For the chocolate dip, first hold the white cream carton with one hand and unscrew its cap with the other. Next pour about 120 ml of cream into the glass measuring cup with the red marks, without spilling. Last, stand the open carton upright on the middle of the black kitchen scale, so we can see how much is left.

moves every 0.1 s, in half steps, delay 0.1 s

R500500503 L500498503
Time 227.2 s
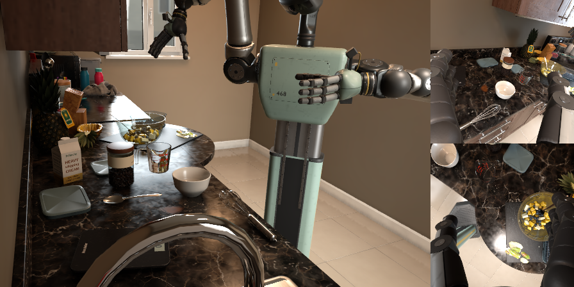C518 R455526624481590461409498541126t500425645i523574647m500574647r477574647e513449592 L561532495401507513512486598126t500576645i523426647m500426647r477426647e703540515

R500494503 L500494503
R500480503e501482499 L500480503e499482499
R500464503e500464500 L501462501e500464500
R501452504e501456501 L500450503e499456499
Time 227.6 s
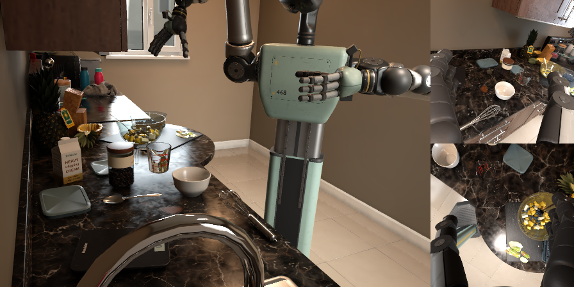C518 R455523624481590461409498541126t500425645i523574647m500574647r477574647e514448593 L561529495401507513512486598126t500576645i523426647m500426647r477426647e703539515

R501450504e504458502 L501450504e499458499
R500454503e503458500 L500452503e499458499
R501460501e499458499 L501458501e499458499
R501466501e496460496 L500466503e500460500
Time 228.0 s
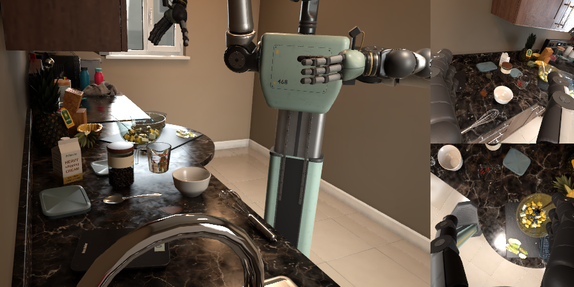C518 R455513624480590461409498541126t500425645i523574647m500574647r477574647e515438593 L561518495401507513512486598126t500576645i523426647m500426647r477426647e703529515

R500478503e492466494 L500476503e501468501
Re493484495
hold
R500498503
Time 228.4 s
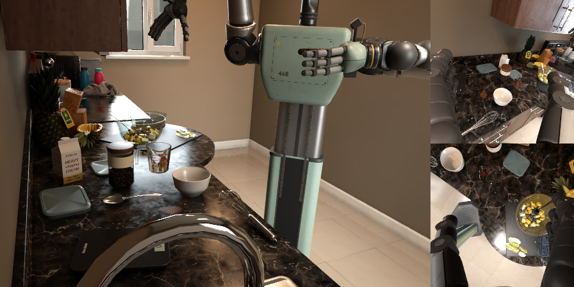C518 R455509624481590461409498541126t500425645i523574647m500574647r477574647e513432592 L561515495401507513512486598126t500576645i523426647m500426647r477426647e703523515

hold
hold
R485512495497514503500e507500493
R467530484493532504500e511502485
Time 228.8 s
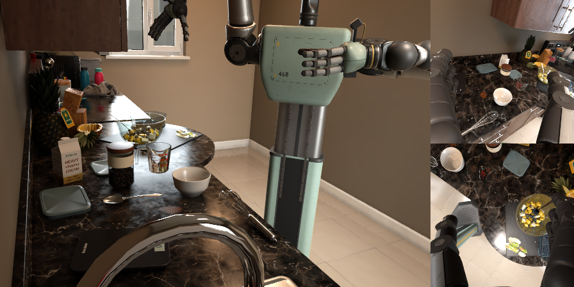C518 R455509624480590461409498542126t500425645i523574647m500574647r477574647e514432592 L561515495401507513512486598126t500576645i523426647m500426647r477426647e703523515

R449548470489550502500e496508466
R436564458484562503500e473518446
R428572452480570507500e454528437
R425574452475572509500
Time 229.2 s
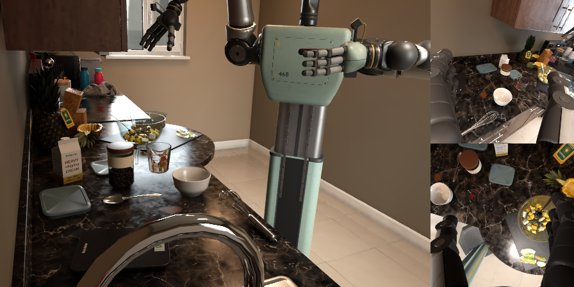C518 R442521616463585464432502574126t500425645i523574647m500574647r477574647e512434586 L561515495401507513512486598126t500576645i523426647m500426647r477426647e703523515

R426574453471570510500
R430572458468564510500
R442558466471552510500
R458542474477538507500e458536462
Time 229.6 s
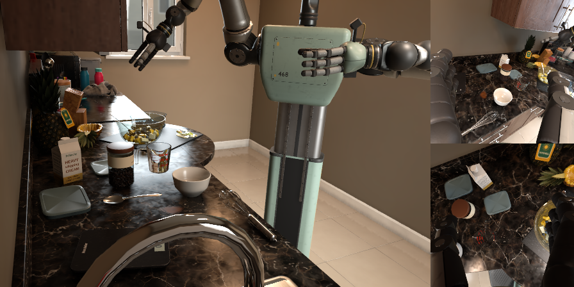C518 R426536606442576471475517595126t500425645i523574647m500574647r477574647e500441575 L561515494401507513512486598126t500576645i523426647m500426647r477426647e703523515

R466536477480532507500e441566434
R465536475480530507500e431590417
R454548469473538508500e447582435
R440562463464546514500e467578439
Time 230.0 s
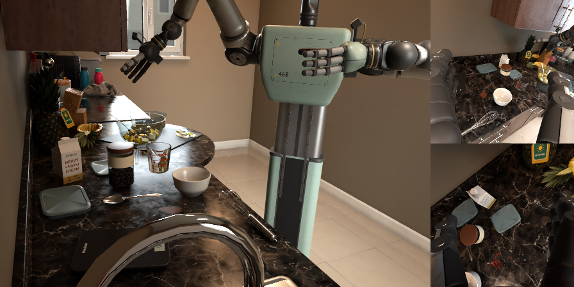C518 R417545600431568476498531595126t500425645i523574647m500574647r477574647e488454562 L561515495401507513512486598126t500576645i523426647m500426647r477426647e703523515

R441560464462544515500e480584432
R452548470467536511500
R460540474470530511500
R465540475472528511500
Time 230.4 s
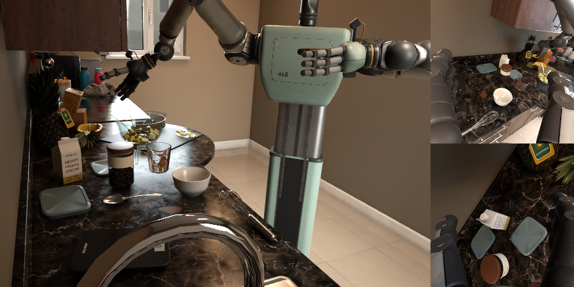C518 R405556592419556482521555581126t500425645i523574647m500574647r477574647e483471549 L561515495401507513512486598126t500576645i523426647m500426647r477426647e703523515

R466538477474524510500
R469534480477520510500e546586440
R470532481477520510500
R468532483475520509500
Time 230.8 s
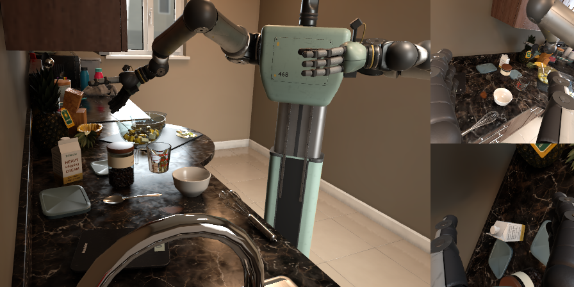C518 R397564587413547487528571564126t500425645i523574647m500574647r477574647e489491535 L561515494401507513512486598126t500576645i523426647m500426647r477426647e703523515

R467530481474520510500
R463532480474522513500
R459538475469524514500
R455540473466524517500
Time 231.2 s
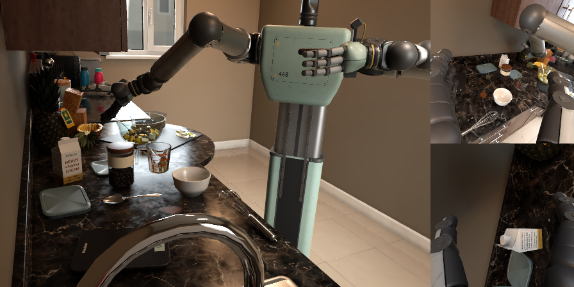C518 R389572582408538491530584544126t500425645i523574647m500574647r477574647e493501530 L561515495401507513512486598126t500576645i523426647m500426647r477426647e703523515

R456538475466522517500e477552504
R462534478469518514500e492562497
R475522484480512510500e503552495
R492506497491506505500
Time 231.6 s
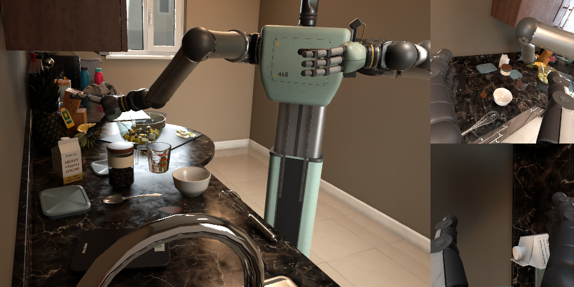C518 R380580576404527497526595519126t500425645i523574647m500574647r477574647e489511531 L561515494401507513512486598126t500576645i523426647m500426647r477426647e703523515

hold
hold
R500498503
hold
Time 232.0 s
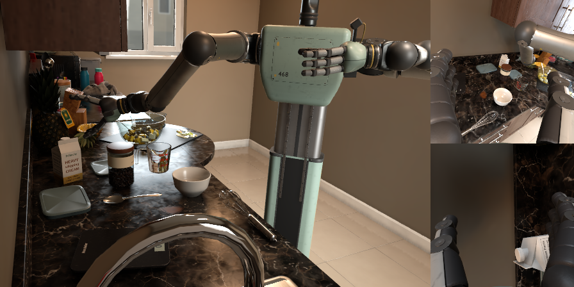C518 R380580576403525498525595517126t500425645i523574647m500574647r477574647e489514531 L561515495401507513512486598126t500576645i523426647m500426647r477426647e703523515

hold
R500498503
hold
hold
hold
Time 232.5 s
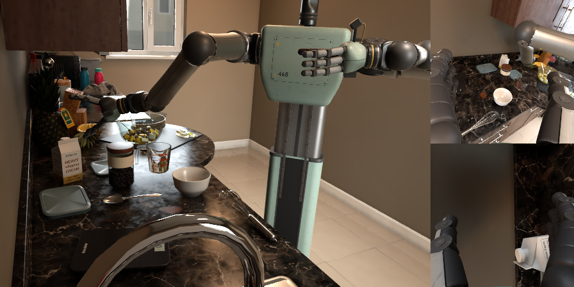C518 R380580575403525498525595517126t500425645i523574647m500574647r477574647e489514531 L561515495401507513512486598126t500576645i523426647m500426647r477426647e703523515

Re519522491
R500500503e538556482
R501500504e552574483
Re556578488
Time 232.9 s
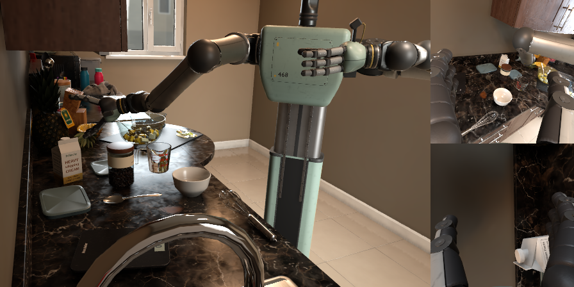C518 R379580576403525498525595517126t500425645i523574647m500574647r477574647e493520529 L561514495401507513512486598126t500576645i523426647m500426647r477426647e703523515

Re554582495
R501498504e549580501
Re548580508
Re543580515
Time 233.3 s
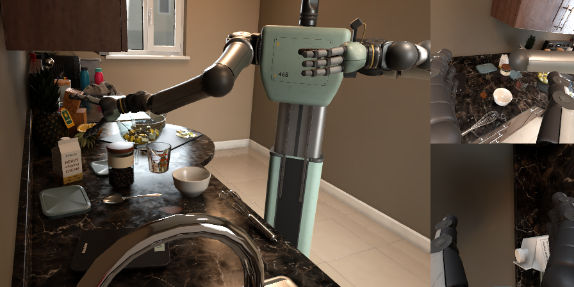C518 R380580576403525498525595517126t500425645i523574647m500574647r477574647e504537528 L561515495401507513512486598126t500576645i523426647m500426647r477426647e703523515

R498500504e540578521
Re537578526
Re534574532
Re530574537
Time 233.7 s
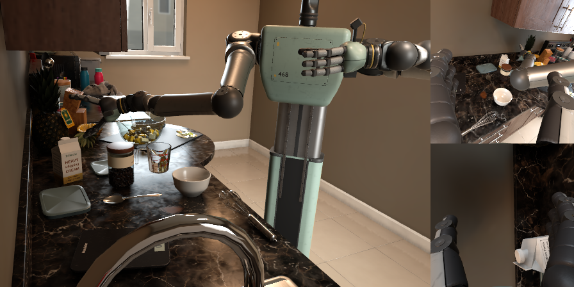C518 R380580576403525498525595517126t500425645i523574647m500574647r477574647e513554532 L561515495401507513512486598126t500576645i523426647m500426647r477426647e703523515

R501498504e527572543
Re523568547
Re520568552
R498500504e515564556
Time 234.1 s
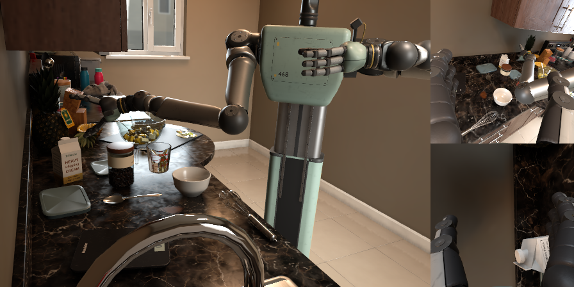C518 R380580576403525498524595517126t500425645i523574647m500574647r477574647e519570541 L561515495401507513512486598126t500576645i523426647m500426647r477426647e703523515

R498500504500502500500e512562562
Re509558564
Re505538544
hold
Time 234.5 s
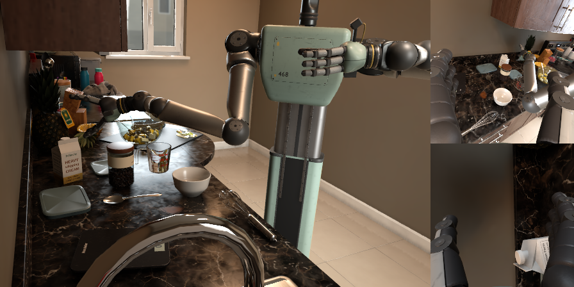C518 R380580576403525498525595517126t500425645i523574647m500574647r477574647e521584555 L561515495401507513512486598126t500576645i523426647m500426647r477426647e703523515

hold
hold
R503500500510490499500t500503500i500497500m500497500r500497500
R504502496521478500500t500506500i500495500m500495500r500495500
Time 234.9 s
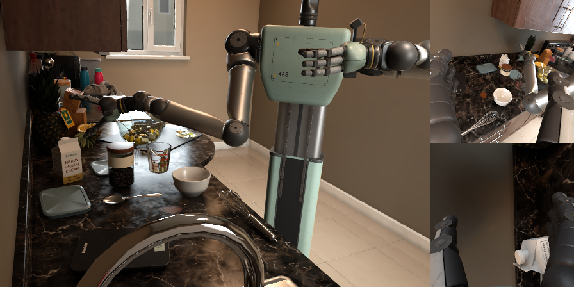C518 R380580575403525498525595518126t500425645i523574647m500574647r477574647e521586557 L561515494401507513512486598126t500576645i523426647m500426647r477426647e703523515

R507504493531464502500t500505500
R509506489541454504500t500504500i500496500m500496500r500496500
R511510488546448507500t500503500i500496500m500496500r500496500
R509512486546444510500t500503500i500496500m500496500r500496500
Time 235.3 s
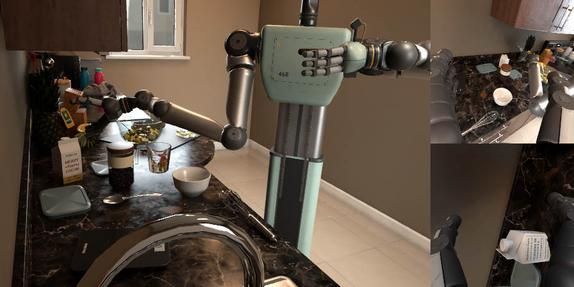C518 R382581572406527478513587548119t500431645i523568647m500568647r477568647e521593567 L561515495401507513512486598126t500576645i523426647m500426647r477426647e703523515

R509514486545444514500
R509514486544444519500t500502501e446526605
R511514485541442522500t500516503i500492502m500492502r500492502
R511514485540442526500t500501500i500500499m500500499r500500499
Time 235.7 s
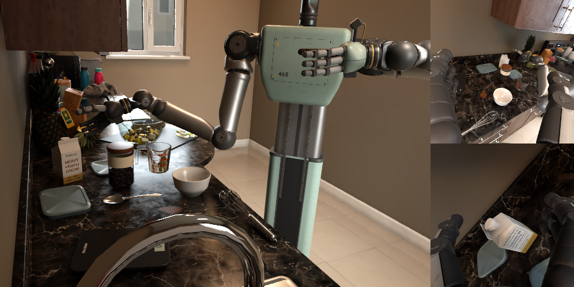C518 R384585568417528451479564573113t500433646i523564647m500564647r477564647e512600588 L561515495401507513512486598126t500576645i523426647m500426647r477426647e703523515

R511514485535442530500t500508501i500496501m500496501r500496501
R511514482535446533500t500516501i500491501m500491501r500491501
R512514481537458539500t500496498i500503499m500503499r500503499
R512516481541472543500
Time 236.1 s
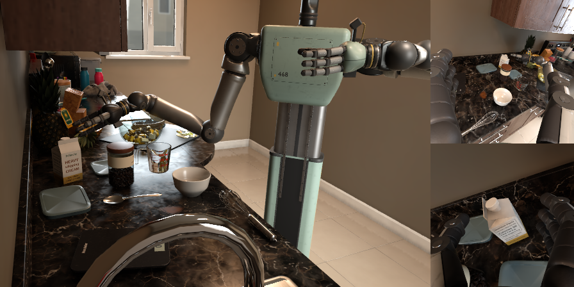C518 R387589563434528430438533571094t500445648i523557648m500557648r477557648e501600608 L561515495401507513512486598126t500576645i523426647m500426647r477426647e703523515

R511512485533482537500t500488497
R511508488524488527500i500503499m500503499r500503499
R506504495513494515500
R501500501
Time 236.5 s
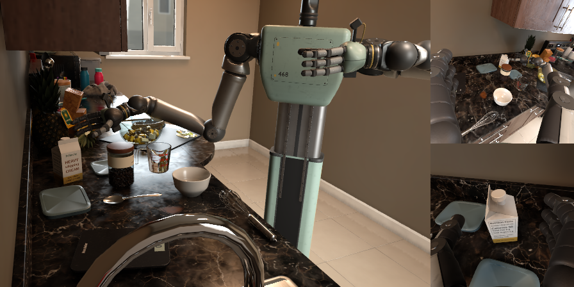C518 R389591560436528428425500566111t500435645i523564646m500564646r477564646e503601613 L561515494401507513512486598126t500576645i523426647m500426647r477426647e703523515

hold
hold
hold
hold
R504496502
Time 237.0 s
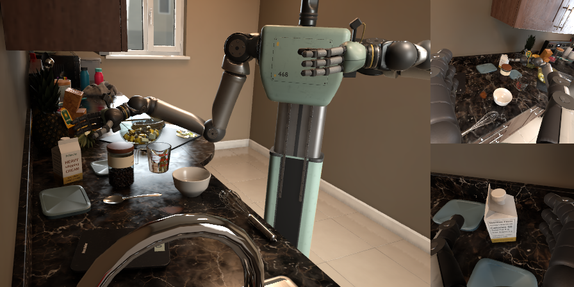C518 R389592560436528428425499566111t500435645i523564646m500564646r477564646e503601613 L561515495401507513512486598126t500576645i523426647m500426647r477426647e703523515

hold
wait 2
Lr500498499
Lr500491496
Lr500483491
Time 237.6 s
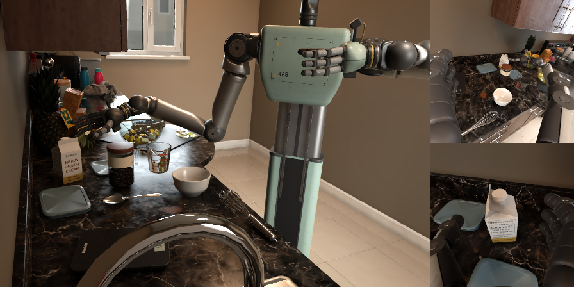C518 R389591560436528428425499566111t500435645i523564646m500564646r477564646e503601613 L561515495401507513512486598126t500576645i523426647m500426647r477426646e703523515

Lr500481489
Lr500480487
Lr500486490
Lr500491493
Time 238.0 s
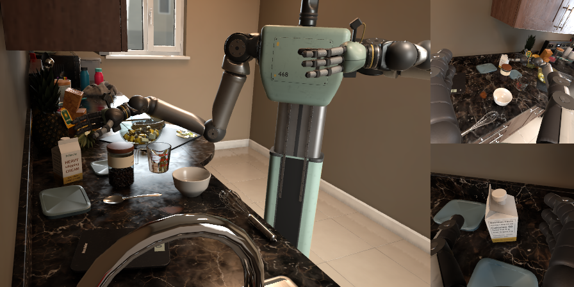C518 R389591560436528428425499566111t500435645i523564646m500564646r477564646e503601613 L561515495401507513512486598126t500576645i523426647m500426647r477406636e703523515

hold
hold
R495512494t500504500i500496500m500496500r500496500 Lt500496500i500504500m500504500
R488530487500498500500t500506500i500494500m500494500r500494500 Lt500493500i500507500m500507500
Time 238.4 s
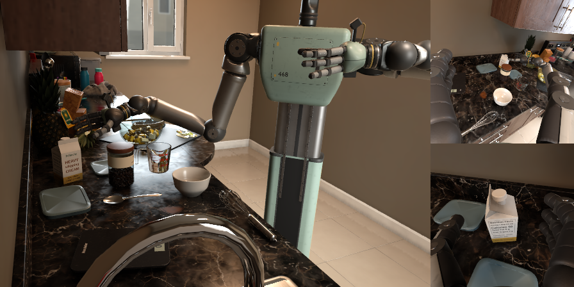C518 R389591560436528428425499566111t500435645i523564646m500564646r477564646e503601613 L561515495401507513512486598126t500576645i523426647m500426647r477399631e703523515

R482550476499496499500 Lt500490500i500510500m500510500
R473564470i500494500m500494500r500494500 Lt500489500i500510500m500510500
R469568466499498501500i500495500m500495500r500495500 Lt500490500i500511500m500511500
R472562466499498501500t500502500 Lt500492500i500511500m500511500
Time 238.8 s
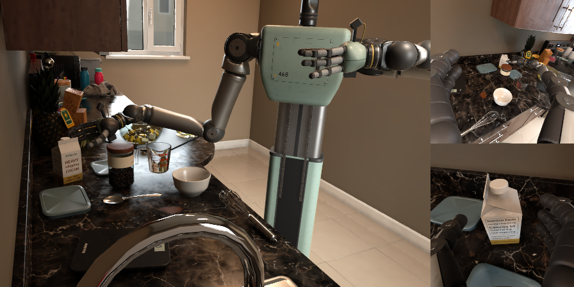C518 R385601555438528427424500565100t500440645i523558646m500558646r477558646e502600611 L561515495401507513512486598112t500566645i523436647m500436647r477399631e703523515

R476552470t500503500 Lt500494500i500511500m500511500
R482538476t500504500 Lt500495500i500511500m500511500
R486528481t500505501i500496501m500496501r500496501 Lt500494499i500511500m500511500
R489520488501500499500t500501500i500500501m500500501r500500501 Lt500493499i500511500m500511500
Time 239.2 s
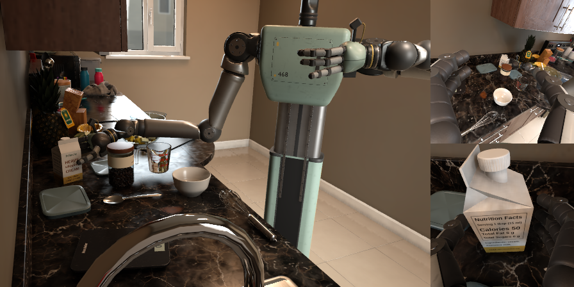C518 R379613548439527426423500564094t500442645i523554646m500554646r477554646e498599608 L561515495401507513512486598091t500558646i523449647m500449647r477399631e703523515

R495510494t500501500 Lt500492499i500511500m500511500
Ri500501500m500501500r500501500 Lt500491500i500512500m500512500
Lt500490500i500512500m500512500
Rt500501499 Lt500490500i500506500m500506500
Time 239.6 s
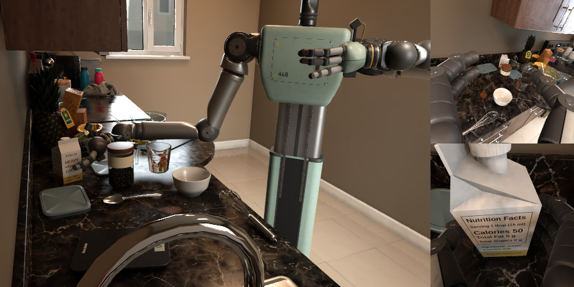C518 R378616546439527426423500564092t500444645i523554647m500554647r477554647e496599607 L561515495401507513512486598070t500550645i523462647m500462647r477399631e703523515

Rt500505500i500497500m500497500r500497500 Lt500490500i500505500m500505500
Rt500505500i500496500m500496500r500496500 Lt500490500i500504500m500504500
Lt500489500
Rt500503500i500496500m500496500r500496500 Lt500499500i500502500m500502500
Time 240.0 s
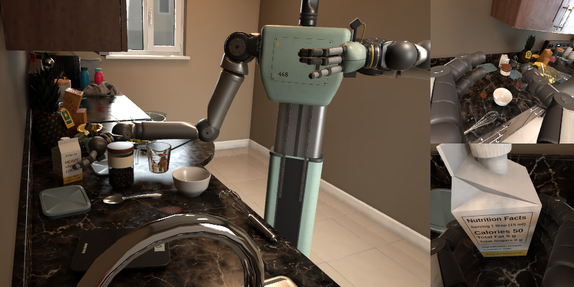C518 R378616546439527426423500564087t500447645i523552647m500552647r477552647e497599607 L561515495401507513512486598052t500540645i523470647m500470647r477399631e703523515

Ri500496500m500496500r500496500 Lt500492498i500508498m500508498r500500499
Ri500496500m500496500r500496500 Lt500498500i500501500m500501500r500499499
Rt500502500i500496500m500496500r500496500 Lt500495500r500498498
Rt500503500i500496500m500496500r500496500 Lt500494500i500502500m500502500r500497498
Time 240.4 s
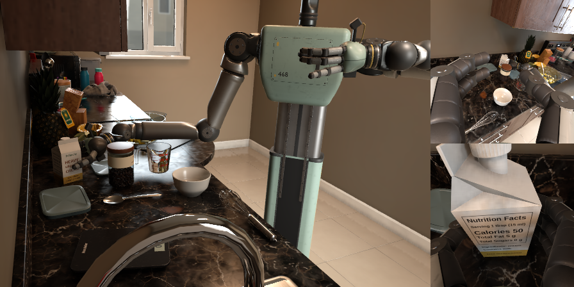C518 R378616546439527426423500564080t500450645i523547647m500547647r477547647e497599607 L561515495401507513512486598040t500533644i523475646m500475646r477401632e703523515

Rt500504500i500496500m500496500r500496500 Lt500497500i500498500m500498500r500496496
Rt500504500i500495500m500495500r500495500 Lr500497497
Rt500504500
Ri500495500m500495500r500495500
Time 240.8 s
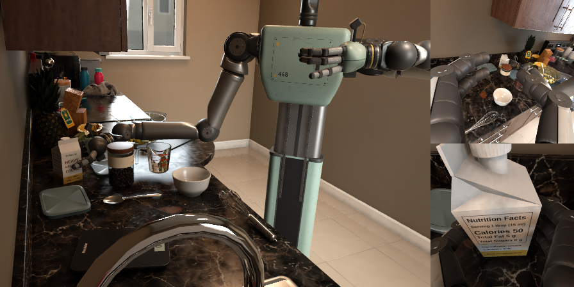C518 R378616546439527426423500564073t500453645i523543647m500543647r477543647e497599607 L561515495401507513512486598038t500529645i523473646m500473646r477398629e703523515

Rt500503500i500495500m500495500r500495500
Rt500505500i500495500m500495500
Rt500501500i500500499m500500499r500500499
Rt500512499i500494499m500494499r500494499
Rt500525496i500488498m500488498r500488498
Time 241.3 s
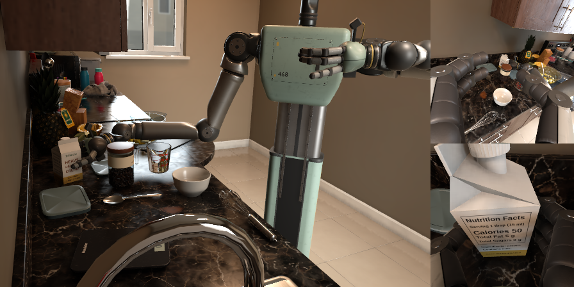C518 R377616546439527426423500564067t500455645i523539647m500539647r477540647e497599607 L561515495401507513512486598039t500529645i523472647m500472647r477397629e703523515

Rt500534491i500482497m500482497r500482497
Rt500532492
Rt500533491i500480497m500480497r500480497
hold
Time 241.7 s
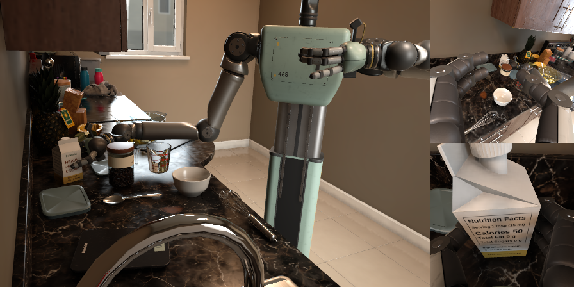C518 R378616545439528426423500564060t500460644i523537646m500538646r477538646e497599607 L561515495401507513512486598039t500529645i523472647m500472647r477397629e703523515

hold
hold
hold
hold
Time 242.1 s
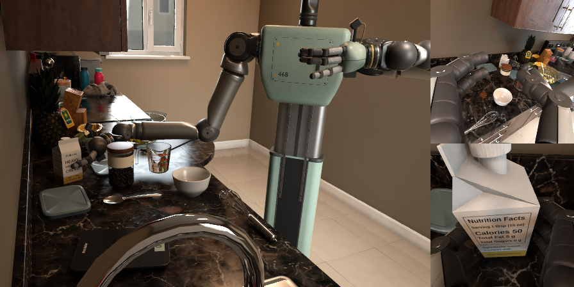C518 R378616546439528426423500564060t500459644i523537647m500537647r477537647e497599607 L561515495401507513512486598039t500529645i523472647m500472647r477397629e703523515

L503498506
R498498504
L503498503
hold
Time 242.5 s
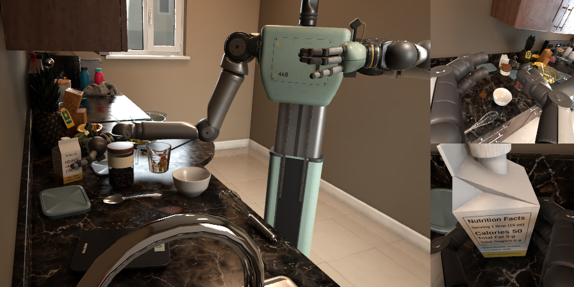C518 R377616546439527426423500564060t500459644i523537647m500537647r477537647e496599607 L561515495401507513512486598039t500529645i523472647m500472647r477397629e704523515

hold
R501482501e499500490
R501466501
R500444500
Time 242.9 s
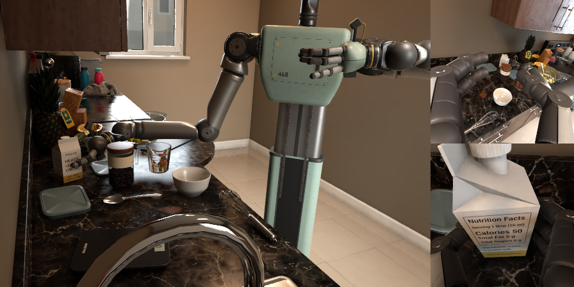C518 R377614546439528426423500564060t500460644i523537647m500537647r477537647e496599606 L561515495401507513512486598039t500529645i523472647m500472647r477397629e704523515

R503434503
R503438503
R501454501
R503474500
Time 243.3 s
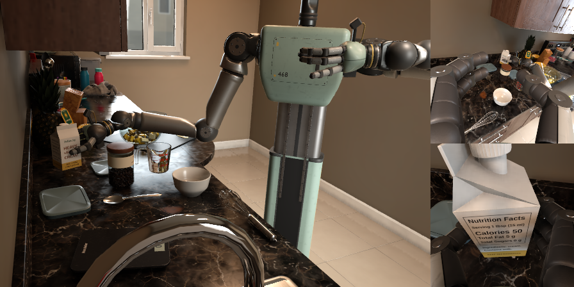C518 R377603546439528426423500564060t500460644i523537647m500537647r477537647e495598606 L561515495401507513512486598039t500529645i523472647m500472647r477397629e704523515

hold
hold
R501496501499500501500 L503498503
hold
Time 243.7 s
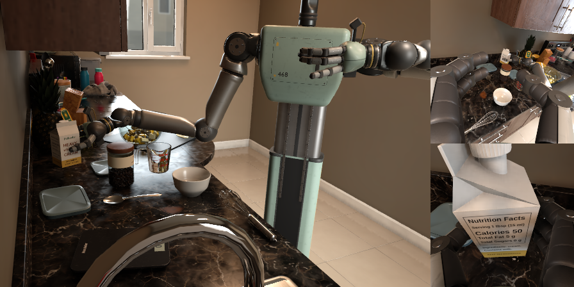C518 R377601546439528426423500564060t500460644i523537647m500537647r477537647e495598605 L561515495401507513512486598039t500529645i523472647m500472647r477397629e704523515

hold
hold
hold
hold
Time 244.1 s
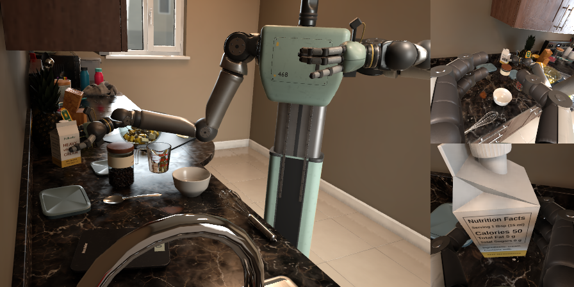C518 R377601546439527426423500564060t500460644i523537647m500537647r477537647e495598605 L561515495401507513512486598039t500529645i523472647m500472647r477397629e704523515

R504494502
hold
R504496502
hold
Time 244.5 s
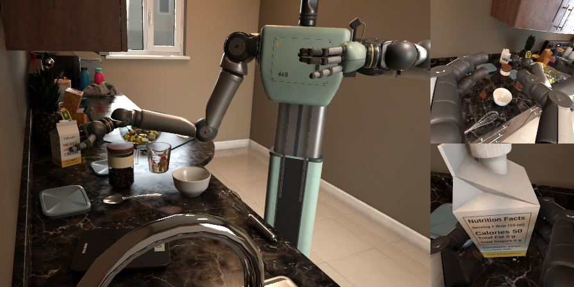C518 R378601546439527426423500564060t500460644i523537647m500537647r477537647e495598605 L561515495401507513512486598039t500529645i523472647m500472647r477397629e704523515

hold
R515484489499498501500 L496502504509498495500t500499500i500502500m500502500
R530472473500494503500 L488508505522496488500t500497500r500501501
R545460454500492503500 L481512506535494482500t500487497i500510498m500510498r500504504
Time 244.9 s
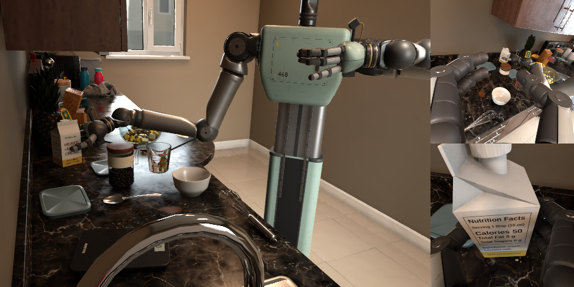C518 R379600545439527425423500563060t500460644i523537647m500537647r477537647e496598605 L560515495401509513511484598039t500529645i523472647m500472647r477397629e703523515

R557452444498490504500 L475516509545490476500t500498500i500502500m500502500r500500501
R564444437498488504500 L471518510550486472500t500491498i500507499m500507499r500502502
R566444436498488504500 L470520511551484470500t500504501i500497501m500497501r500499499
R563444436498488504500 L468520512551482473500
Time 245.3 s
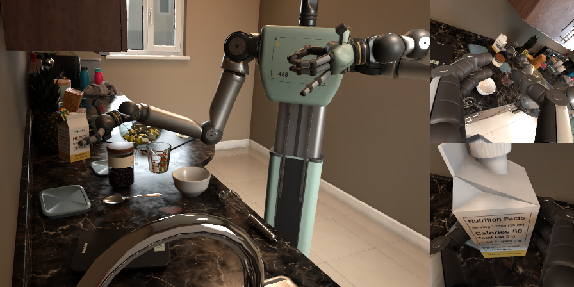C518 R392589531445525421418498557060t500460644i523537647m500537647r477537647e500600601 L554519496403523510496448586026t500522644i523479646m500479646r477399631e697522508

R566446436498488504500 L468518512551480473500e449482457
R570446437498488507500 L467518511550476472500t500503501r500498498e443476457
R573452440498488507500 L468520510548474473500e441476458
R575458443498486504500 L470520511548472476500
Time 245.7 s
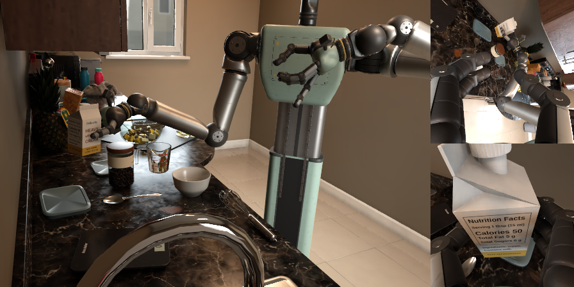C518 R407578517451522416413495550060t500460644i523537647m500537647r477537647e505600595 L546524498408539507471423557033t500526645i523476647m500476647r477399631e686519499

R582460445498486504500e531500472 L470518511547470474500
R589468450497486505500e544500474 L467518511547468474500r500497497
R592478456498486507500e549502483 L467520511545466476500
R597488462498484507500e554506492 L467520511545462476500
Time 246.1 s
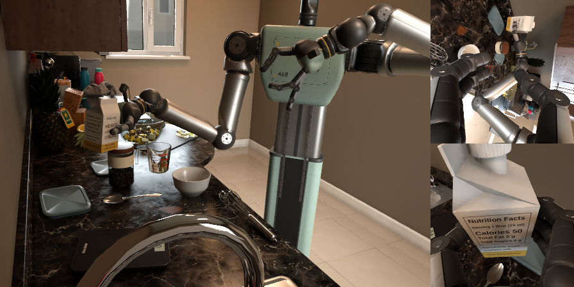C518 R425571505458520411409492541060t500460644i523537647m500537647r477537647e512600589 L539529500416554503448417518034t500527645i523475647m500475647r477399631e672513491

R601494469497484505500e561504496 L468520510542462475500
R602504476498486504500 L468520510541460477500
R604512482500486506500e569506527 L468520510539458478500
R601520487498486507500e556510563 L468522510537456478500
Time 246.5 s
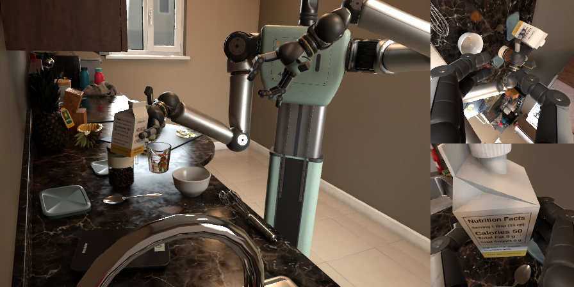C518 R444571499466518407406489532060t500460644i523537647m500537647r477537647e526601589 L532534501425566500436426480034t500527645i523475647m500475647r477399631e655507486

R599526494497486505500e542510589 L467522508537454478500
R598532501498486504500e535504600 L467522508535452479500e426462502
R596536505498486504500e530498599 L468524507531452480500e433450509
R597540507497486505500e523492600 L470524505529450482500e435442515
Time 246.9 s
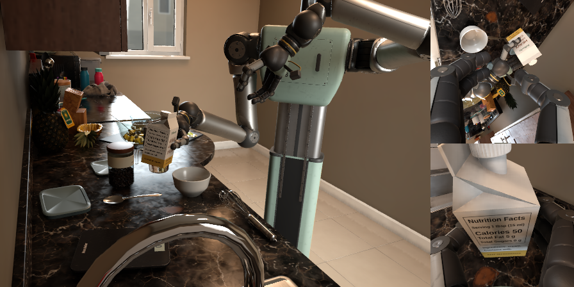C518 R469578496476515404404485521060t500459644i523537647m500537647r477537647e537603607 L524540502438579496441451436034t500527645i523475647m500475647r477399631e639500485

R599542508498488504500e526488589 L470524505529448482500e435442520
R596540508500488506500e524484578 L470524503527446482500e431448524
R592538507500488506500e529484557 L470526500524446482500e429452529
R572532505498490504500e519486542 L470526500522446483500e427464530
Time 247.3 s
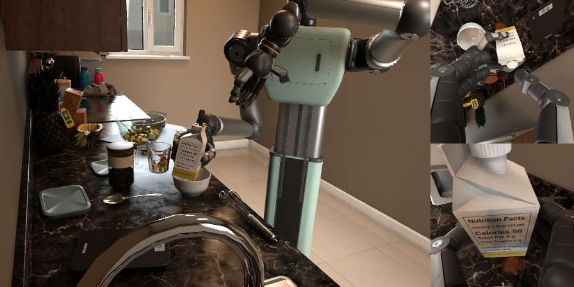C518 R490588498485514402403481513060t500459644i523537647m500537647r477537647e544600627 L517546502452588492467474409034t500527645i523475647m500475647r477399631e624488489

R552520504499492501500e501490534 L473526500521444484500e430468533
R530510503e492496521 L472528498518442484500e427468538
Re494500505 L472528498515444484500e427478541
L473532497512448487500e430490539
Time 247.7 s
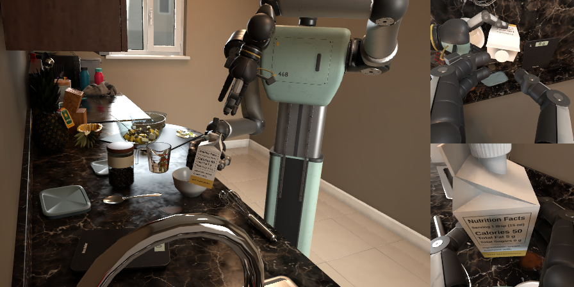C518 R499593498489513402402480509060t500459644i523537647m500537647r477537647e546597635 L511553502468594489506491401034t500527645i523475647m500475647r477399631e608480497

L475534493509456489500e437498535
L478532490505474493500e455504524
L482526492
L493516495
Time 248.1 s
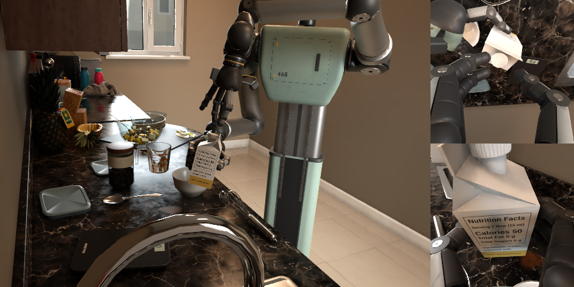C518 R499593498489513401402480508060t500459644i523537647m500537647r477537647e546597635 L505560500478597488531495405034t500527645i523475647m500475647r477399631e595479504

L503504500499500501500
L504498502
hold
L503500503
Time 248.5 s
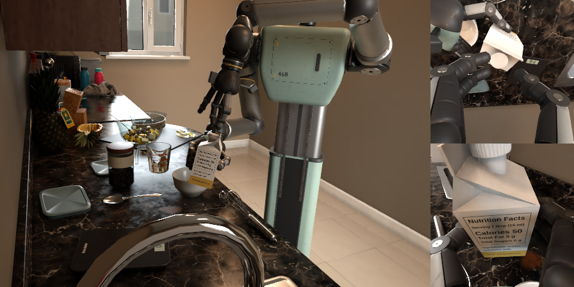C518 R499592498489513401402480508060t500459644i523537647m500537647r477537647e546597635 L504562499477597487531495405034t500527645i523475647m500475647r477399631e593480504

L498512504501500501500
L495524507
L494528505503502500500
L494526503
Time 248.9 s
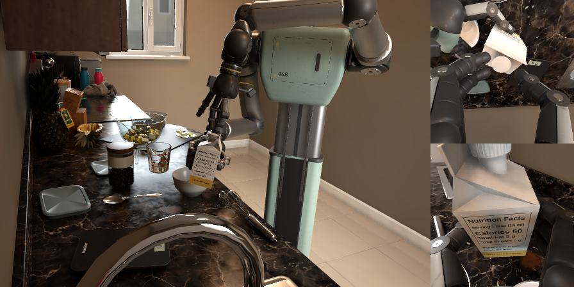C518 R499593498489513401402480508060t500459644i523537647m500537647r477537647e546597635 L503566500477597488531496405034t500527645i523475647m500475647r477399631e592482504

L499516501
hold
hold
Lt500498500i500502500m500502500r500498498
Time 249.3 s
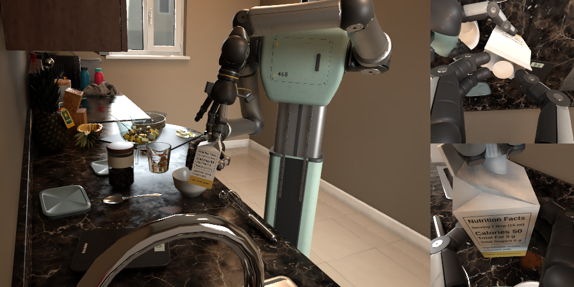C518 R499593498489513401402480508060t500459644i523537647m500537647r477537647e546597635 L502569500477597489530497405034t500527645i523475647m500475647r477399631e591485504

Lt500495500i500505500m500505500
Lt500489497i500508498m500508498r500499499
Lt500499500i500501500m500501500r500498498
Lt500499500i500501500m500501500
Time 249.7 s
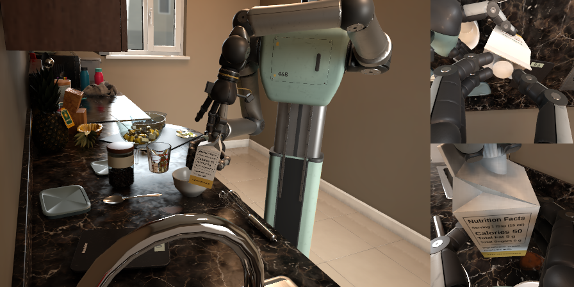C518 R499593498489513401402480508060t500459644i523537647m500537647r477537647e546597635 L502569500477597489530497405025t500522644i523481646m500479646r477400632e591485504

Lt500491498i500506499m500508498r500499499
Lt500482493i500513495m500515495r500502502
Lt500480492i500514495m500516495r500505504
Lt500486495i500508498m500514496r500507505
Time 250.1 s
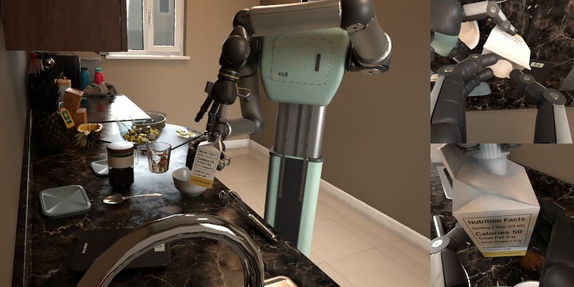C518 R499593498489513401402480508060t500459644i523537647m500537647r477537647e546597635 L502568500477597489530496405021t500519644i523487644m500480646r477402634e591485504

Lt500493498i500501500m500509497r500507505
Lt500498500i500499501m500505499r500506504
Lt500500501i500497501m500503500r500507504
Lt500502501i500496501m500501500r500505503
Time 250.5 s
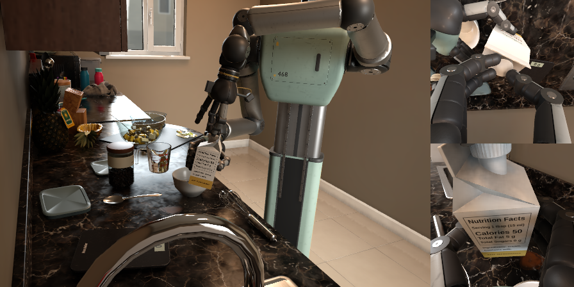C518 R499593498489513402402480508060t500459644i523537647m500537647r477537647e546597635 L502568500477597489530496405013t500514642i523489644m500484645r477410639e591484504

Lt500502501i500496501
Lt500504501i500495501m500498500r500496498
Lt500508502i500493502m500494501r500489492
Lt500511502i500491501m500491501r500489492
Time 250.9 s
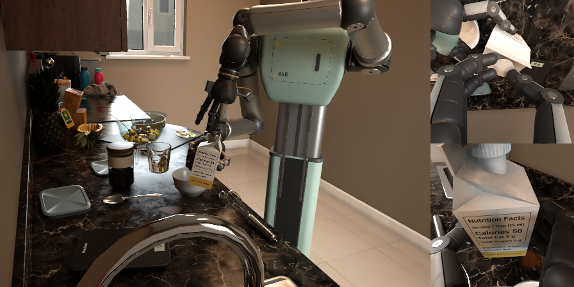C518 R499593498489513402402480508060t500459644i523537647m500537647r477537647e546597635 L502568500477597489530496405014t500516643i523484645m500484645r477411640e591484504

Lt500511502i500493501r500492493
Lt500511502r500492493
Lt500510502r500494495
Lt500510502
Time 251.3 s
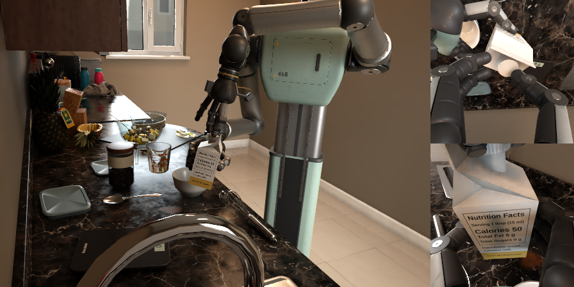C518 R499593498489514402402480508060t500459644i523536647m500537647r477537647e546598634 L502568500477597489530496405028t500522644i523477646m500476646r477402633e591484504

Lt500509502
L503506500t500509502
L500512500
L497510500t500499500
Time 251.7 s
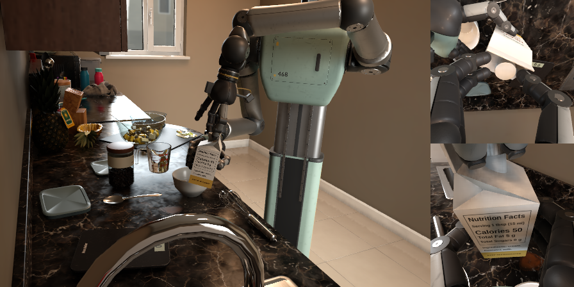C518 R499592498489513402402480509059t500459644i523536647m500537647r477537647e546598634 L502569500477597489530496405037t500530645i523476646m500476646r477397629e591485504

L500506500t500496499
L503502500t500494499
Lt500493498i500504499m500505499r500502502
L504500502t500488497i500511498m500510498r500506505
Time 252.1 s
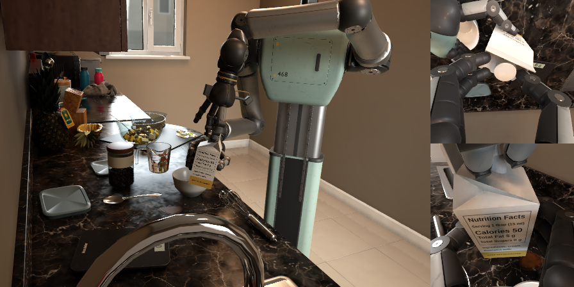C518 R499593498489513401402480508060t500459644i523536647m500537647r477537647e546597635 L501570500477597489530496405034t500528645i523476646m500476646r477397629e590486504

Lt500480493i500518495m500517495r500506505
Lt500472487i500524491m500522491r500506505
Lt500473487m500521491r500506505
Lt500478491i500513496m500520493r500506505
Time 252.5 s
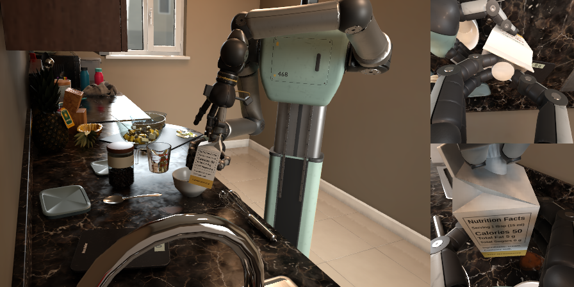C518 R499592498489513401402480509060t500459644i523536647m500537647r477537647e546597635 L501571500477597489531497405021t500520643i523486644m500482645r477403634e590486504

Lt500483494i500510498m500517495r500507505
Lt500485495i500508498m500516495r500507505
Lt500489497i500505499m500512496r500504503
Li500504499m500510497r500503502
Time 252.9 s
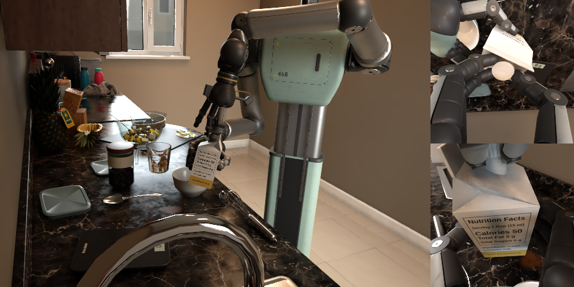C518 R499593498489513401402480509060t500459644i523536647m500537647r477537647e546597635 L501571500477597489530497405021t500521643i523486645m500482646r477411640e590486504

Lt500492498i500503500m500507498r500501500
Lt500497499i500501500m500503499r500499500
Lt500500499i500500499m500500499
Li500499500m500499500
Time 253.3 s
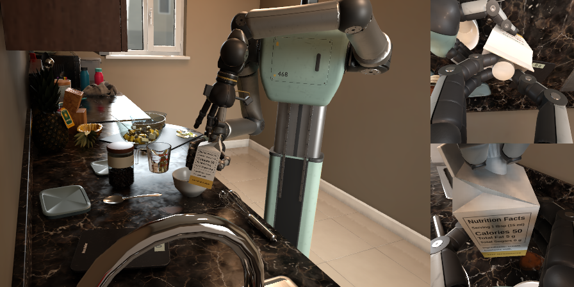C518 R499593498489513401402480508060t500459644i523536647m500537647r477537647e546597635 L501571500477597489530497405023t500522644i523486645m500481646r477414642e590486504

Lt500500499i500499500
Li500499500
hold
L504498502497506500500i500498500
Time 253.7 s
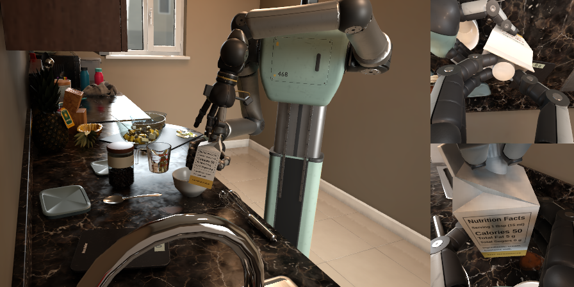C518 R499593498489513401402480508060t500459644i523536647m500537647r477537647e546597635 L501571500477597489530497405025t500523644i523485645m500480646r477411640e590486504

L505496503496512498500t500503501i500495502r500486489
L505496503496510498500m500503500
hold
Lm500499501
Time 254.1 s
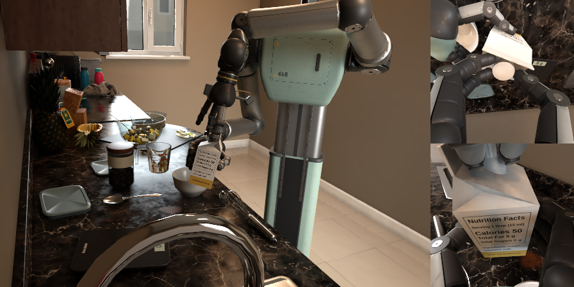C518 R499593498489513401402480508060t500459644i523536647m500537647r477537647e546597635 L501570500478597488524494403027t500525644i523483645m500481646r477400632e590485504

Lt500485495i500510497m500511496r500501501
Lt500469486i500522491m500523490r500506505
Lt500460476i500531484m500532483
Lt500467481i500523488m500529485r500506505
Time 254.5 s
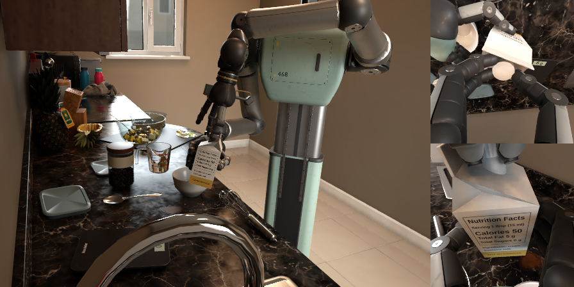C518 R499592498489513401402480508060t500459644i523536647m500537647r477537647e546597635 L501570500478597488524494403020t500521643i523487644m500483646r477401632e590485504

Lt500465479i500526487m500532483r500506505
Lr500507505
L504498502501498501500t500466480r500507505
L504498502503488503500i500526486
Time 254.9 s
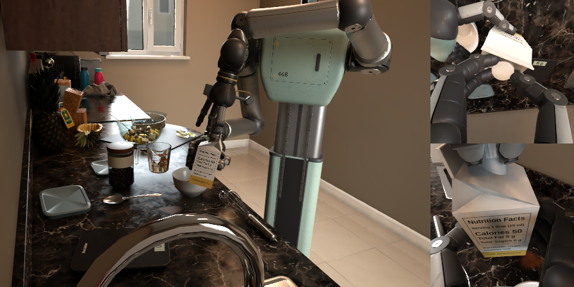C518 R499592498489513401402480508060t500459644i523536647m500537647r477537647e546597635 L501570500478597489524494403019t500519642i523487644m500483646r477408638e590485504

L503498500504476504500r500505503
L503498500505470503500
L504498499505470503500
R504496502500502500500 L504498502505470503500i500523488m500534482r500503501
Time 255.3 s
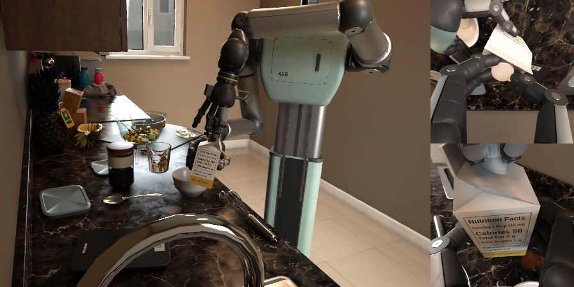C518 R499592498489513401402480508060t500459644i523536647m500537647r477537647e545598635 L501570499477597489538498408020t500519642i523489644m500482646r477414641e590487503

L504496502507470505500
L504496499507470505500r500503501
L506498500505470503500r500505502
L504498502504480502500
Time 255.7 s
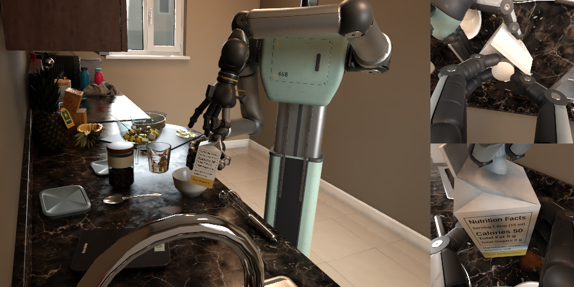C518 R499592498490513401402480508059t500459644i523536647m500537647r477537647e545597635 L501570499477597489558504419019t500519642i523489644m500483646r477417643e590489502

R500498503500504500500
hold
R501496501
L504496502t500473486i500518491m500525488r500501501
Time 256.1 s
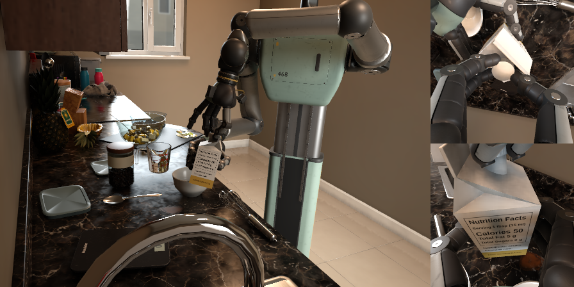C518 R499592499490513401402480507060t500459644i523536647m500537647r477537647e545598635 L501571499477597489562505422019t500519642i523489644m500483645r477421644e590489502

Lt500490497i500507498m500509497r500501500
Lt500501500i500500501m500500501r500499500
Li500499500m500499500r500499500
hold
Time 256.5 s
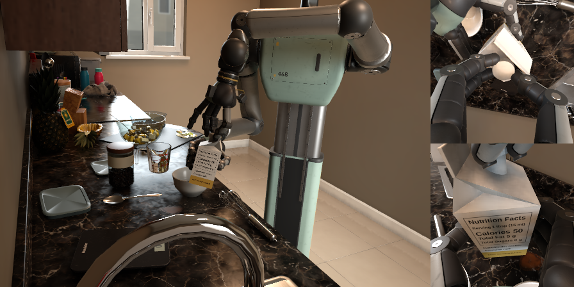C518 R499592498490513401402479508060t500459644i523536647m500537647r477537647e545598635 L501570499477597489562505422021t500521643i523487645m500482646r477421644e590489502

Lt500500499i500500499m500499499
Lt500501499i500500499r500501500
Lm500499500
L504498502499502501500t500501500i500500499
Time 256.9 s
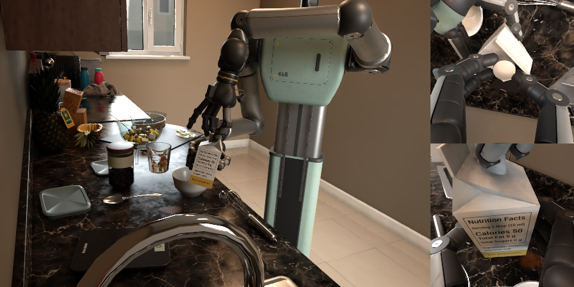C518 R499592498489513401403479508060t500459644i523536647m500537647r477537647e546597635 L501570499477597489562505422023t500522642i523485645m500481645r477421645e590489502

L503498503493524498500e500486506
L503496506488548495500
L502496509485562492500
L503496506485562492500t500504502i500495502m500499501r500476485
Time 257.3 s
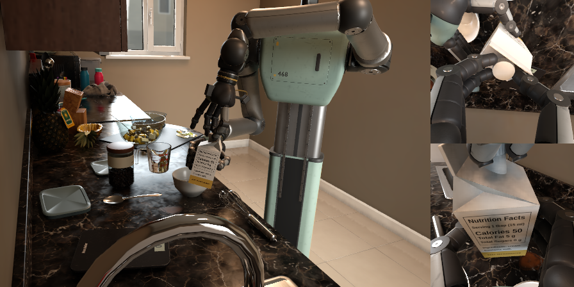C518 R499592498488513402403480509060t500459644i523536647m500537647r477537647e546597635 L501570499477597488542499409025t500523643i523485644m500480646r477421645e590487503

L503498503492538497500t500487497i500507499m500511497r500479487
L503498503497514500500t500472489i500519493m500523491r500488493
Lt500467484i500525489m500527488r500505503
L504498502t500475488i500518492m500522490r500506505
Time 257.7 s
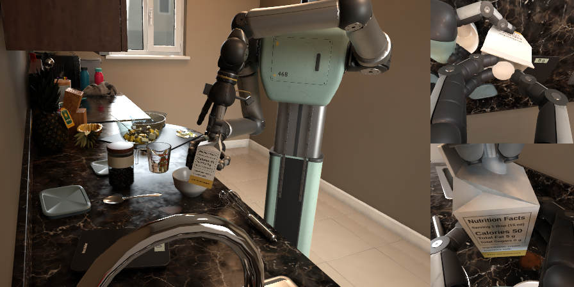C518 R499592498488513402402480509060t500459644i523536647m500537647r477537647e547597635 L501570500477597488519493402020t500520643i523487644m500483646r477403634e590484504

Lt500472485i500520490m500525488r500507505
L504498502500498500500t500469482i500523488m500528486r500507504
L504498502504486502500t500466479i500526486m500531484r500504503
L503498500505474503500r500504503
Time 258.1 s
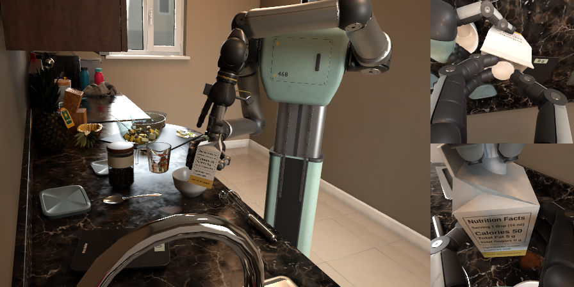C518 R499592498488513402403480509060t500459644i523536647m500537647r477537647e547597635 L501570500477597488521493403019t500519643i523487644m500483646r477412641e590484504

L504496499507468505500t500468482i500524488m500530485r500505503
L504496499507466505500i500525487r500501500
L504496499507464505500t500467480i500526486m500532483r500498498
L503498500507464505500r500500499
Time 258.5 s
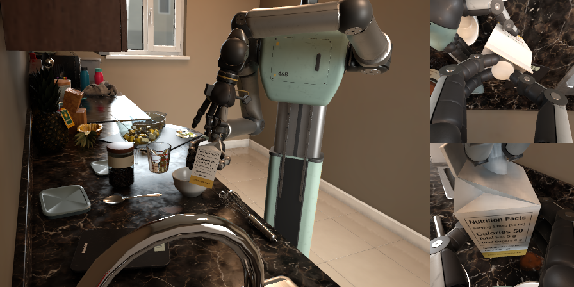C518 R499592498489513401402480508059t500459644i523536647m500537647r477537647e546597635 L501570499477597488543499410019t500519642i523487644m500482646r477416643e590487503

L503498500508464503500r500504502
L506496500508468503500
L504496502505480503500r500506503
L504498502501492501500
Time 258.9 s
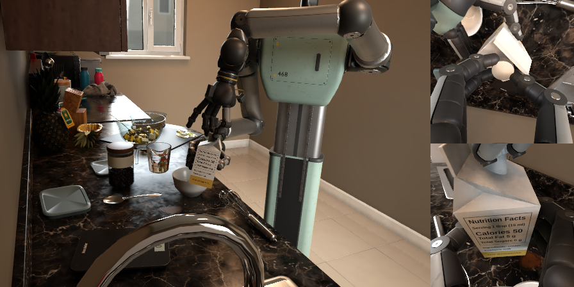C518 R499592498489513401402480508060t500459644i523536647m500537647r477537647e546597635 L501570499477597489563506422018t500519642i523487644m500483645r477418643e590489502

hold
hold
hold
hold
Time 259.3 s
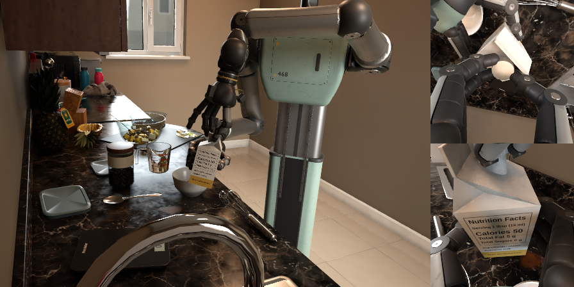C518 R499592499489513401402480508060t500459644i523536647m500537647r477537647e546597635 L501570499477597488564506423018t500519642i523487644m500483645r477421645e590489502

L506496500
hold
hold
L504496502
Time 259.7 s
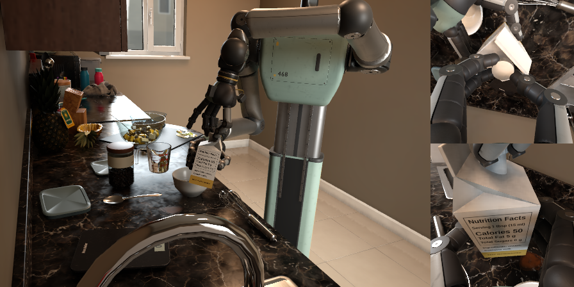C518 R499592498489513401402480508060t500459644i523536647m500537647r477537647e546597635 L501570499477597488564506423018t500519642i523487644m500483645r477421645e590489502

hold
hold
Lt500482492i500514494m500517493
Lt500501500i500501500m500501500
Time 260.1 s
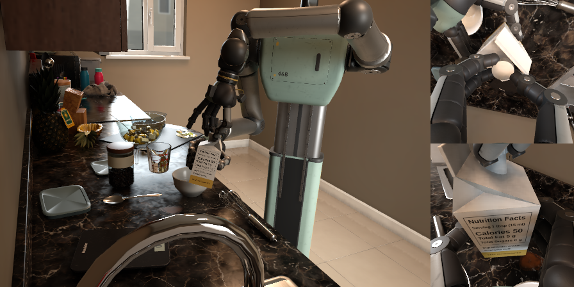C518 R499592498489513401402480508060t500459644i523536647m500537647r477537647e546597635 L501570499477597489564506423018t500519642i523487644m500483645r477421645e590489502

Li500499500m500499500
hold
Lt500500499i500499500m500499500
Lt500501500
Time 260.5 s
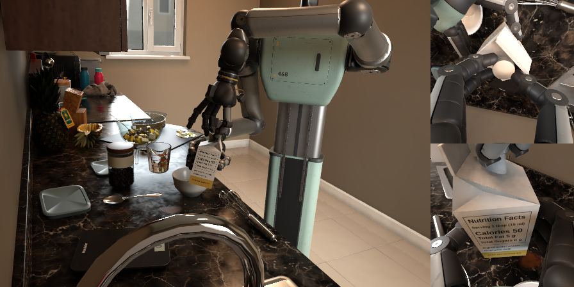C518 R499592498489513401403479509060t500459644i523536647m500537647r477537647e546597635 L501570499477597488564506423022t500521643i523485645m500481646r477421645e590489502

L504498504497514500500i500499500m500499500
L504498507490542495500e500484508
L502498509486562494500i500500499e498476513
L501498510483566493500t500499499
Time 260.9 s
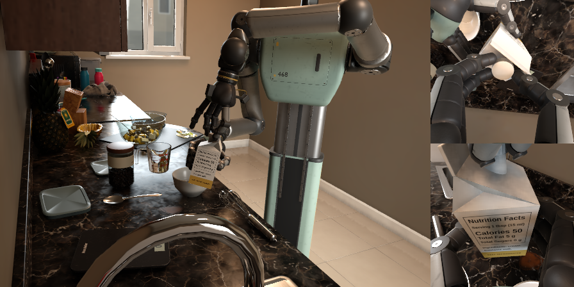C518 R499593498488513402403480509060t500459644i523536647m500537647r477537647e546597635 L501570499477597488547500412025t500523643i523484645m500479646r477421645e590488503

L501496507488552495500t500504502i500500502m500499501r500476484
Li500500502
L504498502500506500500i500501502
L503500500500500500500i500504501
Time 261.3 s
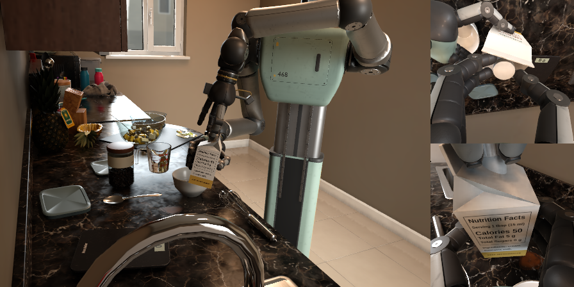C518 R499592499488513402402480509060t500459644i523536647m500537647r477537647e546597635 L501570500477597489518493402030t500526644i523484646m500478647r477402633e590484505

Li500504500
Li500505500
L504498502i500505500
Li500505500
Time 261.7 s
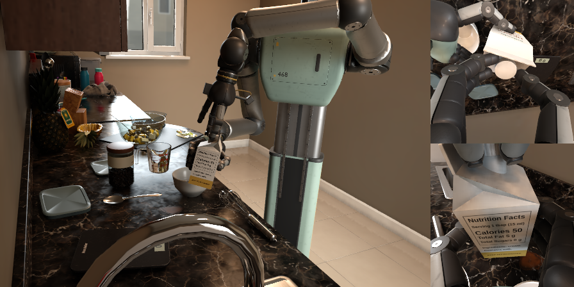C518 R499593498488513402402480509060t500459644i523536647m500537647r477537647e546598634 L501570500477597489518493402031t500527645i523487647m500478647r477398629e590484505

Li500506500
Li500507500
Lt500491498i500508497m500507498r500501501
Lt500473489i500520489m500521492r500505504
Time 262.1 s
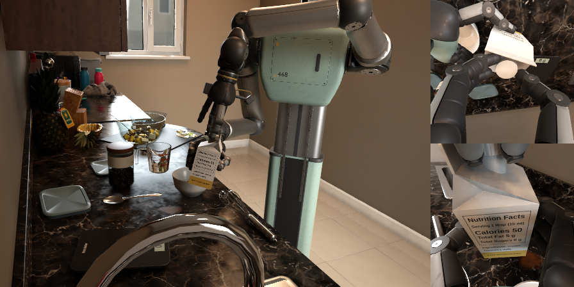C518 R499593498488513402403480509060t500459644i523536647m500537647r477537647e547598634 L501570500477597489518493402031t500527645i523489648m500478647r477398629e590484505

Lt500460478i500530481m500531485r500506505
Lt500459475i500534478m500528485r500506505
Li500535478m500528486r500506505
Lt500461477r500506505
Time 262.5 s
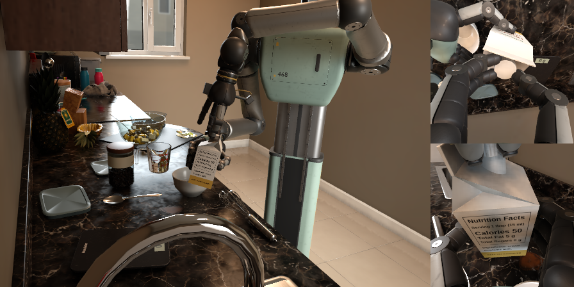C518 R499592498488513402403479509060t500459644i523536647m500537647r477537647e547597634 L501570500477597489519493402018t500522643i523490647m500486644r477403634e590484505

L503500500501494501500r500507505
L504498499504480504500r500507504
L504498499505470506500r500507504
L504498499507466505500r500507504
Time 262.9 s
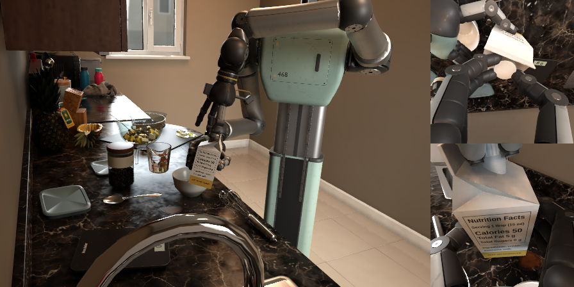C518 R499592498488513402403479509060t500459644i523536647m500537647r477537647e547597634 L501570500477597489525495403018t500522643i523490647m500486645r477410639e590485504

L504498499507466505500r500507504
L504498499507468505500t500464479i500534479m500527486r500507504
L504498502507468505500t500468484i500530483m500523490r500506503
L506498500508466503500t500467483i500531482m500524489
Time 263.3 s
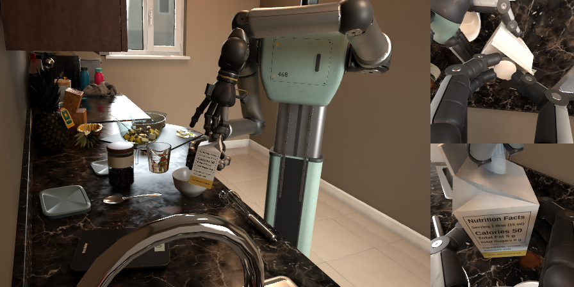C518 R499592498488513402403479509060t500459644i523536647m500536647r477537647e547598635 L501570499477597489551503414018t500522643i523490647m500485645r477419644e591487503

L506498500505474503500t500463479i500534479m500527486
L504500502501488501500t500462478i500536478m500529485
L504500502i500536477r500501500
hold
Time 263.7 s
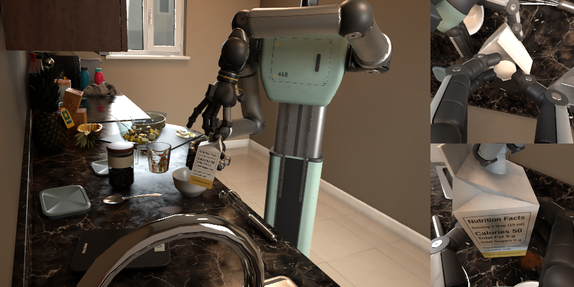C518 R499592498488513402403479509060t500459644i523536647m500536647r477537647e546598635 L501570499477597489564506423018t500522643i523490647m500485645r477422645e591489502

hold
L504498502t500479492i500520491m500515494
Lt500501500i500501500m500501500
Rt500533492i500482495m500481495r500481495 Li500499500m500499500
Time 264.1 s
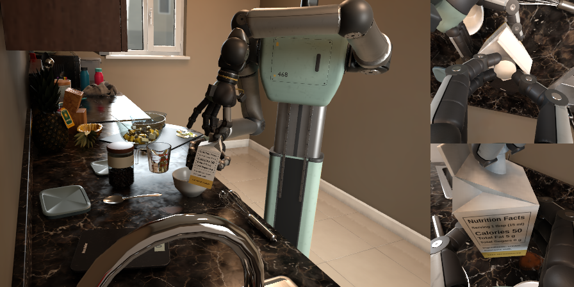C518 R499592498488513402403479509060t500459644i523536647m500536647r477537647e546598635 L501570499477597489563506423019t500522643i523490647m500485645r477423645e590489502

hold
Lt500500499m500499500
Lt500501500i500500499
Lt500503500i500497500m500497500
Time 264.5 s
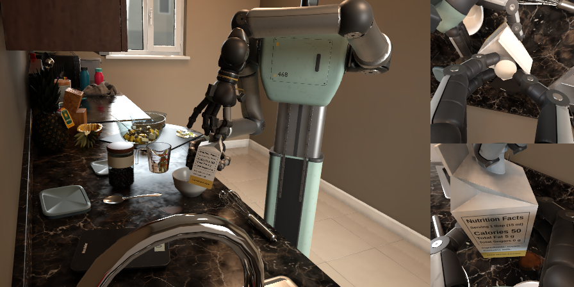C518 R499593498488513402403479509060t500458645i523535646m500536646r477536646e546598635 L501570499477597489563506423022t500524643i523488647m500484645r477423645e590489502

Lt500503500i500497500
Lt500504500i500497500
Lm500499500
Ri500484497m500483496r500483497 L503500503496516498500i500500499
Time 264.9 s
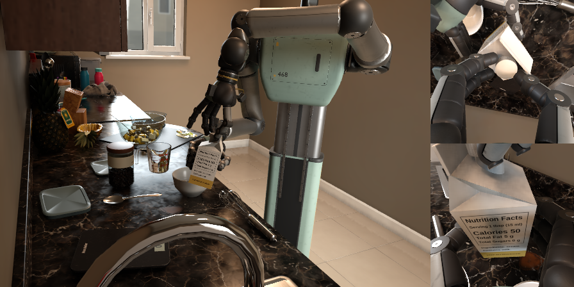C518 R499592498488513402403479509060t500458645i523535646m500535646r477536646e546598635 L501570499477597488563506423027t500525643i523485647m500481645r477423645e590489502

L501500504489548494500t500503500i500501500
L500500506485570492500e495478512
L501498507482576492500i500500501m500499500r500496499
L503498506486560494500t500500502i500497500m500501501r500475484
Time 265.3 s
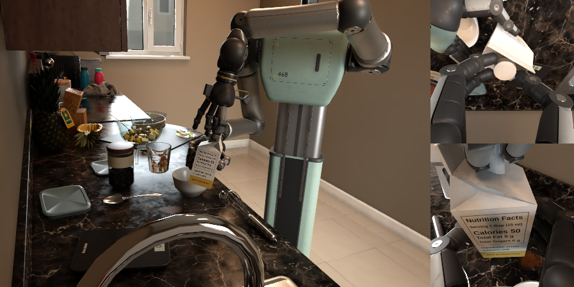C518 R499592498488513402403480509060t500458645i523535646m500535646r477536646e546597635 L501570500477597489530496405029t500528643i523485647m500481645r477423645e590486504

L504498504495530497500t500495502
L506500500497510500500t500491501m500502501
Lt500497500i500504499m500502500r500493495
L503498500504482502500t500484494i500514495m500514495r500502502
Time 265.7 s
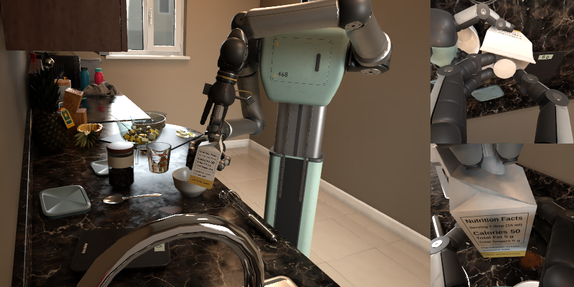C518 R499593498488513402403480509060t500458645i523535646m500535646r477536646e547597635 L501570500477597489509491401024t500524645i523482647m500482646r477399631e590484505

L503498497511448506500t500474487i500529488m500523490r500506505
L504498496516426509500t500477489i500524491m500519492r500508507
L504498496519422510500t500483493i500518494m500513495r500508506
L506498497514438506500t500492497i500509497m500506498r500501501e500514494
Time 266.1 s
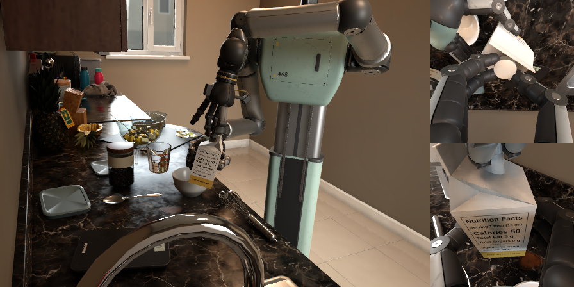C518 R499592498488513402403480509060t500458645i523535646m500535646r477536646e547597635 L501570499477597489547501412017t500521643i523487646m500486645r477405636e590487503

L506498500505472503500t500501500i500500499m500499500r500495496
Li500500499
Li500499499m500499500
L503498503496518498500t500501500m500499500
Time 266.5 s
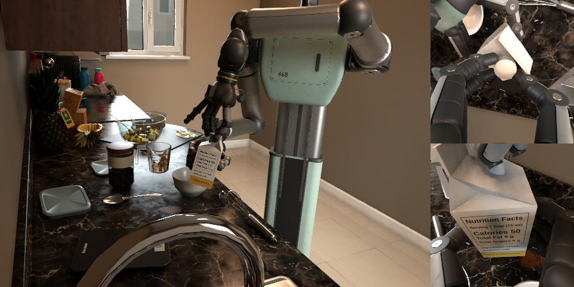C518 R499592498488513402403479509060t500458645i523535646m500536646r477536646e546597635 L501570499478597489564506423021t500523644i523485646m500484645r477403634e590489502

L501498504488548495500i500499500m500499500
L501498507483570493500t500502500i500498500m500498500
L504498507482576492500t500502500
L504498507486560494500t500490498i500508498m500507498r500496497
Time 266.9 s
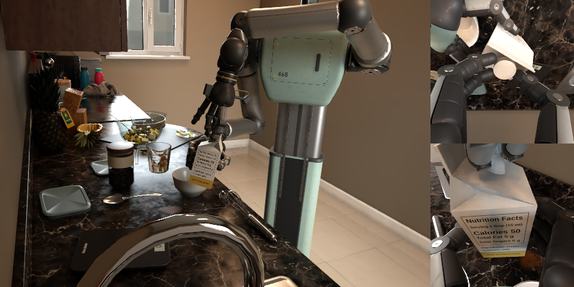C518 R499592498488513402403480509060t500458645i523535646m500535646r477536646e546597635 L501570500477597489530496405024t500524644i523483646m500482646r477403634e590486504

L504498504493530495500t500476491i500520492m500519493r500499499
L504498502499510499500t500463480i500530485m500529486r500502502
Lt500469484i500525488m500524489r500506505
L504498499503482503500t500475488i500522490m500520491r500506505
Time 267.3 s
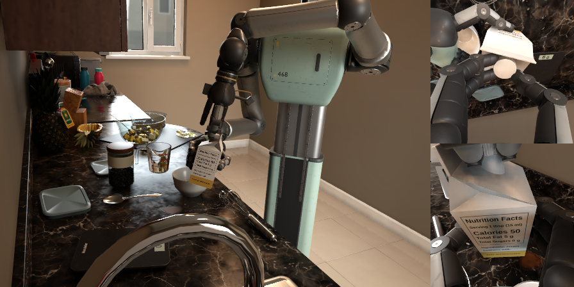C518 R499592498488513402403480509060t500458645i523535646m500535646r477536646e547597635 L501570500478597489509491401015t500519643i523486645m500487645r477402633e589484505

L504496496511448506500t500477489i500521491m500519492r500507505
L506496495516426509500t500476489i500522490r500505504e500516492
L506498495516420509500t500477489m500519492
L506498497514438506500t500488496i500511496m500510497r500501500
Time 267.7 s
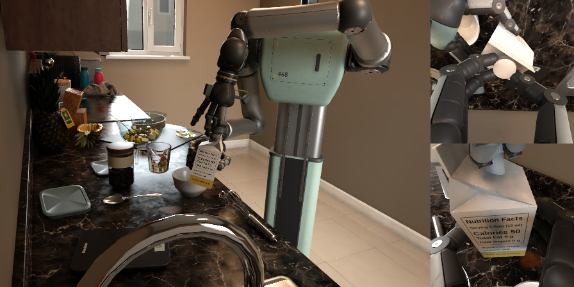C518 R499592498488513402403479509060t500458645i523535646m500535646r477536646e547597635 L501570499477597489547501412015t500519643i523486645m500486645r477409639e590487504

Lt500501500i500501500m500501500r500498498
Li500499500m500500499
Lm500500499
L504498504494518500500t500500499i500499499m500500499
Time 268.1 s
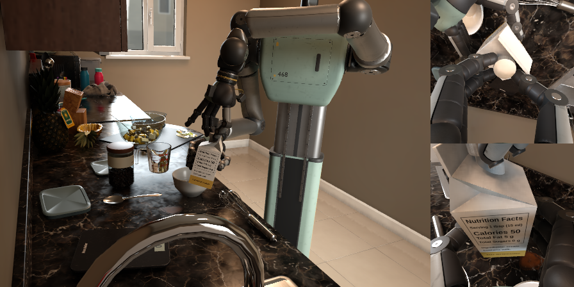C518 R499592498488513402403480509060t500458645i523535646m500535646r477536646e546597635 L501570499478597489564506423020t500522643i523484646m500484646r477413641e590489502

L503498506488548495500
L501498507484570491500t500501500i500498500m500499500
L502498509481578490500t500501500
L504498507486560494500t500491498i500507498m500506498r500486489
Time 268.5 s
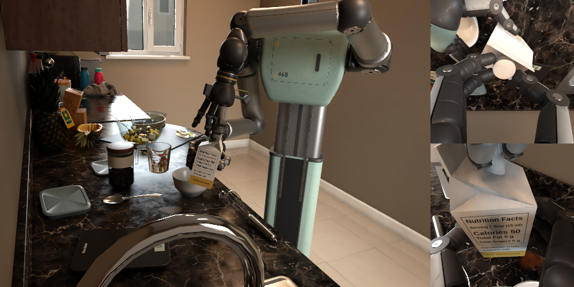C518 R499592498488513402403480509060t500458645i523535646m500535646r477536646e547597635 L501570500478597489530496405022t500523643i523482646m500483645r477413641e589486504

L504498504495532497500t500479492i500518493m500517494r500489492
Lt500467484i500527488m500526488r500493495
Lt500473487i500521490m500522490r500501501
L504498499503482503500t500476489i500520492m500520492r500504503
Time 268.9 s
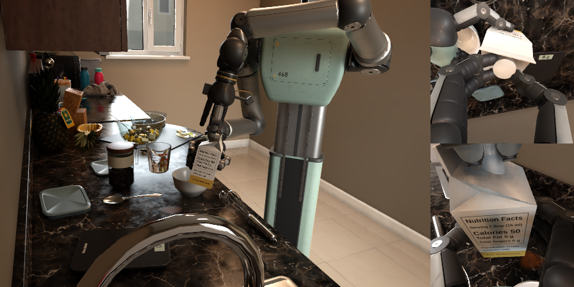C518 R499592498488513402403480509060t500458645i523535646m500535646r477536646e547597635 L501570500478597489509491401015t500519643i523486645m500486645r477405636e589484505

L504496499511450506500t500476488i500521491r500505503
L506496497515426508500t500477489i500520492m500518492r500504503e500518492
L506496495518420508500t500482493i500516494m500515494r500503502
L506496497514438506500t500491497i500508497m500508497r500500501
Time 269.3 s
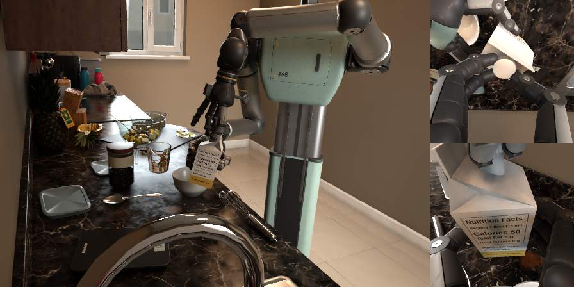C518 R499592498488513402403480509060t500458645i523535646m500535646r477536646e547597635 L501570499478597489547501412015t500519643i523485645m500486645r477410639e590487503

Lt500499500i500501500m500501500r500499499
Lt500500499i500499500m500499500
L504498502499500501500t500500499r500498499
L503498503494518500500t500500499i500499499m500500499
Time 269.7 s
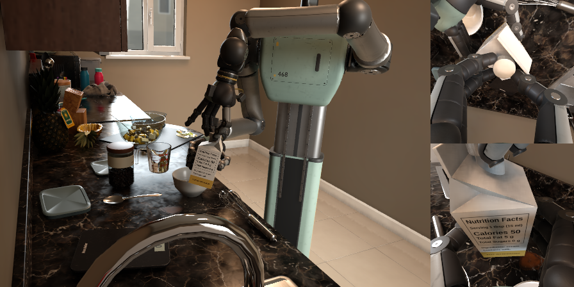C518 R499592498488513402402480509060t500458645i523535646m500535646r477536646e546597635 L501570499478597489564506423020t500521643i523484646m500483646r477412641e590489503

L503498506489548494500
L502498509485570492500t500501500i500498500m500499500e495478512
L502498509482578492500i500499500m500499500e499472514
L504498507486560494500t500494499i500505499m500504499r500490492
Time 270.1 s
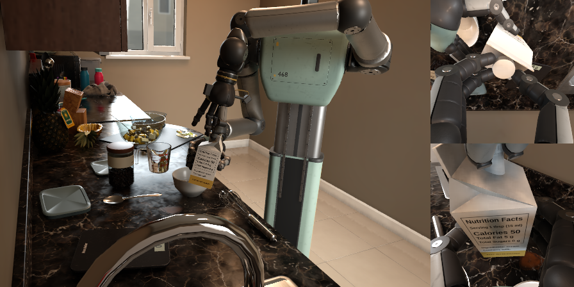C518 R499592498488513402402480509060t500458645i523535646m500535646r477536646e547597635 L501570499477597489530496405022t500522643i523482646m500482645r477409639e590486504

L504498504492530497500t500483495i500514496m500514496r500493494
L504498502497510500500t500472488i500522491m500523491r500497498
Lt500475489i500519492m500521492r500506504
L503498500505482503500t500475488i500520491m500521491
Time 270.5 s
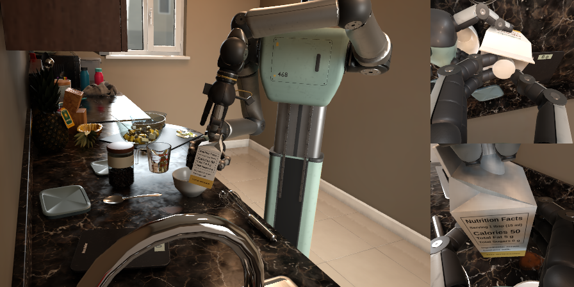C518 R499592498488513402403480509060t500458645i523535646m500535646r477536646e547598635 L501570500477597489509490401017t500519643i523485645m500484645r477403634e590483505

L503496497512448505500t500478490i500518493m500519492r500507505
L504496496516426509500t500481492i500516494m500517494
L506498497516420509500t500482493i500515495m500516494r500499499
L506498497514438506500t500484494i500514495m500515495
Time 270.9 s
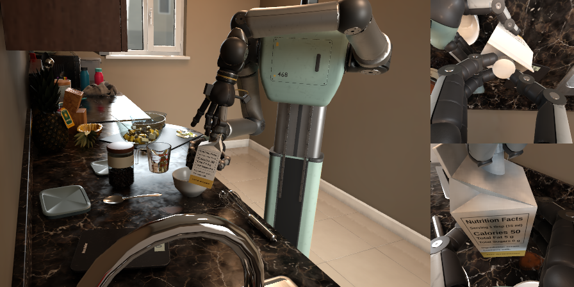C518 R499592498488513402402480509060t500458645i523535646m500535646r477536646e546598635 L501570499477597489547501412017t500519643i523485645m500484646r477413641e590487504

L504498499508470503500t500485494i500513495m500514495
L504498502t500486495i500511496m500512496
Lt500487495i500510496m500511496
Lt500488495m500510496
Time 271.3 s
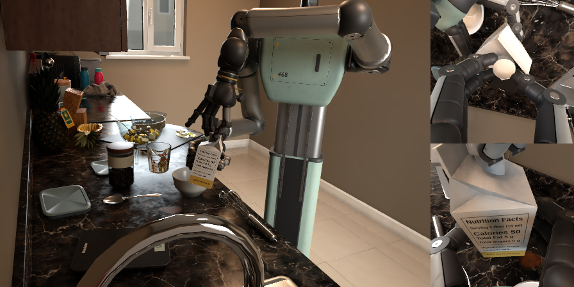C518 R499592498488513402402480509060t500458645i523535646m500535646r477536646e546598635 L501570499477597489565507424017t500520644i523485646m500484646r477416643e590490502

Lt500494498i500505498m500505498r500497499
L503498503497502500500t500499500i500501500m500501500r500499500
Lt500501500i500499500m500499500
Lr500502501
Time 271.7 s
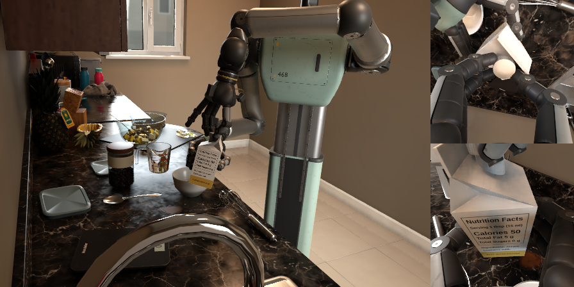C518 R499592498488513402402480509060t500458645i523535646m500535646r477536646e546598635 L501570499478597488564506423020t500521644i523484646m500483646r477415643e590489502

L503498503496518498500i500499500m500499500r500501500
L503498506490548495500t500501500i500498500m500499500r500499500
L503498506485570492500t500503500i500495500m500496500r500496498e495476512
L501498507482576492500m500495500r500496498
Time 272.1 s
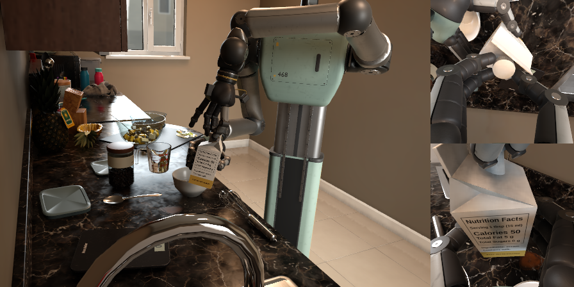C518 R499592498488513402402480509060t500458645i523535646m500535646r477536646e546598635 L501570499477597489544500410023t500523644i523482646m500482646r477415643e590488503

L504498507486560494500t500495499i500504499m500504499r500484488
L504498504492532497500t500479492i500518494m500518494r500487490
Lt500501501i500500501m500500501r500487489
Lt500498500i500500501m500502500r500493494
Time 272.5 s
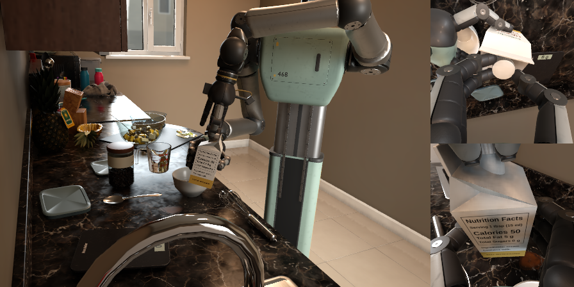C518 R499592498488513402402480509060t500458645i523535646m500535646r477536646e546597635 L501570500478597488509490401019t500520643i523485645m500483646r477403634e590484505

L503498500505480503500t500483493i500512496m500514495r500497497
L504498499512448508500t500468484i500524489m500526488r500501501
L504498496516426509500t500468483i500525488m500525488r500505504
L504496496518420508500t500472486i500523490m500523490r500506505
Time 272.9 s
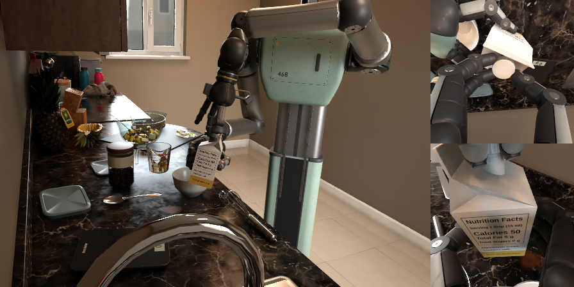C518 R499592498488513402402480509060t500458645i523535646m500535646r477536646e546597635 L501570500477597489533497406016t500519643i523485645m500484645r477403634e590486504

L506496497514438506500t500486494i500512496m500512496r500502501
L504498502507472505500t500501500i500501500m500500501r500497498
L503498503501496501500t500501500i500499500m500499500
Lt500501500e498492504
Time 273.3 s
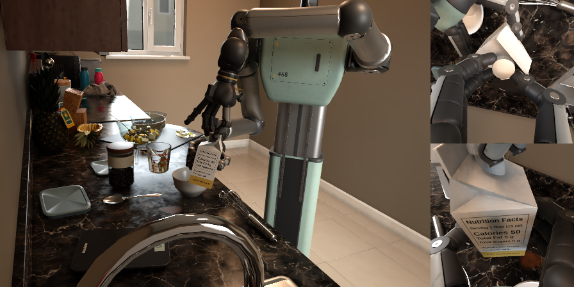C518 R499592498488513402402480509060t500458645i523535646m500535646r477536646e546597635 L501570499477597489564506423019t500520644i523484646m500483646r477407637e590490502

L503498503495518497500m500499499
L503498506489548494500t500501500i500499500
L502498509485570492500t500502500i500498500m500497500
L504498507482576492500i500498499
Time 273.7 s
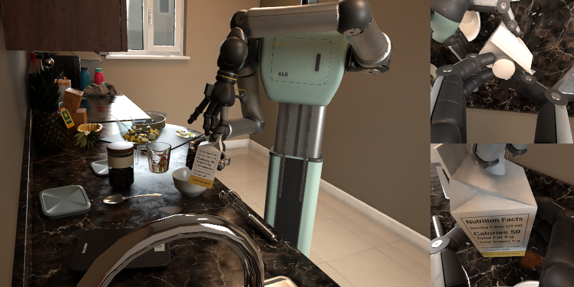C518 R499592498488513402402480509060t500458645i523535646m500535646r477536646e546597635 L501570499478597489544500410022t500522644i523482646m500482646r477404635e590487503

L503498506485562495500t500496499i500504499m500503499r500494494
L504498504492530497500t500479492i500517494m500517494r500496497
L504498502499508499500t500465482i500528488m500528488r500499499
Lt500462477i500531485m500531485r500503503
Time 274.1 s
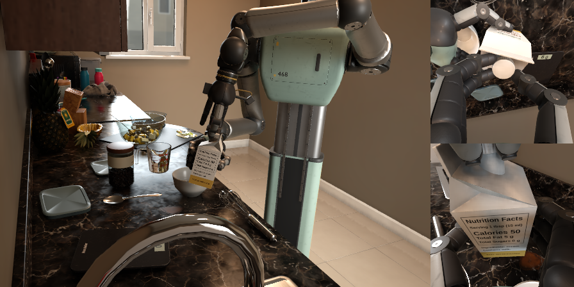C518 R499592498488513402402480509060t500458645i523535646m500535646r477536646e546597635 L501570500478597488509490401018t500520643i523484645m500484645r477402633e590484505

L504498499504482502500t500465480i500529486m500527487r500506505
L504496499511450506500t500470483i500527487m500524489r500506505
L504496496516426509500t500474486i500523490m500521491r500506504
L506496495516420509500t500477489i500521492m500518493e502520490
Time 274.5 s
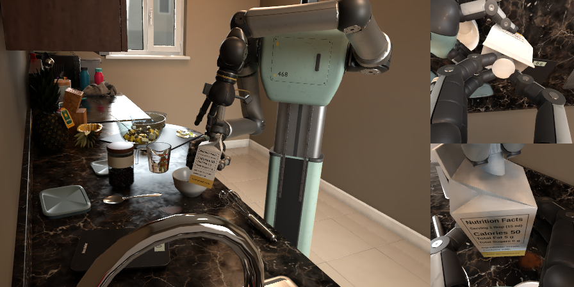C518 R499592498488513402403480509060t500458645i523535646m500535646r477536646e547597635 L501570500478597489533497406014t500517643i523484645m500485645r477408638e589486504

L506496497512440508500t500488495i500511496m500510496r500499500e500512494
L504498502507472505500t500499500i500501500m500501500r500495496
Lt500501500i500500499m500500499r500494496
hold
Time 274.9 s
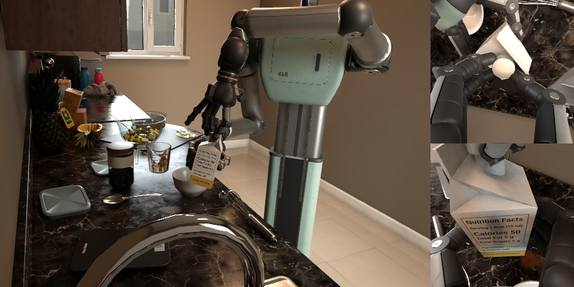C518 R499592498488513402402480509060t500458645i523535646m500535646r477536646e546597635 L501570499477597489564506423018t500520644i523483646m500484646r477410639e590489502

L503498503495518497500t500499499i500500499m500500499r500499499
L503498506488548495500t500500499i500499500r500499500
L502498509483570493500t500501499i500498500m500498500
L504498507482578492500i500498500
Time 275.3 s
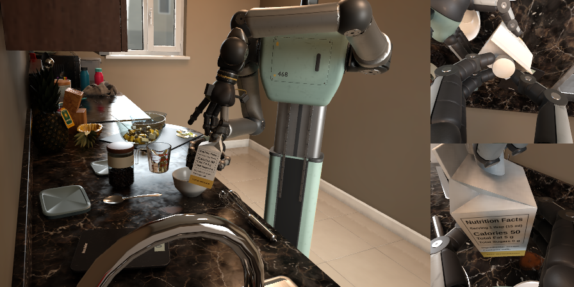C518 R499592498488513402402480509060t500458645i523535646m500535646r477536646e546597635 L501570499477597489544500410020t500521643i523482645m500483645r477407637e590488503

L504498507485562492500t500487496i500510497m500509498r500493494
L504498504493530495500t500472487i500523491m500522491r500495496
Lt500467483i500527488m500527488r500499499
Lt500474487i500521491m500521491r500504503
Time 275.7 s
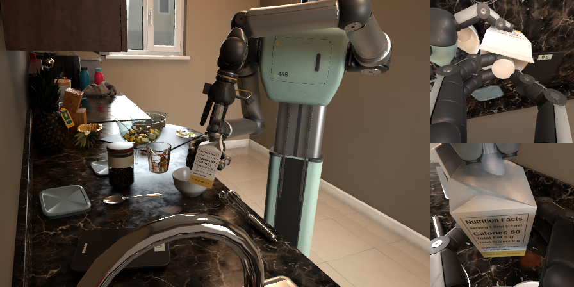C518 R499592498488513402403480509060t500458645i523535646m500535646r477536646e547597635 L501570500478597489509491401016t500518642i523484645m500484645r477404635e590484505

L504496499503482503500t500473486i500523490m500521491r500505504
L504496496511450506500t500472485i500524489m500522490r500503502e500510494
L504496496516426509500t500471484i500525489m500523489r500502501
L506496497519418510500t500473485i500524489m500522490
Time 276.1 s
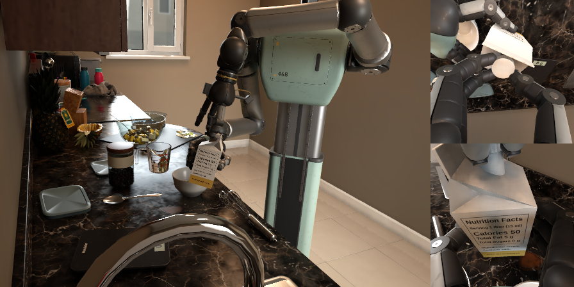C518 R499592498488513402403480509060t500458645i523535646m500535646r477536646e547597635 L501570499477597489533497406014t500517642i523484645m500485645r477410639e590485504

L506498497514438506500t500486494i500513496m500512496
L504496499505472503500t500501500i500501500m500500501r500499499
Li500500499m500499500r500499500
L504498504t500501500i500500499
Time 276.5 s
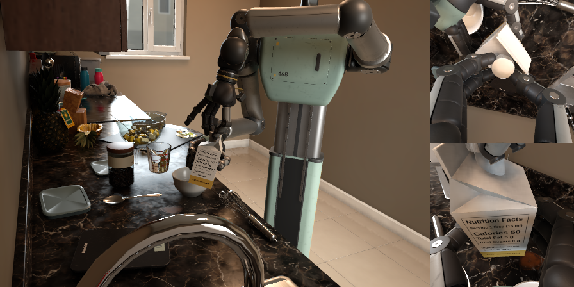C518 R499593498488513402402480509060t500458645i523535646m500535646r477536646e546597635 L501569498477597489564506423017t500519643i523483646m500484646r477411639e590489502

L504498504496518498500i500499500m500500499
Rt500535491i500484498m500483497 L503498506488550495500t500500499i500499500m500500499
L501498507482570492500i500499500m500499500
L502498509482576492500e495474515
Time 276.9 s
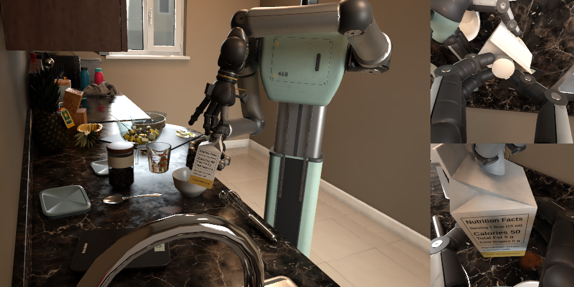C518 R499592498488513402402480509060t500458645i523535646m500535646r477536646e546597635 L501569499477597488544499410020t500520643i523481645m500482645r477410639e590488503

L504498507486560494500t500489497i500510497m500509498r500489491
L504498504493530495500t500474488i500522491m500521491r500492494
L504498502499508499500t500463478i500531485m500531485r500497498
Lt500469483i500526488m500525488r500506504
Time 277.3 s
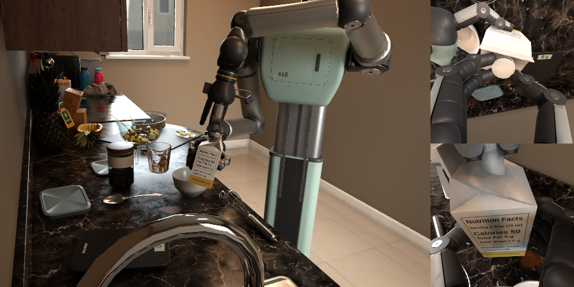C518 R499592499488513402403480509060t500458645i523535646m500536646r477536646e547597635 L501569500478597489509490401014t500517642i523483645m500485644r477403634e589484505

L504498499504482502500t500469482i500528487m500525488r500507505
L506498497511450506500t500471483m500524489r500505504
L506498497516426509500t500473485i500526488m500522490r500506504
L506498497519418510500t500475487i500525489m500521491
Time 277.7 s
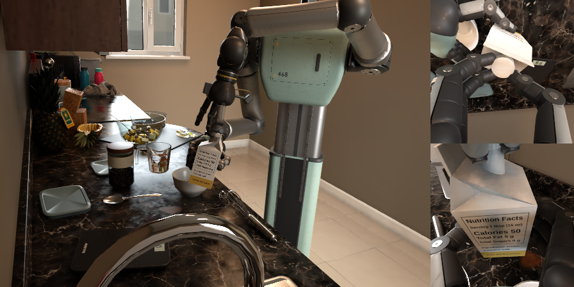C518 R499592498488513402403480509060t500458645i523535646m500536646r477536646e547597635 L501569499477597489533497406012t500516642i523483645m500486645r477409639e590485504

L506498497515438508500t500476488i500524489m500520491r500503502
L504498499507472505500t500478490i500523491m500519492r500502501
Lt500479490i500522491m500518492
L505498503499500499500t500484493i500522491m500510496
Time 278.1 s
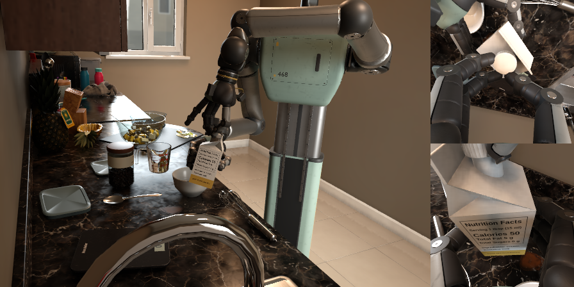C518 R499592498488512401403479509060t500458645i523535646m500535646r477536646e547597635 L501569499477597489564507424000t500511640i523483646m500495641r477414642e590489502

Lt500490496i500518493m500502500r500503501
Lt500495499i500514496m500497502r500503502
L508496503t500501501i500509498m500493503r500504502
L511492503t500502501i500507498m500493503r500504502
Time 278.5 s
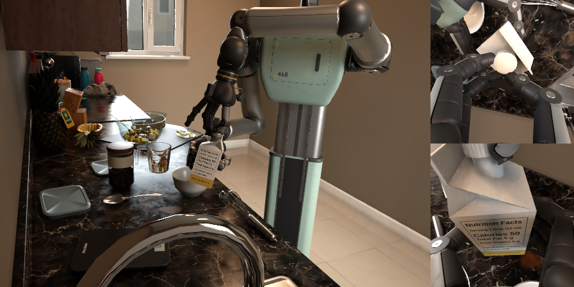C518 R499592499488512401403479509060t500458645i523535646m500535646r477536646e547597635 L501569499477597489565506424000t500512642i523482646m500494643r477416643e590489502

L511490503t500503501i500507498m500493503r500501500
Lt500503501i500506498m500494502
R499500501502500496500 Lt500503501i500505499m500497501r500497498
Li500504499r500494497
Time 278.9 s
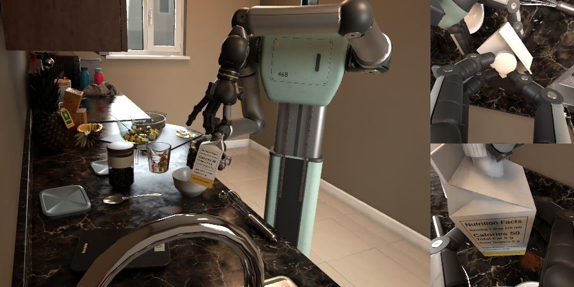C518 R499592498488512401403478509060t500458645i523535646m500535646r477536646e547597635 L501568499477597489565506424012t500516644i523482647m500487646r477419644e590489502

R499498501 Lt500502501m500499501r500492495
Li500504499r500491495
Lm500499500r500492495
Li500502500r500499499
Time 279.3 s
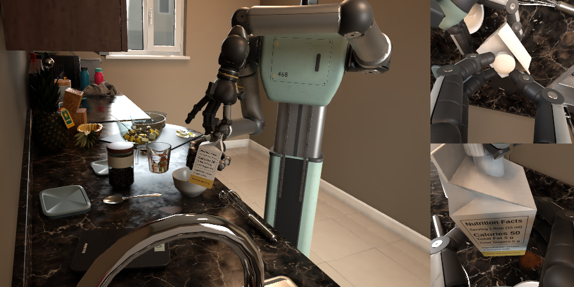C518 R499592498488513402403479509060t500458645i523535646m500535646r477536646e546597635 L502568499477597488565506424016t500519645i523481647m500485647r477410639e590489502

Li500500499m500501500r500505503
Li500499500m500501500
Lt500501500m500500499
Li500499500m500499500r500502501
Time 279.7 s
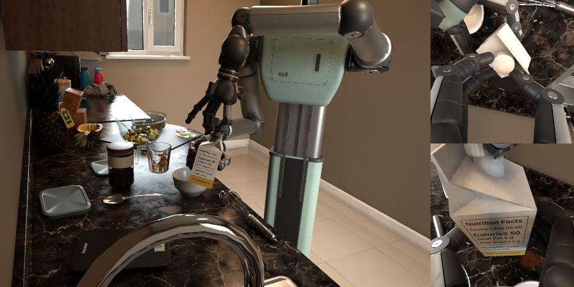C518 R499592498488513402403479509060t500458645i523535647m500535646r477536646e546597635 L502568499478597488565506424017t500519645i523480647m500484647r477412640e591489502

Lt500502500i500499500
Lt500506500i500495500m500495500r500499500
Lt500507500m500491500r500492495
Lt500505500i500497500m500490500r500488492
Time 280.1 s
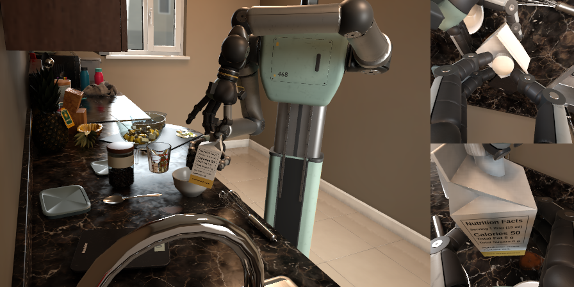C518 R499592498488513402402480509060t500458645i523535647m500536646r477536646e546597635 L502568499478597489565506424023t500522645i523477647m500481647r477412640e591489502

Lm500494500r500491493
Lt500503500i500500499m500499500r500492493
Lt500503500r500494495
Lt500504501
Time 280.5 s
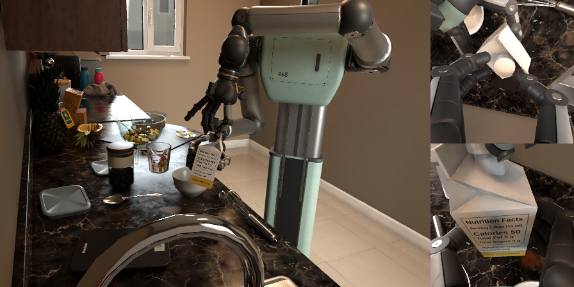C518 R499592498488513402402480509060t500458645i523535647m500536646r477536646e546598635 L502568499478597489564506424032t500524645i523476647m500474647r477402633e591489502

hold
Lt500504501
hold
hold
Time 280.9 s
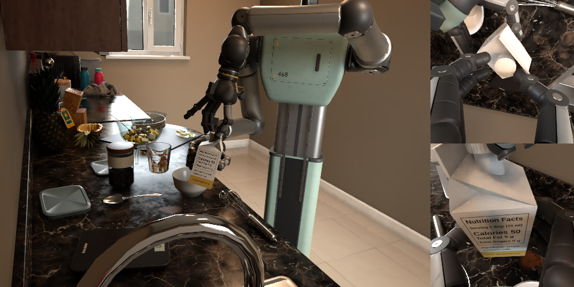C518 R499592498488513402402480509060t500458645i523535647m500536646r477536646e546598635 L502568499478597489564506424032t500525645i523476646m500475647r477398629e591489502

L505500503495526497500
L505504506488550495500t500504500e500486506
L504504507486560494500e500480508
L504504507486556494500t500499500i500501500m500502500
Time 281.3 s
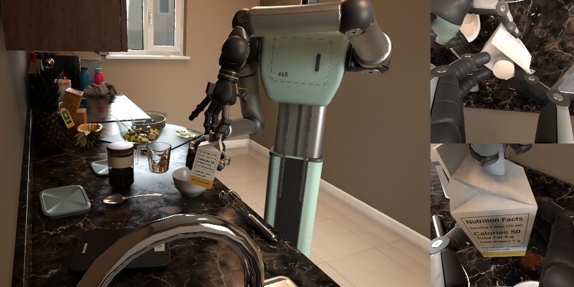C518 R499592498488513402402480509060t500458645i523536647m500536646r477536646e546598635 L502569500477597489544500410034t500527645i523476646m500475647r477398630e591487503

L504502504492536497500t500495500i500504500m500505500
Lt500495500
Lt500495500i500504500
Lt500496499m500503499
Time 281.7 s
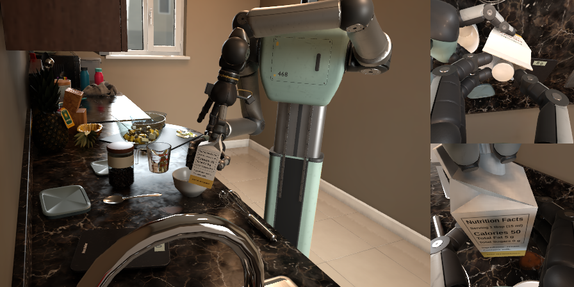C518 R499592498488513402402480509060t500458645i523536647m500536646r477536646e546597635 L502570500477597489524494403028t500524645i523479646m500479647r477398630e591485504

Lt500485495i500511497m500512496r500502502
Lt500484494i500512496m500514495r500506505
Lt500490497i500506498m500510497r500508506
Lt500491497i500503499m500512497r500507506
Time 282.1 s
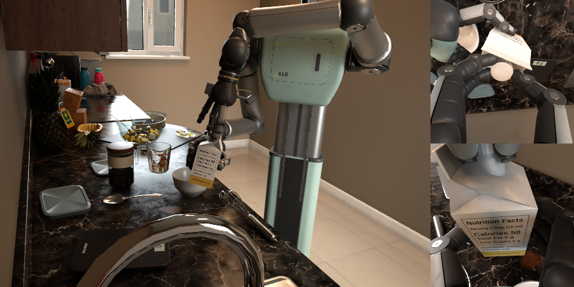C518 R499592498488513402402480509060t500458645i523536647m500536646r477536646e546597635 L502570500477597489524494403022t500520644i523486645m500480646r477401632e591485503

Lr500506505
Lr500507504
Lt500492498i500502500m500511497
Lt500493498i500501500m500508498
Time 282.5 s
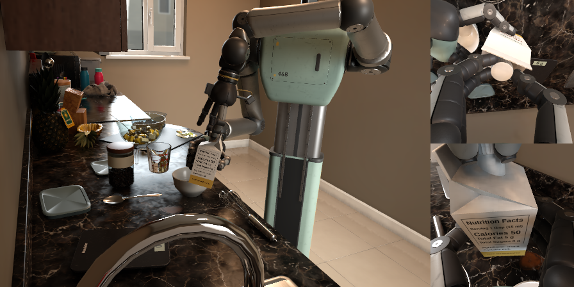C518 R499592498488513402402480509060t500458645i523536647m500536646r477536646e546597635 L502570500477597489524494403023t500520644i523485645m500480647r477410639e591485503

L504496502t500495499i500500501m500507498
L504492502t500496499i500499500m500506498
L505488503t500497499i500499500r500494496
L505488503t500498499i500498500m500505499r500493495
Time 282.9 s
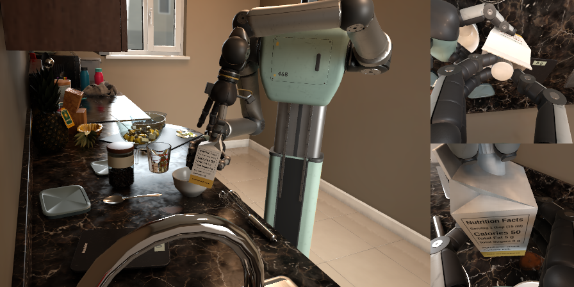C518 R499592498488513402402480509060t500458645i523536647m500536646r477536646e546597635 L502569500477597489524494403024t500521645i523484646m500480647r477416643e591485504

Lm500504499r500491494
Lm500505498r500491494
Lt500497499
Lt500495499i500502500m500507498r500495497
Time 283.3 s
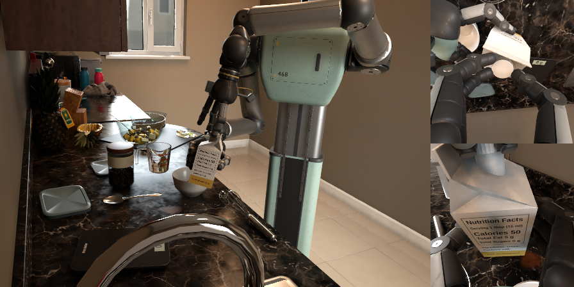C518 R499592498488513402402480509060t500458645i523535647m500536646r477536646e546597635 L502568500477597489524494403024t500522645i523483646m500480647r477410639e591484504

Lt500494498i500503499m500507498r500500499
Lt500495498m500506498r500501501
Lt500499500i500500499m500502500
Lt500501500i500498500m500499500r500501501
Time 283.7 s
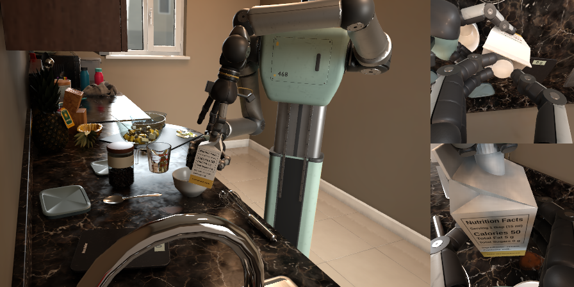C518 R499592498488513402402480509060t500458645i523535647m500536646r477536646e546597635 L502568500477597489524494403023t500521644i523484645m500480647r477408638e591484504

Lt500501500r500499500
Lt500502500i500498501m500499500
Li500497501m500499500
Lt500502500m500498500
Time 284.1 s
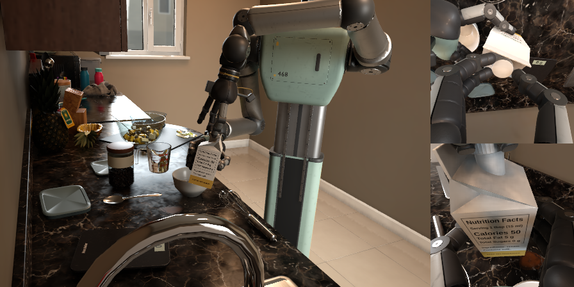C518 R499593498488513402402480509060t500458645i523536647m500536646r477536646e546597635 L502568500477597489524494403027t500523645i523482646m500478647r477408638e591484504

Li500498500
Li500497500r500496497
Li500497500r500495496
L503500503500502500500r500492494
L503502503497512500500r500493494
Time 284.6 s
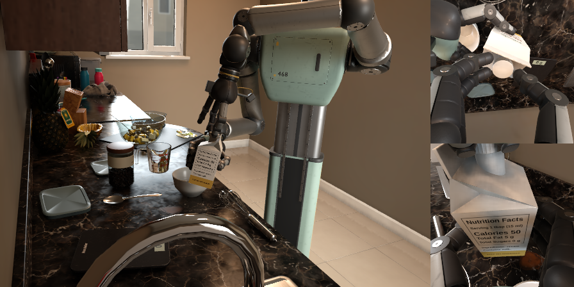C518 R499592498488513402402480509060t500458645i523536647m500536646r477536646e546597635 L502568500477597489524494403030t500525645i523479646m500477647r477407637e591484504

L501504504495520497500t500498500i500501500m500503499r500491492
L501502504496516498500t500495500i500504500m500505499
L501500504497508500500r500494495
Lt500499500i500499500m500501500
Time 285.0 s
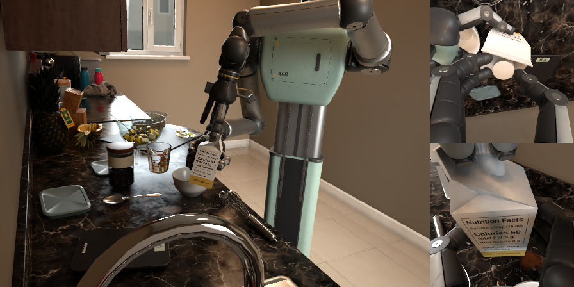C518 R499592498488513402402480509060t500458645i523536647m500536646r477536646e546597635 L502569501478597489514492401027t500524645i523478646m500479647r477402633e590484504

L504498502501496501500t500489496i500507498m500509497r500498498
L504498499508470503500t500479491i500514495m500516494r500503502
L506498497514444506500t500476489i500517494m500519493r500507506
L506498497515430508500i500514495m500521492r500506505
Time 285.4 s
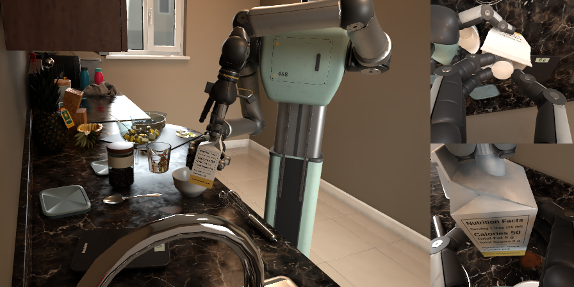C518 R499592498488513402402480509060t500458645i523535647m500536646r477536646e546597635 L502569500477597489522494403022t500520644i523484645m500480646r477400631e591485504

L504498499515434508500t500486494i500509497m500515495r500504503
L504498499510460505500t500496499i500502500m500505499r500499499
Lt500501500i500498500m500501500r500496496
Lt500501500i500498500m500499500
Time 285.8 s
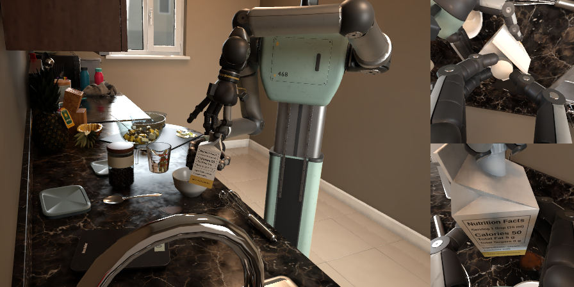C518 R499592498489513401402480508060t500459645i523536647m500536646r477536647e545597635 L502569499477597489560505420021t500519644i523486645m500480646r477405636e591489502

L503498503497504500500t500501500i500498500r500497498
L503498506493528498500t500501500i500498500m500499500e498486507
L503498506488554495500t500502500i500498500m500498500
L504498507485566492500t500502500i500498500
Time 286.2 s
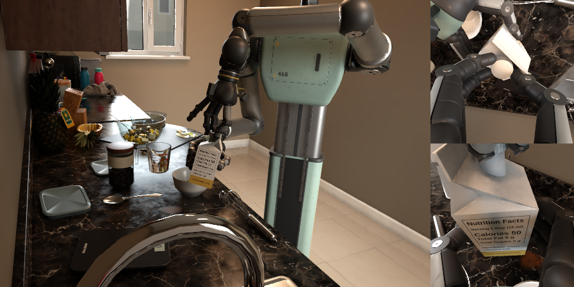C518 R499592498489513402402480508060t500459645i523536647m500536646r477536647e546597635 L502569500477597489553503415025t500521644i523483645m500478647r477400632e591487502

L504498507485564492500t500502501i500498502m500502500r500497497
L503498506490540495500t500495499i500502500m500506498r500497497
L503498503496516498500t500478492i500515495m500519494r500500499
Lt500464480i500528487m500529487r500503503
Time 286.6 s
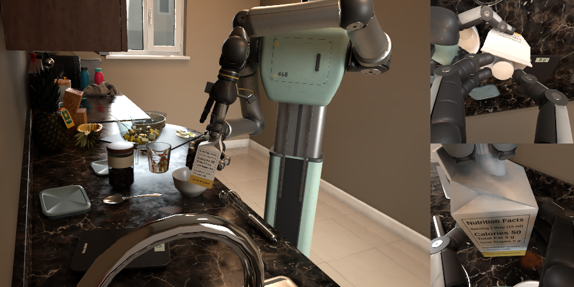C518 R499592498488513402402480509060t500459645i523536647m500536646r477536647e546597635 L502569501478597489514492401026t500523644i523480646m500479646r477400632e591484504

L504498502501496501500t500466481i500525488r500505504
L506498500507470505500t500467481i500523490m500530486r500506504
L506498497514442506500t500472485i500519492m500527488r500506504
L504498496517430507500t500474487i500517493m500526489r500507504
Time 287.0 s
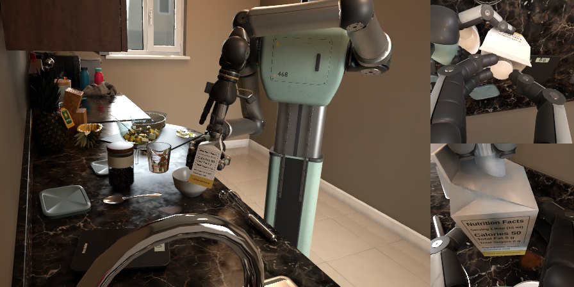C518 R499592498488513402402480509060t500459645i523536647m500536646r477536647e546597635 L502569501477597489521494402020t500518643i523486644m500480646r477406636e591485504

L503498497515432508500t500481492i500512495m500519493r500504503
L503498500508458506500t500493498i500504499m500507498r500499500
Rt500533491i500482496 Lt500501500i500498500m500501499r500496498
L504496502
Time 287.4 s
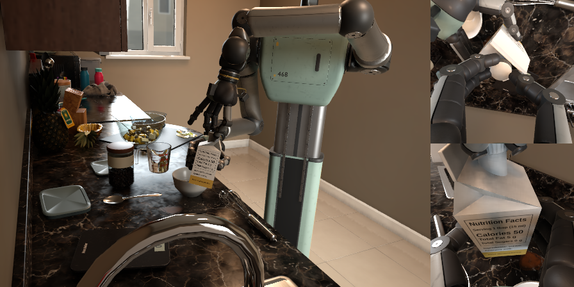C518 R499593498490513401402480507060t500459644i523537647m500537647r477537647e545598635 L502569500478597489560504420022t500518643i523488644m500478647r477411640e591489502

L504496502500502500500i500497500m500501499
L503498503495526497500t500501500i500496501m500501500r500499499e500488506
L501498507488552495500t500502500i500495501m500499500r500499499
R504496502500504500500 L502498509485564495500t500502500i500495501r500500499
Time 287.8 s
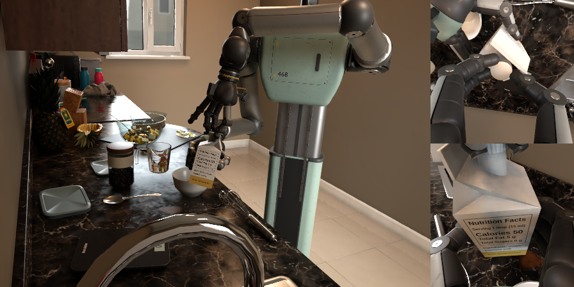C518 R499592498490513401402480508060t500459644i523537647m500537647r477537647e545598635 L502569500478597489553502415025t500520643i523486644m500477646r477407638e591488502

L504498507486562494500t500497500i500500501m500504499r500489491
R504496502499502501500 L504498504490540495500t500480493i500514496m500517495r500490492
L503500503496516498500t500467484i500526489m500527489r500494496
Lm500526489r500502502
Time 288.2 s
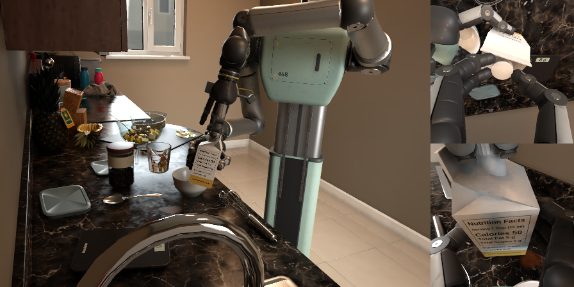C518 R499592498488513402403480510060t500459644i523536647m500537647r477537647e547597635 L502569501477597489514492401023t500520644i523483646m500479646r477404635e591484504

L504498502501494501500r500505504
L504498499508470503500t500473485i500521490m500525490r500506504
L506498497514444506500t500476488i500518492m500522491r500505503
L506498497515430508500t500479489i500516493m500520492e499516493
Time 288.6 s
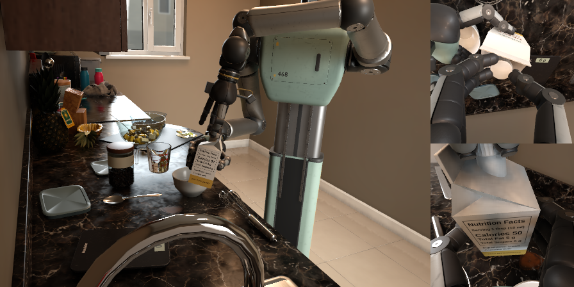C518 R499592499487513402403480510060t500459644i523536647m500537647r477537647e547597635 L502569501477597489522494403020t500518643i523486645m500480646r477408638e591485503

L504498496514434506500t500481491i500514494m500518493r500505503
L504498499510458505500t500483492i500512495r500506504
L501498501503484503500t500484493i500509496r500506504
Lr500504502
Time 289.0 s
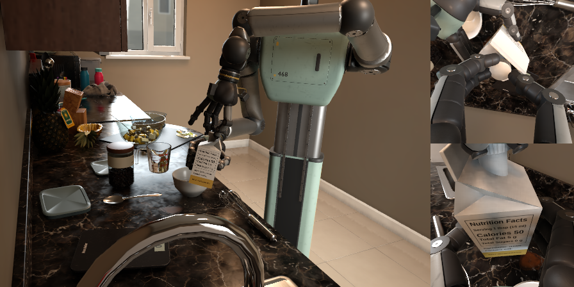C518 R499592498489513401402480508060t500460644i523537647m500537647r477538647e546597635 L502569500478597489560505420022t500517643i523488645m500478646r477413641e591488502

Ri500480496m500480496r500480496 Lr500501500
hold
L504492502r500501500
L505488503r500503501
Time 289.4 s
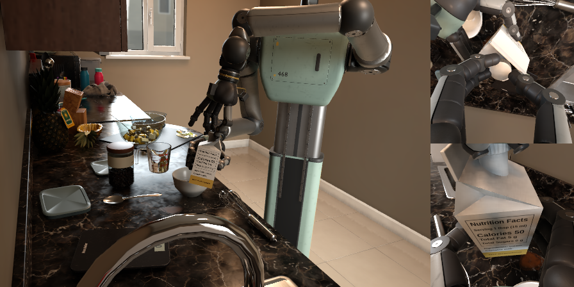C518 R499592498490513401402480508060t500460644i523537647m500537647r477538647e545597635 L502569500478597489560504420022t500517643i523488645m500478646r477417643e591488502

hold
L504492502r500504502
hold
Lt500486494i500508497m500518494
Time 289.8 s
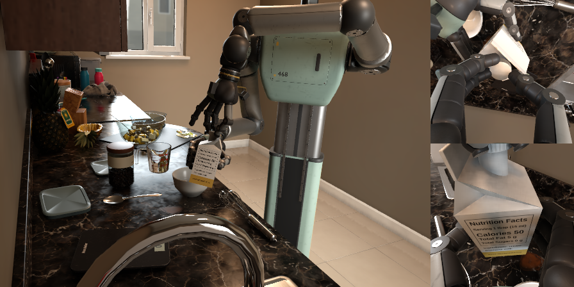C518 R499592499489513401402480508060t500460644i523537647m500537647r477538647e546597635 L503568500477597489561505421022t500518643i523487645m500478646r477420644e591488502

Lt500489496i500505498m500515495
Lr500501500
hold
L505490503
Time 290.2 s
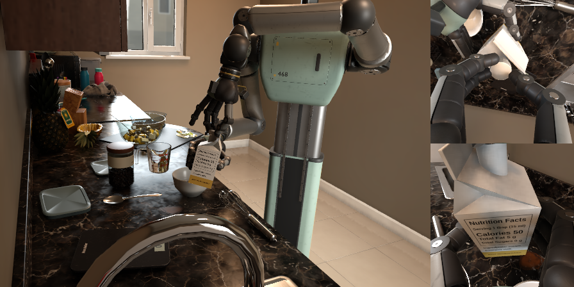C518 R499592498488513402403480510059t500460644i523537647m500537647r477537647e547597635 L503568500477597488562505421022t500518643i523487645m500478646r477422645e591487502

R503496500500498500500 L507482505e505480506
L510470505e508466512
R501496504 L512466505e511468509
R492494509497506497500 L514474495
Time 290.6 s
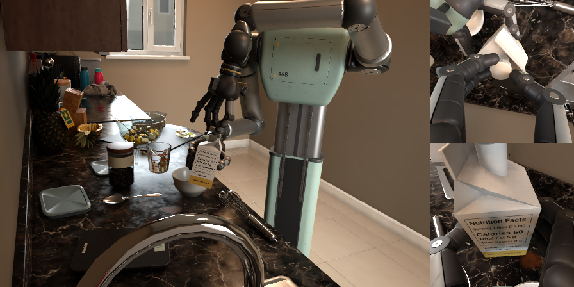C518 R499593498489513402402480509059t500460644i523537647m500537647r477537647e546598634 L503564500477597488562505421023t500518643i523487645m500478646r477423645e593483503

R481494514496514493500e507496507 L515486484501500499500
R469494520495522488500e499494520 L515492478
R459492526495528486500e500492521 L514494474
R453492531494532484500e512492513 L525498450499500496500
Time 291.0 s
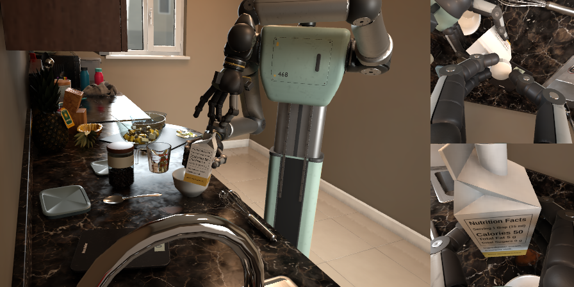C518 R494592501480512403403486518059t500460644i523537647m500537647r477537647e547597637 L506561497478597489562505421023t500518643i523487645m500478646r477423645e595481503

R453490531492532483500e512494508 L540504424497500494500
R452490530492534483500e503498506 L546516411499498496500
R455490527492534483500e494500503 L546532411499498496500
R454492530492532483500e503502495 L543548416500500494500
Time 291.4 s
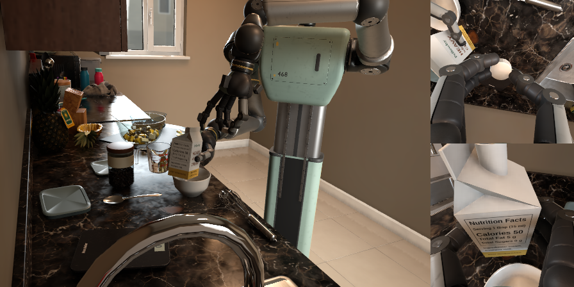C518 R482590507458511410409500542059t500460644i523537647m500537647r477537647e548595640 L513562482481598488562503422023t500518643i523487645m500478646r477423645e599481500

R454490533491532484500e508502488 L540554422499500496500i500504499
R455490537490534482500e502504487 L538560426497498494500
R461490537488532484500e492506488 L537562430t500487495i500505499m500516495
R464492540488532484500e488508489 L533574438499500496500t500488496m500515495
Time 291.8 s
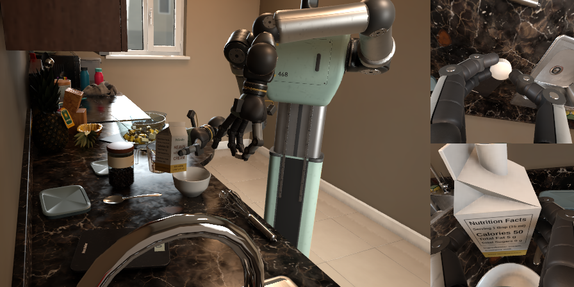C518 R471589514439513422423515562059t500460644i523537647m500537647r477537647e548595639 L521574464485598488563500422023t500518643i523486645m500478646r477423645e601488496

R468492539488532484500e500508482 L528582448t500489496
R471492542487532485500e504506480 L520592463499500499500t500488495i500505498
R473494545484530485500e507506481 L514600480t500490496i500504498m500514495
R476494545482530486500e501506483 L506600495t500488495i500505498m500515495
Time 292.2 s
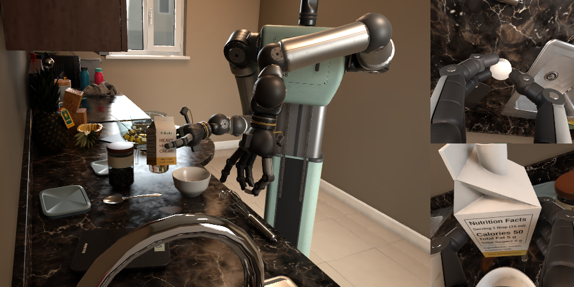C518 R463589523424515437443530576059t500460644i523537647m500537647r477537647e547596637 L527593452488599488563498422023t500518644i523487645m500478646r477423645e600500493

R479492548482530486500e488508484 L503598500t500490496i500503499m500514495
R483492550482530486500e489506485 L503588503t500488496i500504499m500515495
R486496553481530488500e495506486 L501576504t500490496i500503499m500513495
R490496555479530489500e498506486 L503558503
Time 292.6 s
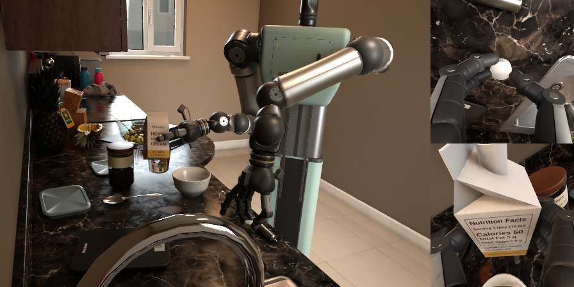C518 R457588534414517453465546582059t500460644i523537647m500537647r477537647e546597635 L528614451488599488563498422023t500518644i523486645m500478646r477423645e597513493

R491494553479528489500e511502482 L503536503
R494494553479528489500e512502484 L504516502
R495496555479528489500e499504487 L504504502m500514496
R499496544485522492500e493506490
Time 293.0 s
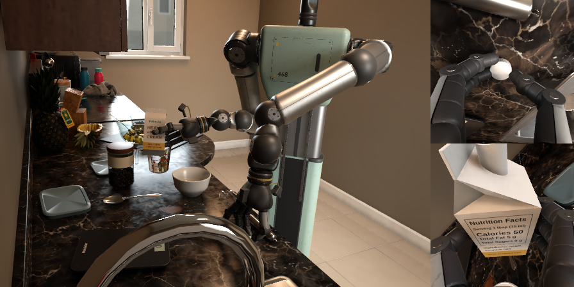C518 R454588546407520470487561578059t500460644i523537647m500537647r477537647e548597633 L527624451488598488563498422023t500518644i523486645m500478646r477423645e595520494

R498496531488516495500e493504490
R501496516e496504490
Re499502493
hold
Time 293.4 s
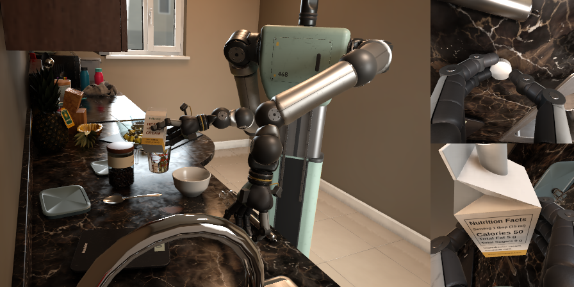C518 R453588553405522479500568573059t500460644i523537647m500537647r477537647e546598632 L528624451488598488563498422023t500518644i523486645m500478646r477423645e595520494

hold
hold
hold
hold
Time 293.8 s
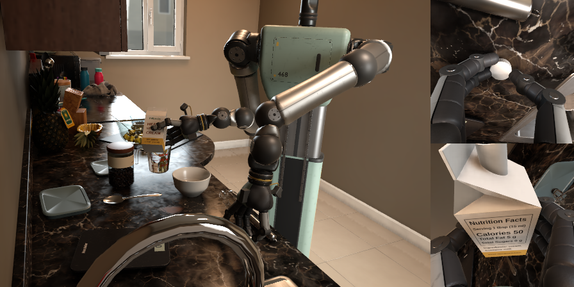C518 R453588553405522479499568573059t500460644i523537647m500537647r477537647e547598632 L528624451488598488563498422023t500518644i523486645m500478646r477423645e595520494

hold
hold
L501502501
L501508501
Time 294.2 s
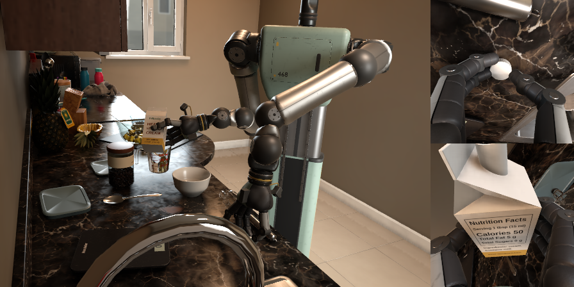C518 R453588553405522479499568573059t500460644i523537647m500537647r477537647e547598632 L528624451488598488563498422023t500518644i523486645m500478646r477423645e595520494

L503508503
L503506503
L504506502
L504508502
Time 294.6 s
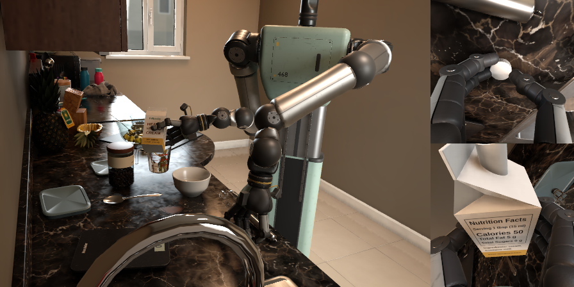C518 R453588553405522479499568573059t500460644i523537647m500537647r477537647e547598632 L527626451488599488563498422023t500518644i523486645m500478646r477423645e595521494

L503498503t500488495i500505498m500515494
L504496502t500486494i500506498m500517494
hold
hold
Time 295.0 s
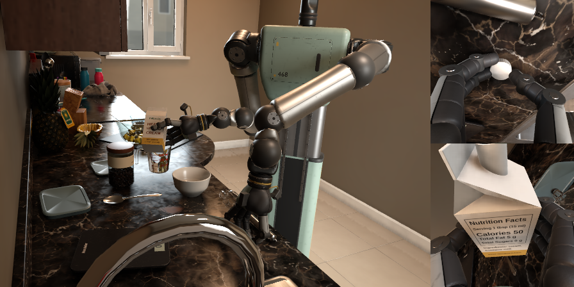C518 R453588553405522479499568573059t500460644i523537647m500537647r477537647e547598632 L528627451488599488563498422022t500518643i523487645m500478646r477423645e595522494

hold
hold
Lt500488496i500505499m500514496
Lt500495498i500502499m500506498
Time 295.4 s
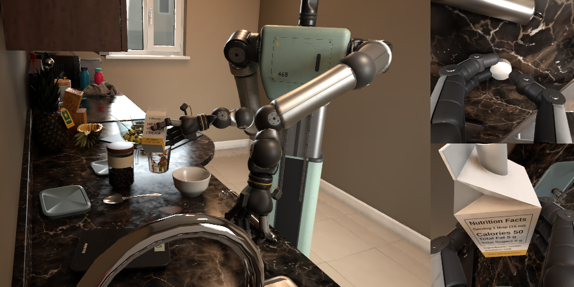C518 R453588553405522479499568573059t500460644i523537647m500537647r477537647e547598632 L528626451488598488563498422022t500518643i523487645m500478646r477423645e595522494

Lt500501500i500499500m500500501
Lm500499500
Lt500501500i500499500
Li500499500m500500499
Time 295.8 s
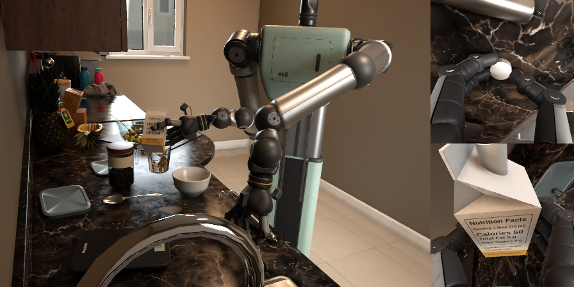C518 R453588553405522479499568573059t500460644i523537647m500537647r477537647e547598632 L528626451488598488563498422026t500520644i523485645m500476647r477423645e595522494

Lt500502500i500498500m500498499
Lt500504500i500495500m500496500
Lt500505500m500496500
Li500495500m500498500r500494497
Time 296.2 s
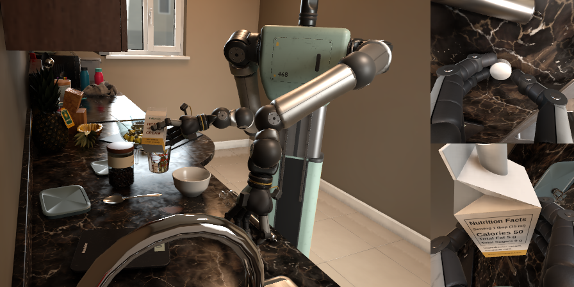C518 R453588553405522479499568573059t500460644i523537647m500537647r477537647e547598632 L528626451488598488563498422029t500522644i523483645m500474646r477423645e595522494

L501496501t500502500m500501500
L504472502
L507438502t500501500i500497500m500502500r500490495
L523418498t500502501i500496501r500488493
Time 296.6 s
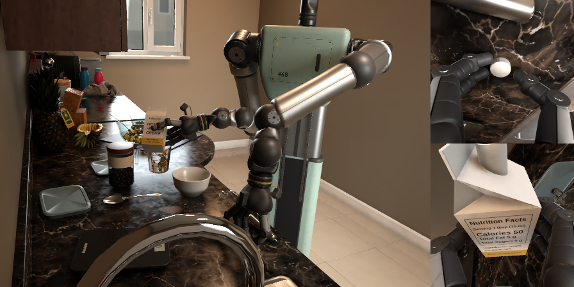C518 R453588553405522479499568573059t500460644i523537647m500537647r477537647e547598632 L528624451488598488563498422034t500525644i523479645m500473646r477418643e595520494

L540416497r500487492
L554420495t500502501m500500501r500488491
L561424494r500491493
L560430495501500499500i500499500r500494495
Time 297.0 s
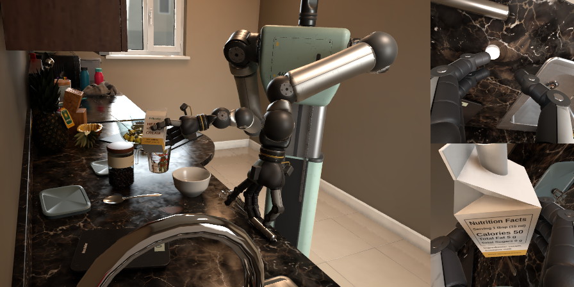C518 R453588553405522479499568573059t500460644i523537647m500537647r477537647e546598633 L535607450488598487563498422035t500527645i523475646m500474646r477404635e606507489

L554438495r500496497e547452496
L536458498
hold
L503498503
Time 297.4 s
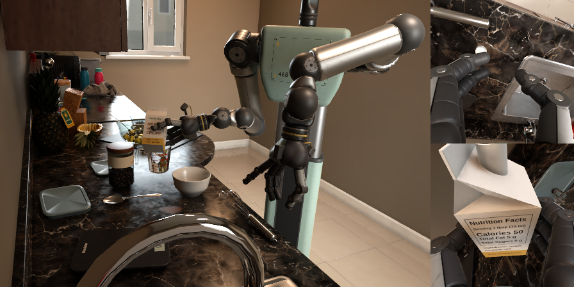C518 R454588553405522479499568573059t500460644i523537647m500537647r477537647e547598632 L545594448488598487563498422035t500527645i523474646m500474647r477397629e618497488

hold
hold
hold
R501506504487500501500 L514496506
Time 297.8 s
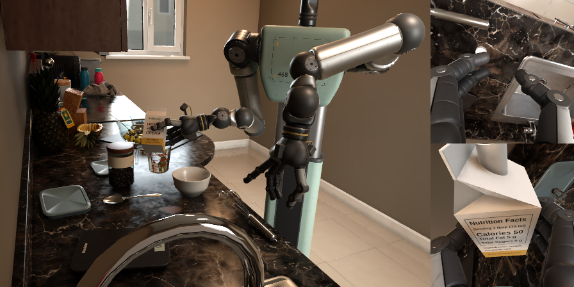C518 R453588553405522479499568573059t500460644i523537647m500537647r477537647e547598632 L545594449488599488563498422035t500527645i523474646m500474647r477397629e618497488

R501518504473502500500 L523494511
R503518506467502500500 L539492516
R503512503469500501500 L547492520
R501504501469500501500 L551492521
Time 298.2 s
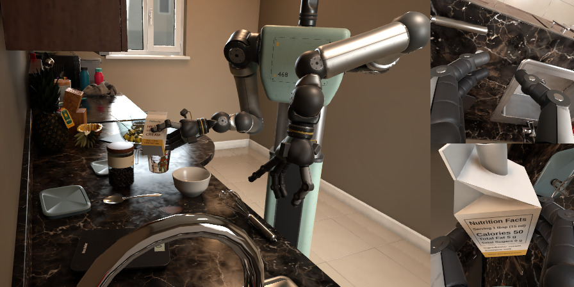C518 R453591553405519476500579561059t500460644i523537647m500537647r477538647e545597638 L550593450488599488563498422035t500527645i523474646m500474647r477397629e623496487

R500498497469502501500 L553494523
R499494490469502501500 L554492521
R501494483470500500500 L553492520
R502496487479500500500 L551492521
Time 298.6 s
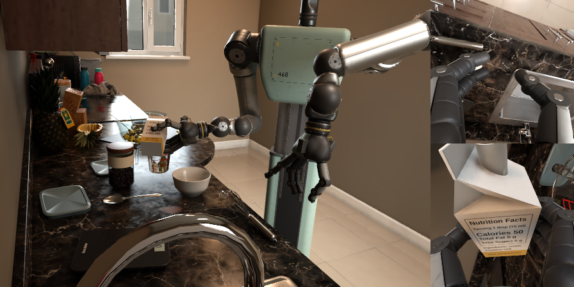C518 R453592552404512473500591541059t500460644i523537647m500537647r477538647e543596641 L561592455488598487563498422035t500527645i523474646m500474647r477397629e635494486

R502496496490500501500 L553492523
R503498500496500501500 L553492523
R501498501496500501500 L550492523e545490508
R501500499494500500500 L540494518
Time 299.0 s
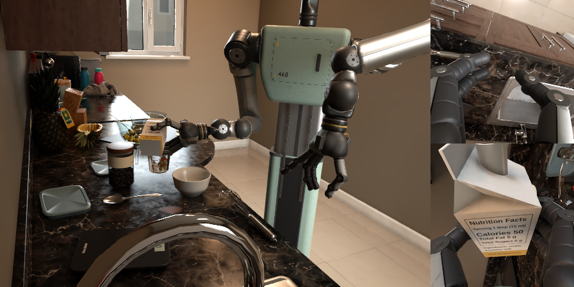C518 R453591550404509472500595531059t500460644i523537647m500537647r477538647e543596640 L572590459488598487563498422035t500527645i523474646m500474647r477397629e647493487

L526494511
R500500500496500501500 L515498508
R500500500494500500500
R500500500494500500500
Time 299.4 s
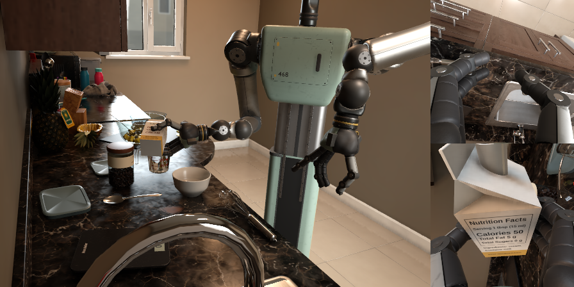C518 R453592549404508472500596528059t500460644i523537647m500537647r477538647e543596640 L578590461488598487563498422035t500527645i523474646m500474647r477397629e653492489

R500500500
R500500500496500501500
R500498500494500500500
R501498501494500500500
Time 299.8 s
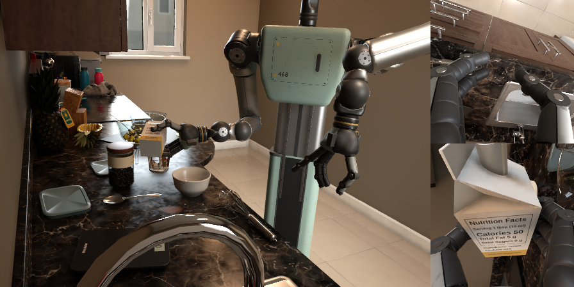C518 R453592548404507471500597524059t500460644i523537647m500537647r477538647e543597640 L578590462488599487563498422035t500527645i523474646m500474647r477397629e653492489

R501500501496500501500
R501500501496500501500
R501498501494500500500
R501500501
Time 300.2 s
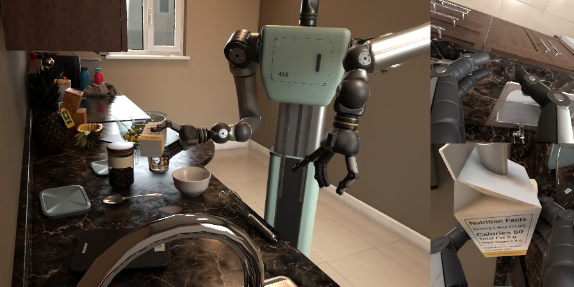C518 R453593548404506471500598521059t500460644i523537647m500537647r477538647e543597640 L578590461488599487563498422035t500527645i523474646m500474647r477397629e653492489

R500500503496500501500
R500500503496500501500
R501498501494500500500
R501498501494500500500e493502498
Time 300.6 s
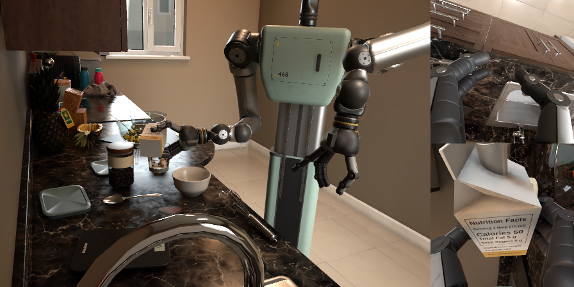C518 R453593548404505471500598518059t500460644i523537647m500537647r477538647e543596640 L578590461488599487563498422035t500527645i523474646m500474647r477397629e653492489

R501500501496500501500
R500500503496500501500
R500500503494500500500
hold
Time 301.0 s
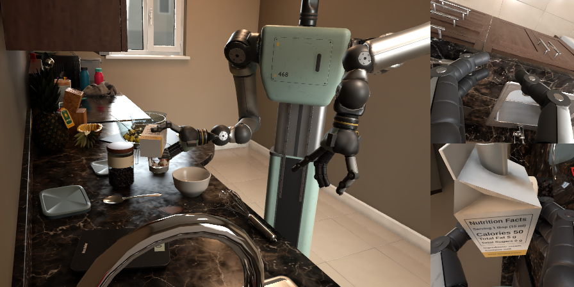C518 R453594548404504471500599514059t500460644i523537647m500537647r477538647e542596640 L578590461488599487563498422035t500527645i523474646m500474647r477397629e653492489

R501500501497500500500
R501500501494500500500
R500500503494500500500
R500498503496500501500
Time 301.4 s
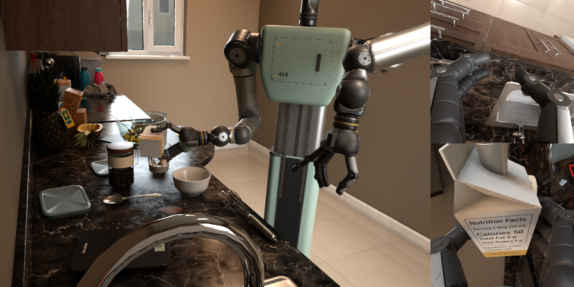C518 R453594548404503471500599511059t500460644i523537647m500537647r477537647e542596641 L578590462488599487563498422035t500527645i523474646m500474647r477397629e653492489

R500498503496500501500
R503500503494500500500
R503500503497500500500
R501494501511500501500
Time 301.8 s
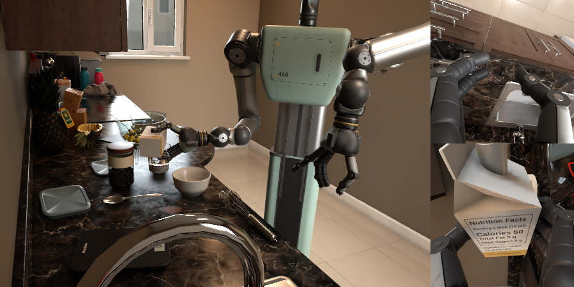C518 R453594548404502471500600507059t500460644i523537647m500537647r477537647e542596641 L578590461488599487563498422035t500527645i523474646m500474647r477397629e653492489

R500486503527500500500
R500482508531500499500
R502482514533500498500
R502488520534500499500
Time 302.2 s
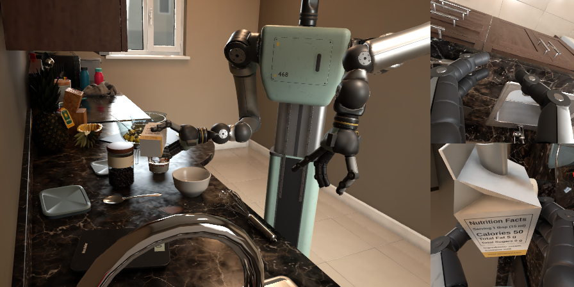C518 R453592548404507471500597522059t500460644i523537647m500537647r477537647e542596640 L578590461488599487563498422035t500527645i523474646m500474647r477397629e653492489

R502494523533500500500
R502498520533500500500
R501500516533500500500e500502492
R501496510533500500500e499506484
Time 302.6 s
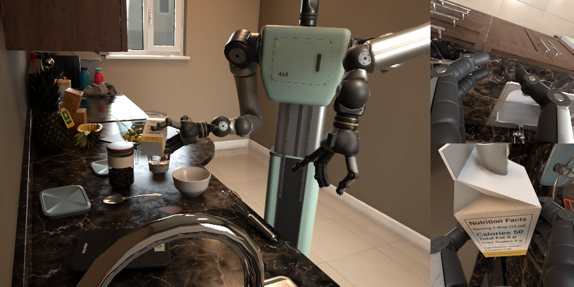C518 R453591552404514474500588547059t500460644i523537647m500537647r477537647e544596640 L578590462488599487563498422035t500527645i523474646m500474647r477397629e653492489

R501488507533500498500
R501478504533500498500
R501476501530500500500
R501484501518500500500
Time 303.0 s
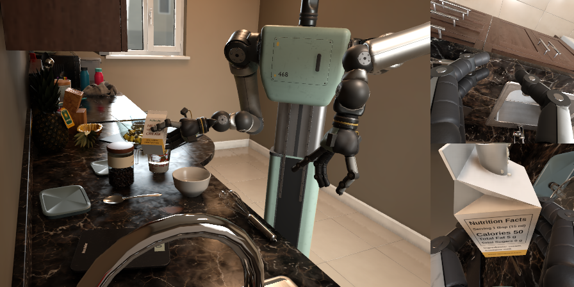C518 R453590554404520479501574567059t500460644i523537647m500537647r477537647e546597635 L578590461488599487563498422035t500527645i523474646m500474647r477397629e653492489

R501492501506500500500
R500496503
hold
hold
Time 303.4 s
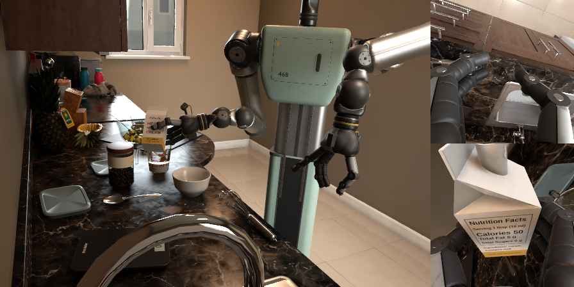C518 R453588554404522480501568573059t500460644i523537647m500537647r477537647e547598632 L579590461488599487563498422035t500527645i523474646m500474647r477397629e653492489

hold
hold
R500498503 L499500501
hold
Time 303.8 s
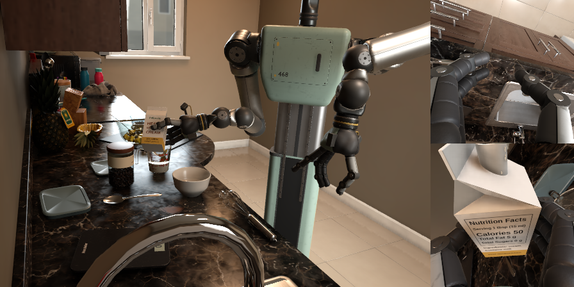C518 R453588554404522480501568573059t500460644i523537647m500537647r477537647e547598632 L578590461488599487563498422035t500527645i523474646m500474647r477397629e653492489

hold
hold
R500480492501498501500
R500462479504496502500
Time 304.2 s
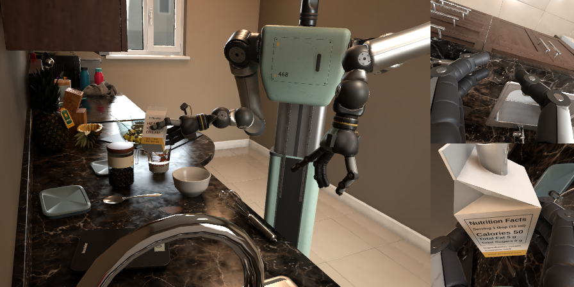C518 R453588554404522480500568573059t500460644i523537647m500537647r477537647e547598632 L578590461488599487563498422035t500527645i523474646m500474647r477397629e653492489

R500452455510490502500e481518437
R500450431512486505500e469520420
R496464415515484505500e472516415
R495482405517482507500e475510421
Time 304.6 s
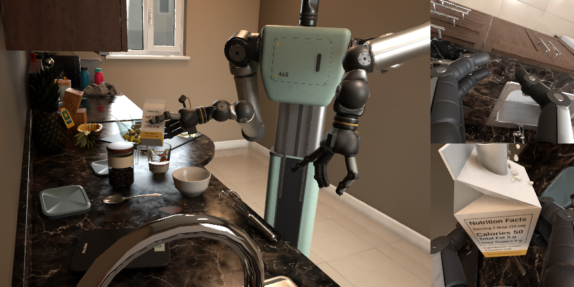C518 R453579544405521476494563577059t500460644i523537647m500537647r477537647e544601620 L578590461488599487563498422035t500527645i523474646m500474647r477397629e653492489

R497494401518482508500e473506430
R498500402518482508500e472502436
R498502402518480505500e471500437
R497504404518480505500e469496439
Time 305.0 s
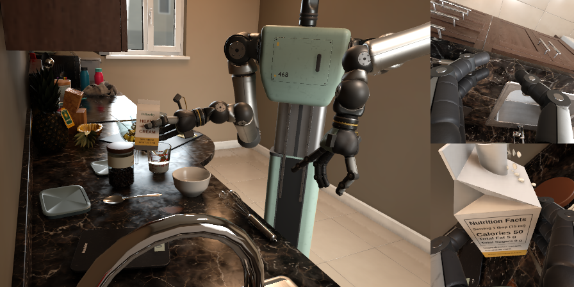C518 R452577522408520466480551584059t500460644i523537647m500537647r477537647e538603604 L578590461488599487563498422035t500527645i523474646m500474647r477397629e653492489

R497504401518482505500e469494439
R497504401517482507500
R498502402517480507500
R498502402518480505500
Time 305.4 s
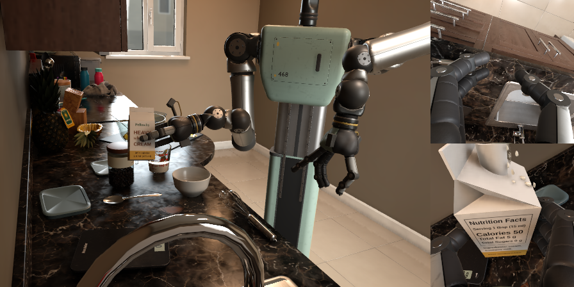C518 R452578499412521457467538586059t500460644i523537647m500537647r477537647e532601591 L578590461488598487563498422035t500527645i523474646m500474647r477397629e653492489

R497502404518482505500
R497502404518482505500e467480439
R497502404518480505500e464478441
R498502402517480507500e466474441
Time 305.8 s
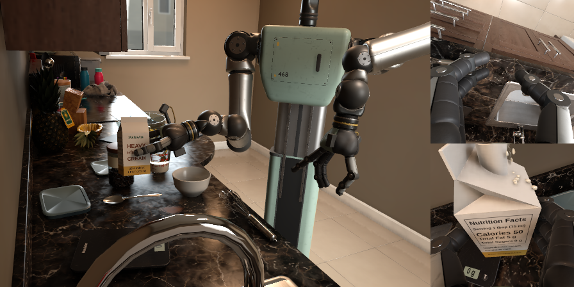C518 R451579477417524449454523585059t500460644i523537647m500537647r477537647e526598578 L578590461488599487563498422035t500527645i523474646m500474647r477397629e653492489

R498506402517482507500
R497512404518482505500
R498532413515482505500
R500554428512486505500
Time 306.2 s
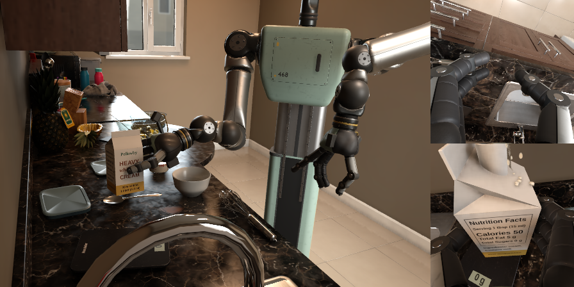C518 R450581455424527442442509581059t500460644i523537647m500537647r477537647e520591565 L578590461488599487563498422035t500527645i523474646m500474647r477397629e653492489

R500576452508490503500
R500586470504494502500
R502582487e493496495
R503566495
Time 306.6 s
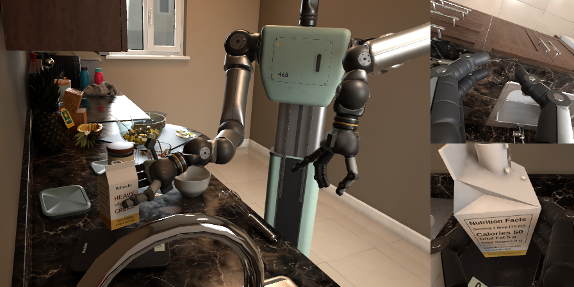C518 R450594442427529438436501577059t500460644i523537647m500537647r477537647e518588561 L578590461488599487563498422035t500527645i523474646m500474647r477397629e653492489

R500550500
R501534501
R503516503
hold
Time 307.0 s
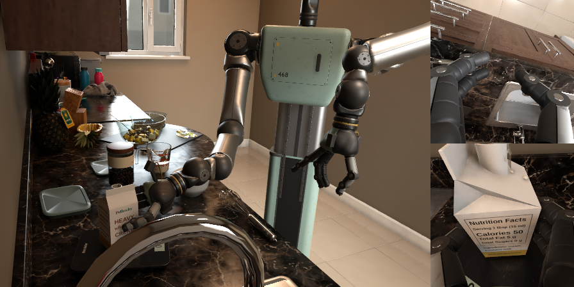C518 R450608440427530438435501576059t500460644i523537647m500537647r477537647e518588560 L578590461488599487563498422035t500527645i523474646m500474647r477397629e653492489

hold
R500496503
hold
R499500501
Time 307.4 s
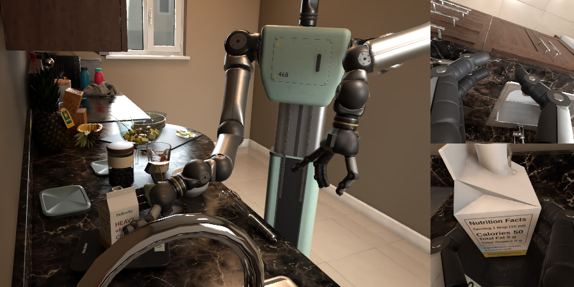C518 R450610440428530438435502576059t500460644i523537647m500537647r477537647e518588560 L578590461488599487563498422035t500527645i523474646m500474647r477397629e653492489

R499504501501500499500
R499506501
R499506501
R497508503
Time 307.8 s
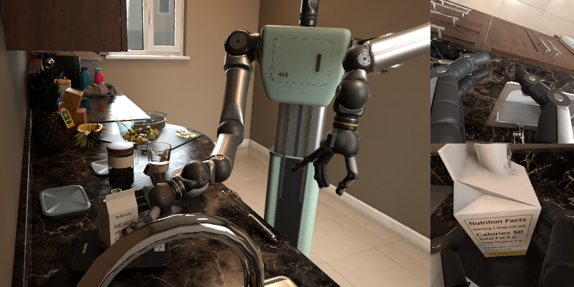C518 R450611440428530438435501576059t500460644i523537647m500537647r477537647e518588560 L578590461488599487563498422035t500527645i523474646m500474647r477397629e653492489

R500496506
hold
hold
hold
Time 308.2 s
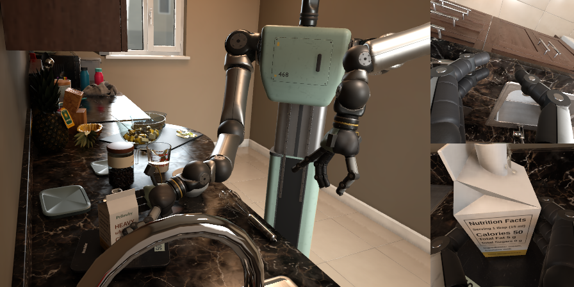C518 R450611440428531438435501576059t500460644i523537647m500537647r477537647e518588560 L578590461488599488563498422035t500527645i523474646m500474647r477397629e653492489

hold
hold
Rt500517498i500490499m500490499r500490499
R499498501t500499500i500499500m500499500r500499500
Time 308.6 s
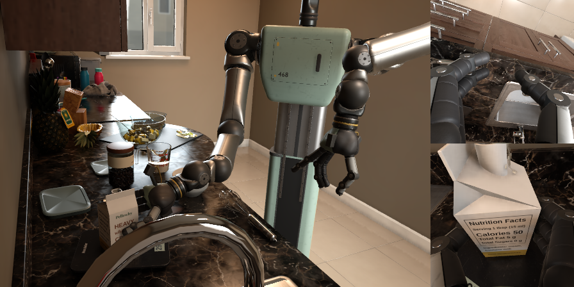C518 R450611440428531438435501576059t500460644i523537647m500537647r477537647e518588560 L578590461488599487563498422035t500527645i523474646m500474647r477397629e653492489

Ri500501500m500501500r500501500
hold
Rt500501500i500501500m500501500r500501500
Ri500501500m500501500r500501500
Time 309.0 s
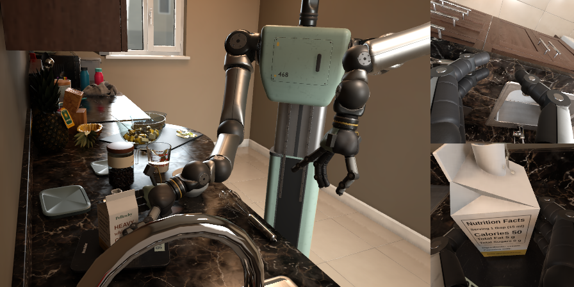C518 R450611440428530438435501576065t500456644i523538647m500539647r477539647e518588560 L578590461488599487563498422035t500527645i523474646m500474647r477397629e653492489

Rt500498500i500505500m500505500r500505500
Rt500494500i500510500m500510500r500509500
Rt500489500i500512499m500512499r500511499
Rt500487500i500512499m500512499r500511499
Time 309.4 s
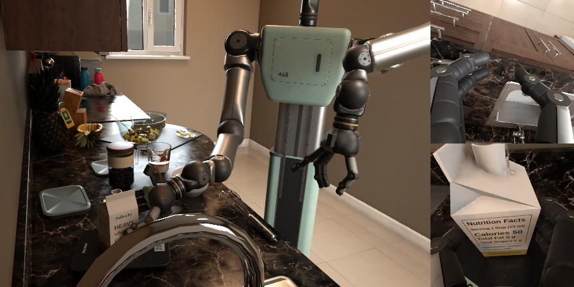C518 R450611440428530438435501576071t500454644i523543647m500543647r477543647e518588560 L578590461488599487563498422035t500527645i523474646m500474647r477397629e653492489

Rt500491501m500508500r500508500
Rt500496500i500505500r500505500
hold
hold
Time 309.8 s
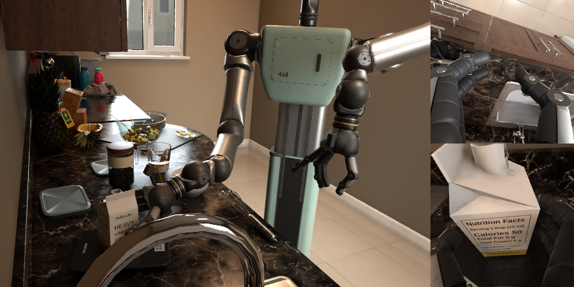C518 R450611440428531438435501576094t500443645i523554646m500555647r477554647e518588560 L578590461488599487563498422035t500527645i523474646m500474647r477397629e653492489

hold
hold
R505496509
R516492518
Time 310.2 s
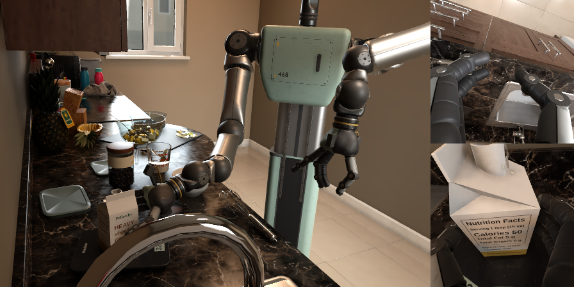C518 R450611440428531438435501576094t500443645i523555647m500555647r477555647e518588560 L578590461488599487563498422035t500527645i523474646m500474647r477397629e653492489

R531488529
R542484538
R548476545
R558464553
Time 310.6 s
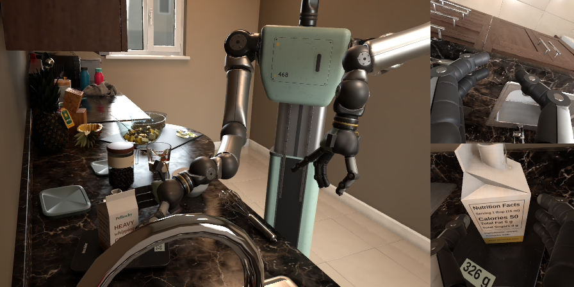C518 R455609444428531438435501576094t500443645i523555647m500555647r477555647e522591565 L578590461488599488563498422035t500527645i523474646m500474647r477397629e653492489

R561452553e530518537
R555442550e510514529
R544444541e495508518
R534458532e500504508
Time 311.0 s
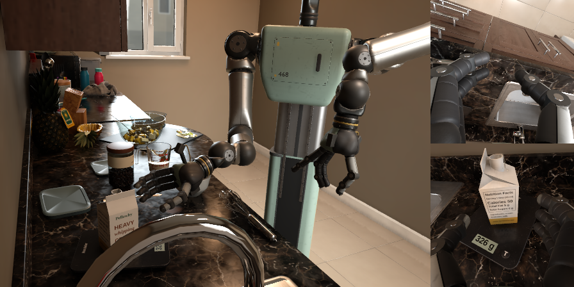C518 R469599456428530438435502576094t500443645i523555647m500555647r477555647e528596574 L578590461488598487563498422035t500527645i523474646m500474647r477397629e653492489

R520474520
R508488509500500500500
hold
hold
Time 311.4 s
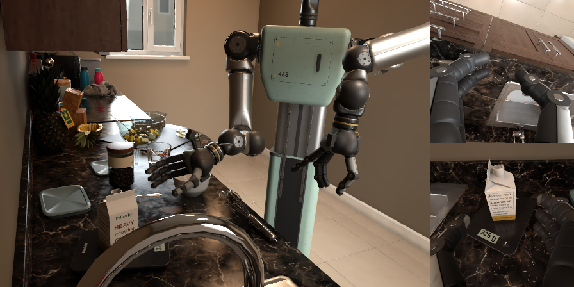C518 R474593460428531438435501576094t500443645i523555647m500555647r477555647e528597576 L578590461488599488563498422035t500527645i523474646m500474647r477397629e653492489

hold
hold
hold
hold
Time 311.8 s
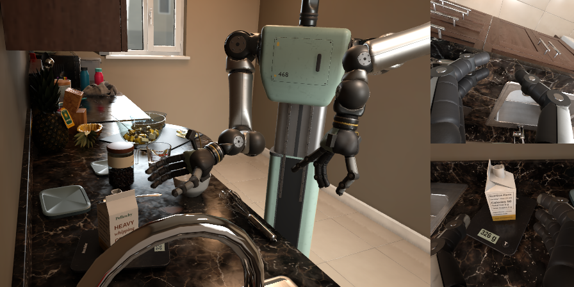C518 R474593460428531438435501576094t500443645i523555647m500555647r477555647e528597576 L578590461488599487563498422035t500527645i523474646m500474647r477397629e653492489

hold
hold
hold
hold
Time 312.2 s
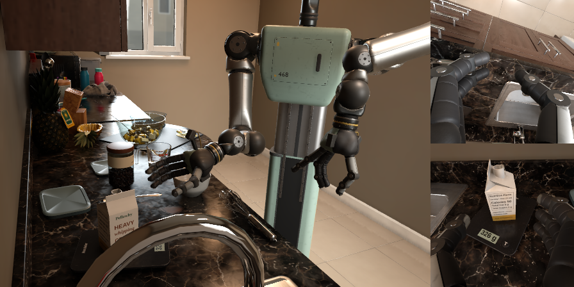C518 R474593460428531438435501576094t500443645i523555647m500555647r477555647e528597576 L578590461488599487563498422035t500527645i523474646m500474647r477397629e653492489

hold
hold
hold
hold
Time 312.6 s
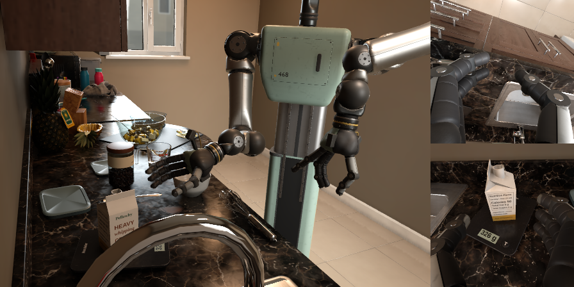C518 R474593460428531438435501576094t500443645i523555647m500555647r477555647e528597576 L578590461488599487563498422035t500527645i523474646m500474647r477397629e653492489

hold
hold
hold
hold
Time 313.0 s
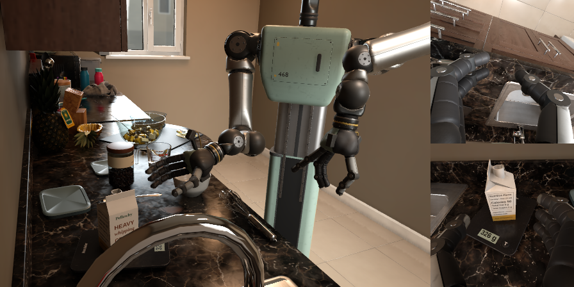C518 R474593460428531438435501576094t500443645i523555647m500555647r477555647e528597576 L578590461488599487563498422035t500527645i523474646m500474647r477397629e653492489

done
